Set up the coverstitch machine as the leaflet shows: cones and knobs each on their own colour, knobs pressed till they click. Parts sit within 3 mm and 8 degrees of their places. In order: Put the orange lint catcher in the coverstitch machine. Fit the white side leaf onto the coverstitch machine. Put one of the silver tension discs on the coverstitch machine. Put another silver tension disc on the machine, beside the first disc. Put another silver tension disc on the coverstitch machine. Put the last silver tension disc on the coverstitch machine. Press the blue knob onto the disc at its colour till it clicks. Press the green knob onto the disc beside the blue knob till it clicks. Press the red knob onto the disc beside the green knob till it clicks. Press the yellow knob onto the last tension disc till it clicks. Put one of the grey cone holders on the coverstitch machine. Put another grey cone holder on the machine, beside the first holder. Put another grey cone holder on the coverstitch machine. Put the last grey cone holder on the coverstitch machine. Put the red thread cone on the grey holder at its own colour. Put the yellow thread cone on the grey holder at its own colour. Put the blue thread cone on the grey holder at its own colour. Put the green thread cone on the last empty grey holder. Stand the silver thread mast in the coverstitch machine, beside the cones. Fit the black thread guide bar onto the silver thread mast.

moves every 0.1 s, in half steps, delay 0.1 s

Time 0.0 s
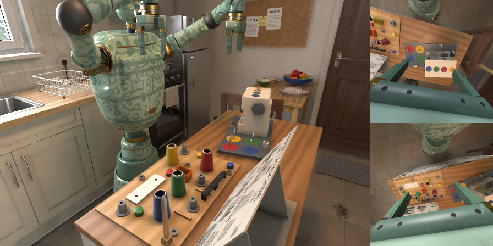C523 R470523471500600500556500583110e423492422 L555528517500600499555501583110e538493585

hold
R498494502 L498492502e496490502
R498478502e490472506 L498478502e488466502
R496460502e482450510 L496460502e482444502
R496448502e480440511 L496446502e480436500
R496446502e484440514 L496444502e482440498
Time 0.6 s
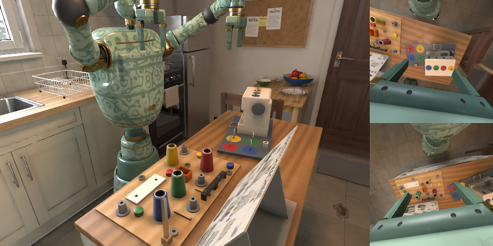C523 R469517472500600500556500583110e422486423 L555522517500600499555500583110e536486585

R500448500e488446512 L500448500e484446498
R502454500e490450510 L502454498e488450496
R502466500e492458504 L502466500e492458498
R502482500e496472502 L502482500e498472500
hold
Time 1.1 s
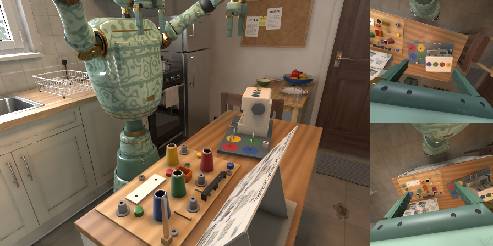C523 R470505472500600500556500583110e418472426 L555510517500600499555500583110e532472584

R500500498
L500500500
hold
hold
B501497498
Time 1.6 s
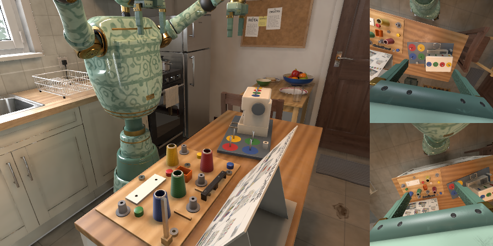C523 R470505471500600500556500583110e418471426 L555510517500600499555500583110e532471584

B504491495
B508483490
B512474484
B516467480
B519460476
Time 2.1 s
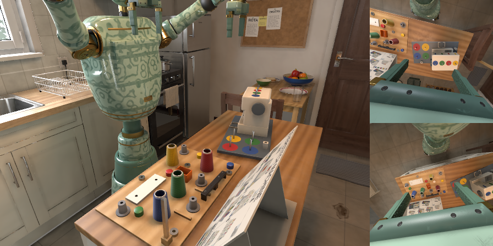C523 R466505461500600500559500580110e414471419 L553510504500600499558501581110e532471574

B521454473
B522450470
B524446468
B525444466
B525444466
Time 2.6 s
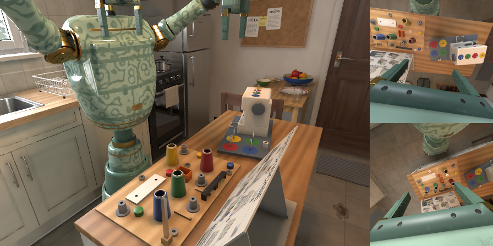C523 R451505429500600500568500574110e396471394 L542510462500600499567501575110e530471536

B524445467
B524446468
B523450470
B521455473
B518460476
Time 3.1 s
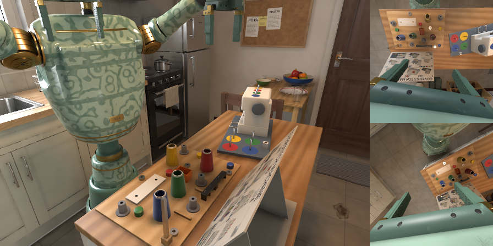C523 R431505396500600500576500565110e371471368 L525510418500600499575500566110e522471493

B515467480
B512475485
B508483490
B504492495
hold
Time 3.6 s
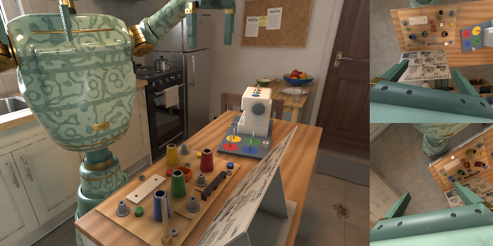C523 R419505380500600500579500561110e357471354 L515510397500600500579500562110e515471469

hold
hold
hold
hold
hold
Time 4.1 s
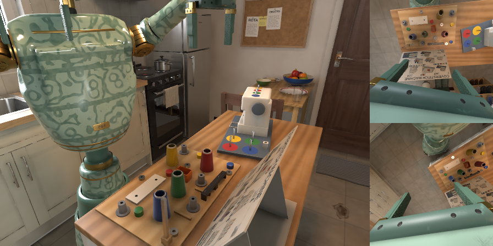C523 R420505381500600500580500561110e356471354 L515510397500600499579500562110e515471469

hold
hold
hold
hold
L500500500
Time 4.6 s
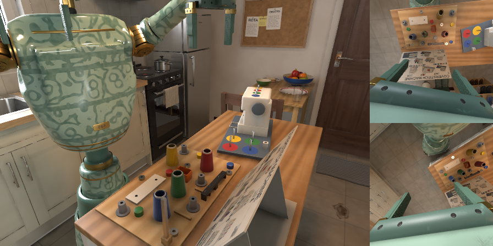C523 R420505381500600500580500561110e356471354 L515510397500600499579501562110e515471468

L502506500500498498500
L502514498502496496500
L504524496502494494500
L506534494502494492500e500504494
L510544494502492490500e500504494
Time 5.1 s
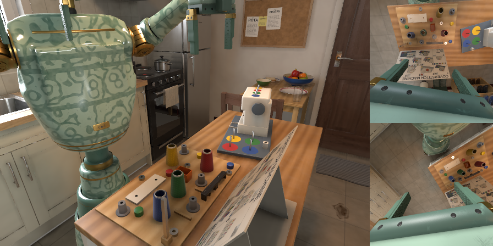C523 R420505381500600500580500561110e356471354 L516514396503600500577497564110e515472468

L514552492502490486500e500506490
L516560490502490484500e500510488
L516568488500492482500e500512486
L518574488498494480500e502514486
L518576486497496478500e502514488
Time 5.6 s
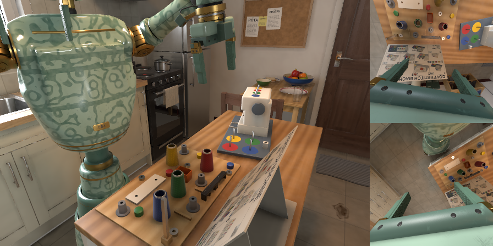C523 R420505381500600500580500561110e356471354 L520530394517599503570486570110e515474465

L516576484493498478500e500514484
L515574478489502478500e498512484
L511572470485508478500e498514482
L503568462483514480500e498516480
L493560456478520481500e498516480
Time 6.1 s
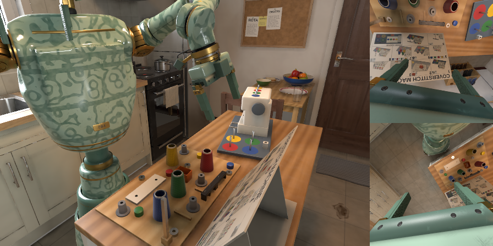C523 R420505381500600500580500561110e356471354 L524550387536593494568479571110e515478460

L481554448474528483500e497516480
L468548439472534487500e497518480
L450546433470540493500e495520476
L432540432470546499500e497518480
L416536438470550507500e500520486
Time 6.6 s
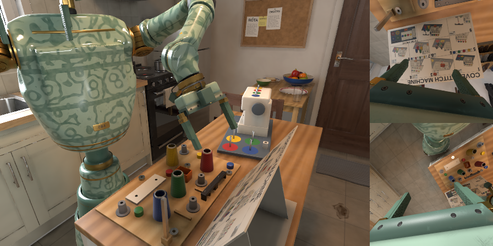C523 R420505381500600500580500561110e356471354 L516564372539584462583485553110e513482454

L401530446468554515500e506526492
L397520457467554523500e514530502
L403502470465552533500e527532523
L426478484465548541500e543540547
L460452499463540543500e552544569
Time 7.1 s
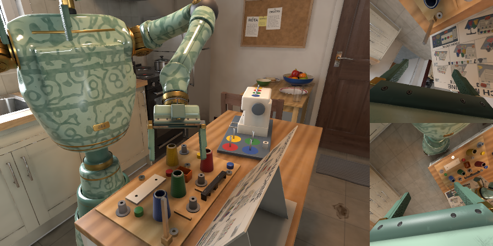C523 R419505381500600500580500561110e356471354 L491569361498571430599513510110e516489453

L490430512459534543500e554548585
L503418526459532541500e546546589
Re500502500 L495418540463538537500e536546583
Re500502500 L471428549473546531500e524540561
L444452563485554524500e513532536
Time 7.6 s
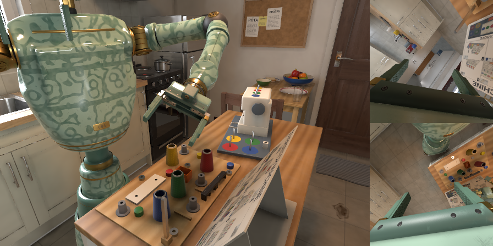C523 R420505381500600500580500561110e356471354 L487552367451537421584543468110e528500473

L424476570500558516500e506526514
L418498576512560508500e502524498
L426518582522558501500e500524490
L440532587530556493500e498522484
L458540585534552485500e496514482
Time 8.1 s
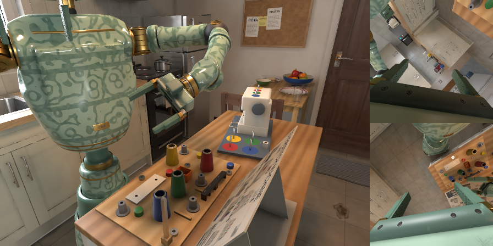C523 R419505381500600500580500561110e356471354 L468551387416536460554555436110e529507477

L478548583539544477500e495516476
L496550578541536471500e495514478
L512552570543530465500e495514480
L526548561543524459500e495514480
L537546551541516455500e494516482
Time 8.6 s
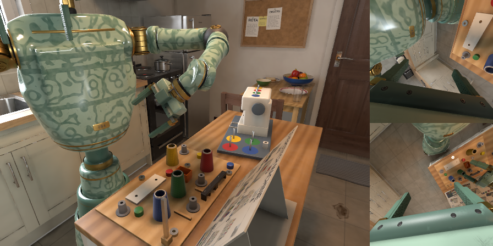C523 R420505381500600500579500561110e356471354 L466564408422563507548566442110e528511472

L543540541537506453500e494514482
L547532533533500453500e494514484
L551526527531496453500e494514484
L552520519527490453500e494514486
L550516513523486453500e494512486
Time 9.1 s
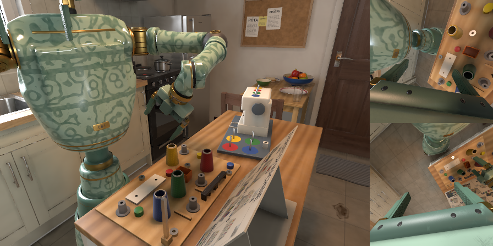C523 R420505381500600500580500561110e356471354 L478574418454583532573556461110e527515468

L546510509521484455500e494514488
L542506505517482458500e494512488
L538504503513480462500e494510488
L534500503511480464500e496508492
L528498503509480468500e496508492
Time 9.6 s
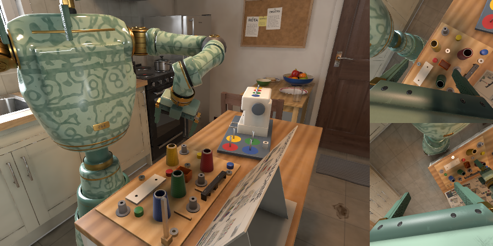C523 R420505381500600500579500561110e356471354 L489576420480589541594529482110e526518465

L524498501507482472500e496508492
L520498498505484474500e496508494
L516498498503484478500e496506494
L512498500502486482500e498504496
L508498500502490488500e498504496
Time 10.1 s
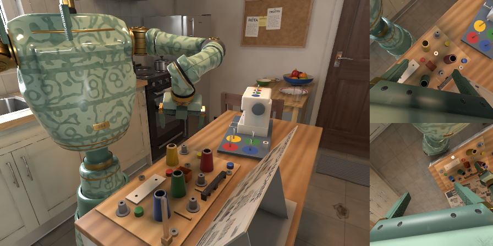C523 R420505381500600500579500561110e356471354 L495576419495590543600506499110e525520463

L506498500500492490500e498504496
L504498500500494494500
hold
hold
L500502500500502500500
L498510500500508500500
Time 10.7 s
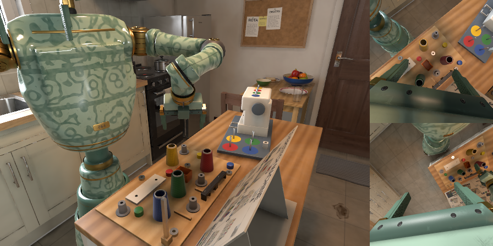C523 R420505381500600500580500561110e356471354 L496576419498590543600500505110e524521463

L498522500500514500460
L496538502500522500500
L496552500500530500500
L496560500500536500500
L496564500500538500500
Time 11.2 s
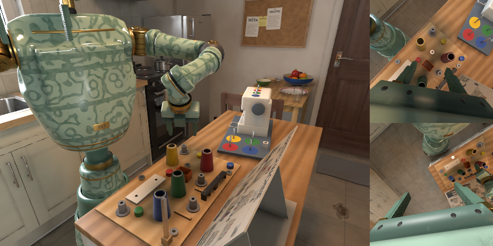C523 R420505381500600500580500561110e356471354 L496583419505590543599500489070e523524461

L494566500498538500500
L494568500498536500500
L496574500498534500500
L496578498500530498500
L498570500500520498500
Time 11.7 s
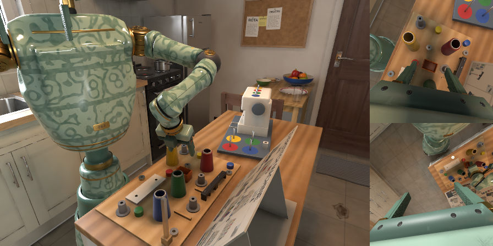C523 R420505381500600500579500561110e356471354 L495602419519590539590500457070e520532457

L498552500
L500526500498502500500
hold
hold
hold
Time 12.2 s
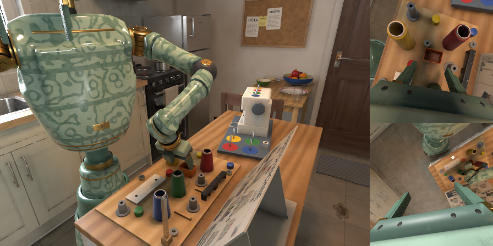C523 R420505381500600500579500561110e356471354 L494613419523590537586499449070e517538456

hold
L508494512502502500500
L515490524504502498500
L521490535506504496500
L523496539508504494500
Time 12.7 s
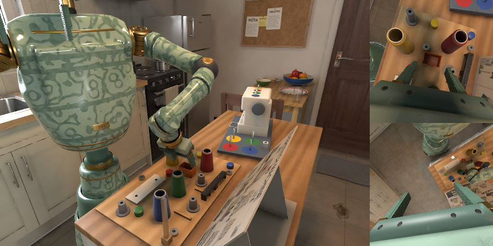C523 R420505381500600500580500561110e356471354 L497612422524589539585499448070e518537458

L517510528
L510520514504500498500
L502514506
hold
hold
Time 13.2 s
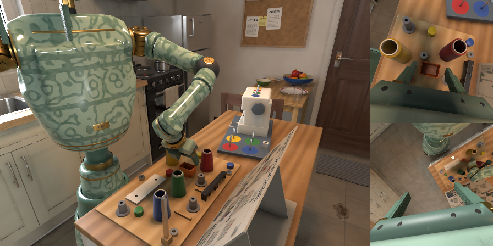C523 R420505381500600500580500561110e356471354 L500614427527587542584500446070e520537460

hold
hold
L500518500
L500536500500502500500
L500540500
L500532500
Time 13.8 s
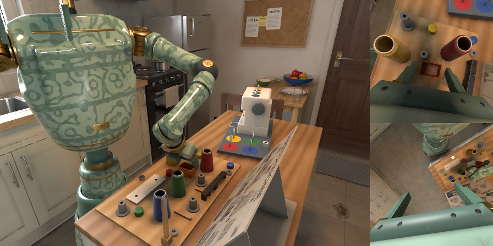C523 R420505381500600500580500561110e356471354 L500619427527587542584500446070e519539460

L500518500
hold
hold
L500498500498500500483
hold
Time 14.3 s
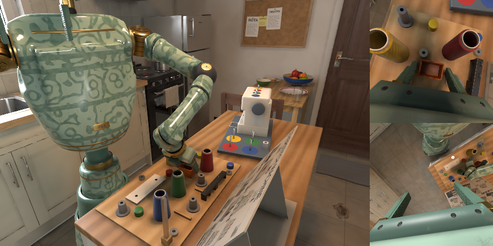C523 R420505381500600500580500561110e356471354 L500622427527587541584500446068e517542460

L500500500500500500500
hold
hold
hold
L500480506500502500497
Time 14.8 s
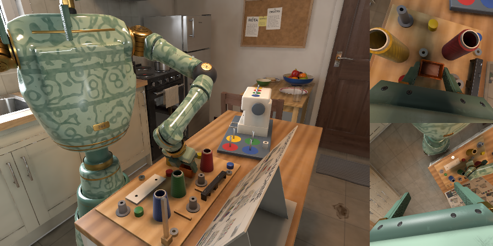C523 R420505381500600500579500561110e356471354 L500622427527587541584499446056e517542460

L500456514500504502500
L503436534498512504500
L509430556496522508500
L524436577496528510500
L540450585496530510500
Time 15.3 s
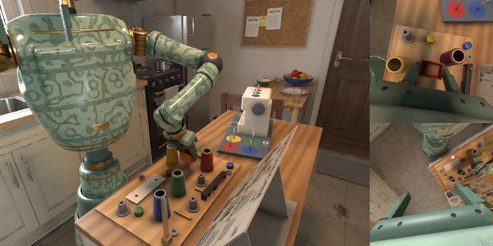C523 R420505381500600500580500561110e356471354 L501609435529589535577501436055e524534467

L556466587496532510500
L568476586498532510500
L572484584498532510500
L574486584498534510500
L572490588498534508500
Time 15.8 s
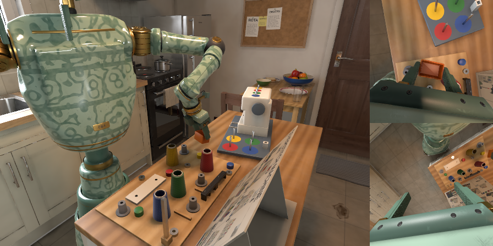C523 R420505381500600500580500561110e356471354 L518602457529593523554504416055e531522501

L572492588498534504500
L570496592500534502500
L566496592500534500500
L562500594498536496500
L560502596498536494500
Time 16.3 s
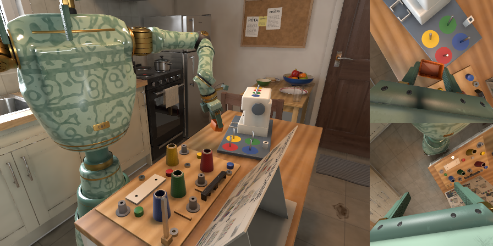C523 R420505381500600500580500561110e356471354 L537601481531594512526504403055e519516536

L558506599498538492500e418490590
L556508599498538490500e418494574
L552512599496538488500
L550512597496538486500
L552516597496538488500
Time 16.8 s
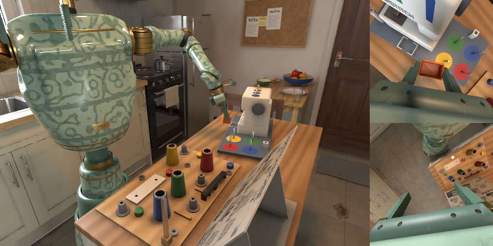C523 R420505381500600500580500561110e356471354 L552603507540591498491501400055e499513558

L552520591496536488500
L550530577494532490500
L545538559494526490500
L531542533496516492500
L514540512
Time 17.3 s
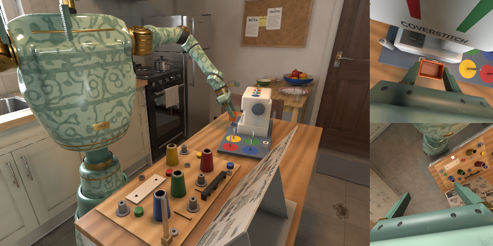C523 R420505381500600500580500561110e356471354 L564611527546587482464499407055e495510561

L504524500
hold
hold
hold
hold
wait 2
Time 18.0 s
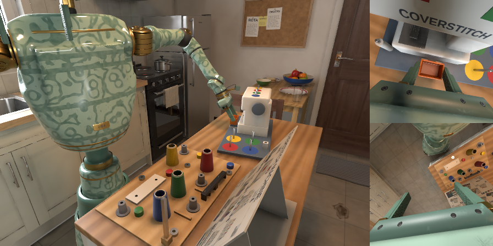C523 R420505381500600500580500561110e356471354 L565616527547586481463499407055e497513559

L502506498
L506514498
L506518498
L502518498
L500510498
hold
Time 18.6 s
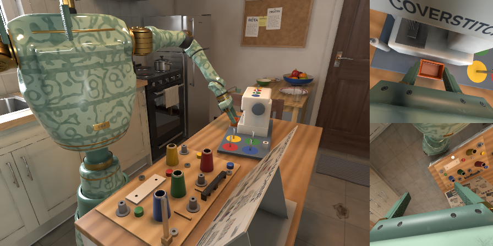C523 R420505381500600500579500561110e356471354 L567619527547586481463499407055e499515557

L498500502
hold
hold
L500502500
L500504500500500500515
hold
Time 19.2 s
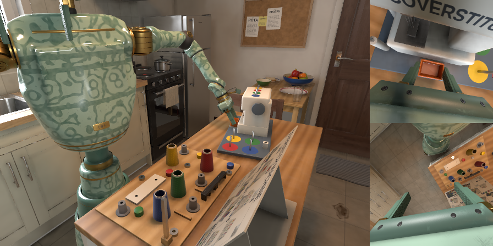C523 R420505381500600500580500561110e356471354 L566620527547586481463500407055e499516557

L500502500
hold
hold
hold
hold
L500480500
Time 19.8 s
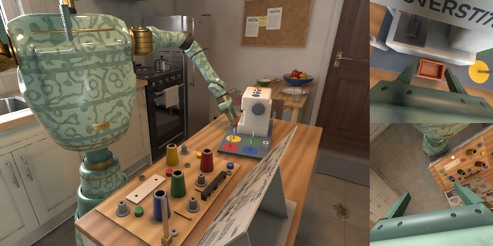C523 R420505381500600500580500561110e356471354 L567620527547586481463499407070e500516557

L498462498
L490452486500506502500
L479454467502514502497
L461464443502522504500
L448474423502530506500
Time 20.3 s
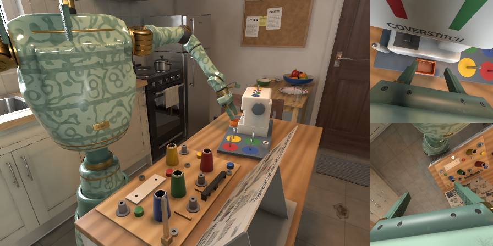C523 R420505381500600500580500561110e356471354 L563611522544587479457500410067e497510559

L442484413504536508500
L440492410504538508500
L438496412504538508500
L438496412504538506500e518508486
L436496414502538506500
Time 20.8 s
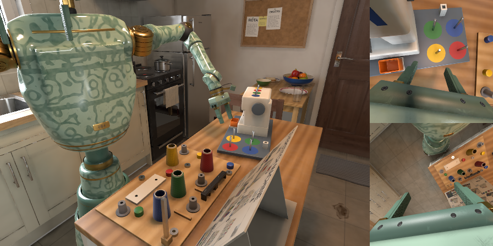C523 R420505381500600500580500561110e356471354 L548607500530591470430499428067e499506557

L438496414502538506500
L436496416504536506500
L438496418504536506500
L438496418506538506500
L438494418506538506500
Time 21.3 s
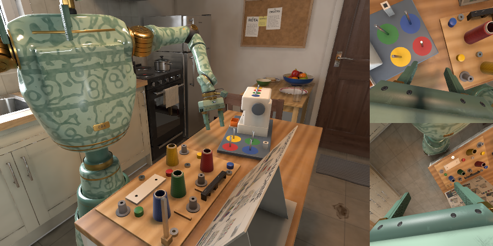C523 R420505381500600500580500561110e356471354 L531606478514593466410498456067e506509551

L438494418506536504500
L438496420504536504500
L438494420506538504500
L438494420506538504500
L436492420506536502500
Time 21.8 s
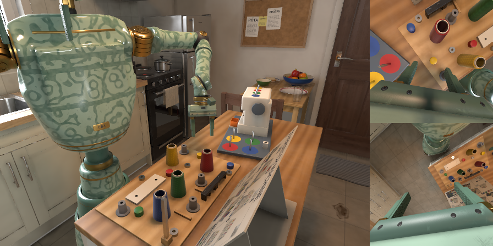C523 R420505381500600500580500561110e356471354 L514605457500595469401496489067e518516539

L432492420506536500500e542532411
L428492424506538500500e538526403
L426492426506538498500
L422504432504538496500
L422516434504536496500
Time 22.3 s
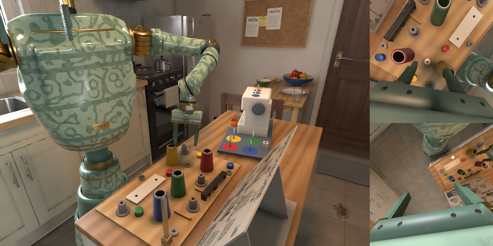C523 R420505381500600500579500561110e356471354 L496603436491597477403496522067e528525515

L421530440504536496500
L423542444502536494500
L433554454500532494500e484538400
L445558463500524496500
L467552479500514498500
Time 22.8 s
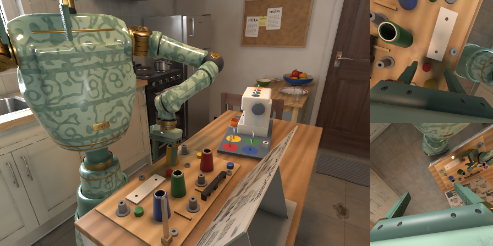C523 R420505381500600500579500561110e356471354 L476614422489598483414500551067e528535485

L484544492500508498500
L498524500
L500508500
hold
hold
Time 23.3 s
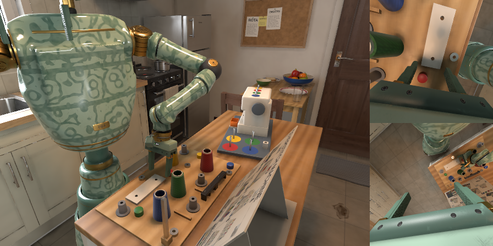C523 R420505381500600500579500561110e356471354 L473622420490598483417501556067e524541478

L502514504500500502500
L502528504
L500532504
L500524502
L500514500
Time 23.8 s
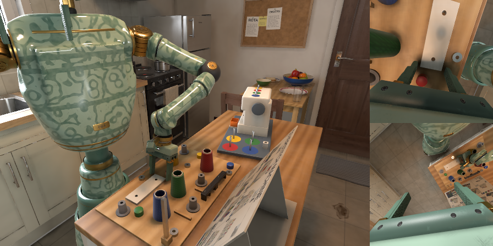C523 R420505381500600500580500561110e356471354 L473627420489598483417500556067e524543479

L500504500
hold
L500502500500500500460
L500502500500500500460
L500502500500500500460
L500502502500500500490
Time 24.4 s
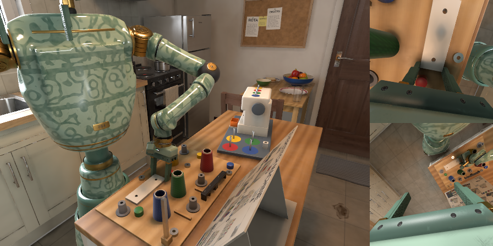C523 R420505381500600500579500561110e356471354 L473628420489598483417500556053e523544479

L500502502500500500490
L500502502500500500490
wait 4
L504482502500498500500
L510460506500496502500
L526436517500490504500
L541424533500484506500
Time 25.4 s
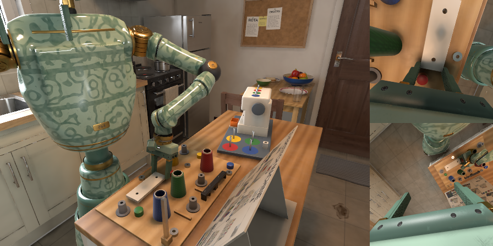C523 R420505381500600500579500561110e356471354 L474624420489598483416500555053e524542480

L557420541498480508500
L565426550500478508500
L571438556500474508500
L576450562500474506500
L578464570500474506500
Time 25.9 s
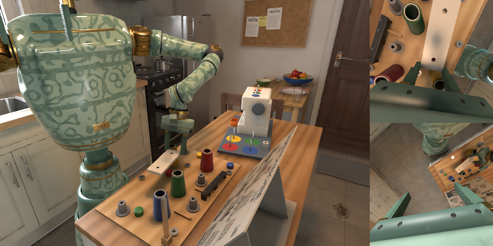C523 R420505381500600500579500561110e356471354 L489606432486597480408495538053e529528503

L578472576500474504500
L574476580498472504500
L570474582498472502500
L568472586498472502500
L564470588498472500500
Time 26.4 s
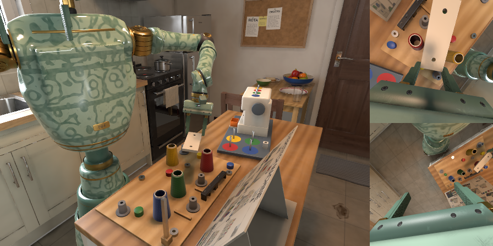C523 R420505381500600500579500561110e356471354 L509598451487596475402491515053e521518532

L560468590498470498500e434468584
L556466589498470498500e428476576
L556464591498470498500
L556464591498472498500
L554464591498472496500
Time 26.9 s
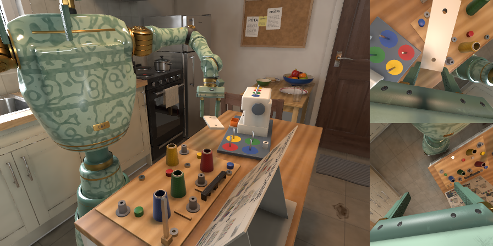C523 R420505381500600500580500561110e356471354 L526589475495595470401491488053e503509554

L554464593498470496500e433484540
L554464593498470496500e437490534
L554466591498472496500e447492527
L554466593498472496500e453492521
L554466593498470496500e462494515
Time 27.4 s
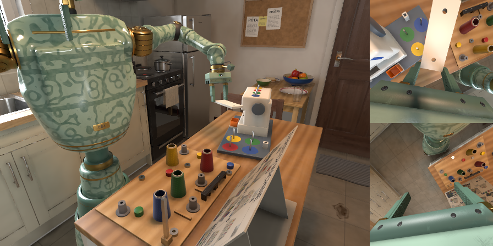C523 R420505381500600500580500561110e356471354 L540580499506595468407494463053e487505565

L554468595498470496500e470498511
L556470595500470496500
L558478597500470498500
L558484595502470498500
L560488598502470498500e512506496
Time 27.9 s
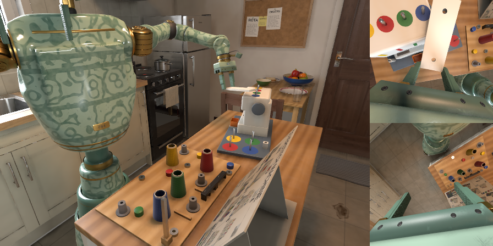C523 R419505381500600500580500561110e356471354 L555572524517594470421495440053e480504567

L560492600502470498500e516510494
L558498599502470498500e526508491
L558502599504468498500e534506487
L554514589506470500500e542514483
L550532579508472502500e551522477
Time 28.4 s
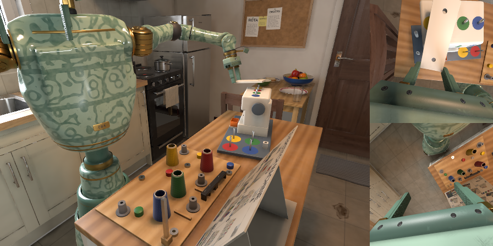C523 R420505381500600500579500561110e356471354 L571570551525594476440496420053e485505565

L541554555508476504500
L531576531508480506500
L520592504508486508500
L510604484508488510500
L503602470508492508500
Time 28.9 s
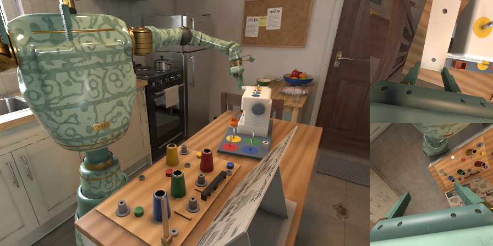C523 R420505381500600500579500561110e356471354 L580586563523596487458498409053e499512558

L497594464506496506500
L495576474502498504500
L496552488
L498526498
hold
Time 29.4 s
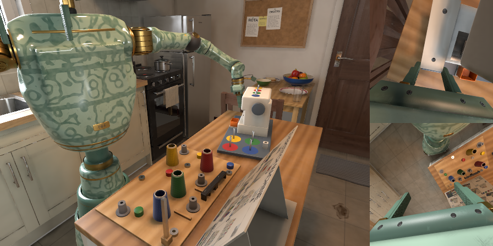C523 R420505381500600500579500561110e356471354 L580609557519598491462499407053e508518549

hold
hold
hold
hold
L500506498
L502512496
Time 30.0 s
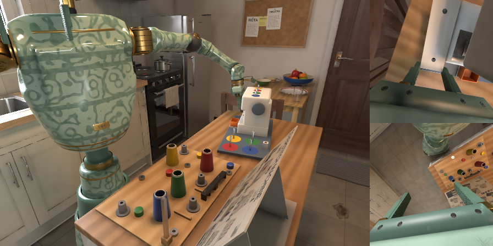C523 R420505381500600500580500561110e356471354 L580610557519598491462499407053e509519549

L502514496500502500500e518500482
L500514498e523494479
L500510502e512498484
Le504502494
hold
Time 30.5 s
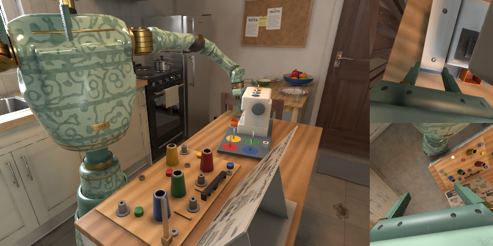C523 R420505381500600500580500561110e356471354 L581613556519598491462499408053e513518545

hold
L500502500
L500506500500500500515
hold
hold
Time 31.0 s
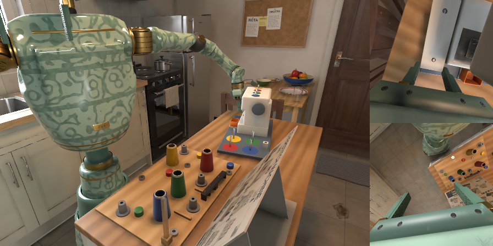C523 R420505381500600500579500561110e356471354 L581614556518598491461499408068e514518543

hold
hold
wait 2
L496484496
L492470490500500500470
L479462471500502502500
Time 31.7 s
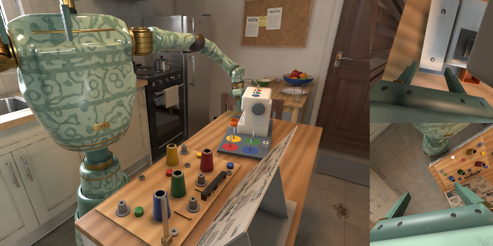C523 R420505381500600500579500561110e356471354 L580612555518598491461499408067e513518545

L463462447500504502500
L452470427502504502500
L444482413502506502500
L438492406502506504500
L436498408500506504500
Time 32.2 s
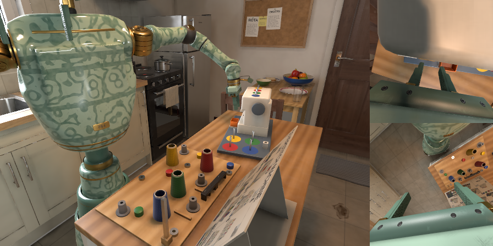C523 R420505381500600500580500561110e356471354 L569605539517598492458500409038e503509555

L436502408500506504500
L434504408500506504500
L434504410502506506500e504496496
L434504410502506506500e508506494
L438506412502506504500
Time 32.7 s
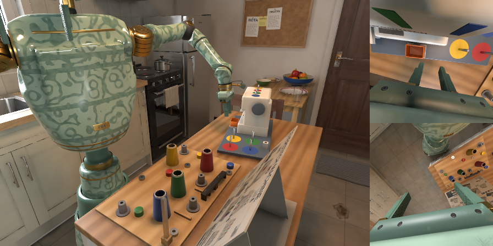C523 R420505381500600500580500561110e356471354 L552606515513599493453500412038e502504555

L436506410502506504500
L438508412502506506500
L438508410502506506500
L438510412502506504500
L438510412502506504500
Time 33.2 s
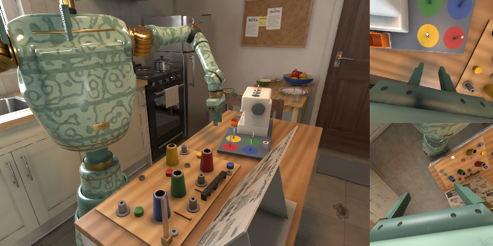C523 R420505381500600500580500561110e356471354 L535608492509599495448500414038e508508549

L438510412502506506500
L438510408502506506500
L438510410502506504500
L440510412502506504500
L440510410502506504500e538546415
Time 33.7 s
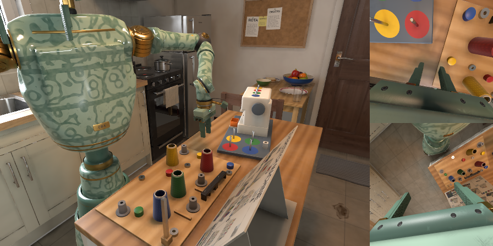C523 R420505381500600500579500561110e356471354 L519610468505600497444500417038e520519535

L440512410502506504500e536540405
L442514411502506504500e528542401
L444520415502506504500e518544400
L450526427502504504500
L459534441502504504500
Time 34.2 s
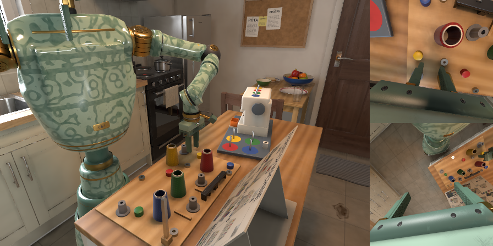C523 R420505381500600500580500561110e356471354 L504615445501600499440500420038e528530510

L477538463
L490534484
L496522498
hold
hold
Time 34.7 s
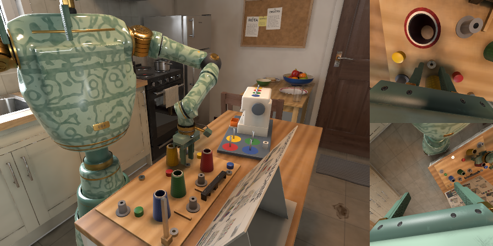C523 R420505381500600500579500561110e356471354 L499623439500600500439500421038e527538498

hold
hold
L500514500
L498528500
L498530500
L498524500
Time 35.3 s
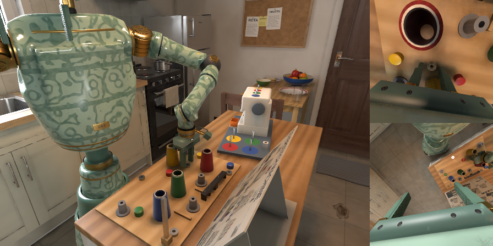C523 R420505381500600500580500561110e356471354 L499626438500600500439500421038e527539498

L500512500
L500504500
L500502500500502500462
hold
L500502500500500500500
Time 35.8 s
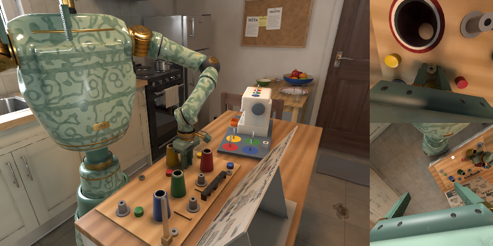C523 R419505381500600500580500561110e356471354 L499629438500600500438500421023e526541497

hold
hold
hold
L504482504500498500500
L512460510500496500500
L529440527500490500500
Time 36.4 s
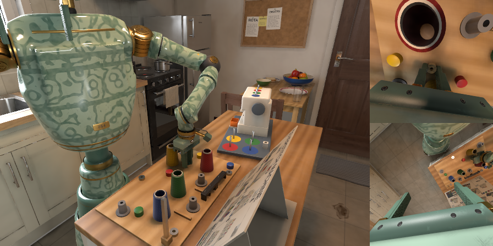C523 R420505381500600500580500561110e356471354 L500626439500600500439500421022e526540498

L545432547500484500500
L559432559500480500500
L566436566502478500500
L570440568502478500500
L570444568500478500500
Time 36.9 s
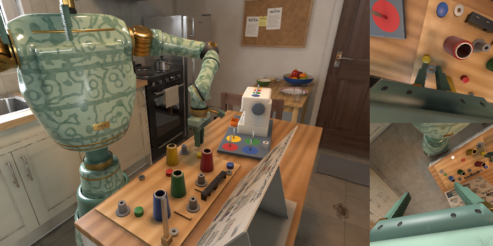C523 R420505381500600500580500561110e356471354 L514609452500600500453500412022e527528516

L570444568500476500500
L572444568500476500500
L572444568500476500500
L572444568502476500500
L572444568502478500500
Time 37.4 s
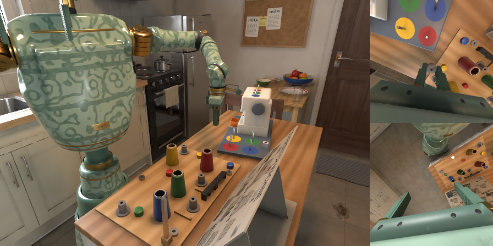C523 R420505381500600500580500561110e356471354 L533594470500600499473499404022e519515536

L574444570500478500500
L572446570500478500500e473488535
L572446570500476500500
L572446568500476498500
L574446570502478498500
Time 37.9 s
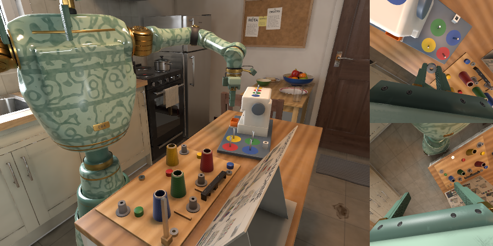C523 R420505381500600500580500561110e356471354 L552580488499600498494498400022e511510546

L574452570502478500500
L576458570500478500500
L578462572500478498500
L578464574502478498500
L580470574502478500500
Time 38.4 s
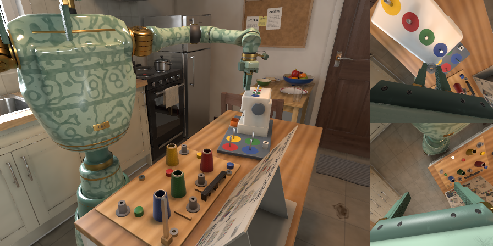C523 R420505381500600500579500561110e356471354 L573568507499600498514498401022e511509547

L578476574502478500500
L568494566502482498500
L553510551504486498500
L531524529504492498500
L514532512502496498500
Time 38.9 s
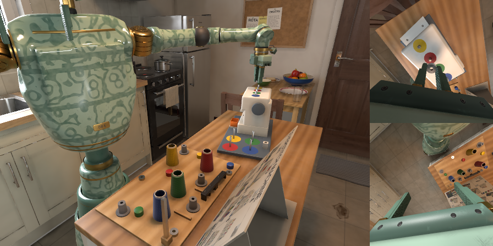C523 R420505381500600500579500561110e356471354 L590566523499600498530498405022e518511538

L504524504
hold
hold
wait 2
L496506498
L494512498
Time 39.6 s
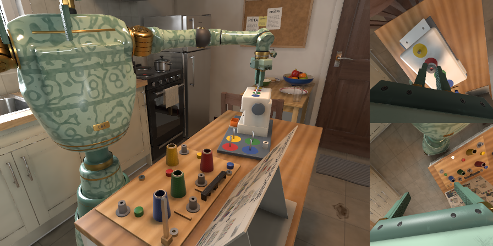C523 R420505381500600500580500561110e356471354 L591570524500600498531498405022e519513536

L494514500
L498512502
L498508502
hold
hold
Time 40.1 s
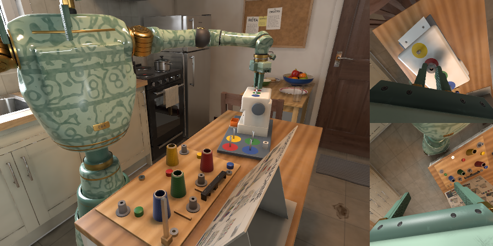C523 R420505381500600500579500561110e356471354 L590573524500600498531498405022e519513537

hold
hold
hold
L500498500
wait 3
L498508500
L498516500
L500516500
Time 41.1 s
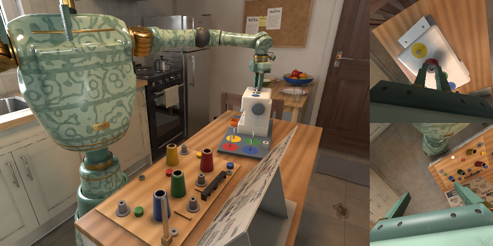C523 R420505381500600500580500561110e356471354 L590574524500600499531499405022e519513537

L500510500500500500516
hold
hold
hold
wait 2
L496480498
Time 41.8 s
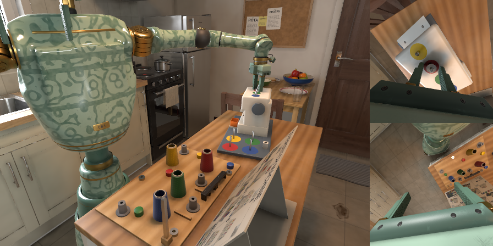C523 R420505381500600500580500561110e356471354 L590576524500600499531499405038e519513537

L488462490500502500500
L467458471500504500500
L445466453502506500500e471482541
L428484438502508500500e465488543
L416504428500510500500
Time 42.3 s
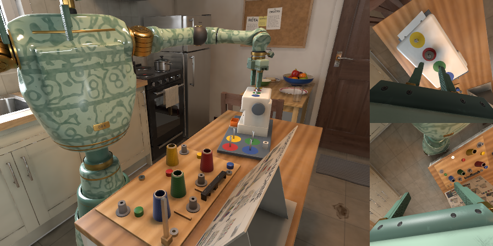C523 R420505381500600500580500561110e356471354 L584568519500600499528499404038e515510542

L414520424500510500500
L414528422502510500500
L416532422502510500500
L418534424500510500500
L418534422500510502500
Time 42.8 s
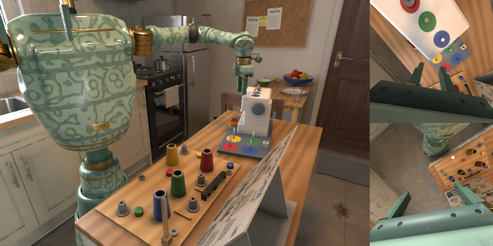C523 R420505381500600500580500561110e356471354 L562573499502600502519501402038e509508549

L418534424500510502500
L420534424500510500500
L420536422502510500500
L420534424502510500500
L418534424502510500500
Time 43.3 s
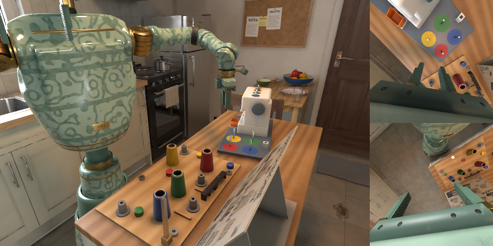C523 R420505381500600500580500561110e356471354 L541582479503600503511503401038e514510544

L420534424500510500500
L422534426500510500500
L420534424500510498500
L418534424502510498500e538540411
L418532426500510498500e532538403
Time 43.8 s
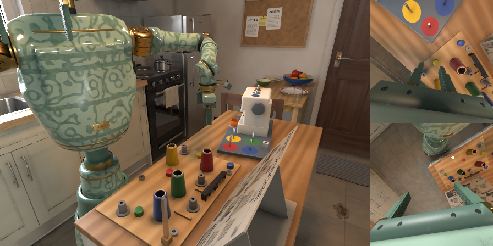C523 R420505381500600500580500561110e356471354 L520591460504600504502504400038e524519528

L418528430500510498500
L414528432500510498500
L410528434498510498500
L408526438498510496500
L405526444496510496500
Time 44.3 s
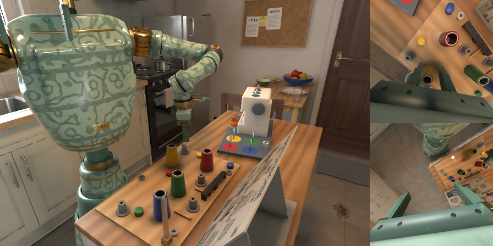C523 R420505381500600500580500561110e356471354 L497599441507600504493505400038e529531500

L403526446496510496500e477540389
L401530448496512496500e469526381
L403536450494512496500e463510377
L405542454494510496500e453504379
L415548460494510496500e447502391
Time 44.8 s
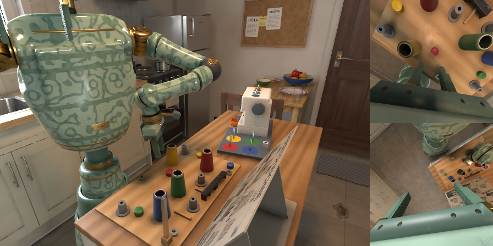C523 R420505381500600500579500561110e356471354 L472608427512599500483503401038e522540469

L431550468496508498500e446500411
L456550481e461502443
L480544494498502500500e477504469
L496526500e490502490
hold
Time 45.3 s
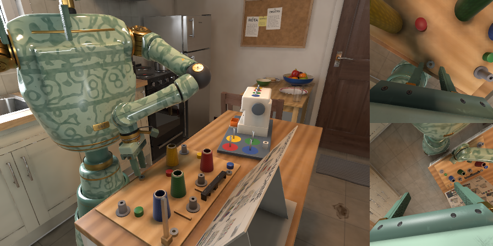C523 R419505381500600500579500561110e356471354 L456621419515599497478500402038e510540448

hold
hold
L500514500
L500528502
L498532504
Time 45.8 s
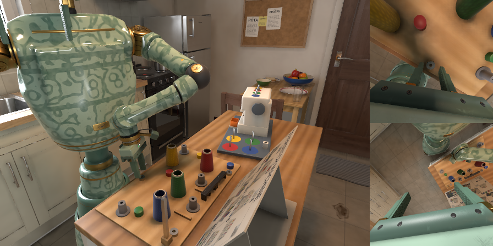C523 R420505381500600500579500561110e356471354 L456623419515599496478500403038e510541448

L498526502
L500514502
hold
hold
L500502500500500500462
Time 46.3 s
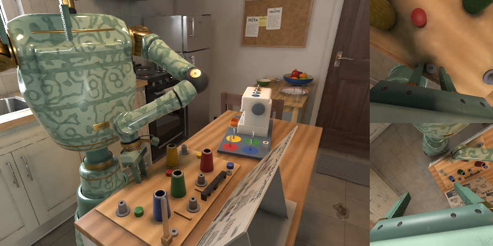C523 R419505381500600500580500561110e356471354 L456628420515599496477500403038e508545449

hold
hold
hold
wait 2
L506482502
L516462504500498500500
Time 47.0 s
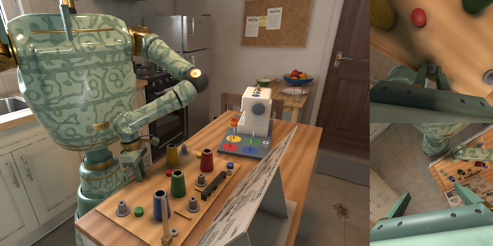C523 R420505381500600500580500561110e356471354 L456628420515599496477500403023e509545449

L540444511502494502500
L564438520504492502500
L581442526502490502500
L591448530502488502500
L595454534502488502500
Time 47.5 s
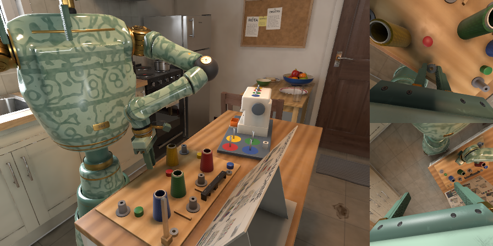C523 R420505381500600500580500561110e356471354 L469615423513599498483500402023e520534459

L595458538502488500500e544446591
L593460546502488498500
L591464552502488498500
L591466556500488500500
L589468558500488500500
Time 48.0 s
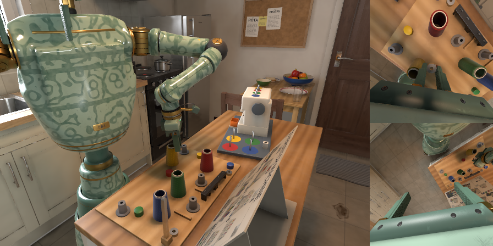C523 R420505381500600500580500561110e356471354 L494604434513599500493501400023e531521485

L588466564500488500500
L586466566500488498500
L584464566500488498500
L582462568502488498500
L580462568502488498500
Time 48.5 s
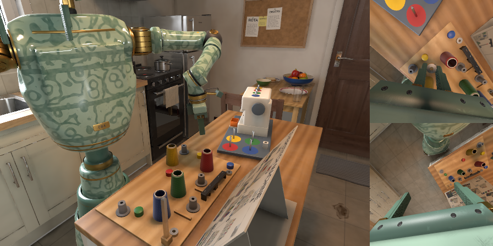C523 R420505381500600500580500561110e356471354 L517595450512599501504500400023e529515515

L578462568500488498500
L578462570500488498500
L578462570500488498500
L578460570500488498500
L578460570502488498500
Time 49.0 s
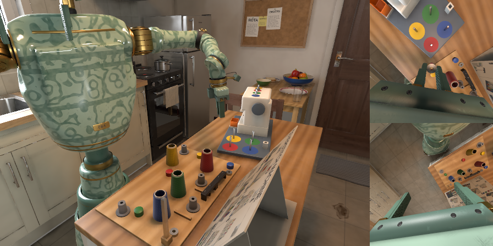C523 R420505381500600500580500561110e356471354 L538585469512599501515500401023e518514538

L578460570502488498500e471508533
L578458570500488498500e477508525
L578458572500488498500e484508518
L576458572502488498500e490504510
L574458572502488498500
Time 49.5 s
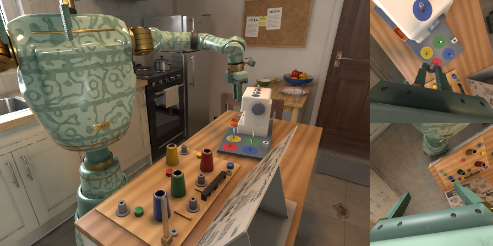C523 R420505381500600500580500561110e356471354 L559574487513599502525499403023e511516546

L576458572502488498500
L576464574502488498500
L576470572502488498500
L566484562502490496500
L551502547502492496500
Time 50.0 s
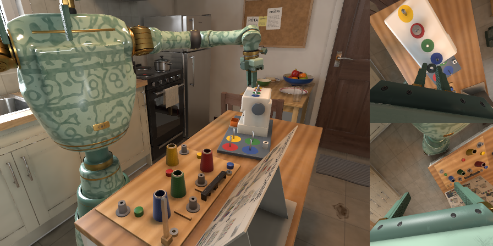C523 R420505381500600500579500561110e356471354 L578565507512599503536499407023e512515546

L529520527
L512528508
L502520500
hold
hold
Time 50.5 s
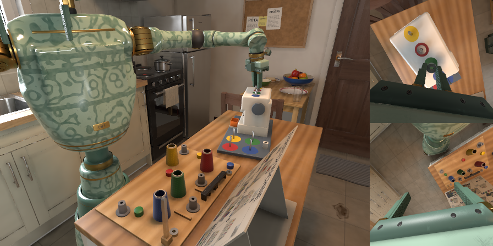C523 R420505381500600500580500561110e356471354 L586569513514599505539499408023e513514544

hold
L500506500
L500512502
L500516502
L500514500
L500508500
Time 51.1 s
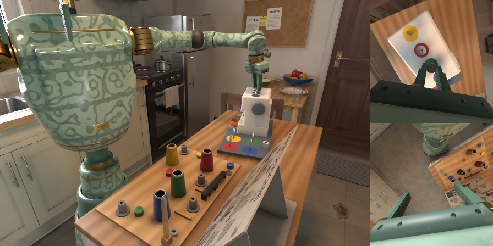C523 R420505381500600500579500561110e356471354 L586571513514599505539499408023e513515544

hold
hold
hold
L498508500
L498516500
L500516500
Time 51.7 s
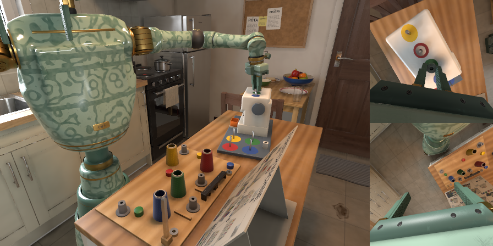C523 R420505381500600500580500561110e356471354 L586573513514599505539499408023e514515544

L500510500500498500515
hold
hold
hold
hold
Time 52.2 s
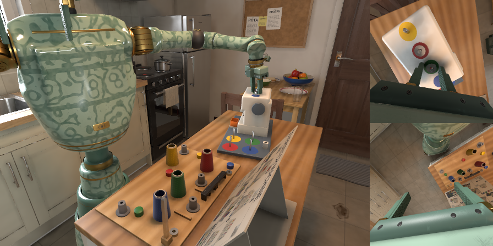C523 R420505381500600500580500561110e356471354 L586575513514599505540499408038e514515544

hold
L498482496500502500500
L494464488500504500500
L483460466500510500500
L469468443500518500500
L454488421500528500500
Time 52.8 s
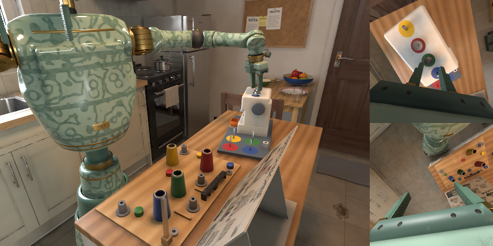C523 R420505381500600500580500561110e356471354 L583569509514599504535499406038e513514544

L446506409500532502500e502504494
L442520403498534502500e508504488
L442526403498534502500
L442530405500534502500
L440530404500534502500
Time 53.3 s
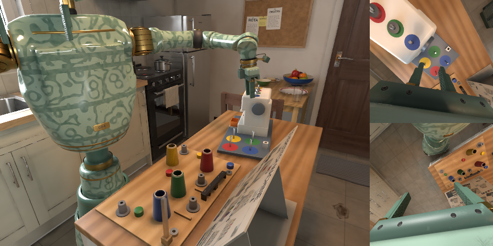C523 R420505381500600500580500561110e356471354 L569572485515599500506499400038e515514542

L440530404498534502500
L442530407498534502500
L440530406500534502500e533492449
L440530406500534502500e531490443
L442528407498536500500e532488433
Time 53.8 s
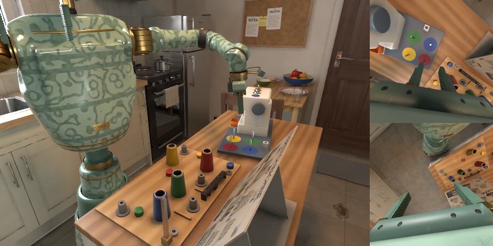C523 R420505381500600500579500561110e356471354 L554580460513599497475500403038e522513531

L440530408498534502500
L440528406500534502500
L442530409500534500500
L442528407500534500500
L442528409500534502500
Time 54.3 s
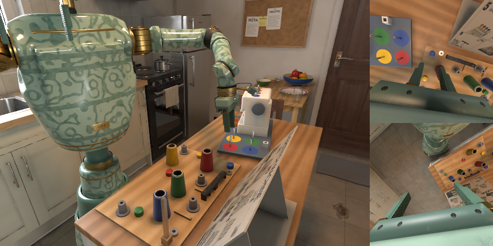C523 R420505381500600500579500561110e356471354 L538589435511599493446500416038e530512511

L440528408498534502500
L442528409498534500500e500512402
L442530407500534500500e495512398
L442530409500534500500e488514404
L442530411500534502500
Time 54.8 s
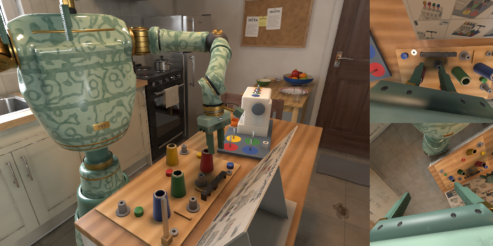C523 R420505381500600500579500561110e356471354 L522597411508599491423500437038e531515485

L442526409500534500500
L442528409500534500500
L442528407498534500500
L442528409498534500500
L442528407500534500500
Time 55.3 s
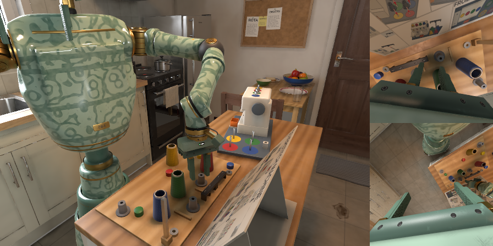C523 R420505381500600500580500561110e356471354 L507604386504599490407500464038e523521459

L444532409500534500500
L444538411500532500500
L450544423500528500500
L458550439498524500500
L475550463498516498500
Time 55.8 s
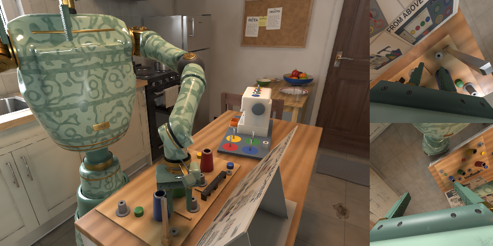C523 R420505381500600500580500561110e356471354 L492615364501600491400500491038e504530437

L490544486
L500526498
L502508500498500500500
hold
hold
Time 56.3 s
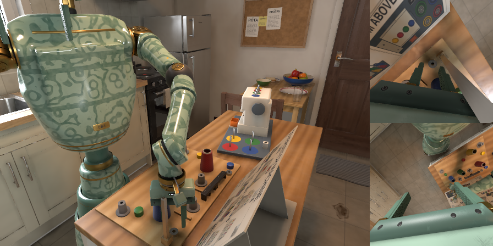C523 R420505381500600500579500561110e356471354 L489622361501599490400500497038e494537432

L498514500
L496526502500500502500
L494528502
L498522500
L500514502
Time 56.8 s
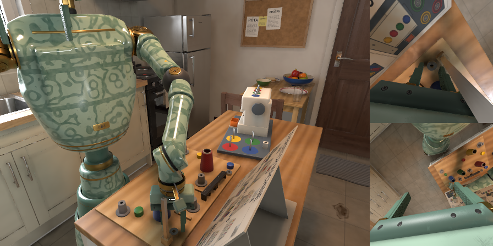C523 R420505381500600500580500561110e356471354 L488627361500599490400499497038e492541432

hold
hold
L500502500500500500462
hold
hold
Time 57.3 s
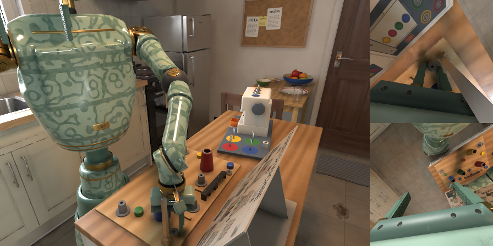C523 R420505381500600500579500561110e356471354 L489628361500599490400500496023e490542432

hold
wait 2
L502484506
L508466514
L527450533500498500500
L541446555
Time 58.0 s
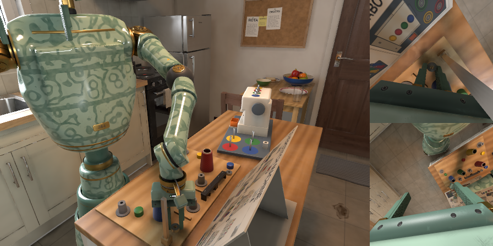C523 R419505381500600500580500561110e356471354 L490624362500599489400500496022e495539433

L550448575
L554454585502498502500
L556458589
L554462589502498500500
L554462591
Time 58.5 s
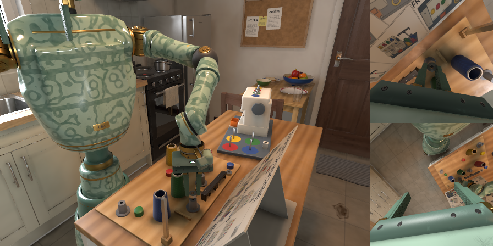C523 R420505381500600500579500561110e356471354 L504611382500599489400500495022e516527450

L554462591502498500500
L556462591
L556464591500498502500
L556464589500498500500
L558462591502498500500
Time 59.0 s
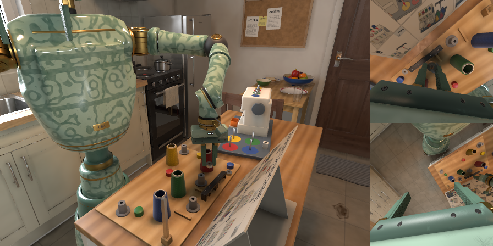C523 R420505381500600500580500561110e356471354 L518602406500599489400500493022e529518474

L556462589502498500500
L556462589
L558462589502498500500
L556464587502496500500
L556464587
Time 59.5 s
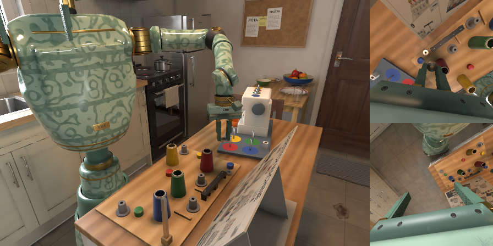C523 R420505381500600500580500561110e356471354 L533592429501599489400500491022e531512500

L556462587500498500500
L558460589
L556462587
L558462587502498500500
L556462585
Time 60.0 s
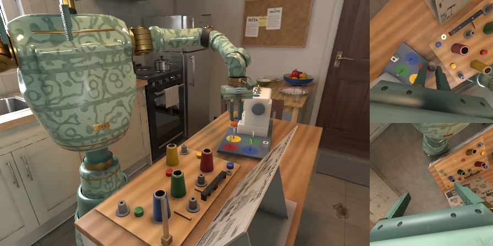C523 R420505381500600500580500561110e356471354 L548582452501599489400500490022e526511523

L556460585502498498500
L558460587500498498500
L558460589500498500500
L556460589502498500500
L556460587
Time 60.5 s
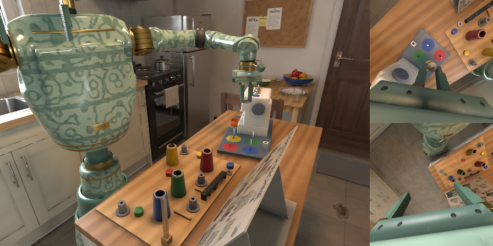C523 R420505381500600500580500561110e356471354 L563572475501599488401499488022e519513537

L556462587502498498500
L556466589502496500500
L554474589
L546488575
L535504555
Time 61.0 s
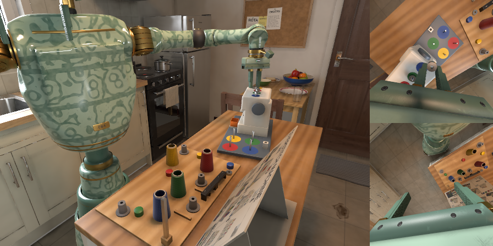C523 R420505381500600500580500561110e356471354 L578564498501599489401499486022e515514542

Re502500500 L521520531e502508498
L510528514500498498500
L502518504
L498508502
hold
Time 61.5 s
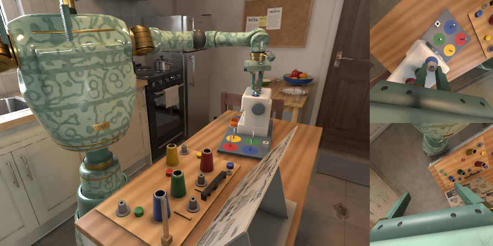C523 R420505381500600500580500561110e356471354 L581569504502599489401500485022e515515542

hold
L500506500
L500512502
L500516502
L500514502
L498508500
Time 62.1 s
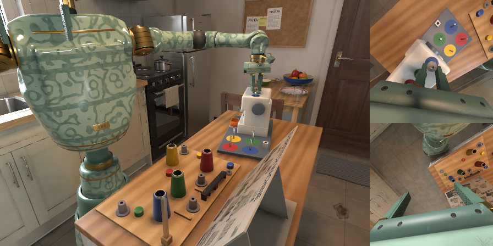C523 R420505381500600500580500561110e356471354 L582571504502599489401500485022e515515542

hold
hold
hold
L500508500
L500516500
L500516500
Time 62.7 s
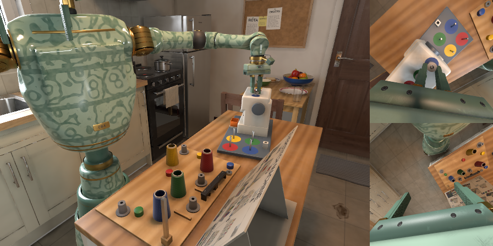C523 R420505381500600500580500561110e356471354 L581573504502599489401500485021e515515542

L500510500500500500517
hold
hold
L498500502
hold
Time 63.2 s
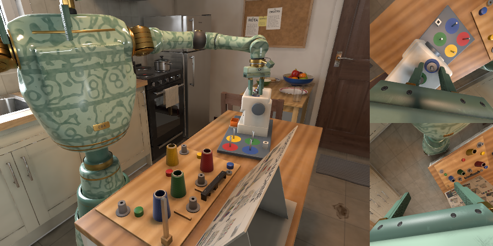C523 R420505381500600500580500561110e356471354 L582575504502599489401500485038e515515542

hold
L500500500
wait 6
L500486494
L498474486500502500500
L489474460498508500500
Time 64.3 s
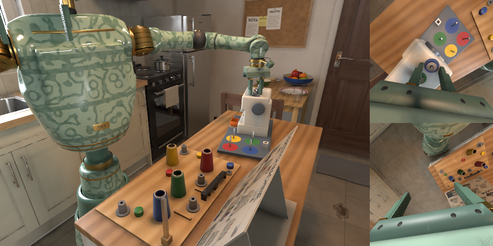C523 R420505381500600500580500561110e356471354 L582574503502599489401500485038e515515541

L478486435498514500500
L466510417498518500500
L458530411496518500500
L452544409494520500500
L450550413494520500500
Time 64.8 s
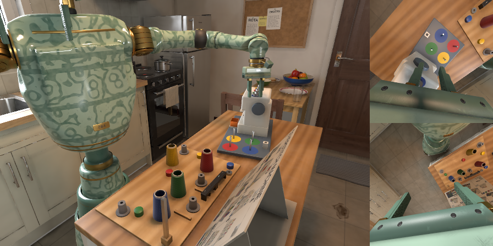C523 R420505381500600500580500561110e356471354 L575574487501599488400500498038e518514538

L448552415496520500500
L446552417496520502500
L446552417494520502500e525492459
L448554417494520502500
L448552417496520500500
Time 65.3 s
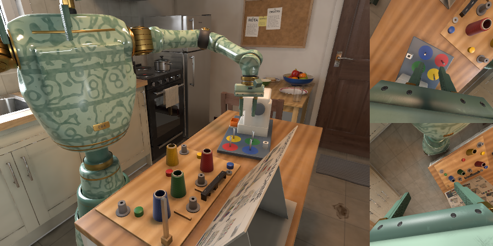C523 R420505381500600500579500561110e356471354 L561588464497599485401500516038e523513530

L446554417496520502500
L448554417494520502500
L448554419494520502500e522510427
L450556419496520500500
L454556419496518500500
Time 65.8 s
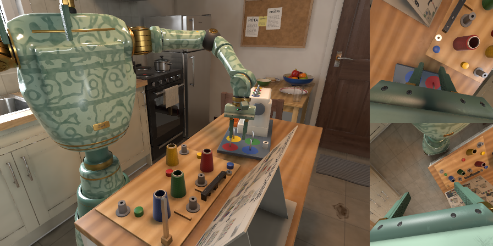C523 R420505381500600500580500561110e356471353 L547603442493598482406499534038e529514512

L458560427496516502500
L467562443496514502500
L481558466
L492546484498504500500
L498526496
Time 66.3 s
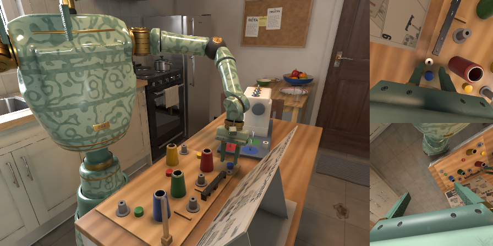C523 R420505381500600500579500561110e356471354 L538618426489598481411499546038e531522494

hold
L500500502
hold
hold
hold
L504514496
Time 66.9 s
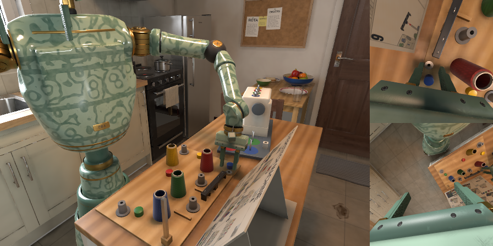C523 R420505381500600500580500561110e356471354 L537622425489598481412499547038e531524492

L508526494500500498500
L506530496
L502524500
L500514500
hold
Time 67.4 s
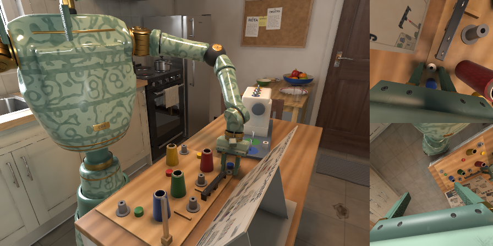C523 R420505381500600500580500561110e356471354 L538628424490598481412500547038e530528489

hold
L500502500500500500462
hold
hold
L498504502
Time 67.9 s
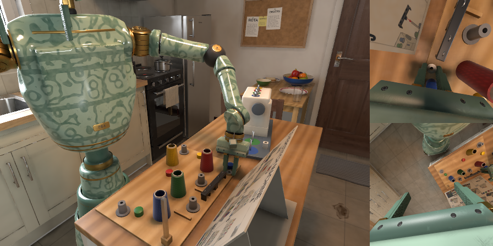C523 R420505381500600500579500561110e356471354 L539628424490598481412500547023e530528489

hold
hold
L500482506500498500500
L504460512500496500500
L515436532500486500500
L525426557500476500500
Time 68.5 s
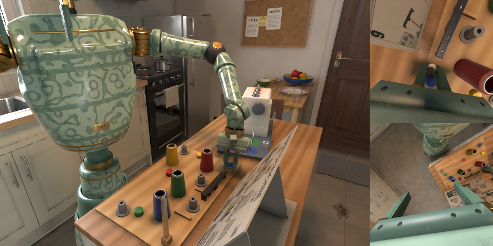C523 R420505381500600500580500561110e356471354 L539623426491598480411500545023e530526491

L532426575500470500500
L536432583500466502500
L538436587502464502500
L538438589502464502500
L538438589500464500500
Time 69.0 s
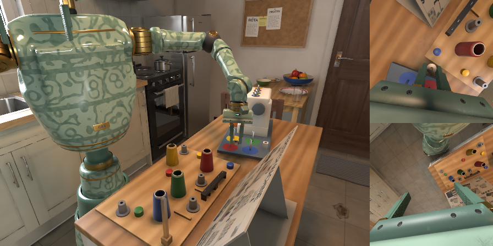C523 R420505381500600500580500561110e356471354 L549604446496598478401500517023e529516515

L540438591500464500500
L540438591502464500500
L540438589502464500500
L542436587500464500500
L542436589500464500500
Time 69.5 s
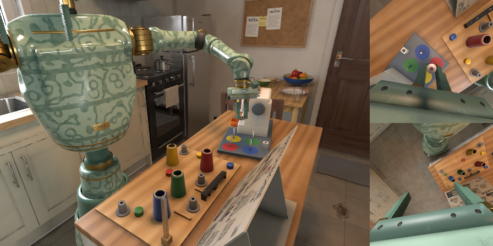C523 R420505381500600500580500561110e356471354 L559588469503597478401500484023e518515537

L540438591502466500500e459512545
L542440591502466500500e465514537
L542442591502464500500
L544446593502464500500
L548452595502464500500
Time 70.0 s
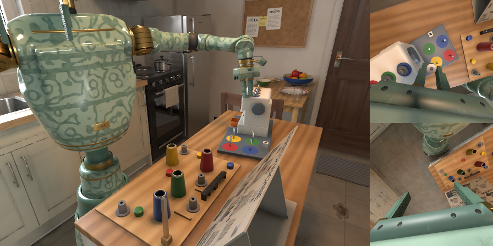C523 R420505381500600500579500561110e356471353 L570572493510597480411500454023e509518549

L554460597502464500500
L558466597500464500500e498500500
L560472598502464498500
L560476600502464498500
L558484595502466500500
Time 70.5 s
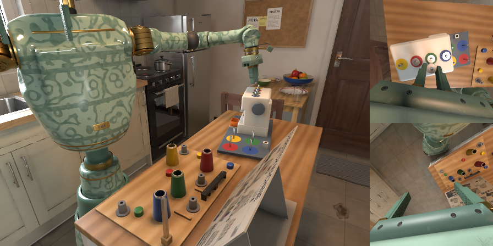C523 R420505381500600500580500561110e356471353 L584563519515598484431499428023e507517551

L552498583502470500500
L540514565502476498500
L525528539502486498500
L512534518
L504522504
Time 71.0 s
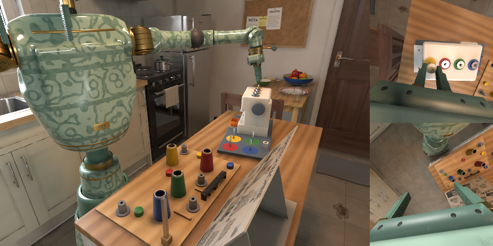C523 R420505381500600500579500561110e356471353 L595566535518598488447499415023e512515546

L500508502
hold
hold
L500506498
L502512498
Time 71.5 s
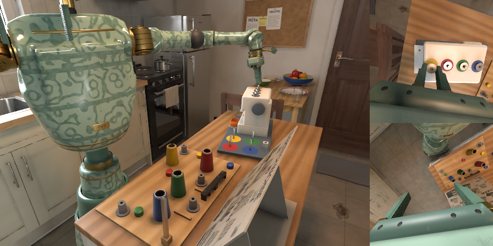C523 R420505381500600500580500561110e356471354 L595569535518598488447500415023e512515546

L500516498
L500514500
L498508500
hold
hold
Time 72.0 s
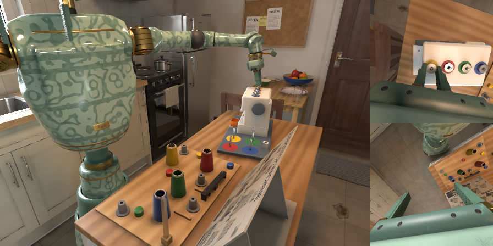C523 R420505381500600500579500561110e356471354 L595572535518598488447500415023e513515545

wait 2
L500508502
L500516502
L500516500
L500510500500500500515
hold
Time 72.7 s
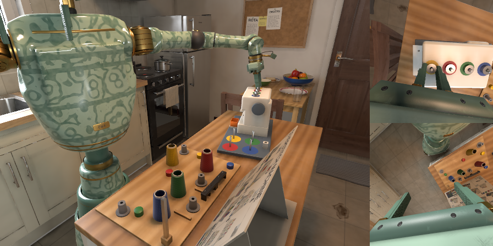C523 R420505381500600500579500561110e356471354 L595575535518598488447500415023e513515545

hold
hold
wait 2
L496482496
L492464488500500500504
L477460465500498500500e482508518
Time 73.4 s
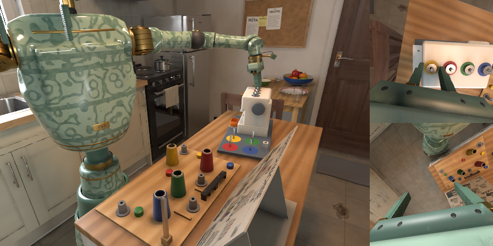C523 R420505381500600500580500561110e356471353 L595574535518598488447500415038e513515545

L459466441502498500500e475512527
L448478419502496502500e471512525
L442494409
L440506402500496502500
L440512404500496502500
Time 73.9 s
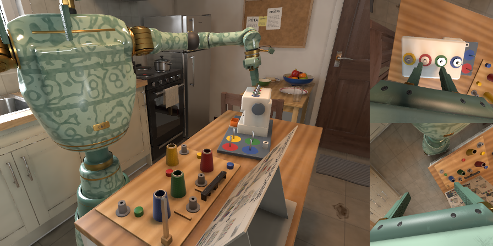C523 R420505381500600500580500561110e356471354 L585567519518598490449501414042e507517551

L440518402500496502500
L442522403500496504500e512504486
L446530403
L450538405500498502500
L452548409500496504500
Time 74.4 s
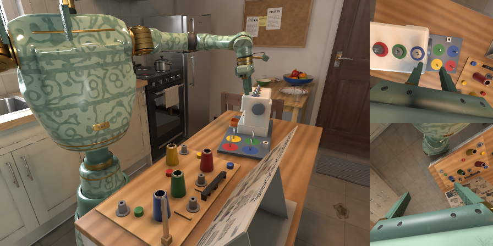C523 R420505381500600500580500561110e356471354 L570572494518598492453501412042e508518549

L454554411
L456558413498496502500
L458562413500496502500
L458562413500496502500
L458560415500496502500
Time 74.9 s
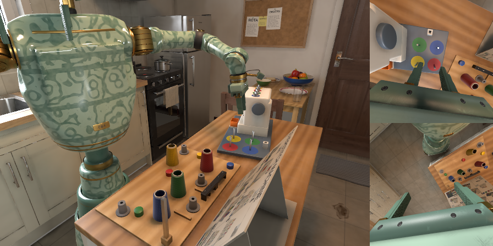C523 R420505381500600500580500561110e356471354 L558586470516598493456501410042e518515538

L458562415498496502500e542496417
L460562415498496502500e538500409
L462562415500496502500e532508405
L462566419e527516399
L466570427500498502500e518524406
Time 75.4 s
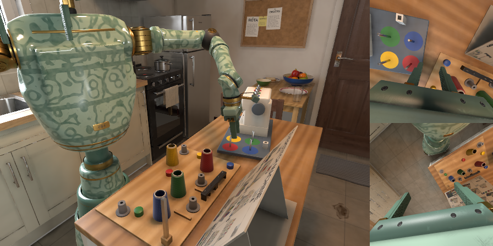C523 R420505381500600500579500561110e356471354 L548602448515599494459501409042e529514515

L474568439498498502500e508536424
L483560464e501534448
L490548484
L496528498
L500508500
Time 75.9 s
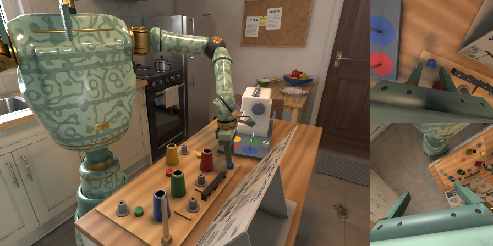C523 R420505381500600500579500561110e356471353 L541619435513599494461500408042e531522496

hold
hold
hold
hold
L500518500
L500534500500498500500
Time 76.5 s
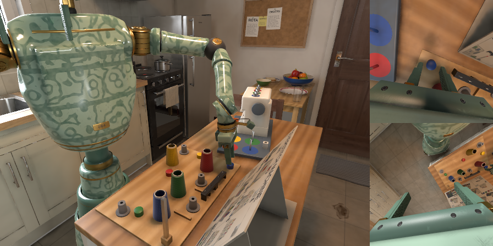C523 R420505381500600500580500561110e356471353 L542620435514599494460500408042e531522496

L500538500
L500528500
L498516500
hold
hold
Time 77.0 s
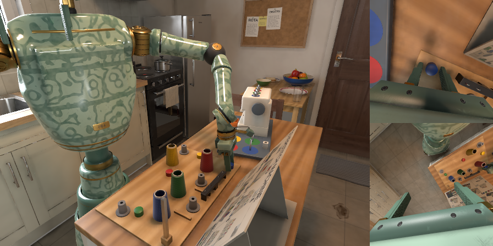C523 R420505381500600500580500561110e356471353 L542628435514599494461500408042e530527493

L500498500500500500460
L500498500500500500460
L500498500500500500470
hold
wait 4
L502480504500498500500
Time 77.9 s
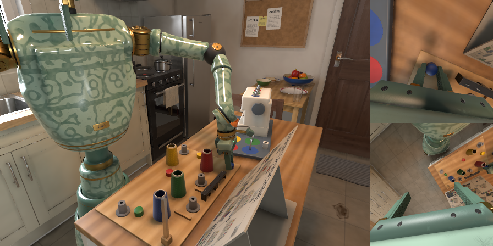C523 R420505381500600500580500561110e356471353 L542628434514599494461500408027e530527493

L506458512500494500500
L517438530500484500500
L529426551500474500500
L536424565500466500500
L540428573502462500500
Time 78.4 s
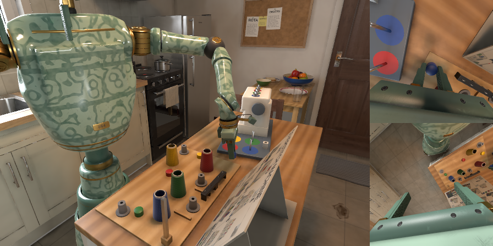C523 R420505381500600500579500561110e356471353 L545616440514599495472499404027e531521503

L544432577502460500500
L544434575500460500500
L544434575500460500500
L544434575500460500500
L546432577502460500500
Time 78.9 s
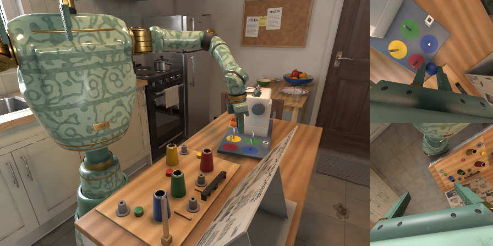C523 R420505381500600500580500561110e356471353 L556598460515599500507499400027e526515523

L546432575502460500500
L546430575500460500500
L546430577500460500500
L544432577502460500500
L544432577502460500500
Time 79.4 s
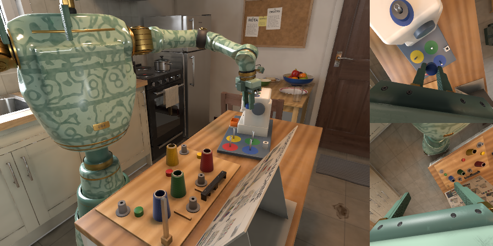C523 R420505381500600500580500561110e356471353 L569580480514599504542498409027e519513536

L546434575502462500500
L542442573502462500500
L536462565502468500500
L529486551502474500500
L517512528502484500500
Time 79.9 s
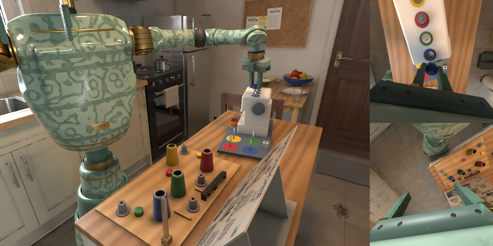C523 R420505381500600500579500561110e356471353 L579565499510599509570499428027e517513540

L506528512
L502522504
hold
hold
hold
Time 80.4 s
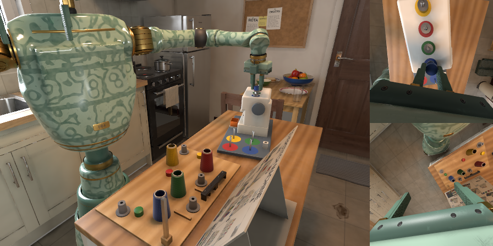C523 R420505381500600500580500561110e356471353 L582568503510599510575500433027e517513539

hold
L498506500
L496514500
L496516500
L498514500
L500508502
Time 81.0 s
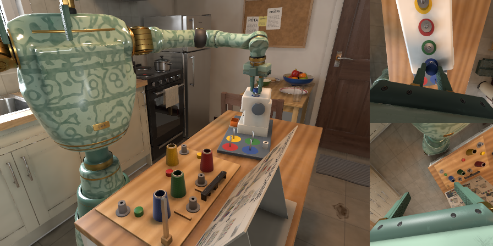C523 R420505381500600500579500561110e356471353 L581571502510599510575500433027e517513539

hold
L498500500
hold
hold
L500506500
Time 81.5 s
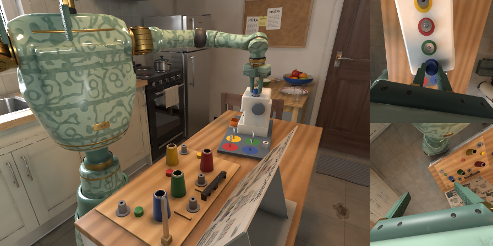C523 R420505381500600500580500561110e356471353 L581572503510599510575500433027e517513539

L500514500
L500518500
L500524502
hold
L498524502
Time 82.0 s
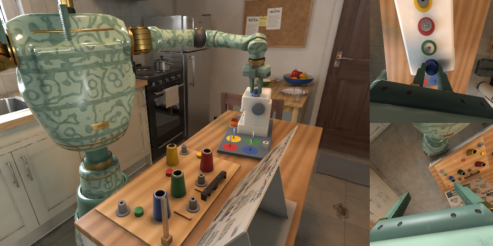C523 R419505381500600500579500561110e356471353 L581573503511599510575498434027e517513539

hold
hold
L498508502
L498498500
L498496500
L498494500
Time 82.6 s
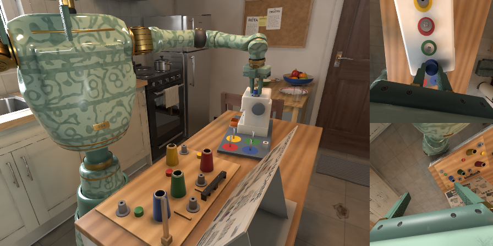C523 R420505381500600500580500561110e356471353 L581573503510599510575499434027e517513539

L498494500500500500500
hold
hold
L498494500500500500515
hold
hold
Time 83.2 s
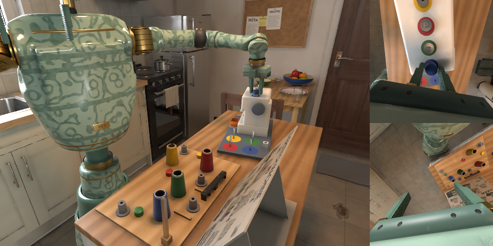C523 R420505381500600500580500561110e356471354 L581573502510599510575499433042e517513540

hold
hold
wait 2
L498482500
L496468496
L480468482500506500500
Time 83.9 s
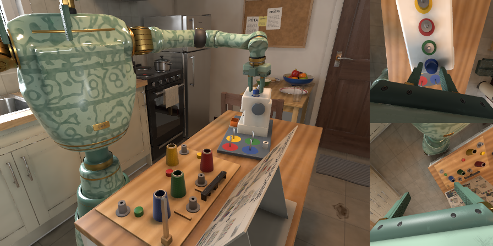C523 R420505381500600500580500561110e356471353 L581570502510599510575499434042e517513540

L463478463500512500500
L445494443500516500500
L434510426500520500500
L428520422500522500500
L426526420500522502500
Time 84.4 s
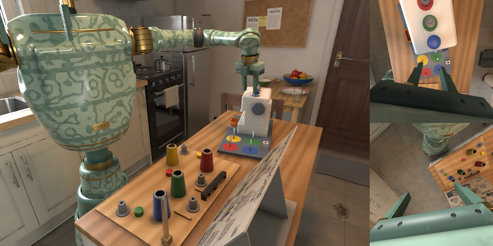C523 R420505381500600500580500561110e356471353 L569568489512599509565499424042e516513541

L424530420500522502500
L426532420498522502500
L426532422498522500500
L426530422500522500500
L424530420500522502500
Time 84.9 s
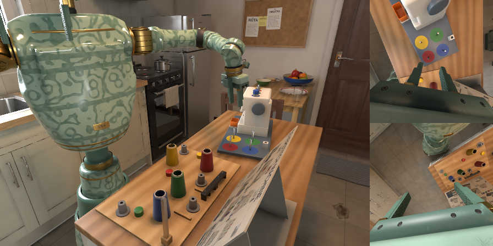C523 R420505381500600500580500561110e356471353 L549576469514599507549499413042e520513535

L426530422498522502500e531494443
L426530422498522502500
L426528422500522500500
L424530422500522500500
L426528422498522500500
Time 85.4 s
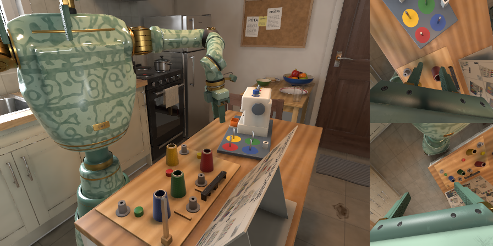C523 R420505381500600500580500561110e356471353 L529584448515599504530500405042e528513518

L426528422498522502500
L426530422500524502500
L426530422500524500500
L426528422498522500500e497516396
L426528422498522500500
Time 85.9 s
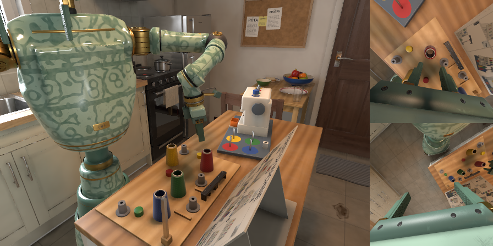C523 R420505381500600500579500561110e356471353 L510592427515599501510500400042e531517493

L426528424500522500500
L426528424500522502500
L426528422498522502500
L428528422498522500500
L426528422498522500500
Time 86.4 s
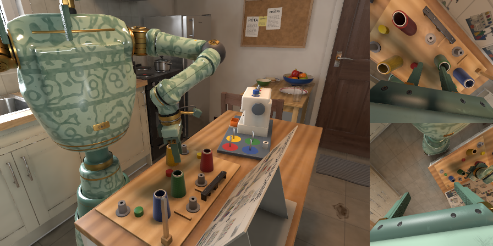C523 R420505381500600500580500561110e356471354 L490600407515599498490500401042e525523465

L428528420498522500500
L428530420500522500500
L430532422500522500500
L432536424498522500500
L442542433498520500500
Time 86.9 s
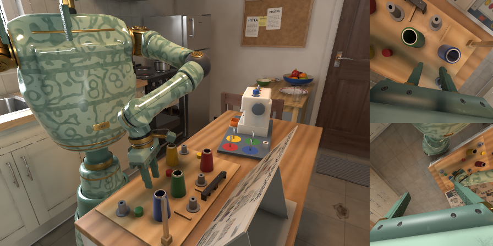C523 R420505381500600500580500561110e356471354 L470608386514599496470500405042e509530442

L455548447498516500500
L475546467
L490540486498504500500
L500524498
L502510500
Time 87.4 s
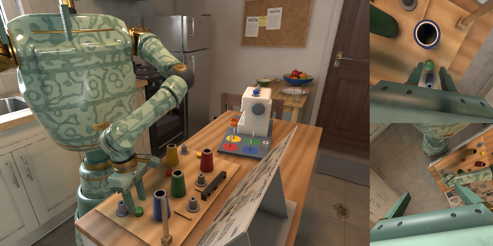C523 R420505381500600500579500561110e356471354 L462620376514599494461500408042e495538433

hold
hold
L498514506
L496532510
L498536508
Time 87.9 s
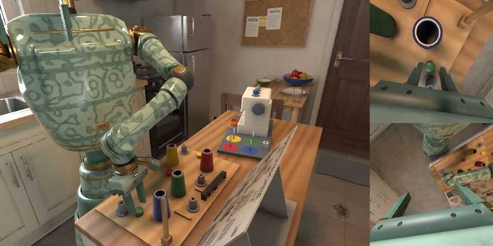C523 R420505381500600500580500561110e356471354 L461622377514599494461500408042e495540434

L500530502
L500516500
hold
L500500502
L500500502500500500460
L500500500500500500460
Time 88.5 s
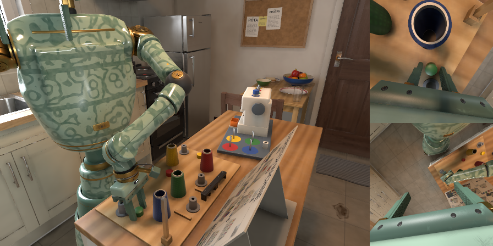C523 R420505381500600500580500561110e356471353 L461628378514599494461500408042e493544434

L500498500500500500460
hold
hold
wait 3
L504482506
L508462514500498500500
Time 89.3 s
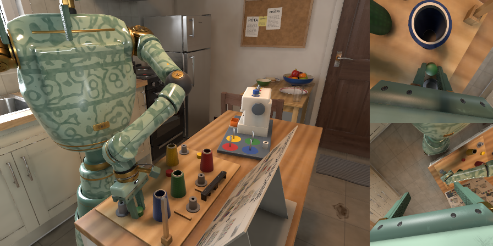C523 R420505381500600500580500561110e356471354 L461628378514599494461500408027e493544434

L521446533500492500500
L537440555500488500500
L546442573502486500500
L552446583502484500500e573454558
L556450585502482500500
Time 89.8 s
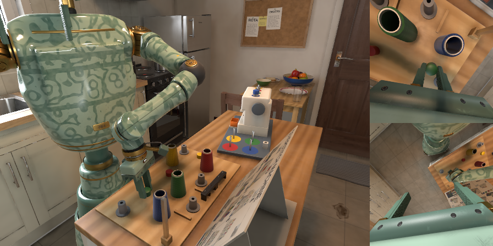C523 R420505381500600500580500561110e356471353 L468615388514599494468499405027e506535441

L558454585502482500500
L562460584502482500500
L566462582502482500500
L572464582502480500500
L574464580502482500500
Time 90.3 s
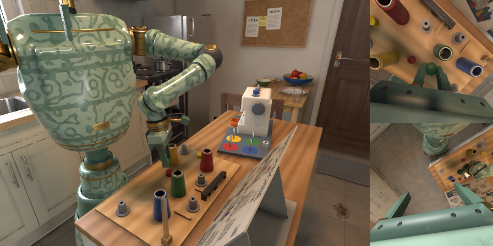C523 R420505381500600500579500561110e356471353 L484603410515599497483499401027e523525462

L574466578502482500500
L576466578500482500500
L576466576500482500500
L576466576502482500500e505468606
L576466578502482498500
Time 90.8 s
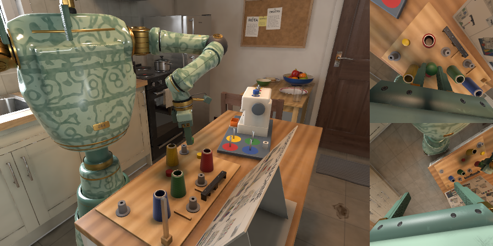C523 R420505381500600500580500561110e356471353 L504594430514599498499499400027e531518490

L574468576500482498500
L574468578500482500500
L574466578502482500500
L576466578502482500500
L576468578502482498500
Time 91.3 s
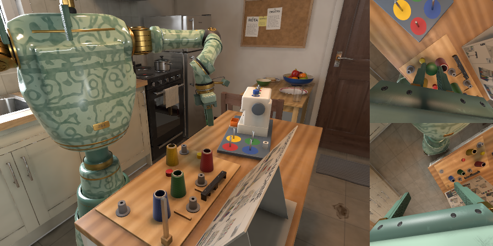C523 R420505381500600500579500561110e356471353 L524585450514599501516499401027e528513519

L576468578500482498500
L574466576500482498500
L574466576502482500500
L574468578502482500500
L574468576502482498500
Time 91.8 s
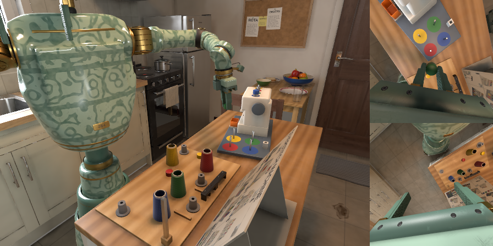C523 R420505381500600500580500561110e356471353 L544577470514599503531499405027e518513538

L576466576502482498500e475508527
L576466578500482498500e479508521
L574468578500482498500e486506516
L574468578502482498500e494500506
L572470580502482500500
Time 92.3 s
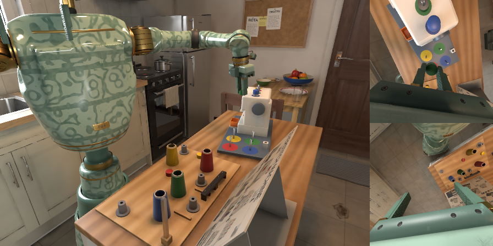C523 R420505381500600500579500561110e356471354 L564568490513599505546498411027e512515545

L574472578502482500500
L572480576502482498500
L564494566502484498500
L549510549502490498500
L529524529502494498500
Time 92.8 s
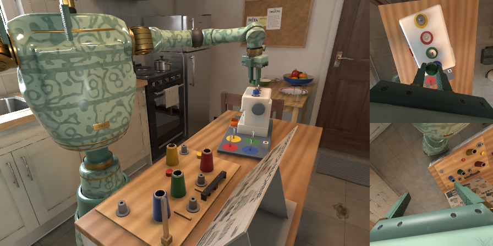C523 R420505381500600500579500561110e356471353 L582563510511599507560499420027e514513544

L512532510
L502522500
hold
hold
hold
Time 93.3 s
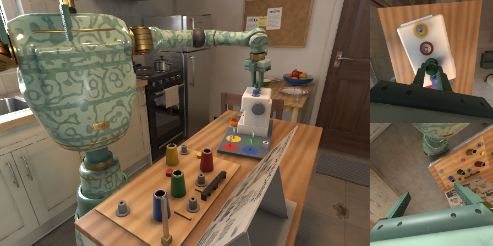C523 R420505381500600500580500561110e356471353 L586568514512599508562499422027e515513543

hold
L502506500
L502514500
L500518500
L500516500
hold
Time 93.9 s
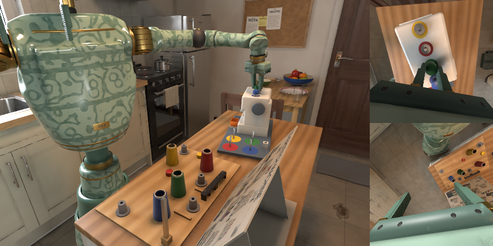C523 R420505381500600500579500561110e356471353 L586571514512599508562499422027e515513542

hold
L500500500
hold
L500502500
L500508500
L498514500
L498516502
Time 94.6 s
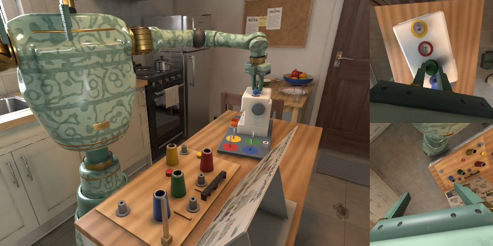C523 R420505381500600500579500561110e356471353 L586573513512599508562499422027e515514542

L498522502
L500524502
hold
L500524502
hold
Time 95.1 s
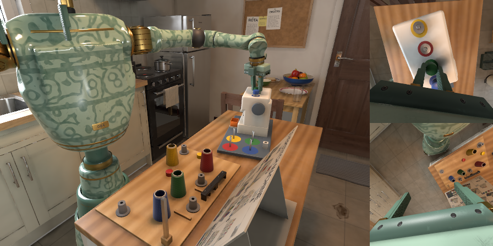C523 R419505381500600500579500561110e356471353 L586573513513599508562498422027e515514542

L500520502
L500508502
L500498502
L500494500
hold
L500494500
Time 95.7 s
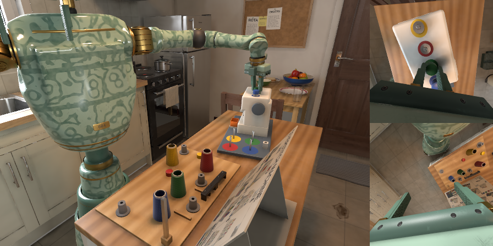C523 R420505381500600500580500561110e356471353 L586573513512599508562499422027e515514542

hold
L500494500500500500516
hold
hold
hold
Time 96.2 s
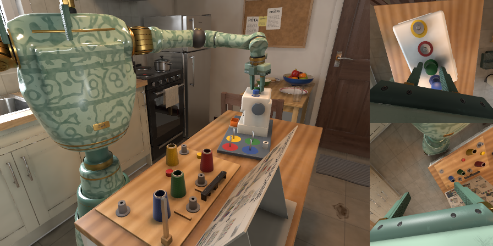C523 R420505381500600500579500561110e356471353 L586572513512599508562499422043e515513542

hold
hold
L498482500
L496466496
L478462481
L461472463500502500500
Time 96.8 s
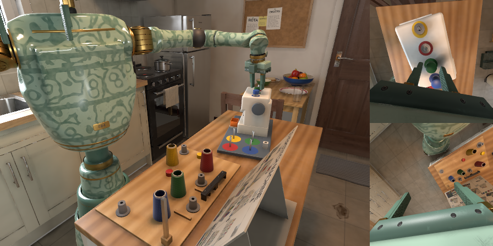C523 R420505381500600500580500561110e356471353 L586569513512599508562499422043e515513542

L441490443500504500500e484508516
L426506430500504500500e486510514
L422520426498504500500e490508510
L420530426498504502500e496504502
L420536426500504502500e502502496
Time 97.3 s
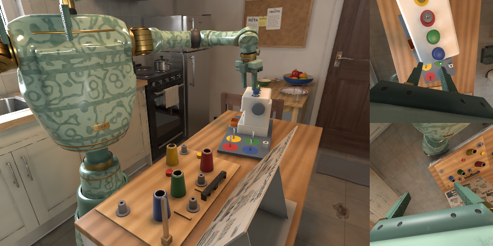C523 R420505381500600500580500561110e356471354 L571567499513599508560498420043e512515546

L420538426500506502500e508500488
L420540428e512500482
L420538428498504502500
L420538428498504502500
L418540430500506502500
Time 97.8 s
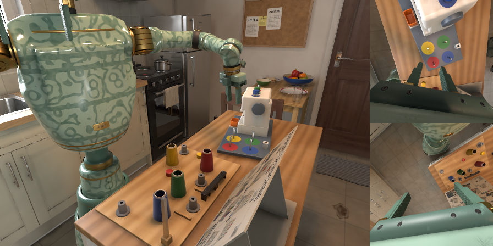C523 R420505381500600500579500561110e356471353 L550577480513599507557499418043e515515542

L420540430
L418540430500504500500
L418538428498504500500
L418538430498506502500e538500415
L420538430e536502405
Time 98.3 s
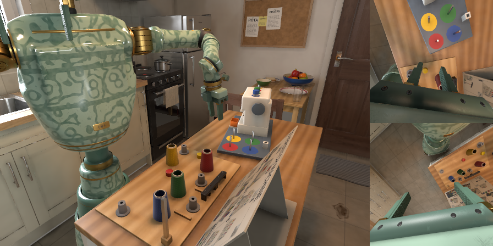C523 R420505381500600500580500561110e356471354 L528587461514599507553499415043e524514527

L420538428500504502500
L418540430500506502500
L420538432
L420540432498504500500
L422542432500504500500
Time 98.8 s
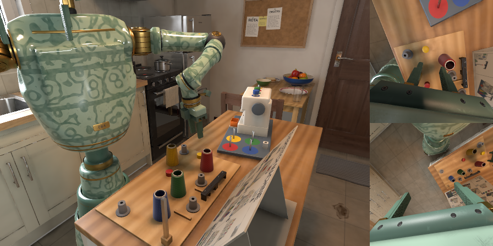C523 R420505381500600500580500561110e356471354 L507598443514599507550499413043e531518500

L420546434500506502500e485538388
L421548440
L427556454498504500500
L437560470
L460556487500502500500
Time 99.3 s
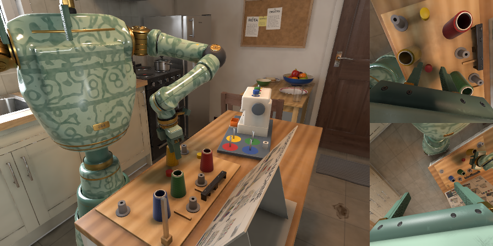C523 R420505381500600500580500561110e356471353 L487610428514599507546500411043e526529472

L482546496
L496526500
hold
hold
hold
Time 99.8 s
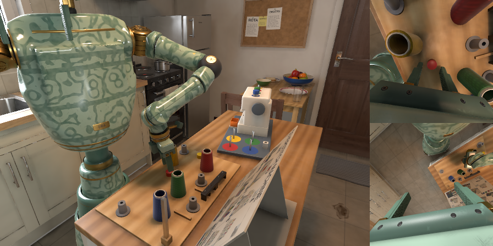C523 R420505381500600500579500561110e356471353 L481620426514599507546500411043e522536467

L502518500
L504536498
L502538500
L500530500
L500518500
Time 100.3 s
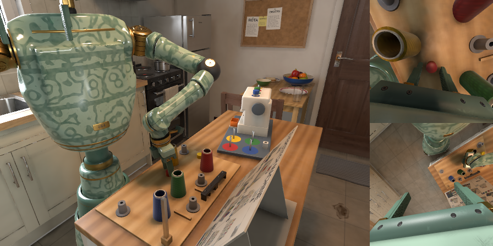C523 R420505381500600500580500561110e356471353 L482626425514599507546500411043e521540467

hold
hold
L500498500500500500460
L500498500500500500460
L500498500500500500473
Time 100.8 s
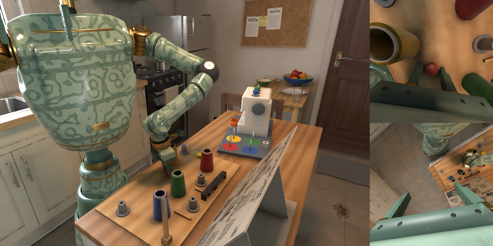C523 R420505381500600500580500561110e356471353 L482628425514599507545500411027e521541467

hold
hold
hold
L504482502
L514460506e516468508
L538444515500498500500e527452529
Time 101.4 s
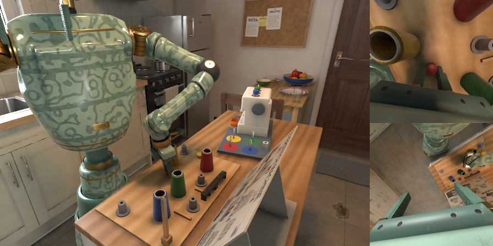C523 R420505381500600500580500561110e356471353 L483625425514599507545500411027e521540467

L559436525e535444553
L571438542500496500500e534446575
L575444556500496500500e530448591
L574450566502496500500e521452601
L572452572502496500500e513454608
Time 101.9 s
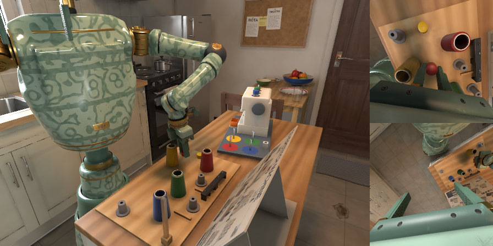C523 R420505381500600500579500561110e356471353 L499610435513599506548499412027e529527483

L572454574502496500500
L572456576500496500500
L570456574500496498500
L570456574500496498500
L572454574502496498500
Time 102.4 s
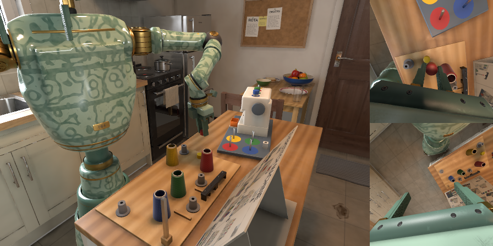C523 R420505381500600500580500561110e356471353 L518598455513599507551499414027e529517513

L572456574502494500500
L570458574
L570456574500496500500
L572454574500496498500
L572456574502494498500
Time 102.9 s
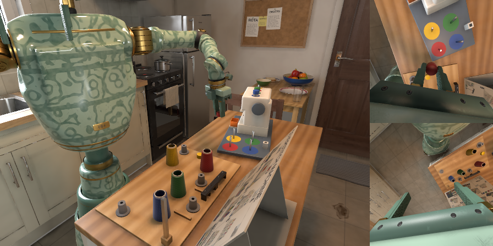C523 R420505381500600500580500561110e356471353 L537586474512599507554499416027e518515538

L572456574
L572456572502496500500e469508529
L574456572502496500500e477510523
L574456574502496498500
L574458574502496498500
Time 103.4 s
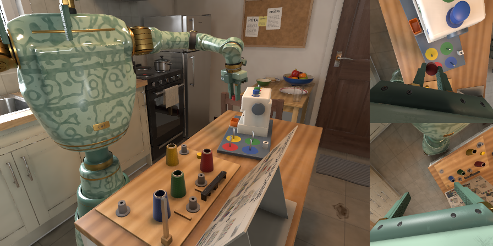C523 R420505381500600500580500561110e356471353 L556575493512599507557500418027e509516548

L574458572502496498500
L576460572502496498500
L578466572502496498500
L580472572502496498500
L580480568502496498500
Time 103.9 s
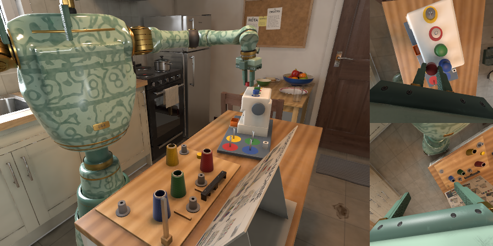C523 R420505381500600500579500561110e356471353 L576565512511599508560499420027e509514549

L571494560
L553510545502498498500
L531524525
L514530508
L504522500
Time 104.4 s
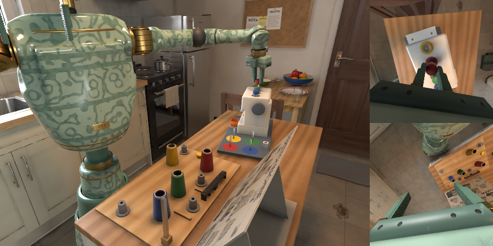C523 R420505381500600500579500561110e356471353 L590567525511599509562500421027e515513543

hold
hold
hold
L500506500
L500512500
L500516500
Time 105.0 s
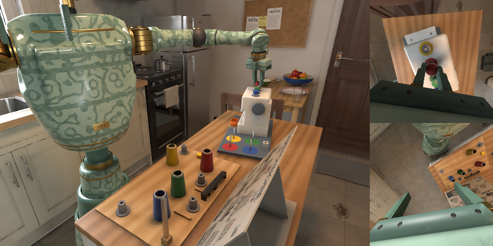C523 R420505381500600500580500561110e356471353 L590569524512599509562500421027e515513542

L500514500
L500508500
hold
hold
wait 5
L498506500
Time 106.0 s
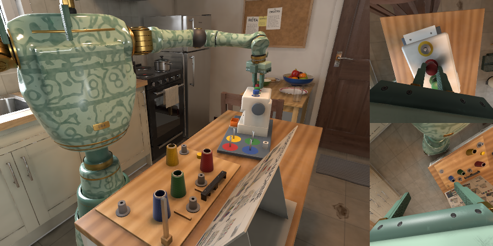C523 R420505381500600500580500561110e356471353 L591572524512599509562500421027e515513542

L498514500
L500518500
L500522502
L500524502
hold
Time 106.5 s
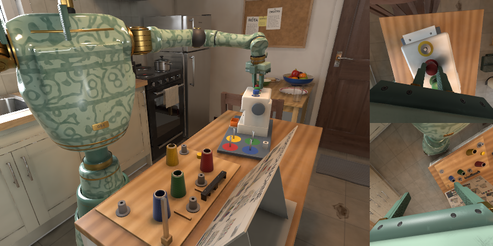C523 R419505381500600500579500561110e356471353 L590573524513599509562499421027e515513542

hold
L500508502
L500496502
L500494500
hold
hold
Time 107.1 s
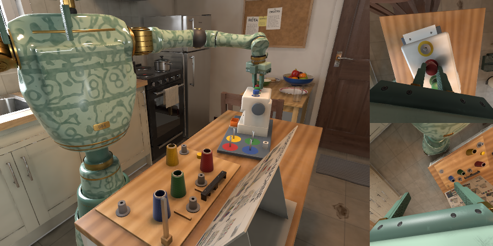C523 R420505381500600500580500561110e356471353 L590573524512599509562499421027e515513542

hold
L500494500500500500516
hold
hold
hold
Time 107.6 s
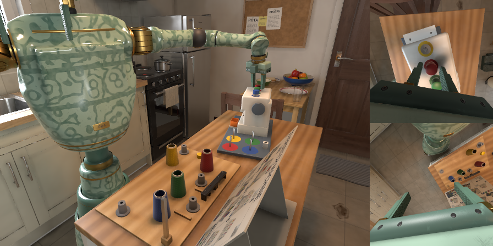C523 R420505381500600500579500561110e356471353 L590572524512599508562499421043e515513542

hold
hold
L498482500
L494466498
L478462487500502500500e488506516
Re500504500 L459472475500504500500e477510525
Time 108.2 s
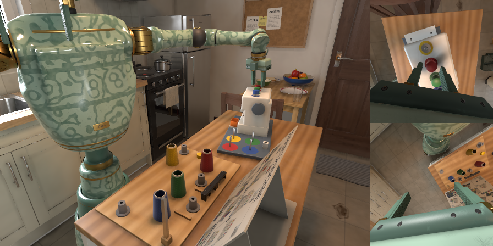C523 R420505381500600500580500561110e356471353 L590568524512599508562499421043e515513543

L437486460500506500500e467508535
L419500450498508500500e463506539
Re500500498 L413518444498510502500e467512533
L416530438500510502500e475512521
L422538434500510502500e484508514
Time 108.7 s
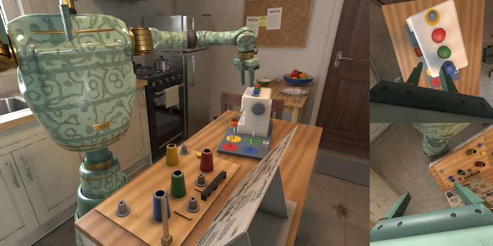C523 R419505381500600500580500561110e356471353 L571567512513599507556499417043e507515551

L426546434500510502500e492506506
L430548432498510502500e500508498
L430550432498510502500
L430552432498510502500
L430554432500510500500
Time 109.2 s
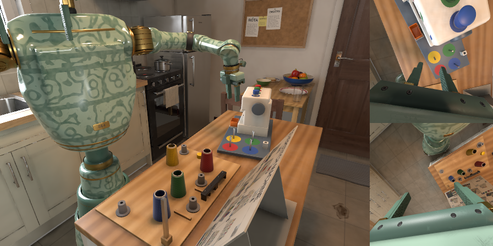C523 R420505381500600500579500561110e356471353 L552580495514599507548499412043e506517552

L432552432500510500500
L432552432498510502500
L432554434498510502500
L432554434500510502500
L434552434500510500500
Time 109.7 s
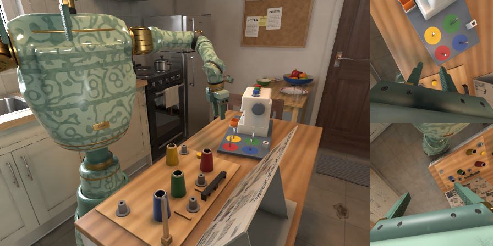C523 R420505381500600500580500561110e356471353 L535594477514599506540500408043e514516543

L434552434500510500500
L436556434498510500500
L438558436498510502500
L447560445500508502500
L457560455500508500500
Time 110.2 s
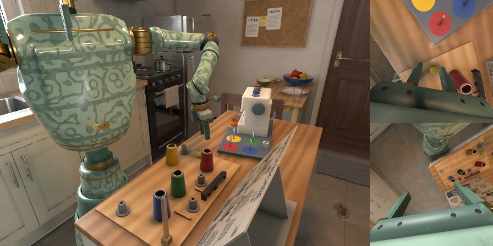C523 R420505381500600500579500561110e356471353 L518609460515599505532500405043e527518520

L473554473
L486544490
L496524498
hold
hold
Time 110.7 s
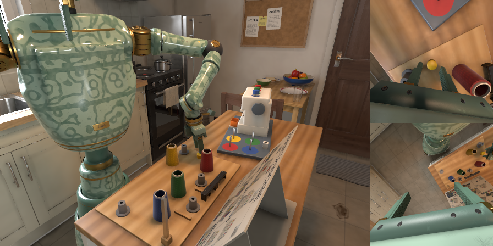C523 R420505381500600500579500561110e356471353 L513620455515599505529500404043e529525507

hold
L500518498
L502536498e502510482
L502538500
L502530500
L500518500
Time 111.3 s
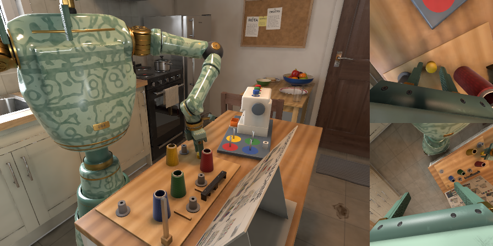C523 R420505381500600500580500561110e356471353 L513626455515599504529500404043e530527504

hold
hold
L498498500498500502460
L498500500498500502460
L500500502500500500466
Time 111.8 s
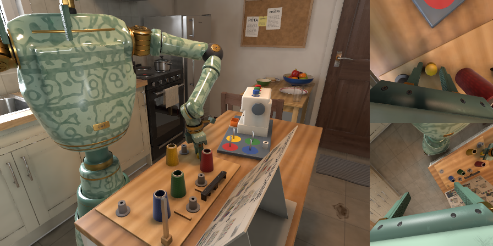C523 R420505381500600500580500561110e356471353 L513628454515599504529499404034e529528503

L500500502
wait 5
L500502500
hold
hold
L502482502
L508462508500498500500
L521442527500494500500
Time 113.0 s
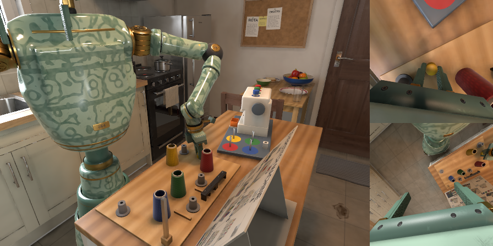C523 R420505381500600500580500561110e356471353 L513627455515599504529499404027e529527504

L535430543500492500500
L547428557500490500500
L552432563500488500500
L556436567500486500500
L558434569502486500500
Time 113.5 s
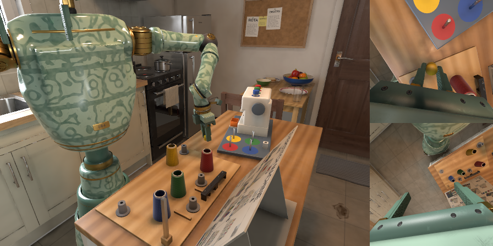C523 R420505381500600500580500561110e356471353 L523610466514599504536499407027e525518525

L558436569502486500500
L558436569502486500500
L560438570500488498500e446500563
L560438568500488498500e453506549
L560438568502486500500e461504539
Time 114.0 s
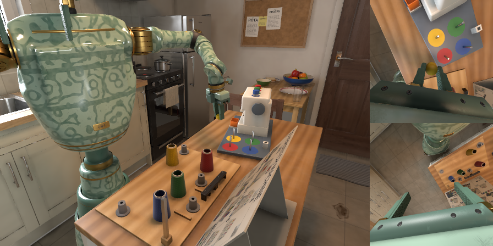C523 R420505381500600500580500561110e356471353 L539593484513599506547499412027e511515547

L560438568502486500500e469500531
L560440568502486500500
L562440570502486500500
L566446568500488500500
L570454568500488498500
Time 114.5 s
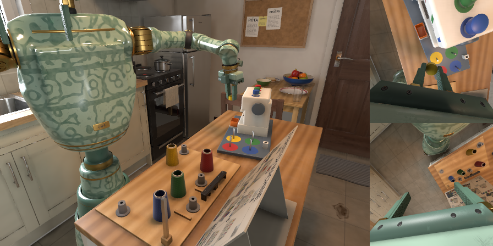C523 R420505381500600500580500561110e356471353 L555577501512599507558499418027e503515554

L576458566502486498500e512500492
L578464566502486498500
L580470566502488500500
L582472568502488500500
L582476566502486498500
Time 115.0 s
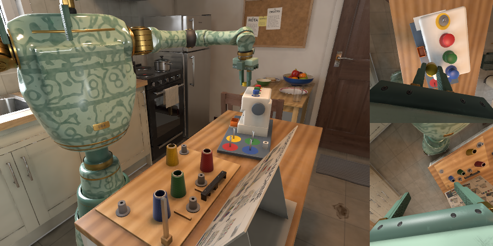C523 R420505381500600500579500561110e356471353 L574566519510599508567499426027e506514552

L580484566502486498500
L569498556502490498500
L553510543504492498500
L531524525
L514532510
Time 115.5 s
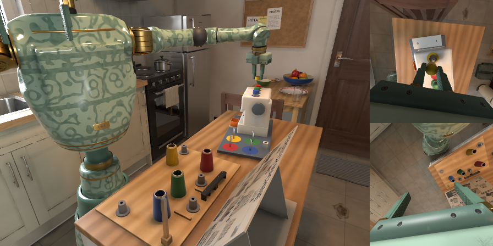C523 R420505381500600500579500561110e356471353 L593564534509599509574499433027e516512541

L504522502500500498500
L500508500
hold
hold
L500506500
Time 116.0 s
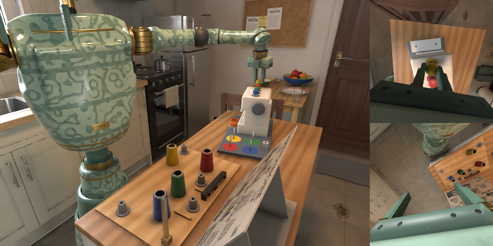C523 R420505381500600500580500561110e356471353 L595569535510599510575499433027e517512539

L500512500
L500516500
L500514500
L498508500
hold
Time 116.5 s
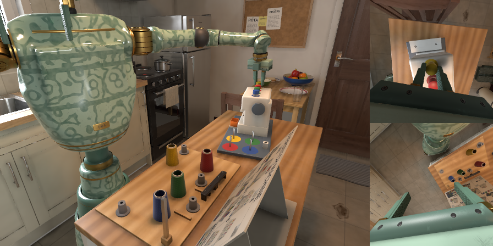C523 R420505381500600500580500561110e356471353 L595572535510599510575499434027e517513539

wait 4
L500498500
hold
hold
L500506500
L498514500
L498518500
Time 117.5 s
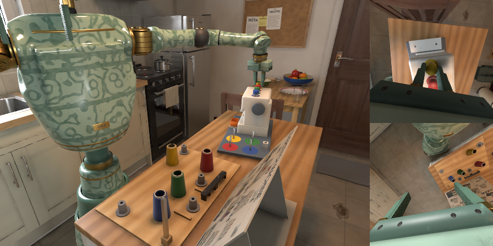C523 R420505381500600500579500561110e356471353 L595573535510599510575499433027e517513539

L498522500
L500524502
hold
hold
L498522500
hold
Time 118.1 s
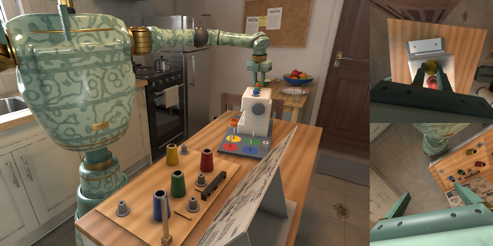C523 R419505381500600500579500561110e356471353 L595573535512599510575498434027e518513539

hold
L498508500
L498496500
L498494500
hold
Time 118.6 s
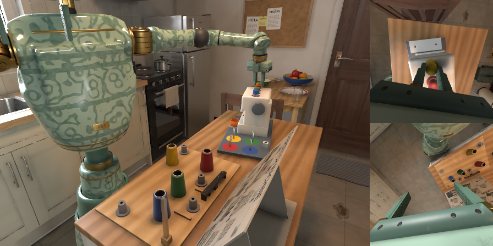C523 R420505381500600500580500561110e356471353 L595573535510599510575499434027e517513539

hold
hold
L498494500500500500515
hold
L498494500
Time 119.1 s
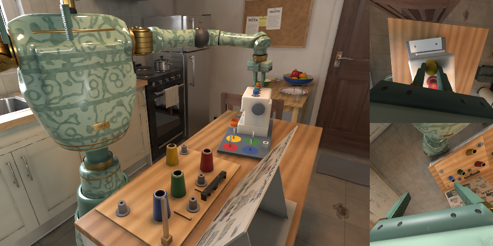C523 R420505381500600500580500561110e356471353 L595573535510599510575499433032e517513539

hold
hold
L500500500
hold
hold
L498482500
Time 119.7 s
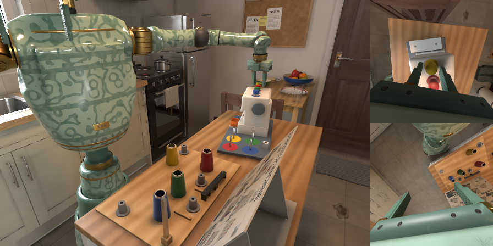C523 R420505381500600500580500561110e356471353 L595572535510599510575499433042e517513539

L496464496500502500500
L483460480500508500500
L465468459500516500497
L448482437500524500500e469504539
L434494422500530500500e467506539
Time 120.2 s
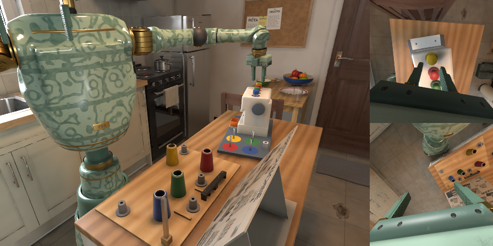C523 R420505381500600500580500561110e356471353 L591565531511599510571499429039e515512543

L428502414500534500500e471506533
L426508412500536500500e477504523
L426516412500534500500e486504516
L428520412500534502500e492504508
L430524412498534502500
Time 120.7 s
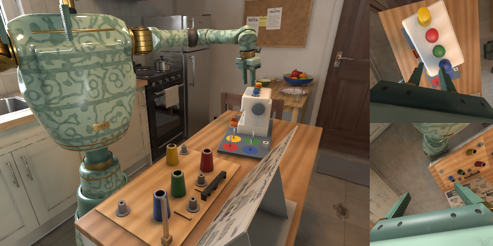C523 R420505381500600500580500561110e356471353 L573566509515599507547499412039e508513550

L430528412498534502500
L430530412500534502500
L428530412500536500500
L430528414500534500500
L430528414500534502500
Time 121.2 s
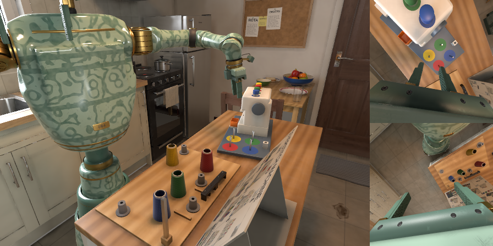C523 R420505381500600500580500561110e356471353 L555573487517598503518500402039e510513548

L430528414500534502500
L430528412500534500500
L430530412498534500500
L430528414498536500500
L430528416500534500500e544502425
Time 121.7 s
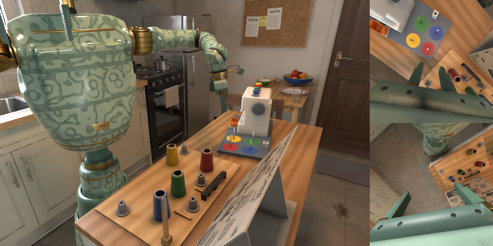C523 R420505381500600500580500561110e356471353 L537580464518598498487500401039e519514536

L430528414500534500500e542502413
L432524414498534498500e536506409
L426526418500534500500
L426524420498534500500
L424524420498534498500
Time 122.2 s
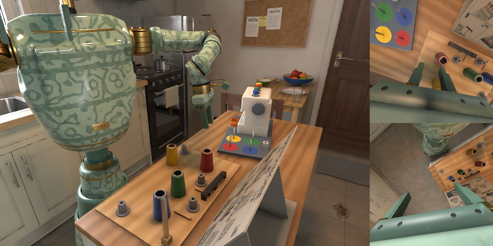C523 R420505381500600500580500561110e356471353 L518587442517598493457501410039e529516513

L420524422496534498500
L418522424496536498500
L418520426496534498500
L418522426496534498500
L418522426496534498500e477518395
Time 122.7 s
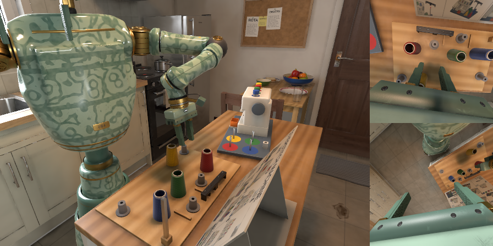C523 R420505381500600500580500561110e356471353 L497594422517598486431501428039e530521485

L418522426496536498500e471516399
L418520426496534498500e464518405
L420520426496534500500e458522413
L418522424494534500500e452522419
L418524424494536500500
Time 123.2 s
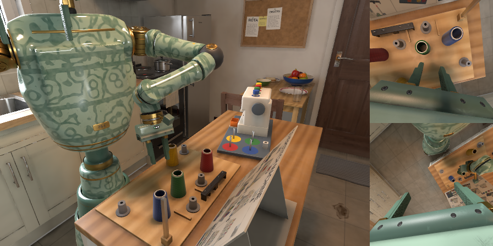C523 R420505381500600500580500561110e356471353 L475600402513597479412501452039e522526459

L418524426494534500500
L420528428494534500500
L430534438494530500500
L445540451496524500500
L467544469498514500500
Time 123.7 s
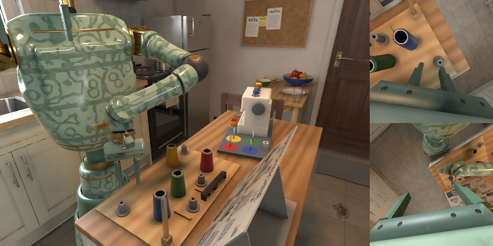C523 R419505381500600500579500561110e356471353 L454607383506596472402501481039e506533440

L486540486498506500500
L498524498
L502508500
hold
hold
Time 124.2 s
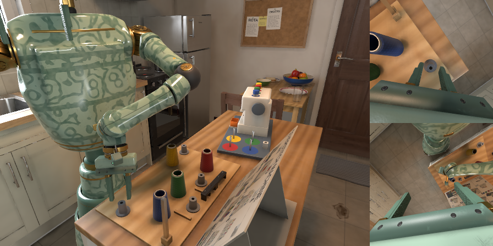C523 R420505381500600500579500561110e356471353 L449615379504595471401501488039e500539438

hold
hold
L498512506
L496526508
L496536508
L498538504
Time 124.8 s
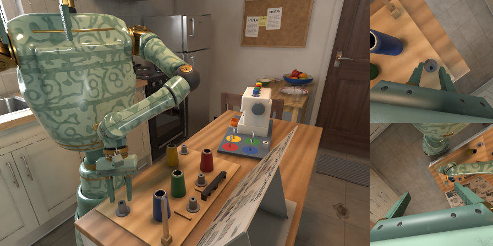C523 R420505381500600500580500561110e356471353 L449618380504595470401501488039e500540438

L500534502
L500526502
hold
hold
L500500500
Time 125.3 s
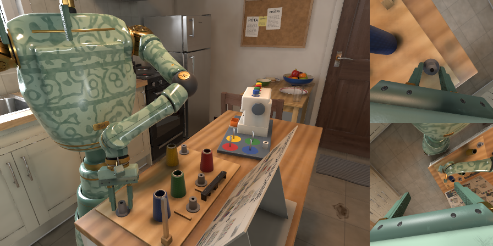C523 R420505381500600500580500561110e356471353 L449625380504595471401500488039e498545439

L500500500500500500461
hold
hold
hold
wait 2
L504482504
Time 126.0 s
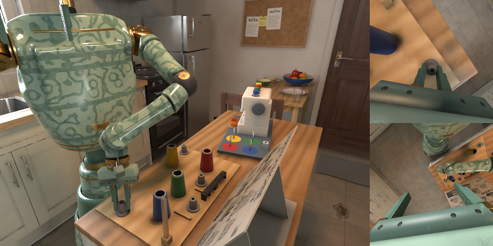C523 R420505381500600500580500561110e356471353 L449625380504595471401500488025e498545439

L512464512500498500500
L531454531502494502500
L553452549502492502500
L568456564502490502500
L574464572504488502500e568462564
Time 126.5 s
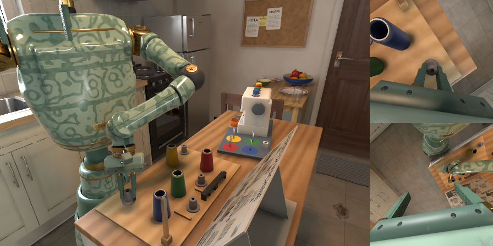C523 R419505381500600500580500561110e356471353 L455617386504596471401500484025e506539444

L576470576504488502500
L578472578504488500500
L580472576502486500500
L582474574502486500500
L584476572502486500500
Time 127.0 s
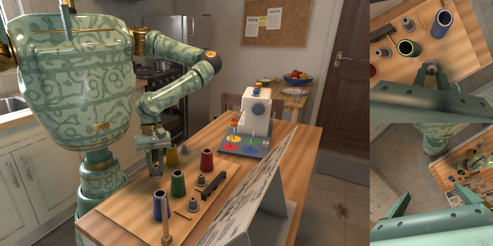C523 R420505381500600500580500561110e356471353 L475608405506596473404499474025e523531465

L586476570502486500500e531464605
L586478570502488500500e523462609
L586478570500488500500
L586478570500486500500
L586480570500486500500
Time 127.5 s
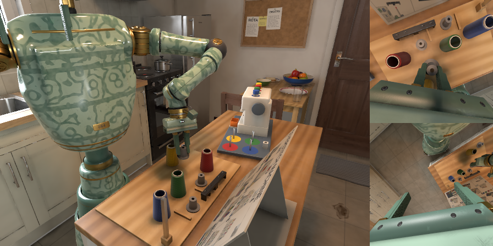C523 R420505381500600500580500561110e356471353 L498602423509596474407498463025e531522493

L584486570500488498500
L584490572500486498500
L584494576500486498500
L582494576500486498500
L580496578498488496500
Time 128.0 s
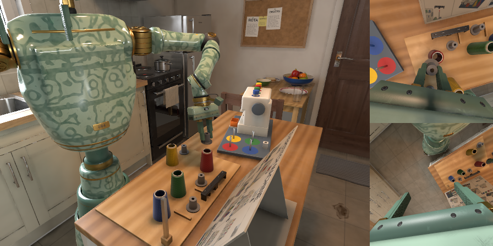C523 R420505381500600500580500561110e356471353 L521599442512596475413498451025e526518522

L578498580498488496500
L578502580500486498500
L576508578500486498500
L564518566500488498500
L551528553500492498500
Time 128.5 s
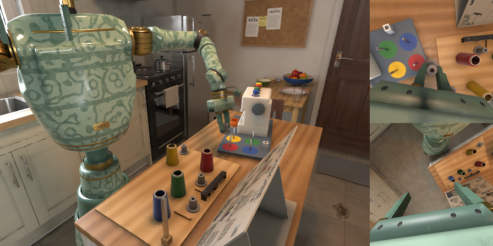C523 R420505381500600500580500561110e356471353 L542599463517596476419499442025e517515540

L529534531500496498500
L512534512500498498500
L502522502
hold
hold
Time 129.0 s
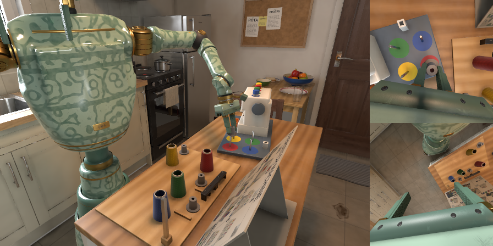C523 R420505381500600500580500561110e356471353 L549607470519595476421500438025e516515540

L498500500
hold
L496506504
L494512506
L496516504
L498516502
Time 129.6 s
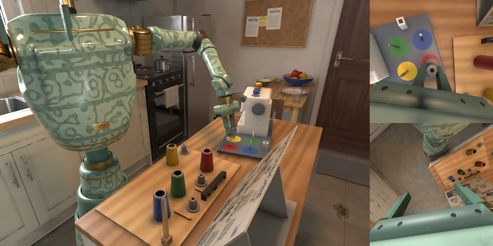C523 R420505381500600500579500561110e356471353 L548608471519595476421500438025e516516540

L500510500
hold
hold
hold
L500514500
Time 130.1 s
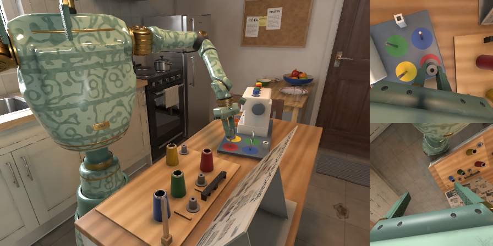C523 R420505381500600500580500561110e356471353 L548611471519595476421500438025e517516539

L500530500
L498542500
L498546500
L498538502
L500524502
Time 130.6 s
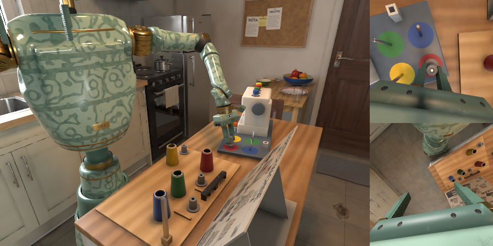C523 R420505381500600500580500561110e356471353 L548620471519595476421500438025e520518535

L500512500
L500508500500500500514
hold
hold
hold
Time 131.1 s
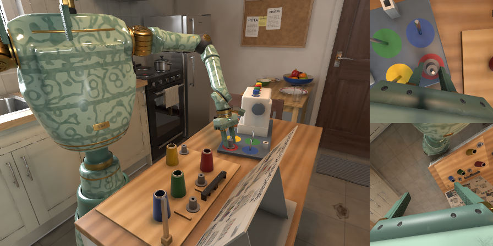C523 R420505381500600500580500561110e356471353 L548623471519595476421500438039e521520533

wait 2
L500480500
L498460498
L496444490500502500500
L493438476502504500500
L483442454502508502500
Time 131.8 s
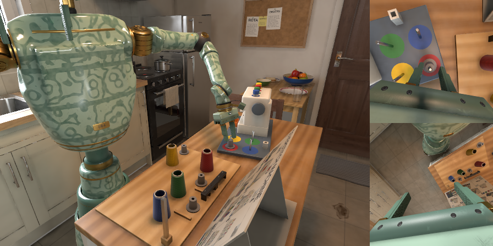C523 R420505381500600500580500561110e356471353 L548614469519595476421500439039e519517536

L472452431502512502500
L462468415504516502500
L454478405504516504500
L450486405504516504500
L450488405504518502500e534506415
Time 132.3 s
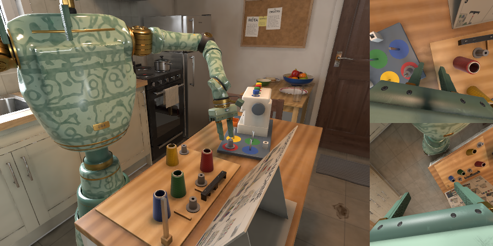C523 R420505381500600500580500561110e356471353 L539604449514596477414500449039e523518528

L450492407504518502500e530504409
L448492405504516502500e524508407
L446498405504516504500e518510402
L448502407504516502500e511514398
L450506409504518502500e504512402
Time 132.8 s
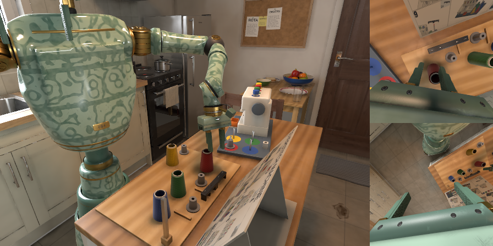C523 R420505381500600500580500561110e356471353 L525603424508598480407500463039e530520504

L448506409504518502500
L446508407504516502500
L448508407504516500500
L448512405502518500500
L452516409502516502500
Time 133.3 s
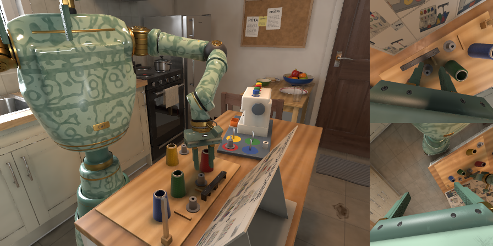C523 R420505381500600500580500561110e356471353 L511605399504598483402500478039e529524476

L460526423502514502500
L468532439502510500500
L481536464502506498500
L492534484
L498524498498502500500
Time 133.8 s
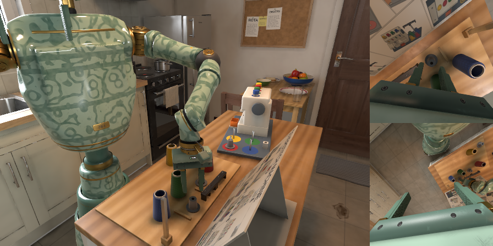C523 R420505381500600500579500561110e356471353 L503613383502599486401500487039e519530456

hold
hold
hold
L500512498
L500526496
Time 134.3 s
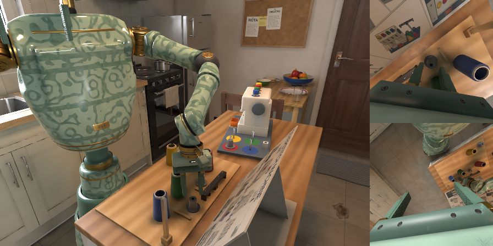C523 R420505381500600500580500561110e356471353 L502615383502599485401500488039e519532456

L500536498
L498538500
L498532502
L500522500
L500512500
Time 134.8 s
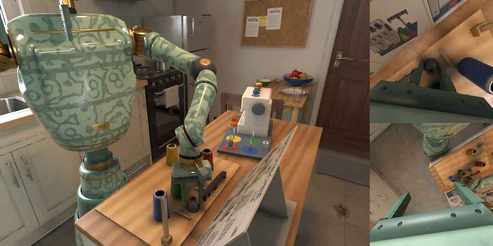C523 R420505381500600500580500561110e356471353 L502624383502599485401500488039e516537454

hold
hold
L500498502500500500462
hold
hold
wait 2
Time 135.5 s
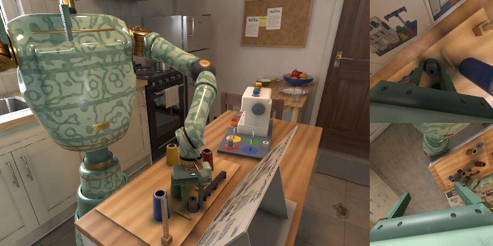C523 R420505381500600500580500561110e356471353 L502625383502599485401500488039e515538454

hold
hold
hold
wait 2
L502480502
L506462508500498500500
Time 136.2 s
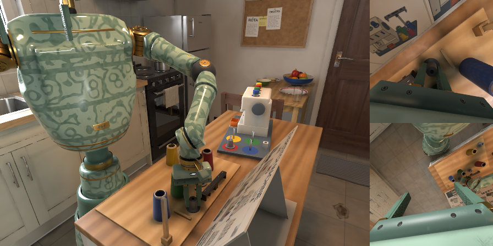C523 R420505381500600500580500561110e356471353 L502625383502599485401500488025e515538454

L517446524500496500500
L531444545500494500500
L546450561500492502500
L558462575500490502500
L564472582502488500500
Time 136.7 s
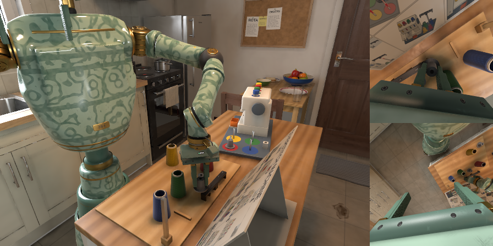C523 R420505381500600500580500561110e356471353 L510612393502599484401499483025e523530464

L566478584502488500500
L566482584502490500500
L568484582500490500500e514476580
L568484582500488500500
L568484584500488500500
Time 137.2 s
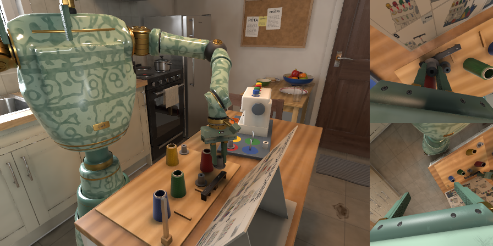C523 R420505381500600500579500561110e356471353 L529607414504599485404499473025e530524487

L568484582502490500500
L570484582502490500500
L570484582500490500500
L568484582500488500500
L568484584500488500500
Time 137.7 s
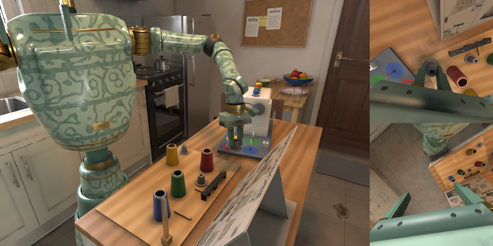C523 R420505381500600500580500561110e356471353 L547603436505599485407499464025e530520507

L566486584502490500500
L566492582502490498500
L566498580500490498500
L554508569500490500500
L541518553500492500500
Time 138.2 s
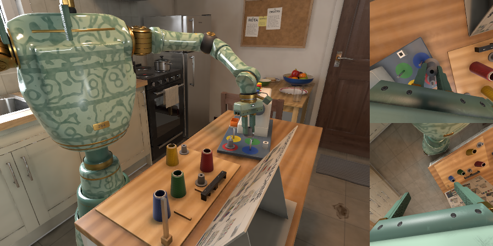C523 R420505381500600500580500561110e356471353 L565601457506599486411499455025e527518521

L521530529
L508534512
L500522502
hold
hold
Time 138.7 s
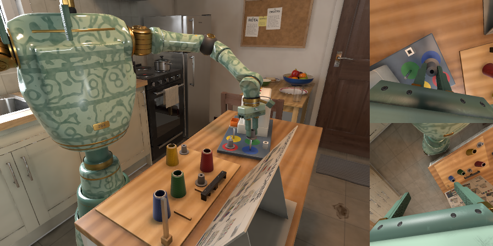C523 R420505381500600500580500561110e356471353 L569607463507599486412499453025e526519522

hold
L498504500
L498512498
L498516500
L498514500
hold
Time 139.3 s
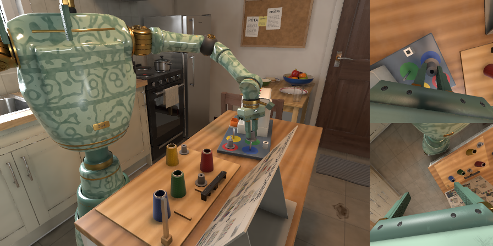C523 R420505381500600500580500561110e356471353 L569610462507599486412499453025e526520521

L500502500
hold
hold
L498514500
L498530500
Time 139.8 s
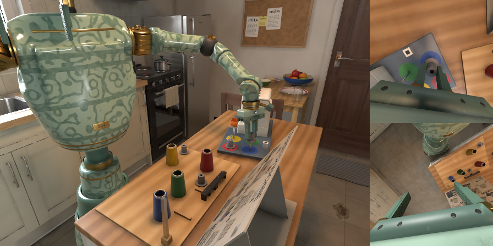C523 R420505381500600500579500561110e356471353 L569611462507599486412499453025e526521520

L500542502e504510482
L500546502
L500536500
L498524500
L498514500
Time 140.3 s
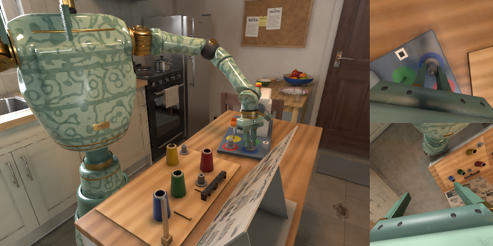C523 R420505381500600500580500561110e356471353 L569621462507599486412499453025e528524516

L500508502500500500514
hold
hold
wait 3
L500480500
L498460498
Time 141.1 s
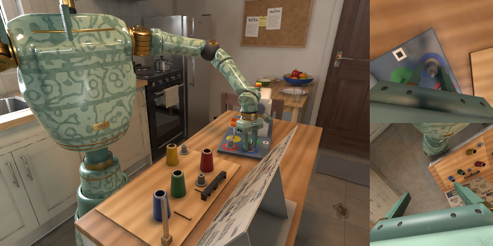C523 R420505381500600500580500561110e356471353 L568623462507599486412499453039e528525515

L492444492
L482438482500502500500
L467442465500504500500
L449454447500506500500
L434470434500508500500
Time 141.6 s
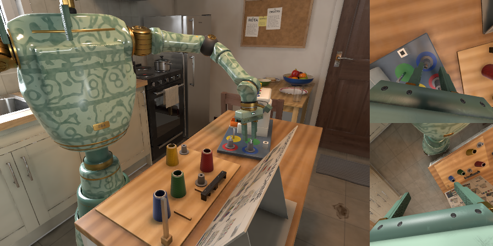C523 R420505381500600500580500561110e356471353 L565610459507599486411499454039e527520520

L424482426500508500500
L418490426500508500500
L420494428500508500500e513498454
L420496428500508502500
L418496426500508502500
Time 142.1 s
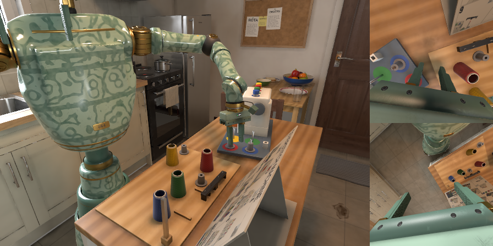C523 R420505381500600500580500561110e356471353 L545605440506599486408500460039e529519513

L418502430500508500500
L416504430500508500500
L416508432500508500500
L418516434500508500500
L427526444500506502500
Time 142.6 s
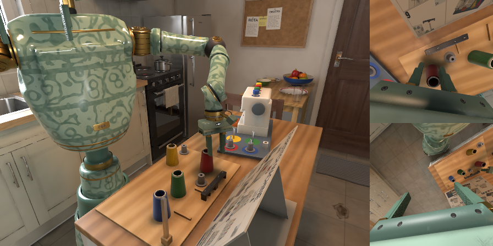C523 R420505381500600500580500561110e356471353 L523606422505599486406500467039e531522495

L443532457500504502500
L467536477498504500500e491520460
L484534490
L494522498
hold
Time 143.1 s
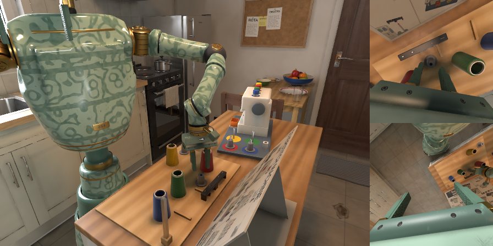C523 R420505381500600500579500561110e356471353 L511614412505599485404500471039e529528482

hold
hold
L504512500
L504528500
L502538500
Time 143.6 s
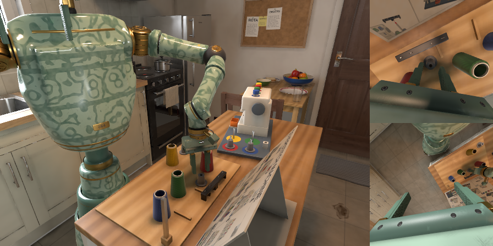C523 R420505381500600500580500561110e356471353 L511617412504599485404500471039e529529481

L502538500
L500532502
L500524500
L498512500
L500504500
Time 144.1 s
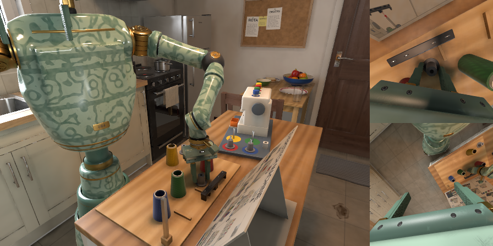C523 R420505381500600500580500561110e356471353 L511625412504599485404500471039e527534480

hold
L500498502500500500462
hold
hold
hold
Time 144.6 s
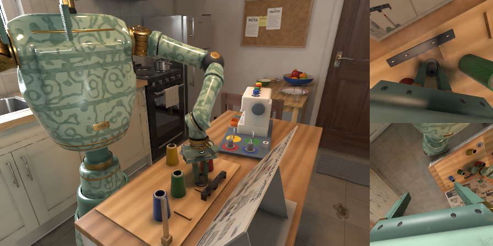C523 R420505381500600500580500561110e356471353 L511625412504599485404500471025e527534480

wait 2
L504482502
L512462506500496500500
L532446517500490500500
L553442531500486500500
L573448544498482498500
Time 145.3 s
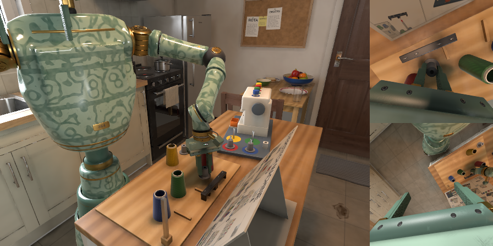C523 R420505381500600500580500561110e356471353 L516617414505599485406500466025e529530483

L581462554498478498500
L572470568500476500500
L562474582500476500500
L548478593500476500500
L540480597502476500500
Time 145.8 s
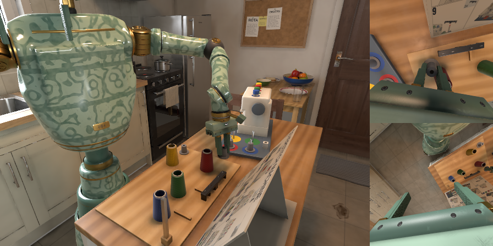C523 R420505381500600500580500561110e356471353 L534608431509599485415500448025e530523503

L538482599502478500500
L537482601502478500500
L535482601500478502500
L536482599500476502500
L534482599502476500500
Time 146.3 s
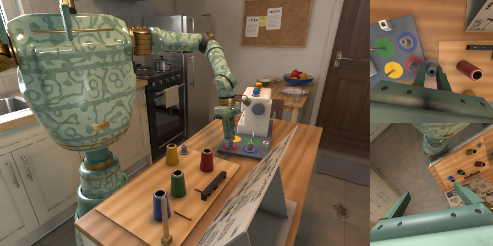C523 R420505381500600500580500561110e356471353 L545603458511599487427499431025e524518526

L535484601502476500500
L534488599502478500500
L534494599500478500500
Re502500500 L528506583500482500500e469496537
L522518565502486502500
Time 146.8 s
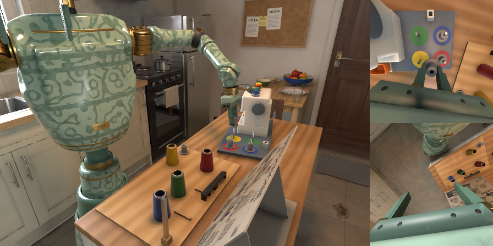C523 R420505381500600500580500561110e356471353 L554601484513599490443499418025e514513543

L511528534502492500500
L504534514
L500524502
hold
hold
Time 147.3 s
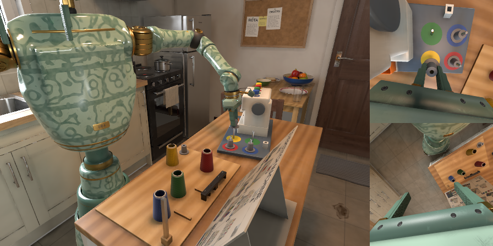C523 R420505381500600500580500561110e356471353 L556607490513599492447500415025e513514545

hold
L500506502
L502514502
L500516502
L500516500
L500510500
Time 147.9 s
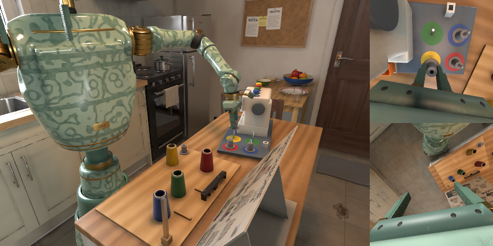C523 R420505381500600500580500561110e356471353 L556609490513599492447500415025e514515544

hold
hold
L498514500
L498530500
L500542500
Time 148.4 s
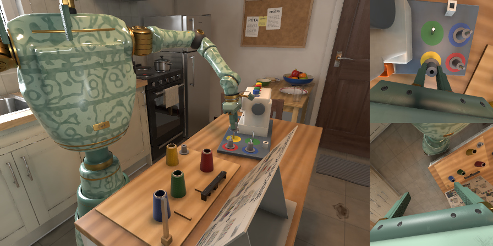C523 R420505381500600500579500561110e356471353 L556612490513599492447500415025e515515543

L500544502
L500538502
L500524502
L498514500
L498508500500500500514
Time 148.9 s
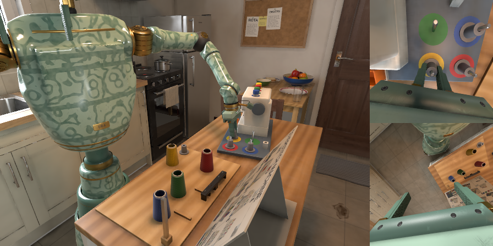C523 R420505381500600500580500561110e356471353 L557622490513599492447500415025e518517537

hold
hold
hold
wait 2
L500482500
L498462500
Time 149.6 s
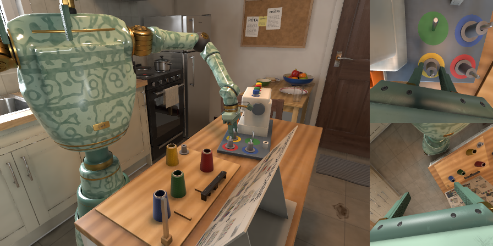C523 R420505381500600500580500561110e356471353 L556623490513599492447500415039e519518537

L490450498502500502500
L478446493502500504500
L454452485506500508500
L433462476508500512500
L413474466510500516500
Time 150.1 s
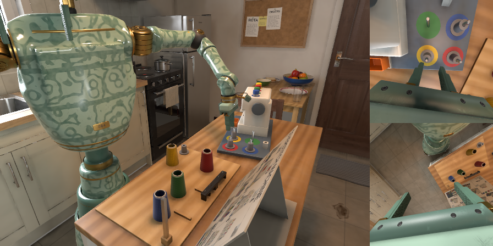C523 R420505381500600500580500561110e356471353 L549610488509599495447500415039e515515543

L401484460512502518500
L397490455512502518500
L395494455511500520500
L397496455511500520500
L397498455511502520500
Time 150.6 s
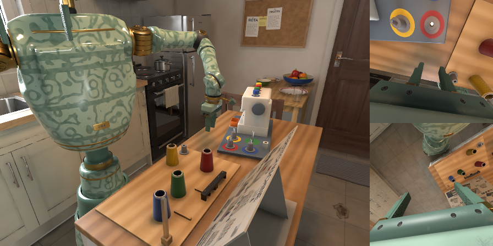C523 R420505381500600500580500561110e356471353 L524607478493600504447500415039e517516539

L395502455511502520500e536516437
L401506458512500518500
L419516464510500516500
L435526472508500514500
L460532483
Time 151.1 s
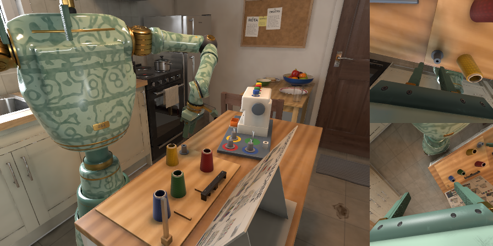C523 R420505381500600500579500561110e356471353 L499609467478596515446501416039e526521523

L480532492500500504500
L494520498
L498506500
L500500500
hold
L502502500
L502514500
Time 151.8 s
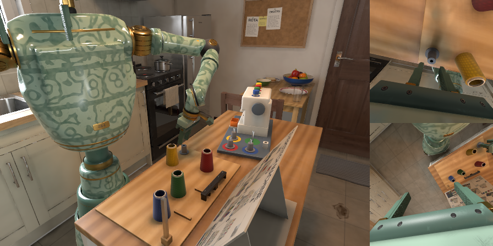C523 R420505381500600500580500561110e356471353 L495615466475596516446500416039e527524516

L502528502
L502538502
L500540502
L498534502
L500524500
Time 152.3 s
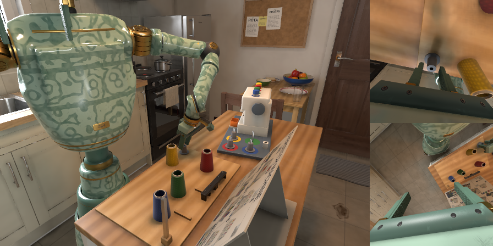C523 R420505381500600500580500561110e356471353 L495622466475596516446500416039e527528514

L500512500
hold
hold
L500498500502500500462
hold
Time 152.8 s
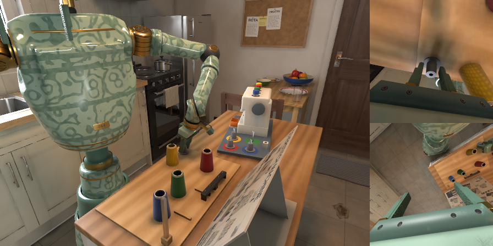C523 R420505381500600500580500561110e356471353 L496625466475596516446500416039e527529512

L500500500
hold
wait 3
L504484502500502500500
L514466504500504500500
L538454509500512500500
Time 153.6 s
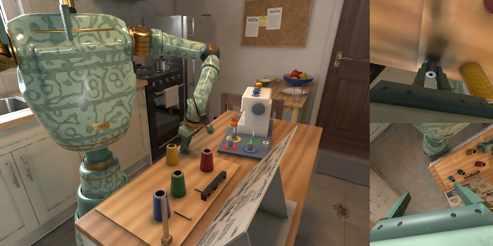C523 R420505381500600500580500561110e356471353 L496623466475595517445500417025e527529512

L562452516500520500500
L584456518500526500500
L595464522502528500500
L601468523502530500500
L601470523500532500500e500478508
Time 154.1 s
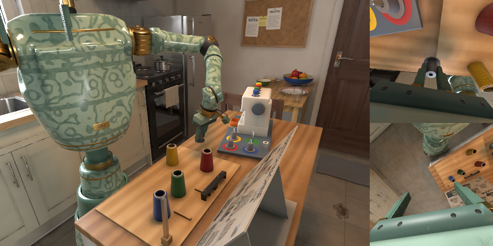C523 R420505381500600500580500561110e356471353 L516612470479595521429500429025e527521520

L603472523500532498500e502480500
L603472523500532498500
L603474523502532500500
L604476521502532500500
L606476521500532498500
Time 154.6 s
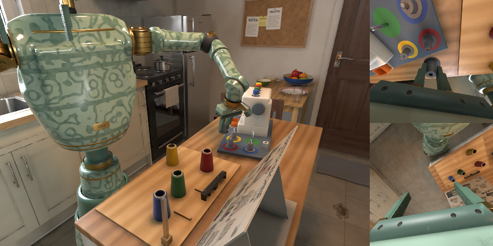C523 R420505381500600500580500561110e356471353 L543605476485595526412499452025e527517520

L606478521500532498500
L604484521500532498500
L602490521500530498500
L586504518500526498500
L564518514502520498500
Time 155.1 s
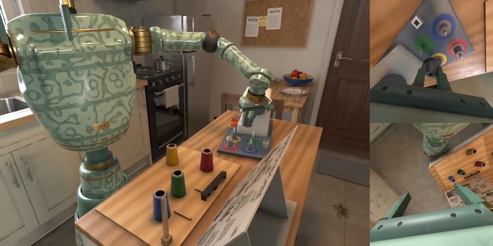C523 R420505381500600500580500561110e356471353 L570600481493596528403499477025e529516514

L536530509502512498500
L514534502500506498500
L502524500
hold
hold
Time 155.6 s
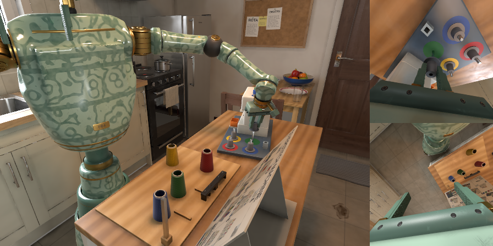C523 R420505381500600500580500561110e356471353 L577607482496595529401500485025e530520507

hold
L498506500
L498512500
L498516502
L498514502
hold
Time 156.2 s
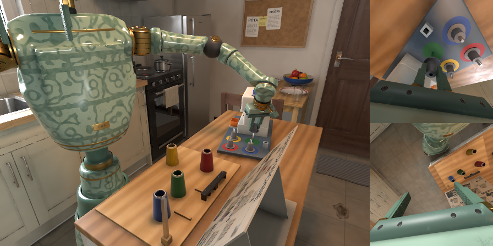C523 R420505381500600500580500561110e356471353 L577609482496596529401500485025e530521507

L500502500
hold
hold
L498514500
L498528500
L500542500
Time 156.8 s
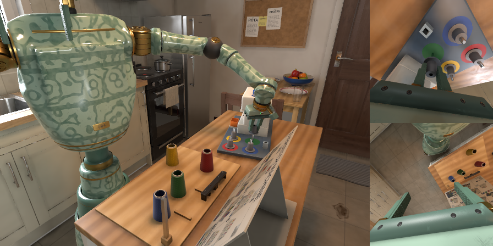C523 R420505381500600500580500561110e356471353 L577611482496596529401500485025e530522506

L500546500
L500538500
L500524502
L500514500
L500508500500500500514
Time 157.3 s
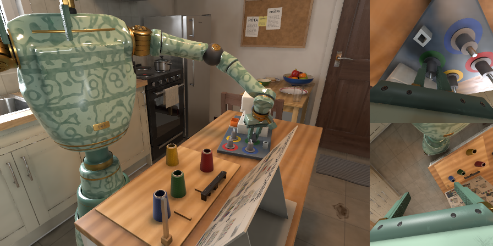C523 R420505381500600500580500561110e356471353 L577621482496596529401500485025e529529501

hold
hold
hold
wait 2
L500480500
L498462498
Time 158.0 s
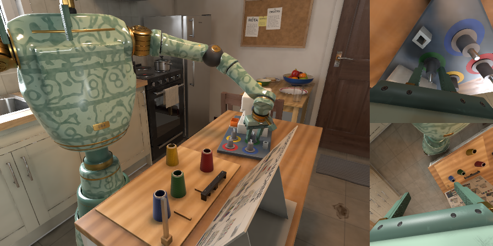C523 R420505381500600500580500561110e356471353 L577622482495595529401500485039e529530500

L492446492498500500500
L480442482496500500521
L461444461490500498500
L441454445486500498500e497462538
L430462434484500498500e495472534
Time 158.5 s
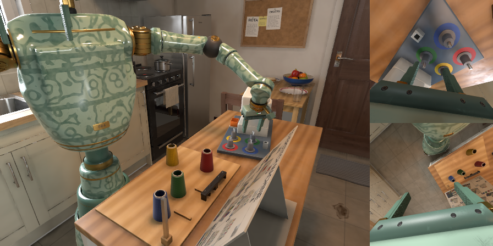C523 R420505381500600500580500561110e356471353 L571609476497597524401501485060e530521508

L422470432482502500500e493484532
L418478432482502500500e493492526
L416480432482500500500e496494516
L416480430482500498500e498496508
L416480430482502498500e500498500
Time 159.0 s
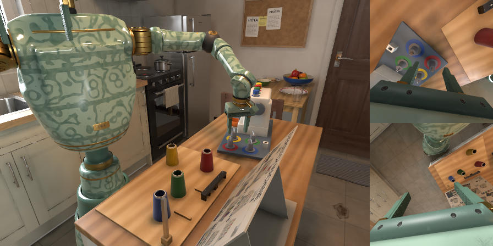C523 R420505381500600500580500561110e356471353 L550602459500600509401501486060e528516516

L416482430482502500500e502500494
L416484430482500500500e504502486
L416486430480500500500e504506482
L418492432482502500500e507506472
L429504442484502500500e507508468
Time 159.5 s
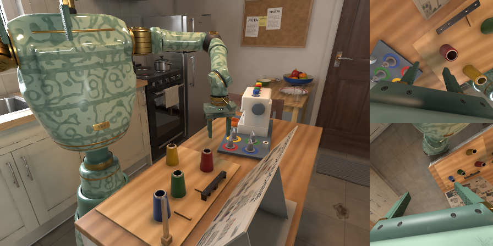C523 R420505381500600500579500561110e356471353 L528597441502600493401501487060e529517513

L445514455488502500500
L467524473492500500500
L484530490
L496520498
hold
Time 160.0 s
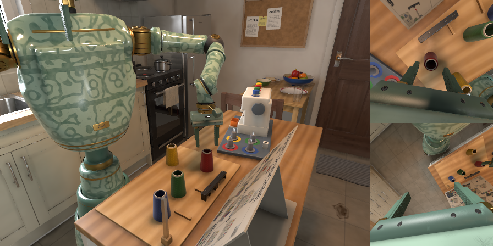C523 R420505381500600500579500561110e356471353 L518603432502599486401501488060e530520506

L500500500
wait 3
L500516500
L500534500498500500500
L498546500
L498548500
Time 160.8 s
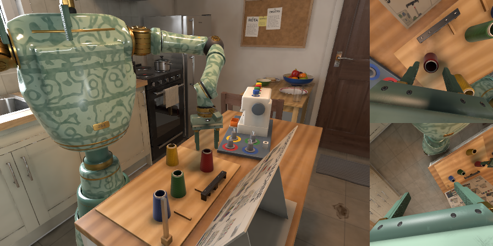C523 R420505381500600500580500561110e356471353 L518606432502599485401500488060e530522505

L500540500
L500528502
L500516502
hold
hold
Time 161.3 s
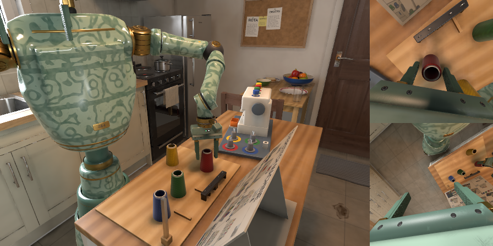C523 R420505381500600500580500561110e356471353 L518616432502599485401500488060e530526503

L500498500500500500482
hold
hold
hold
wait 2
L502482506500502500500
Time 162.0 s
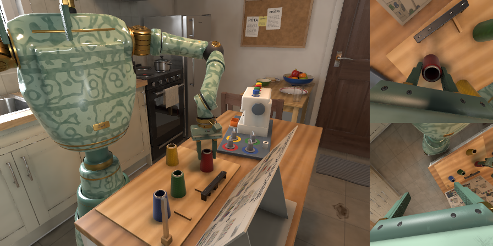C523 R420505381500600500580500561110e356471353 L518616432502599485401500488045e530526503

L510462512
L523448533500508500500
L539444553500512500500
L552444567500516500500
L558448575500518500500
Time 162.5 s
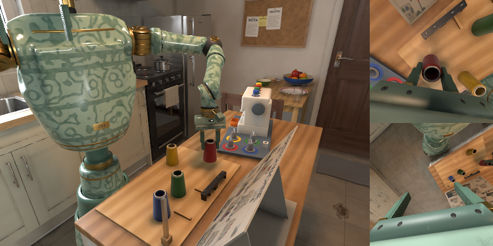C523 R420505381500600500580500561110e356471353 L523606439502599484400501493045e529521512

L562454578500520500500
L562458580500520500500
L564464580500520500500
L562470580502520500500
L552486569502516500500
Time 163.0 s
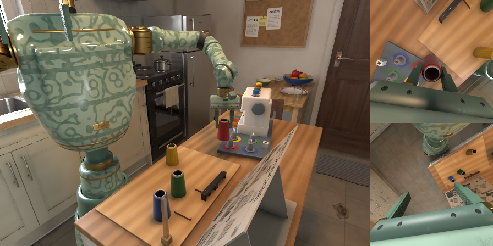C523 R420505381500600500580500561110e356471353 L539594459499599484401500510045e521515533

L539502551500512498500
L521520529500508498500
L508528512
L502520502
L500508500
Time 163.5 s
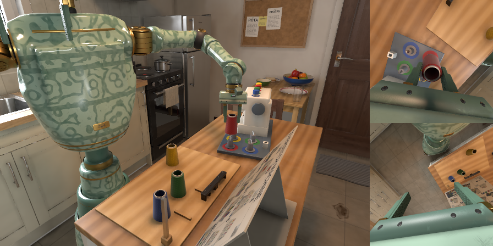C523 R420505381500600500580500561110e356471353 L548596470497599484402501520045e518515538

hold
hold
L500516502
L500534504
L498548504
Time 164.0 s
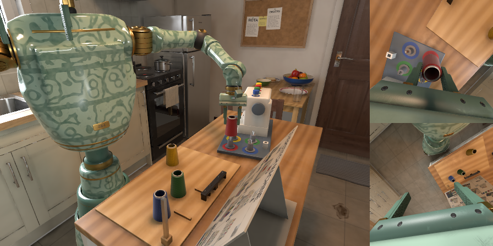C523 R420505381500600500579500561110e356471353 L548598470497599484402501520045e518515538

L498554502
L498546500500500500500
L500532500
L500520500
L498510500500500500514
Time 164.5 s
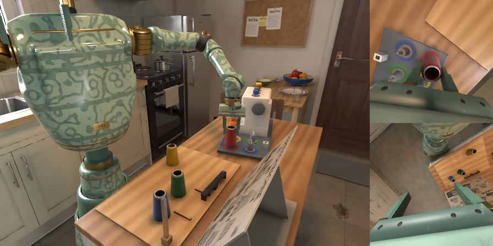C523 R420505381500600500580500561110e356471353 L548611471497599484402500520045e521517533

L498504502
hold
hold
hold
hold
L500478500
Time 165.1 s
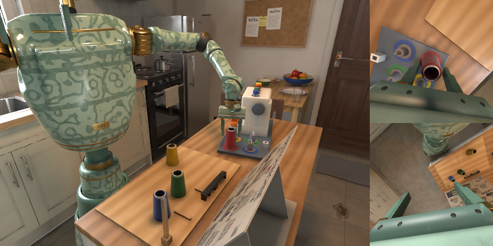C523 R420505381500600500580500561110e356471353 L548612471497599485402500520059e521518533

L498456500
L492444496
L482442492504498500500
L455452479510492498500
L427464466516488498500
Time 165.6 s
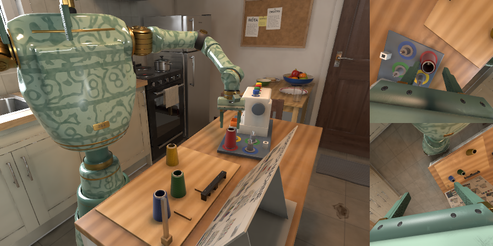C523 R420505381500600500580500561110e356471353 L545600470498599486402500519059e519515537

L407476460520486498500
L399484457520486498500e531502449
L395492455520486498500
L397492455522486499500
L391496457522484501500
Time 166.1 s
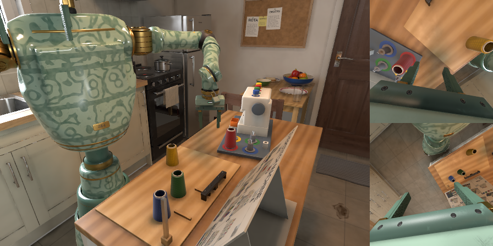C523 R420505381500600500580500561110e356471353 L520596459501600504400501506059e524515527

L393494455522484501500
L393496455522484503500
L397502457520486502500e513518372
L407512464518486502500e501524382
L423522468514488502500e492530402
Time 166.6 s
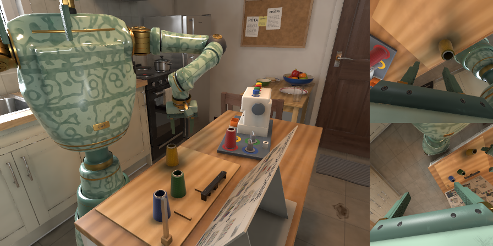C523 R420505381500600500580500561110e356471353 L493595448499597523400501493059e531519496

L450532481510492504500
L478536491
L494524498
hold
hold
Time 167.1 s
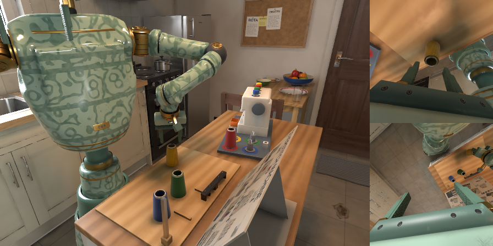C523 R420505381500600500579500561110e356471353 L484602444496596529401500488059e529526481

hold
L502516504500500498500
L502534506
L500546504
L500550502
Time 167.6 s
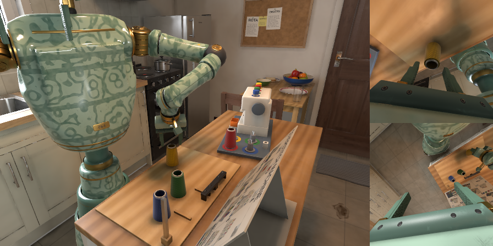C523 R420505381500600500580500561110e356471353 L484607445497596529401501488059e529528481

L500542502
L500528500
L498514500
hold
L500500502
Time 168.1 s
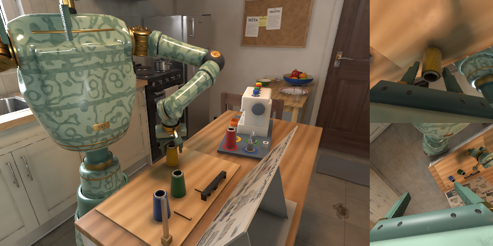C523 R420505381500600500580500561110e356471353 L484615445497596529401501488059e527533480

L500500502500500500483
hold
hold
hold
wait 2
L504482504500500500497
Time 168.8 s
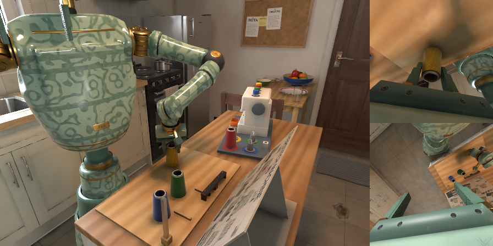C523 R420505381500600500580500561110e356471353 L484615445497596529401501488045e527533480

L514464510
L535454527
L557452543
L573456556
L580464562
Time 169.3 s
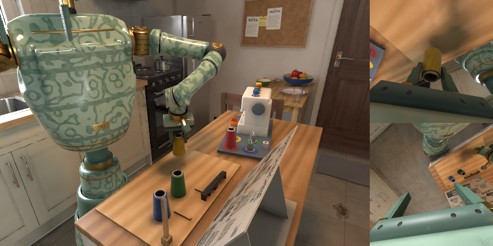C523 R420505381500600500580500561110e356471353 L493606451497596529401501488045e530526490

L584468564502498500500
L584470564
L586472564
L588472564
L588474562502500500500
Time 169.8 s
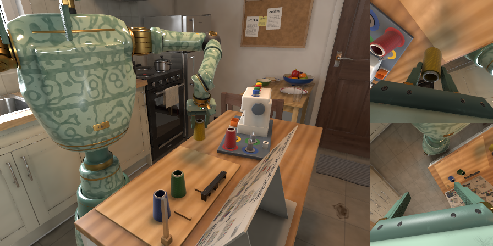C523 R420505381500600500580500561110e356471353 L515598468496596529401500487045e528517516

L588474562
L591474560502498500500
L593476558
L597482552
L597490548500500498500
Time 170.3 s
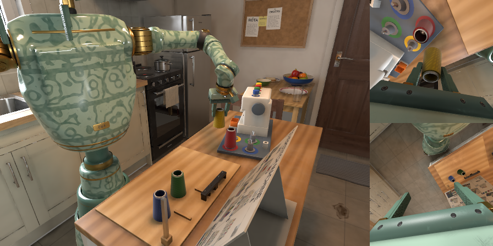C523 R420505381500600500580500561110e356471353 L539591484495595529401499486045e522515532

L587504538
L567516528
L540528515500500498500
L518532506
L504522502
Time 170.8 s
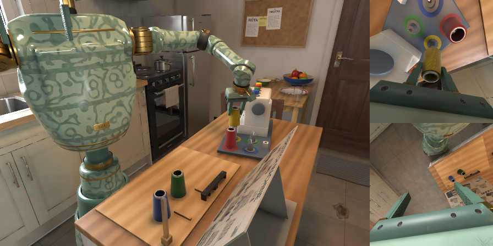C523 R420505381500600500580500561110e356471353 L556595491495596529401499485045e522515532

L500508500
L500500498500500498500
hold
L500502500
L500516502
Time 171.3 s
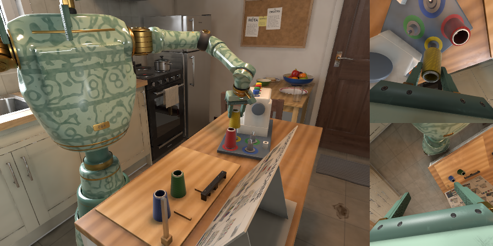C523 R420505381500600500580500561110e356471353 L556597491496596529401500485045e522515531

L500532502
L500546502e510502480
L500554502
L500546500
L498532500
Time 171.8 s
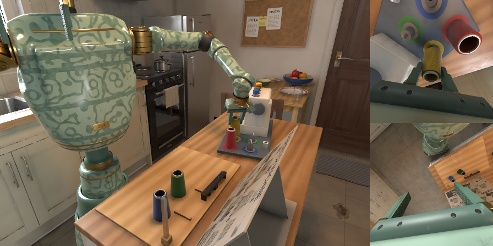C523 R420505381500600500579500561110e356471353 L556608491495596529401500485045e524516527

L500518500
L500510502500500500514
hold
L498500500
hold
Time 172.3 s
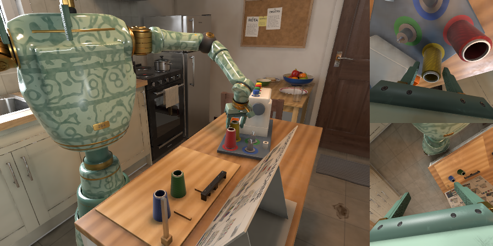C523 R420505381500600500580500561110e356471353 L556612491495596529401500485059e525518525

hold
hold
L500478500
L500458498
L496448494
L490448486498500500500
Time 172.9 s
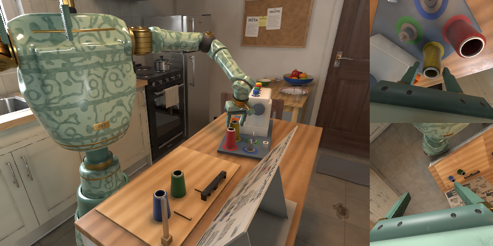C523 R420505381500600500580500561110e356471353 L556607491496596529401500485059e524517527

L475454463496500500500
L460464437494500500500
L448478419492500498500
L442488409490500498500
L438494406490500500500
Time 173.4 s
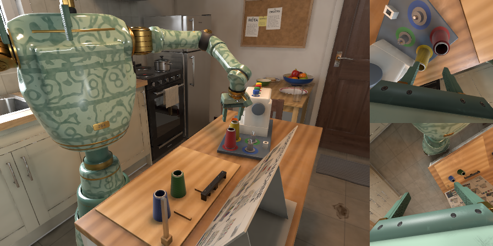C523 R420505381500600500580500561110e356471353 L549597479497597525401500486059e524515527

L438496404488500500500e519498450
L438498406488500500500e519496444
L436498404488502500500
L436498406490502500500
L436496406490500500500
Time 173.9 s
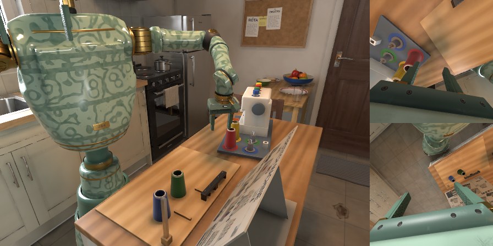C523 R420505381500600500580500561110e356471353 L532596454498599516401500486059e529515513

L438496406488500498500
L438498404488500498500
L438498406488500500500
L438498406488500500500
L436498406488502498500
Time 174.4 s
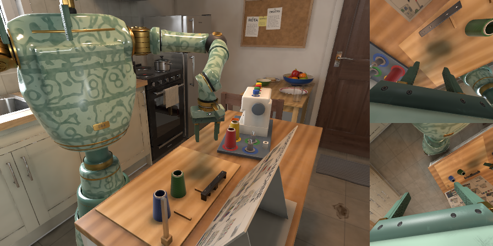C523 R420505381500600500580500561110e356471353 L516595430500600506401500487059e531518493

L438496406488502498500e488508414
L438496406488500500500e482506414
L438498406488500500500
L438498406488502498500
L440498406488502498500
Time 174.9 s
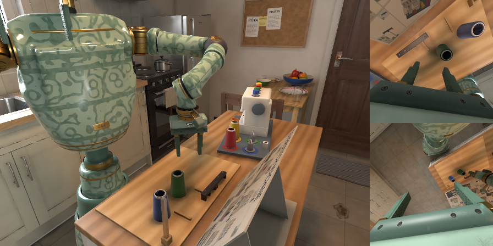C523 R420505381500600500580500561110e356471353 L499595405501600497401500487059e527520470

L440502406488500498500
L440508406488500500500
L448516419490500500500
L460524437492500498500
L477532463
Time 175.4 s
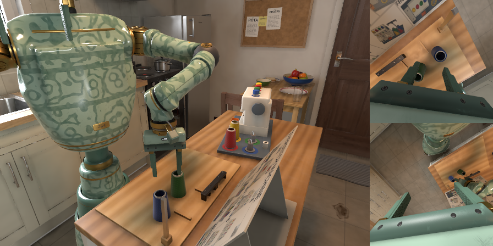C523 R420505381500600500580500561110e356471353 L483597381502599488401500488059e516525449

L490534484496502500500
L498522496
L502508500
hold
hold
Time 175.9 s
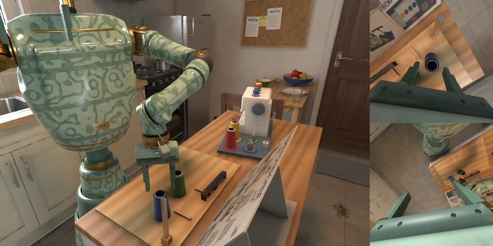C523 R420505381500600500579500561110e356471353 L480603375502599485401500488059e512529445

L496516500
L494534500500498500500
L494546502
L498546502
L500540500
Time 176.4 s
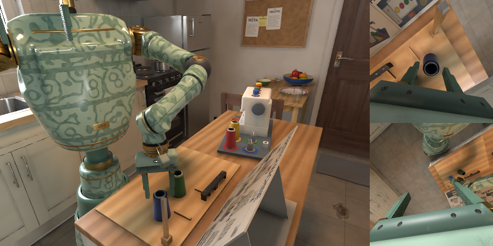C523 R420505381500600500580500561110e356471353 L479610375502599485401500488059e510533445

L500530500
L500514500
hold
hold
L500500502500500500483
hold
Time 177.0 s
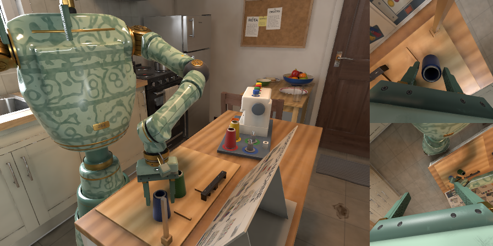C523 R420505381500600500580500561110e356471353 L479615375502599485401500488059e508537445

hold
hold
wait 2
L506482504500500500497
L516464508500498500500
L542454519498496500500
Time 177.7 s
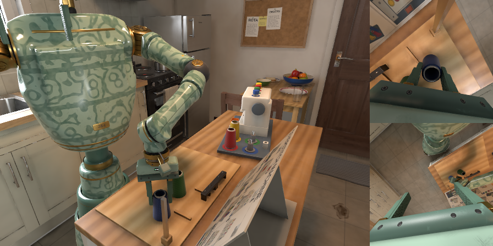C523 R420505381500600500580500561110e356471353 L479614375502599485401500488044e509536445

L567454532498494498500
L587460544498492498500
L593470552498490500500
L590476564500490500500
L584478574502490500500
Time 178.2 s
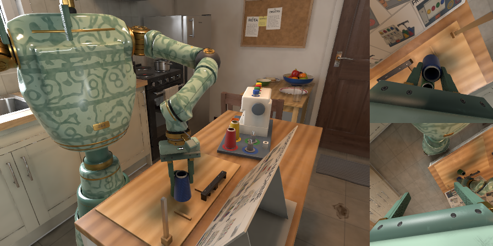C523 R420505381500600500579500561110e356471353 L497604384504598483402501481044e521529458

L580480580502490500500
L578482582500492500500
L576482584500492500500
L574482586502490500500
L574482586502490500500
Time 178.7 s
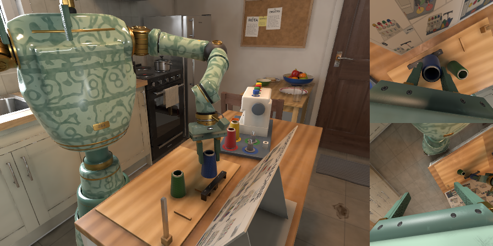C523 R420505381500600500580500561110e356471353 L519599405505598483404501474044e530524482

L574482586502490500500
L574482586502490500500
L574482584500490500500
L574482586500490500500
L574482586502490500500
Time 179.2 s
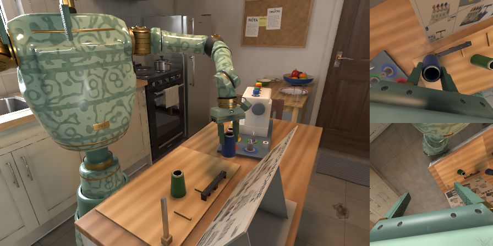C523 R420505381500600500580500561110e356471353 L539594427506599485406500465044e530519505

L574484586502490500500
L574486586502490500500
L572488588502490500500
L570492586500492500500
L560506574500492500500
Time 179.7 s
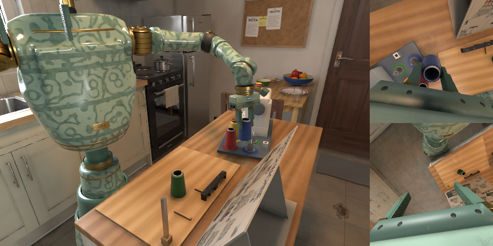C523 R420505381500600500580500561110e356471353 L559591450507599486410500456044e526517522

L547520559
L527530535502496498500
L510534512
L502522502
L500508500500500500500
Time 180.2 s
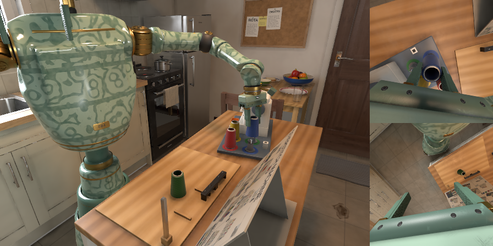C523 R420505381500600500580500561110e356471353 L569596462508599487412500452044e525517525

hold
hold
L496514500
L494534498
L496550500
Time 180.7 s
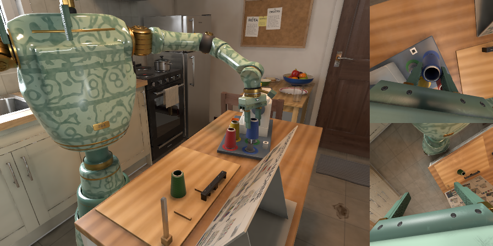C523 R420505381500600500580500561110e356471353 L569598462508599487412500452044e525518525

L498554500e509510478
L500546500
L500530500
L498518502
L498510500500500500515
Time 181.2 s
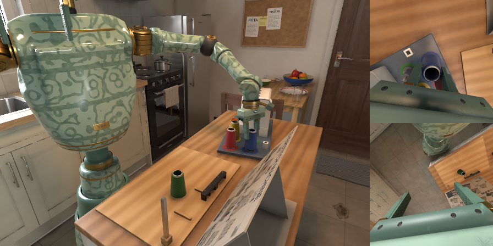C523 R420505381500600500580500561110e356471353 L569611462508599487412500452044e526521520

hold
hold
hold
hold
hold
L500480500
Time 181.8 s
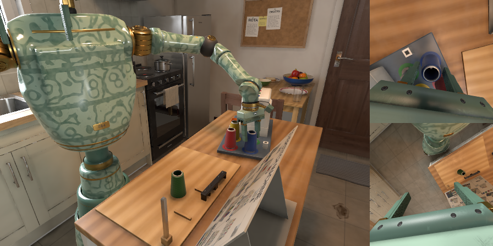C523 R420505381500600500580500561110e356471353 L569612462508599487412500452059e527521520

L500460500
L496446496
L488444490498502500500
L467452471496508498500
L445462455494512498500
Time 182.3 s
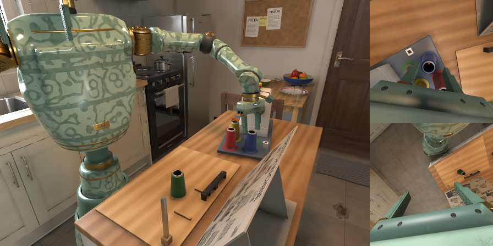C523 R420505381500600500580500561110e356471353 L567601461508599486412500453059e526518523

L430472438492514498500
L420484432492516498500
L414492430492518498500
L414494430492518498500
L414494430490518498500
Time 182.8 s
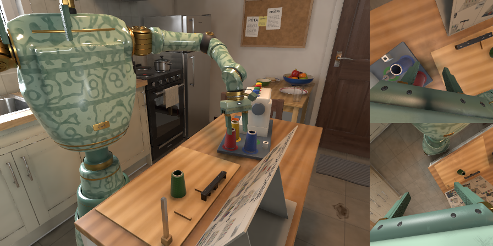C523 R420505381500600500580500561110e356471353 L547596444508597478406500467059e526518523

L414496430490518498500
L412496432490516498500e513506458
L414496430490516498500e515502450
L414494430490518500500e513508442
L414496432490518500500
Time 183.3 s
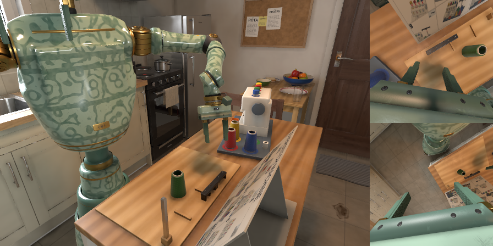C523 R420505381500600500580500561110e356471353 L524595426507595469402501482059e529519513

L412496430490518500500
L412496430490518500500
L414500430490518500500
L418506432490516500500
L429514442492514502500
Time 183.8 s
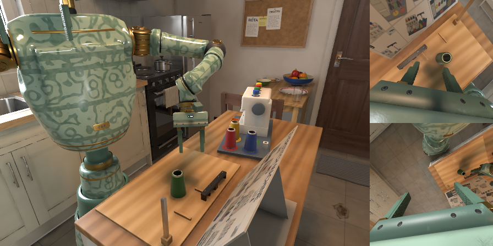C523 R420505381500600500580500561110e356471353 L501594407501592460400501498059e531525494

L443524455492512502500e489522444
L465532473494508500500
L484532488
L494522498
hold
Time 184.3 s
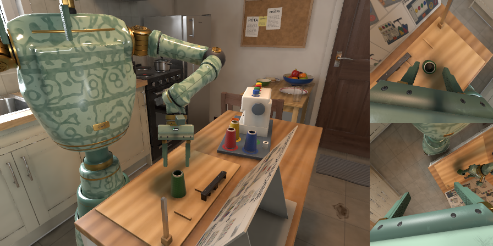C523 R420505381500600500579500561110e356471353 L490601398498590456400500505059e528531482

hold
hold
L502516500
L504534498
L504546500
L502548500
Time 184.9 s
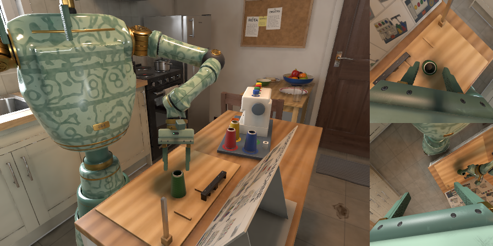C523 R420505381500600500580500561110e356471353 L491605398498590456400500505059e527533481

L500542502
L498530502
L498516502
L500506500
hold
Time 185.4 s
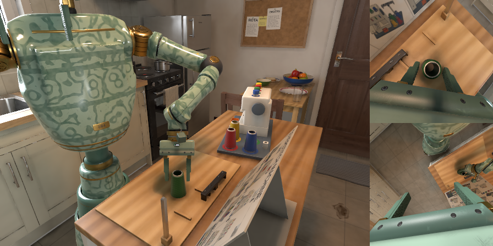C523 R420505381500600500580500561110e356471353 L491615398498590456400500505059e526539481

L500498500500500500483
hold
hold
hold
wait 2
L504480504500498500497
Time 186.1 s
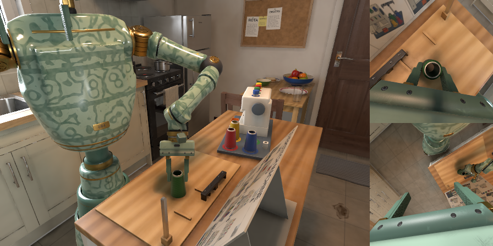C523 R420505381500600500580500561110e356471353 L491615398498590456400500505044e526539481

L512462510500494500500
L529452527500482500500
L545454541502472502500
L557460551502466502500e513468556
L561470556502464502500e509472560
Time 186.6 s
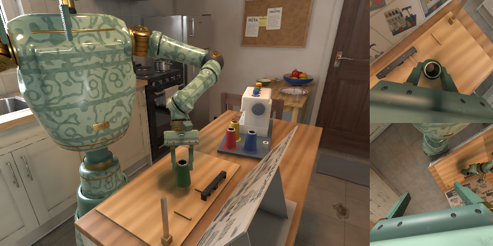C523 R420505381500600500580500561110e356471353 L497606403503590457400500493044e528534488

L561476558502462502500e504478562
L563478558502460502500e501480560
L563478558502460502500e499478558
L561480558502462500500
L561480558502462500500
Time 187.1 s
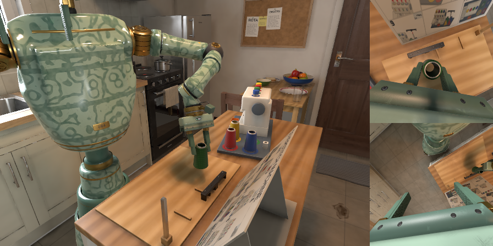C523 R420505381500600500580500561110e356471353 L513599418515591461409498459044e529527504

L561480558500462500500
L559480557500462500500
L559482557500462500500
L557482557500462498500
L557482557500462498500
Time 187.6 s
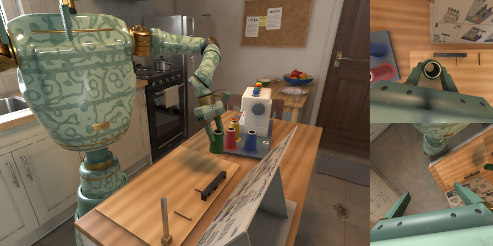C523 R420505381500600500580500561110e356471353 L529594433527591469428497430044e527522518

L557482559502462498500
L557482559502462498500
L557480559500460498500
L555482559500462498500
L555482559500462498500
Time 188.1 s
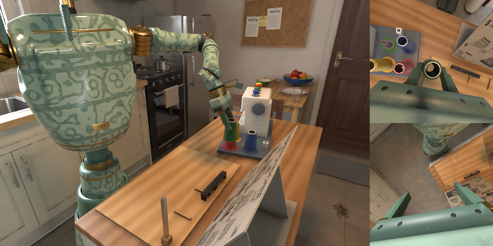C523 R420505381500600500580500561110e356471353 L544590449537591481457498410044e523518529

L557482559500462498500
L555484559502462500500
L555486559502462500500
L555490559502462498500
L557496559502462498500
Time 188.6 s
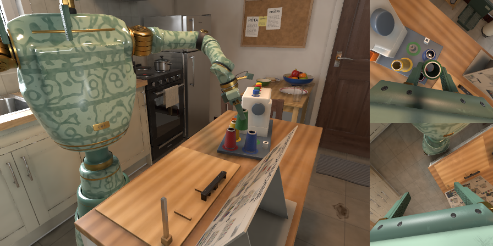C523 R420505381500600500580500561110e356471353 L559586464542591495491499400044e520515535

L557504559500462498500
L555512557500462498500
L547526551502466498500
L537536541502474500500
L523542525502484500500
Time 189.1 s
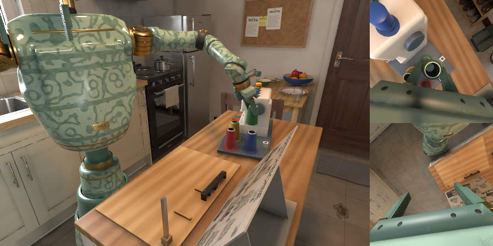C523 R420505381500600500580500561110e356471353 L574588479542590510524499403044e520515535

L510540510
L500524502500498498500
hold
L498500500
hold
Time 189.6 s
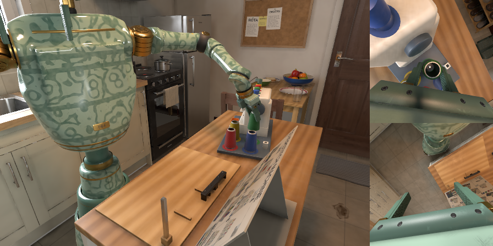C523 R420505381500600500580500561110e356471353 L577596482541590514532500405044e521517533

L500502500
L500516500
L502532500
L502548500
L500554500e511512478
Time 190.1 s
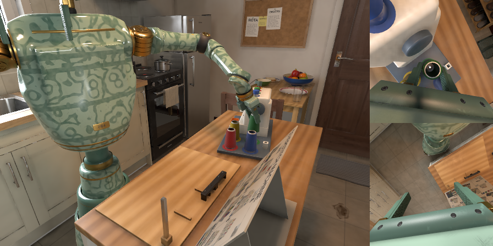C523 R420505381500600500580500561110e356471353 L577600482541590514532500405044e522519531

L498546500
L498530498
L498520502
L500512502500500500515
L500504500
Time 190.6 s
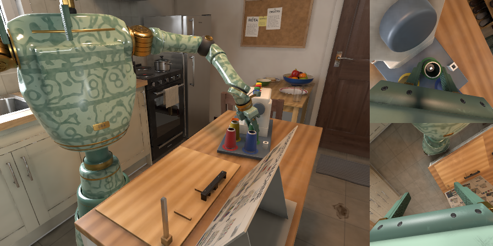C523 R420505381500600500579500561110e356471353 L577611482541590514532500405044e524522527

hold
hold
hold
hold
L500482500
L500464500
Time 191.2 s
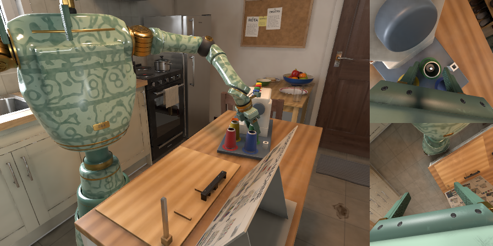C523 R420505381500600500580500561110e356471353 L577611482541590514532500405059e524522527

L500452500
L496452496
L485452478500496504500
L469456455498494506465
L454464433496490508500
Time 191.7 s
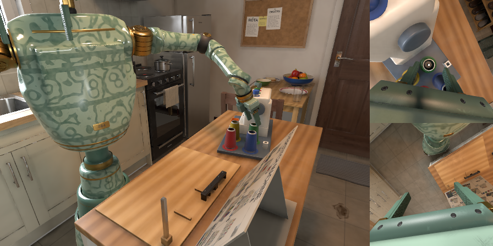C523 R420505381500600500580500561110e356471353 L575599479539591514534500406059e523519530

L440474418496488512500
L436480410496486512500
L434486408496486512500
L434486406494486512500e522506435
L434488408494486514500e520502430
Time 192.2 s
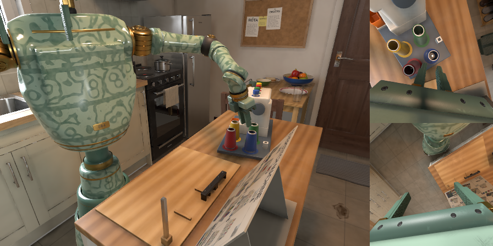C523 R420505381500600500580500561110e356471353 L559593457529595514544500410024e527521519

L434486410494488512500
L434488410492488512500
L432488408492486512500
L434488408492486512500
L434486408492486512500
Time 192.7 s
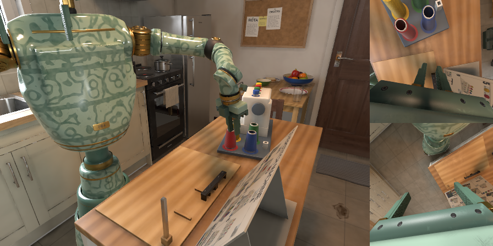C523 R420505381500600500580500561110e356471353 L541590433517598511555500416024e531522500

L434486410492488512500
L434486410492488512500
L434486408492486512500
L434486406490486510500
L434486406490488510500
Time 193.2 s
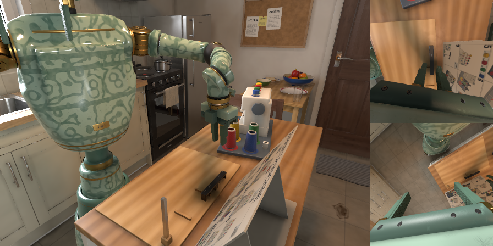C523 R420505381500600500580500561110e356471353 L524586409505600505565500424024e529526480

L434486408490488510500
L434486410490486510500
L434486408490486510500
L434486406490486508500
L436486406488488508500
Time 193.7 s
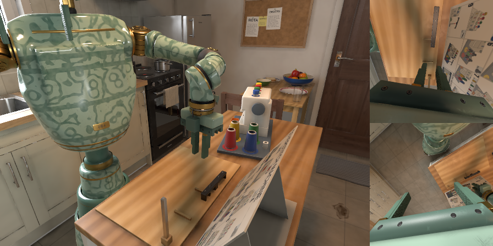C523 R420505381500600500580500561110e356471353 L506582384496600497574501432024e521529459

L436486406488488508500
L438490406488486508500
L440494408488486508500
L446506419488488506500
L458518435490492504500
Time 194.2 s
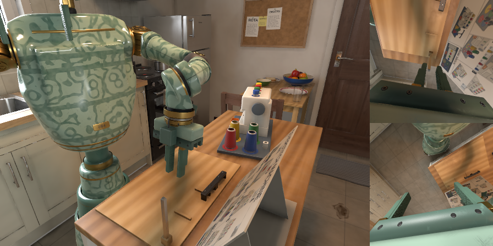C523 R420505381500600500580500561110e356471353 L489580360490599487581501442024e507530440

L475528461494494502500
L490532484
L500522496
hold
L500500500
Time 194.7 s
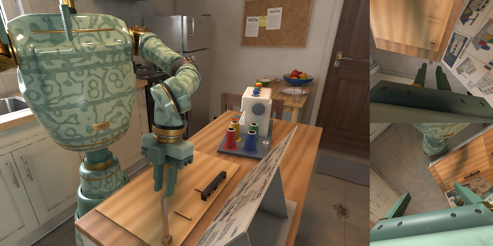C523 R420505381500600500579500561110e356471353 L485586353489598484583500445024e499534434

hold
L500502502
L496516502
L494530500
L494542500
L496544500
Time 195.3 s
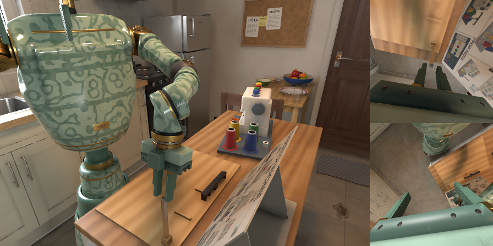C523 R420505381500600500580500561110e356471353 L484591352489598484583500445024e498536434

L500540500
L500528502
L500514502
hold
hold
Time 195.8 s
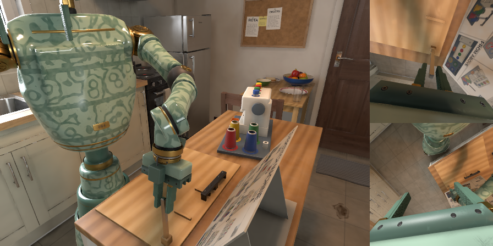C523 R420505381500600500580500561110e356471353 L484599353489598484583500445024e495540434

L500498500500500500476
hold
hold
hold
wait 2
L500484500
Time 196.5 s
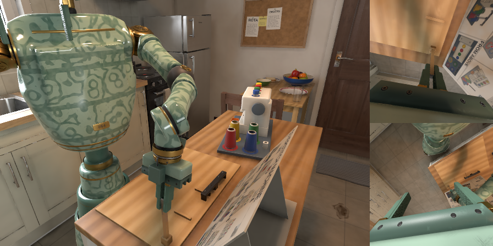C523 R420505381500600500580500561110e356471353 L484599352489598484583500445009e495540434

L500470500
L500464502
L500468502
L500480502
L498492500
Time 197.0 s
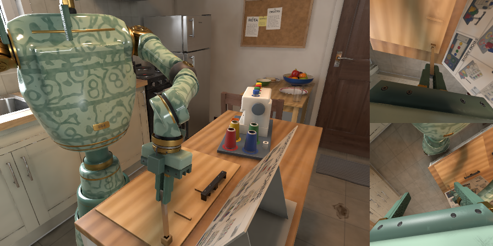C523 R420505381500600500580500561110e356471353 L484592352489598484583500445009e497537434

hold
hold
L504482508
L514468516
L533462537500498500500
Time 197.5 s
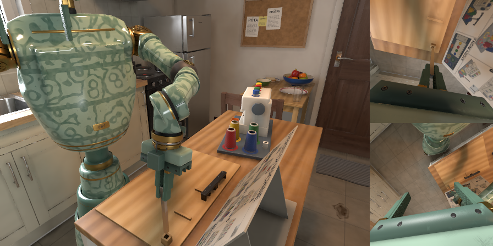C523 R419505381500600500580500561110e356471353 L484589353489598483583500445009e498536434

L551466559
L566476578500496500500
L574484586
L576492590502496502500
L574494588502494502500
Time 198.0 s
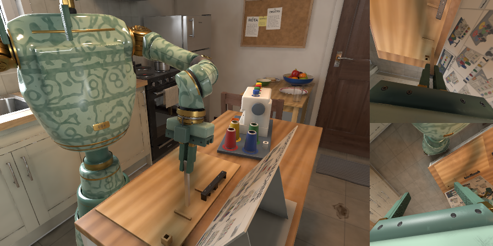C523 R420505381500600500579500561110e356471353 L500583370490598483585499447009e514534450

L576494586
L578494586500496500500
L578496586500496500500
L578496586500496500500
L578496586502496498500
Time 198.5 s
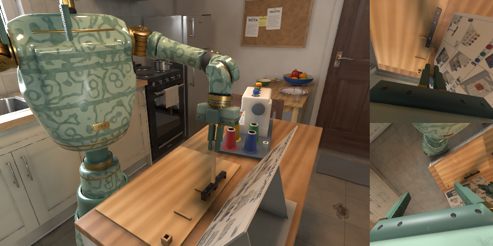C523 R420505381500600500580500561110e356471353 L520582393490598482587500451009e526533473

L578494586502494498500
L578494586500494500500
L578496586500496500500
L578496586500496500500
L578494584500496500500
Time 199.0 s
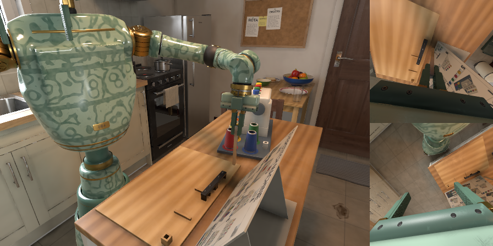C523 R420505381500600500580500561110e356471353 L541581415491598482589499454009e530530494

L578494586500494498500
L576496584
L578496586502494500500
L576494584
L576494586500496498500
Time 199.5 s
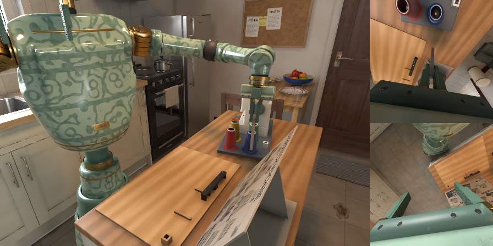C523 R420505381500600500580500561110e356471353 L562580437492598481591500458009e529525509

L576496588500494498500
L572500588
L570506586502496500500
L560516576502496500500
L547526559
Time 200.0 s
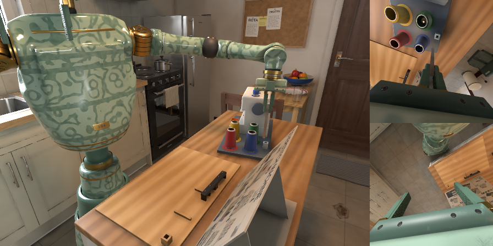C523 R420505381500600500580500561110e356471353 L582580460492598481592500462009e528523515

L527534535500498498500
L510536514
L502524502
hold
hold
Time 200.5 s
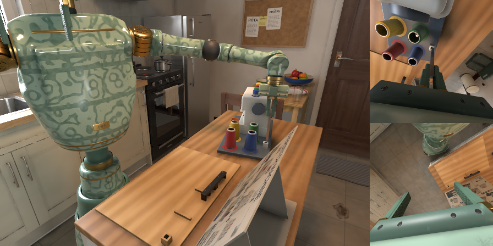C523 R420505381500600500580500561110e356471353 L587588466493598481593499463009e528525513

hold
L496502498
L492508496500500502500
L494514498
L498514500
L498508500
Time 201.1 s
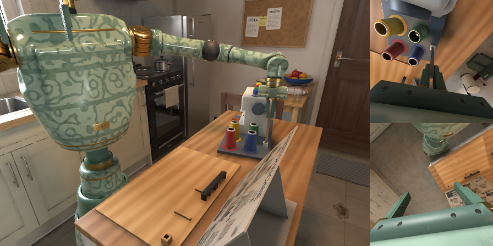C523 R420505381500600500580500561110e356471353 L586589466492598481593500463009e528526513

L498502500
hold
hold
L500512500
L500522500
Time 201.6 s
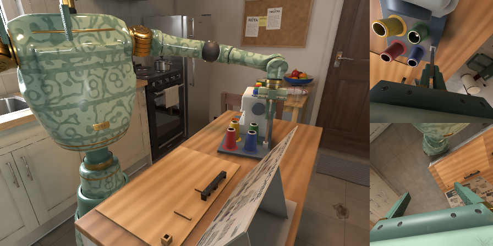C523 R420505381500600500580500561110e356471353 L586591466492598481593500463009e528526513

L500524500
L498518500
L498512500
L498506500500500500515
L500502500
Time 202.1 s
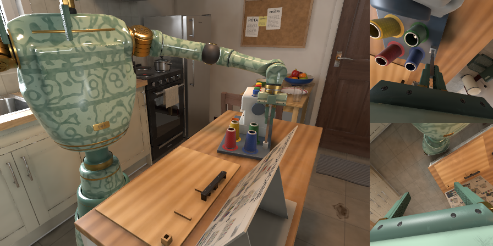C523 R420505381500600500580500561110e356471353 L586596466493598481593500463009e528528511

hold
hold
hold
hold
hold
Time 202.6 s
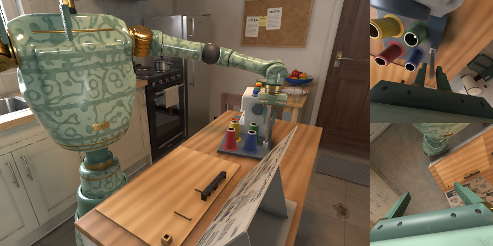C523 R420505381500600500580500561110e356471353 L586596466492598481593500463024e528529511

L498478500
L498458500
L494448496
L486454488502502500500
L467470465506504498500
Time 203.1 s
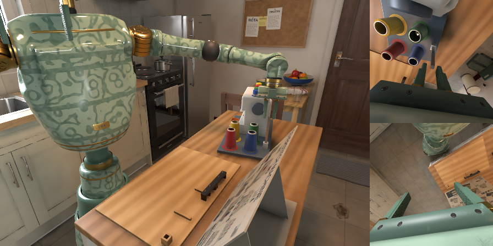C523 R420505381500600500580500561110e356471353 L585588465492598481593500463024e528526513

L445490445510506496509
L428508430512508494500
L422520426512508494500
L420528426512508494500
L420532428512510496500
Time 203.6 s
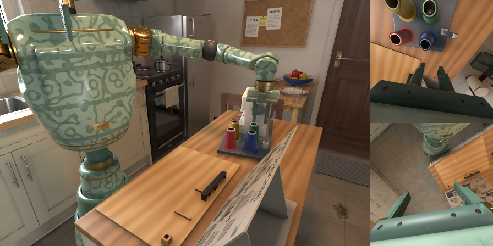C523 R420505381500600500580500561110e356471353 L569589449496600491590499457033e528525513

L420532428512510494500
L422532428512508494500
L420532428512508494500
L420532428512510494500
L420530428510510492500
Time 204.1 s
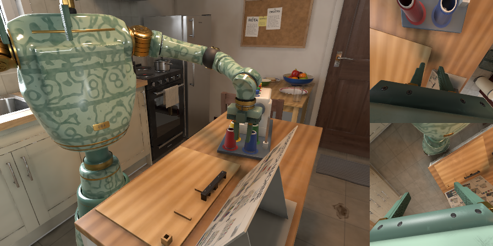C523 R420505381500600500580500561110e356471353 L548597430502600503587500450033e529532500

L420532428510508492500
L424534428512508494500
L426538428512508494500
L434544436510508494500e474516413
L445550447506506494500e474512423
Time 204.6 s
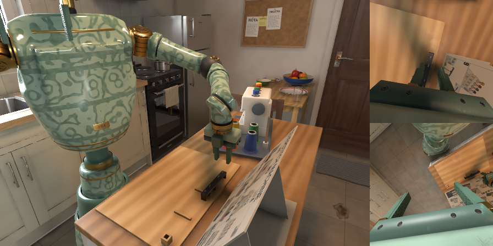C523 R420505381500600500580500561110e356471353 L528607411509599514583501444033e525539478

L467548467504504496500
L484540488
L494526498
hold
hold
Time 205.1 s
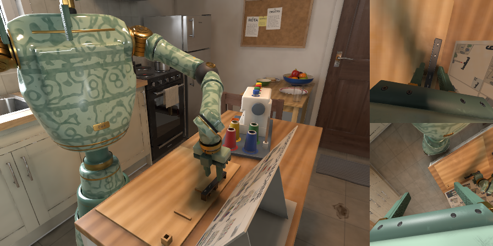C523 R420505381500600500579500561110e356471353 L521617405511598516581500441033e520543466

hold
L504512498
L506526498
L504534500e490512492
L500536500498500498500e492506492
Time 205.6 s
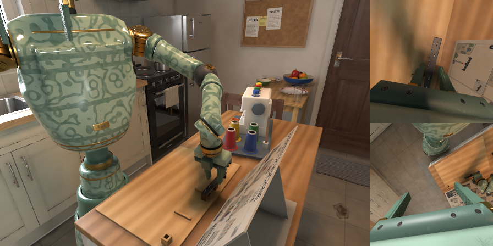C523 R420505381500600500580500561110e356471353 L522621405511598516581501442033e519544465

L500530500
L500522500
L500510500
hold
hold
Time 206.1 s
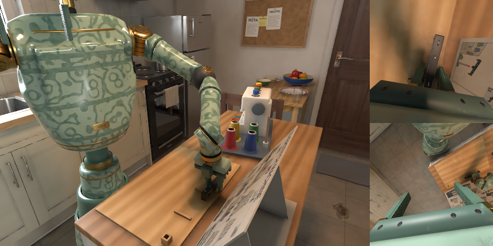C523 R420505381500600500580500561110e356471353 L522627405512598515581499442033e517546464

L500498502500500500467
hold
hold
L498500500
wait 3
L504480504
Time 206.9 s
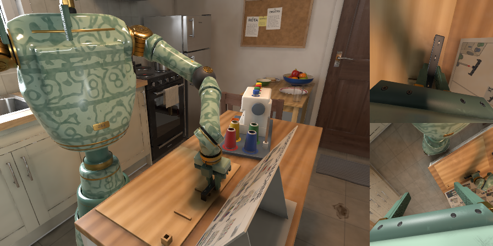C523 R420505381500600500580500561110e356471353 L522627405512598515581499442019e517546464

L512460512500498500500
L529444529500496500500
L545440545500494500500
L557440559500494500500
L564442568502492502500
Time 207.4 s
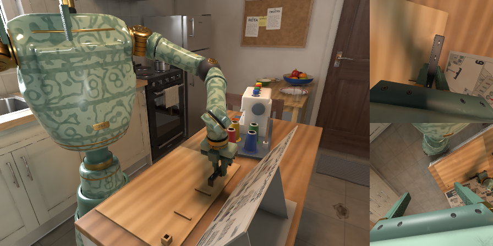C523 R420505381500600500580500561110e356471353 L529615412512598515583499444019e523540471

L568446570502492502500
L570450570500492500500
L570452568500492500500
L568452570500490500500
L570450570500490500500
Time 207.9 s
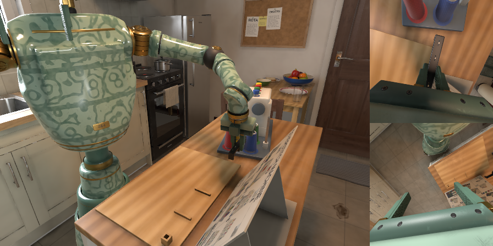C523 R420505381500600500580500561110e356471353 L548601430510598516587500450019e529530489

L570450570502492500500
L570450568502492500500
L570450568500492500500
L570452568500492500500
L572452570500492500500
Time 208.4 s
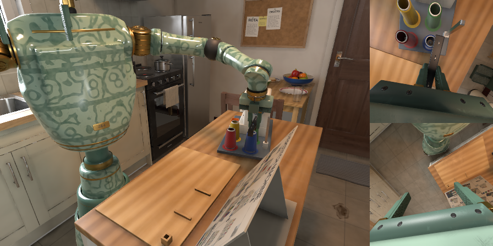C523 R420505381500600500580500561110e356471353 L566588448508598516590500457019e530522502

L572456570502492498500
L570464566502494498500
L561480558502494498500
L545496545
L525516525500498500500
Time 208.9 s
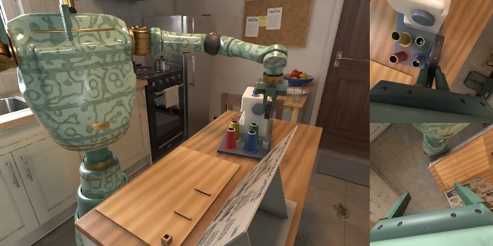C523 R420505381500600500580500561110e356471353 L584580464507598518593500463019e530518507

L510526510
L502520502
hold
L498500500500500498500
hold
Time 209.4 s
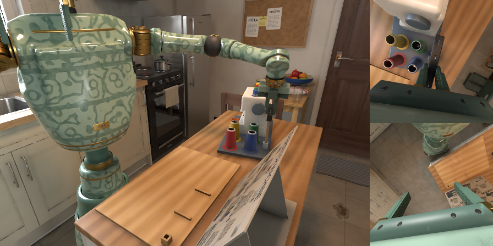C523 R420505381500600500580500561110e356471353 L586584466507598517593500463019e530520506

hold
L502506502
L502514502
L500516502
L500514500
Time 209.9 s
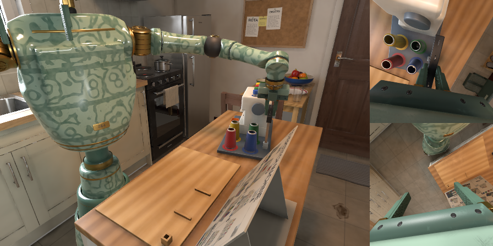C523 R420505381500600500579500561110e356471353 L587586467507598518593500463019e530520506

L500508500
hold
hold
L498508500
L498516500
L498516500
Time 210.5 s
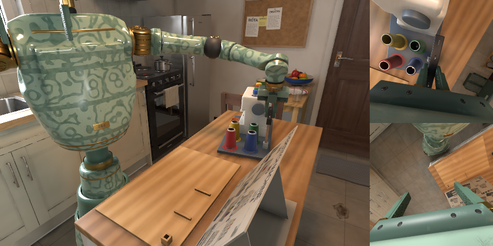C523 R420505381500600500580500561110e356471353 L587589467507598518593500463019e530521505

L498510500500500500515
hold
hold
hold
hold
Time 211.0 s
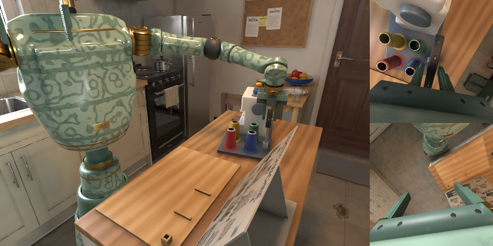C523 R420505381500600500580500561110e356471353 L586591467507598518593500463034e530523505

hold
hold
L500482500
L498464500
L488452504
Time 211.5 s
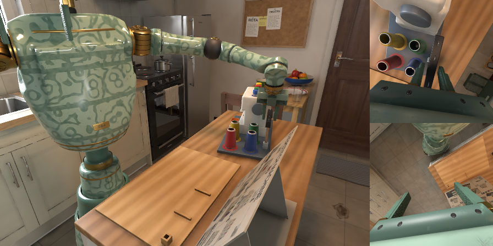C523 R420505381500600500580500561110e356471353 L587590467507598518593500463034e530522505

L472448505500500500540
L450448511500500500540
L428448516500500500540
L413452520500498502537
L407456520
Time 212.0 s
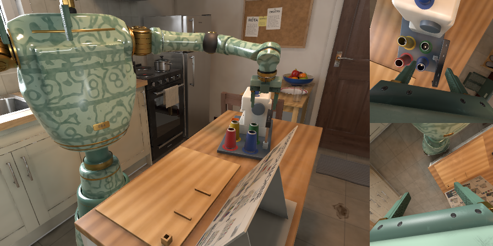C523 R420505381500600500580500561110e356471353 L577577469508598518593499463078e528516516

L410462518500500502500
L416466516
L434472514
L454482511
L474490505
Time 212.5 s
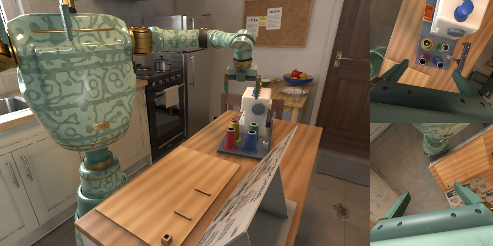C523 R419505381500600500580500561110e356471353 L556567473508598517593499463110e522513531

hold
hold
hold
hold
hold
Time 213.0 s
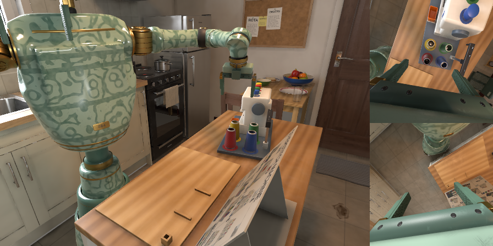C523 R420505381500600500579500561110e356471353 L552566474507598518593500463110e522513532

hold
hold
hold
hold
hold
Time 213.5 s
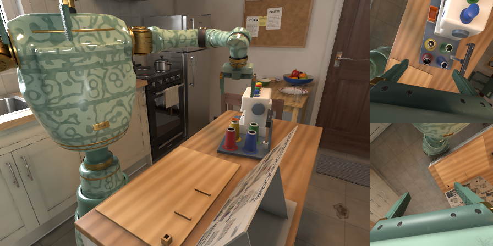C523 R420505381500600500580500561110e356471353 L552566474507598518593500463110e522513532

hold
hold
hold
hold
hold
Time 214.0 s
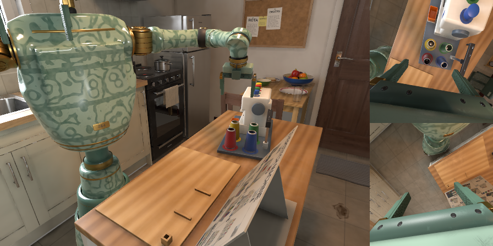C523 R420505381500600500580500561110e356471353 L552566474507598518593500463110e522513532

done
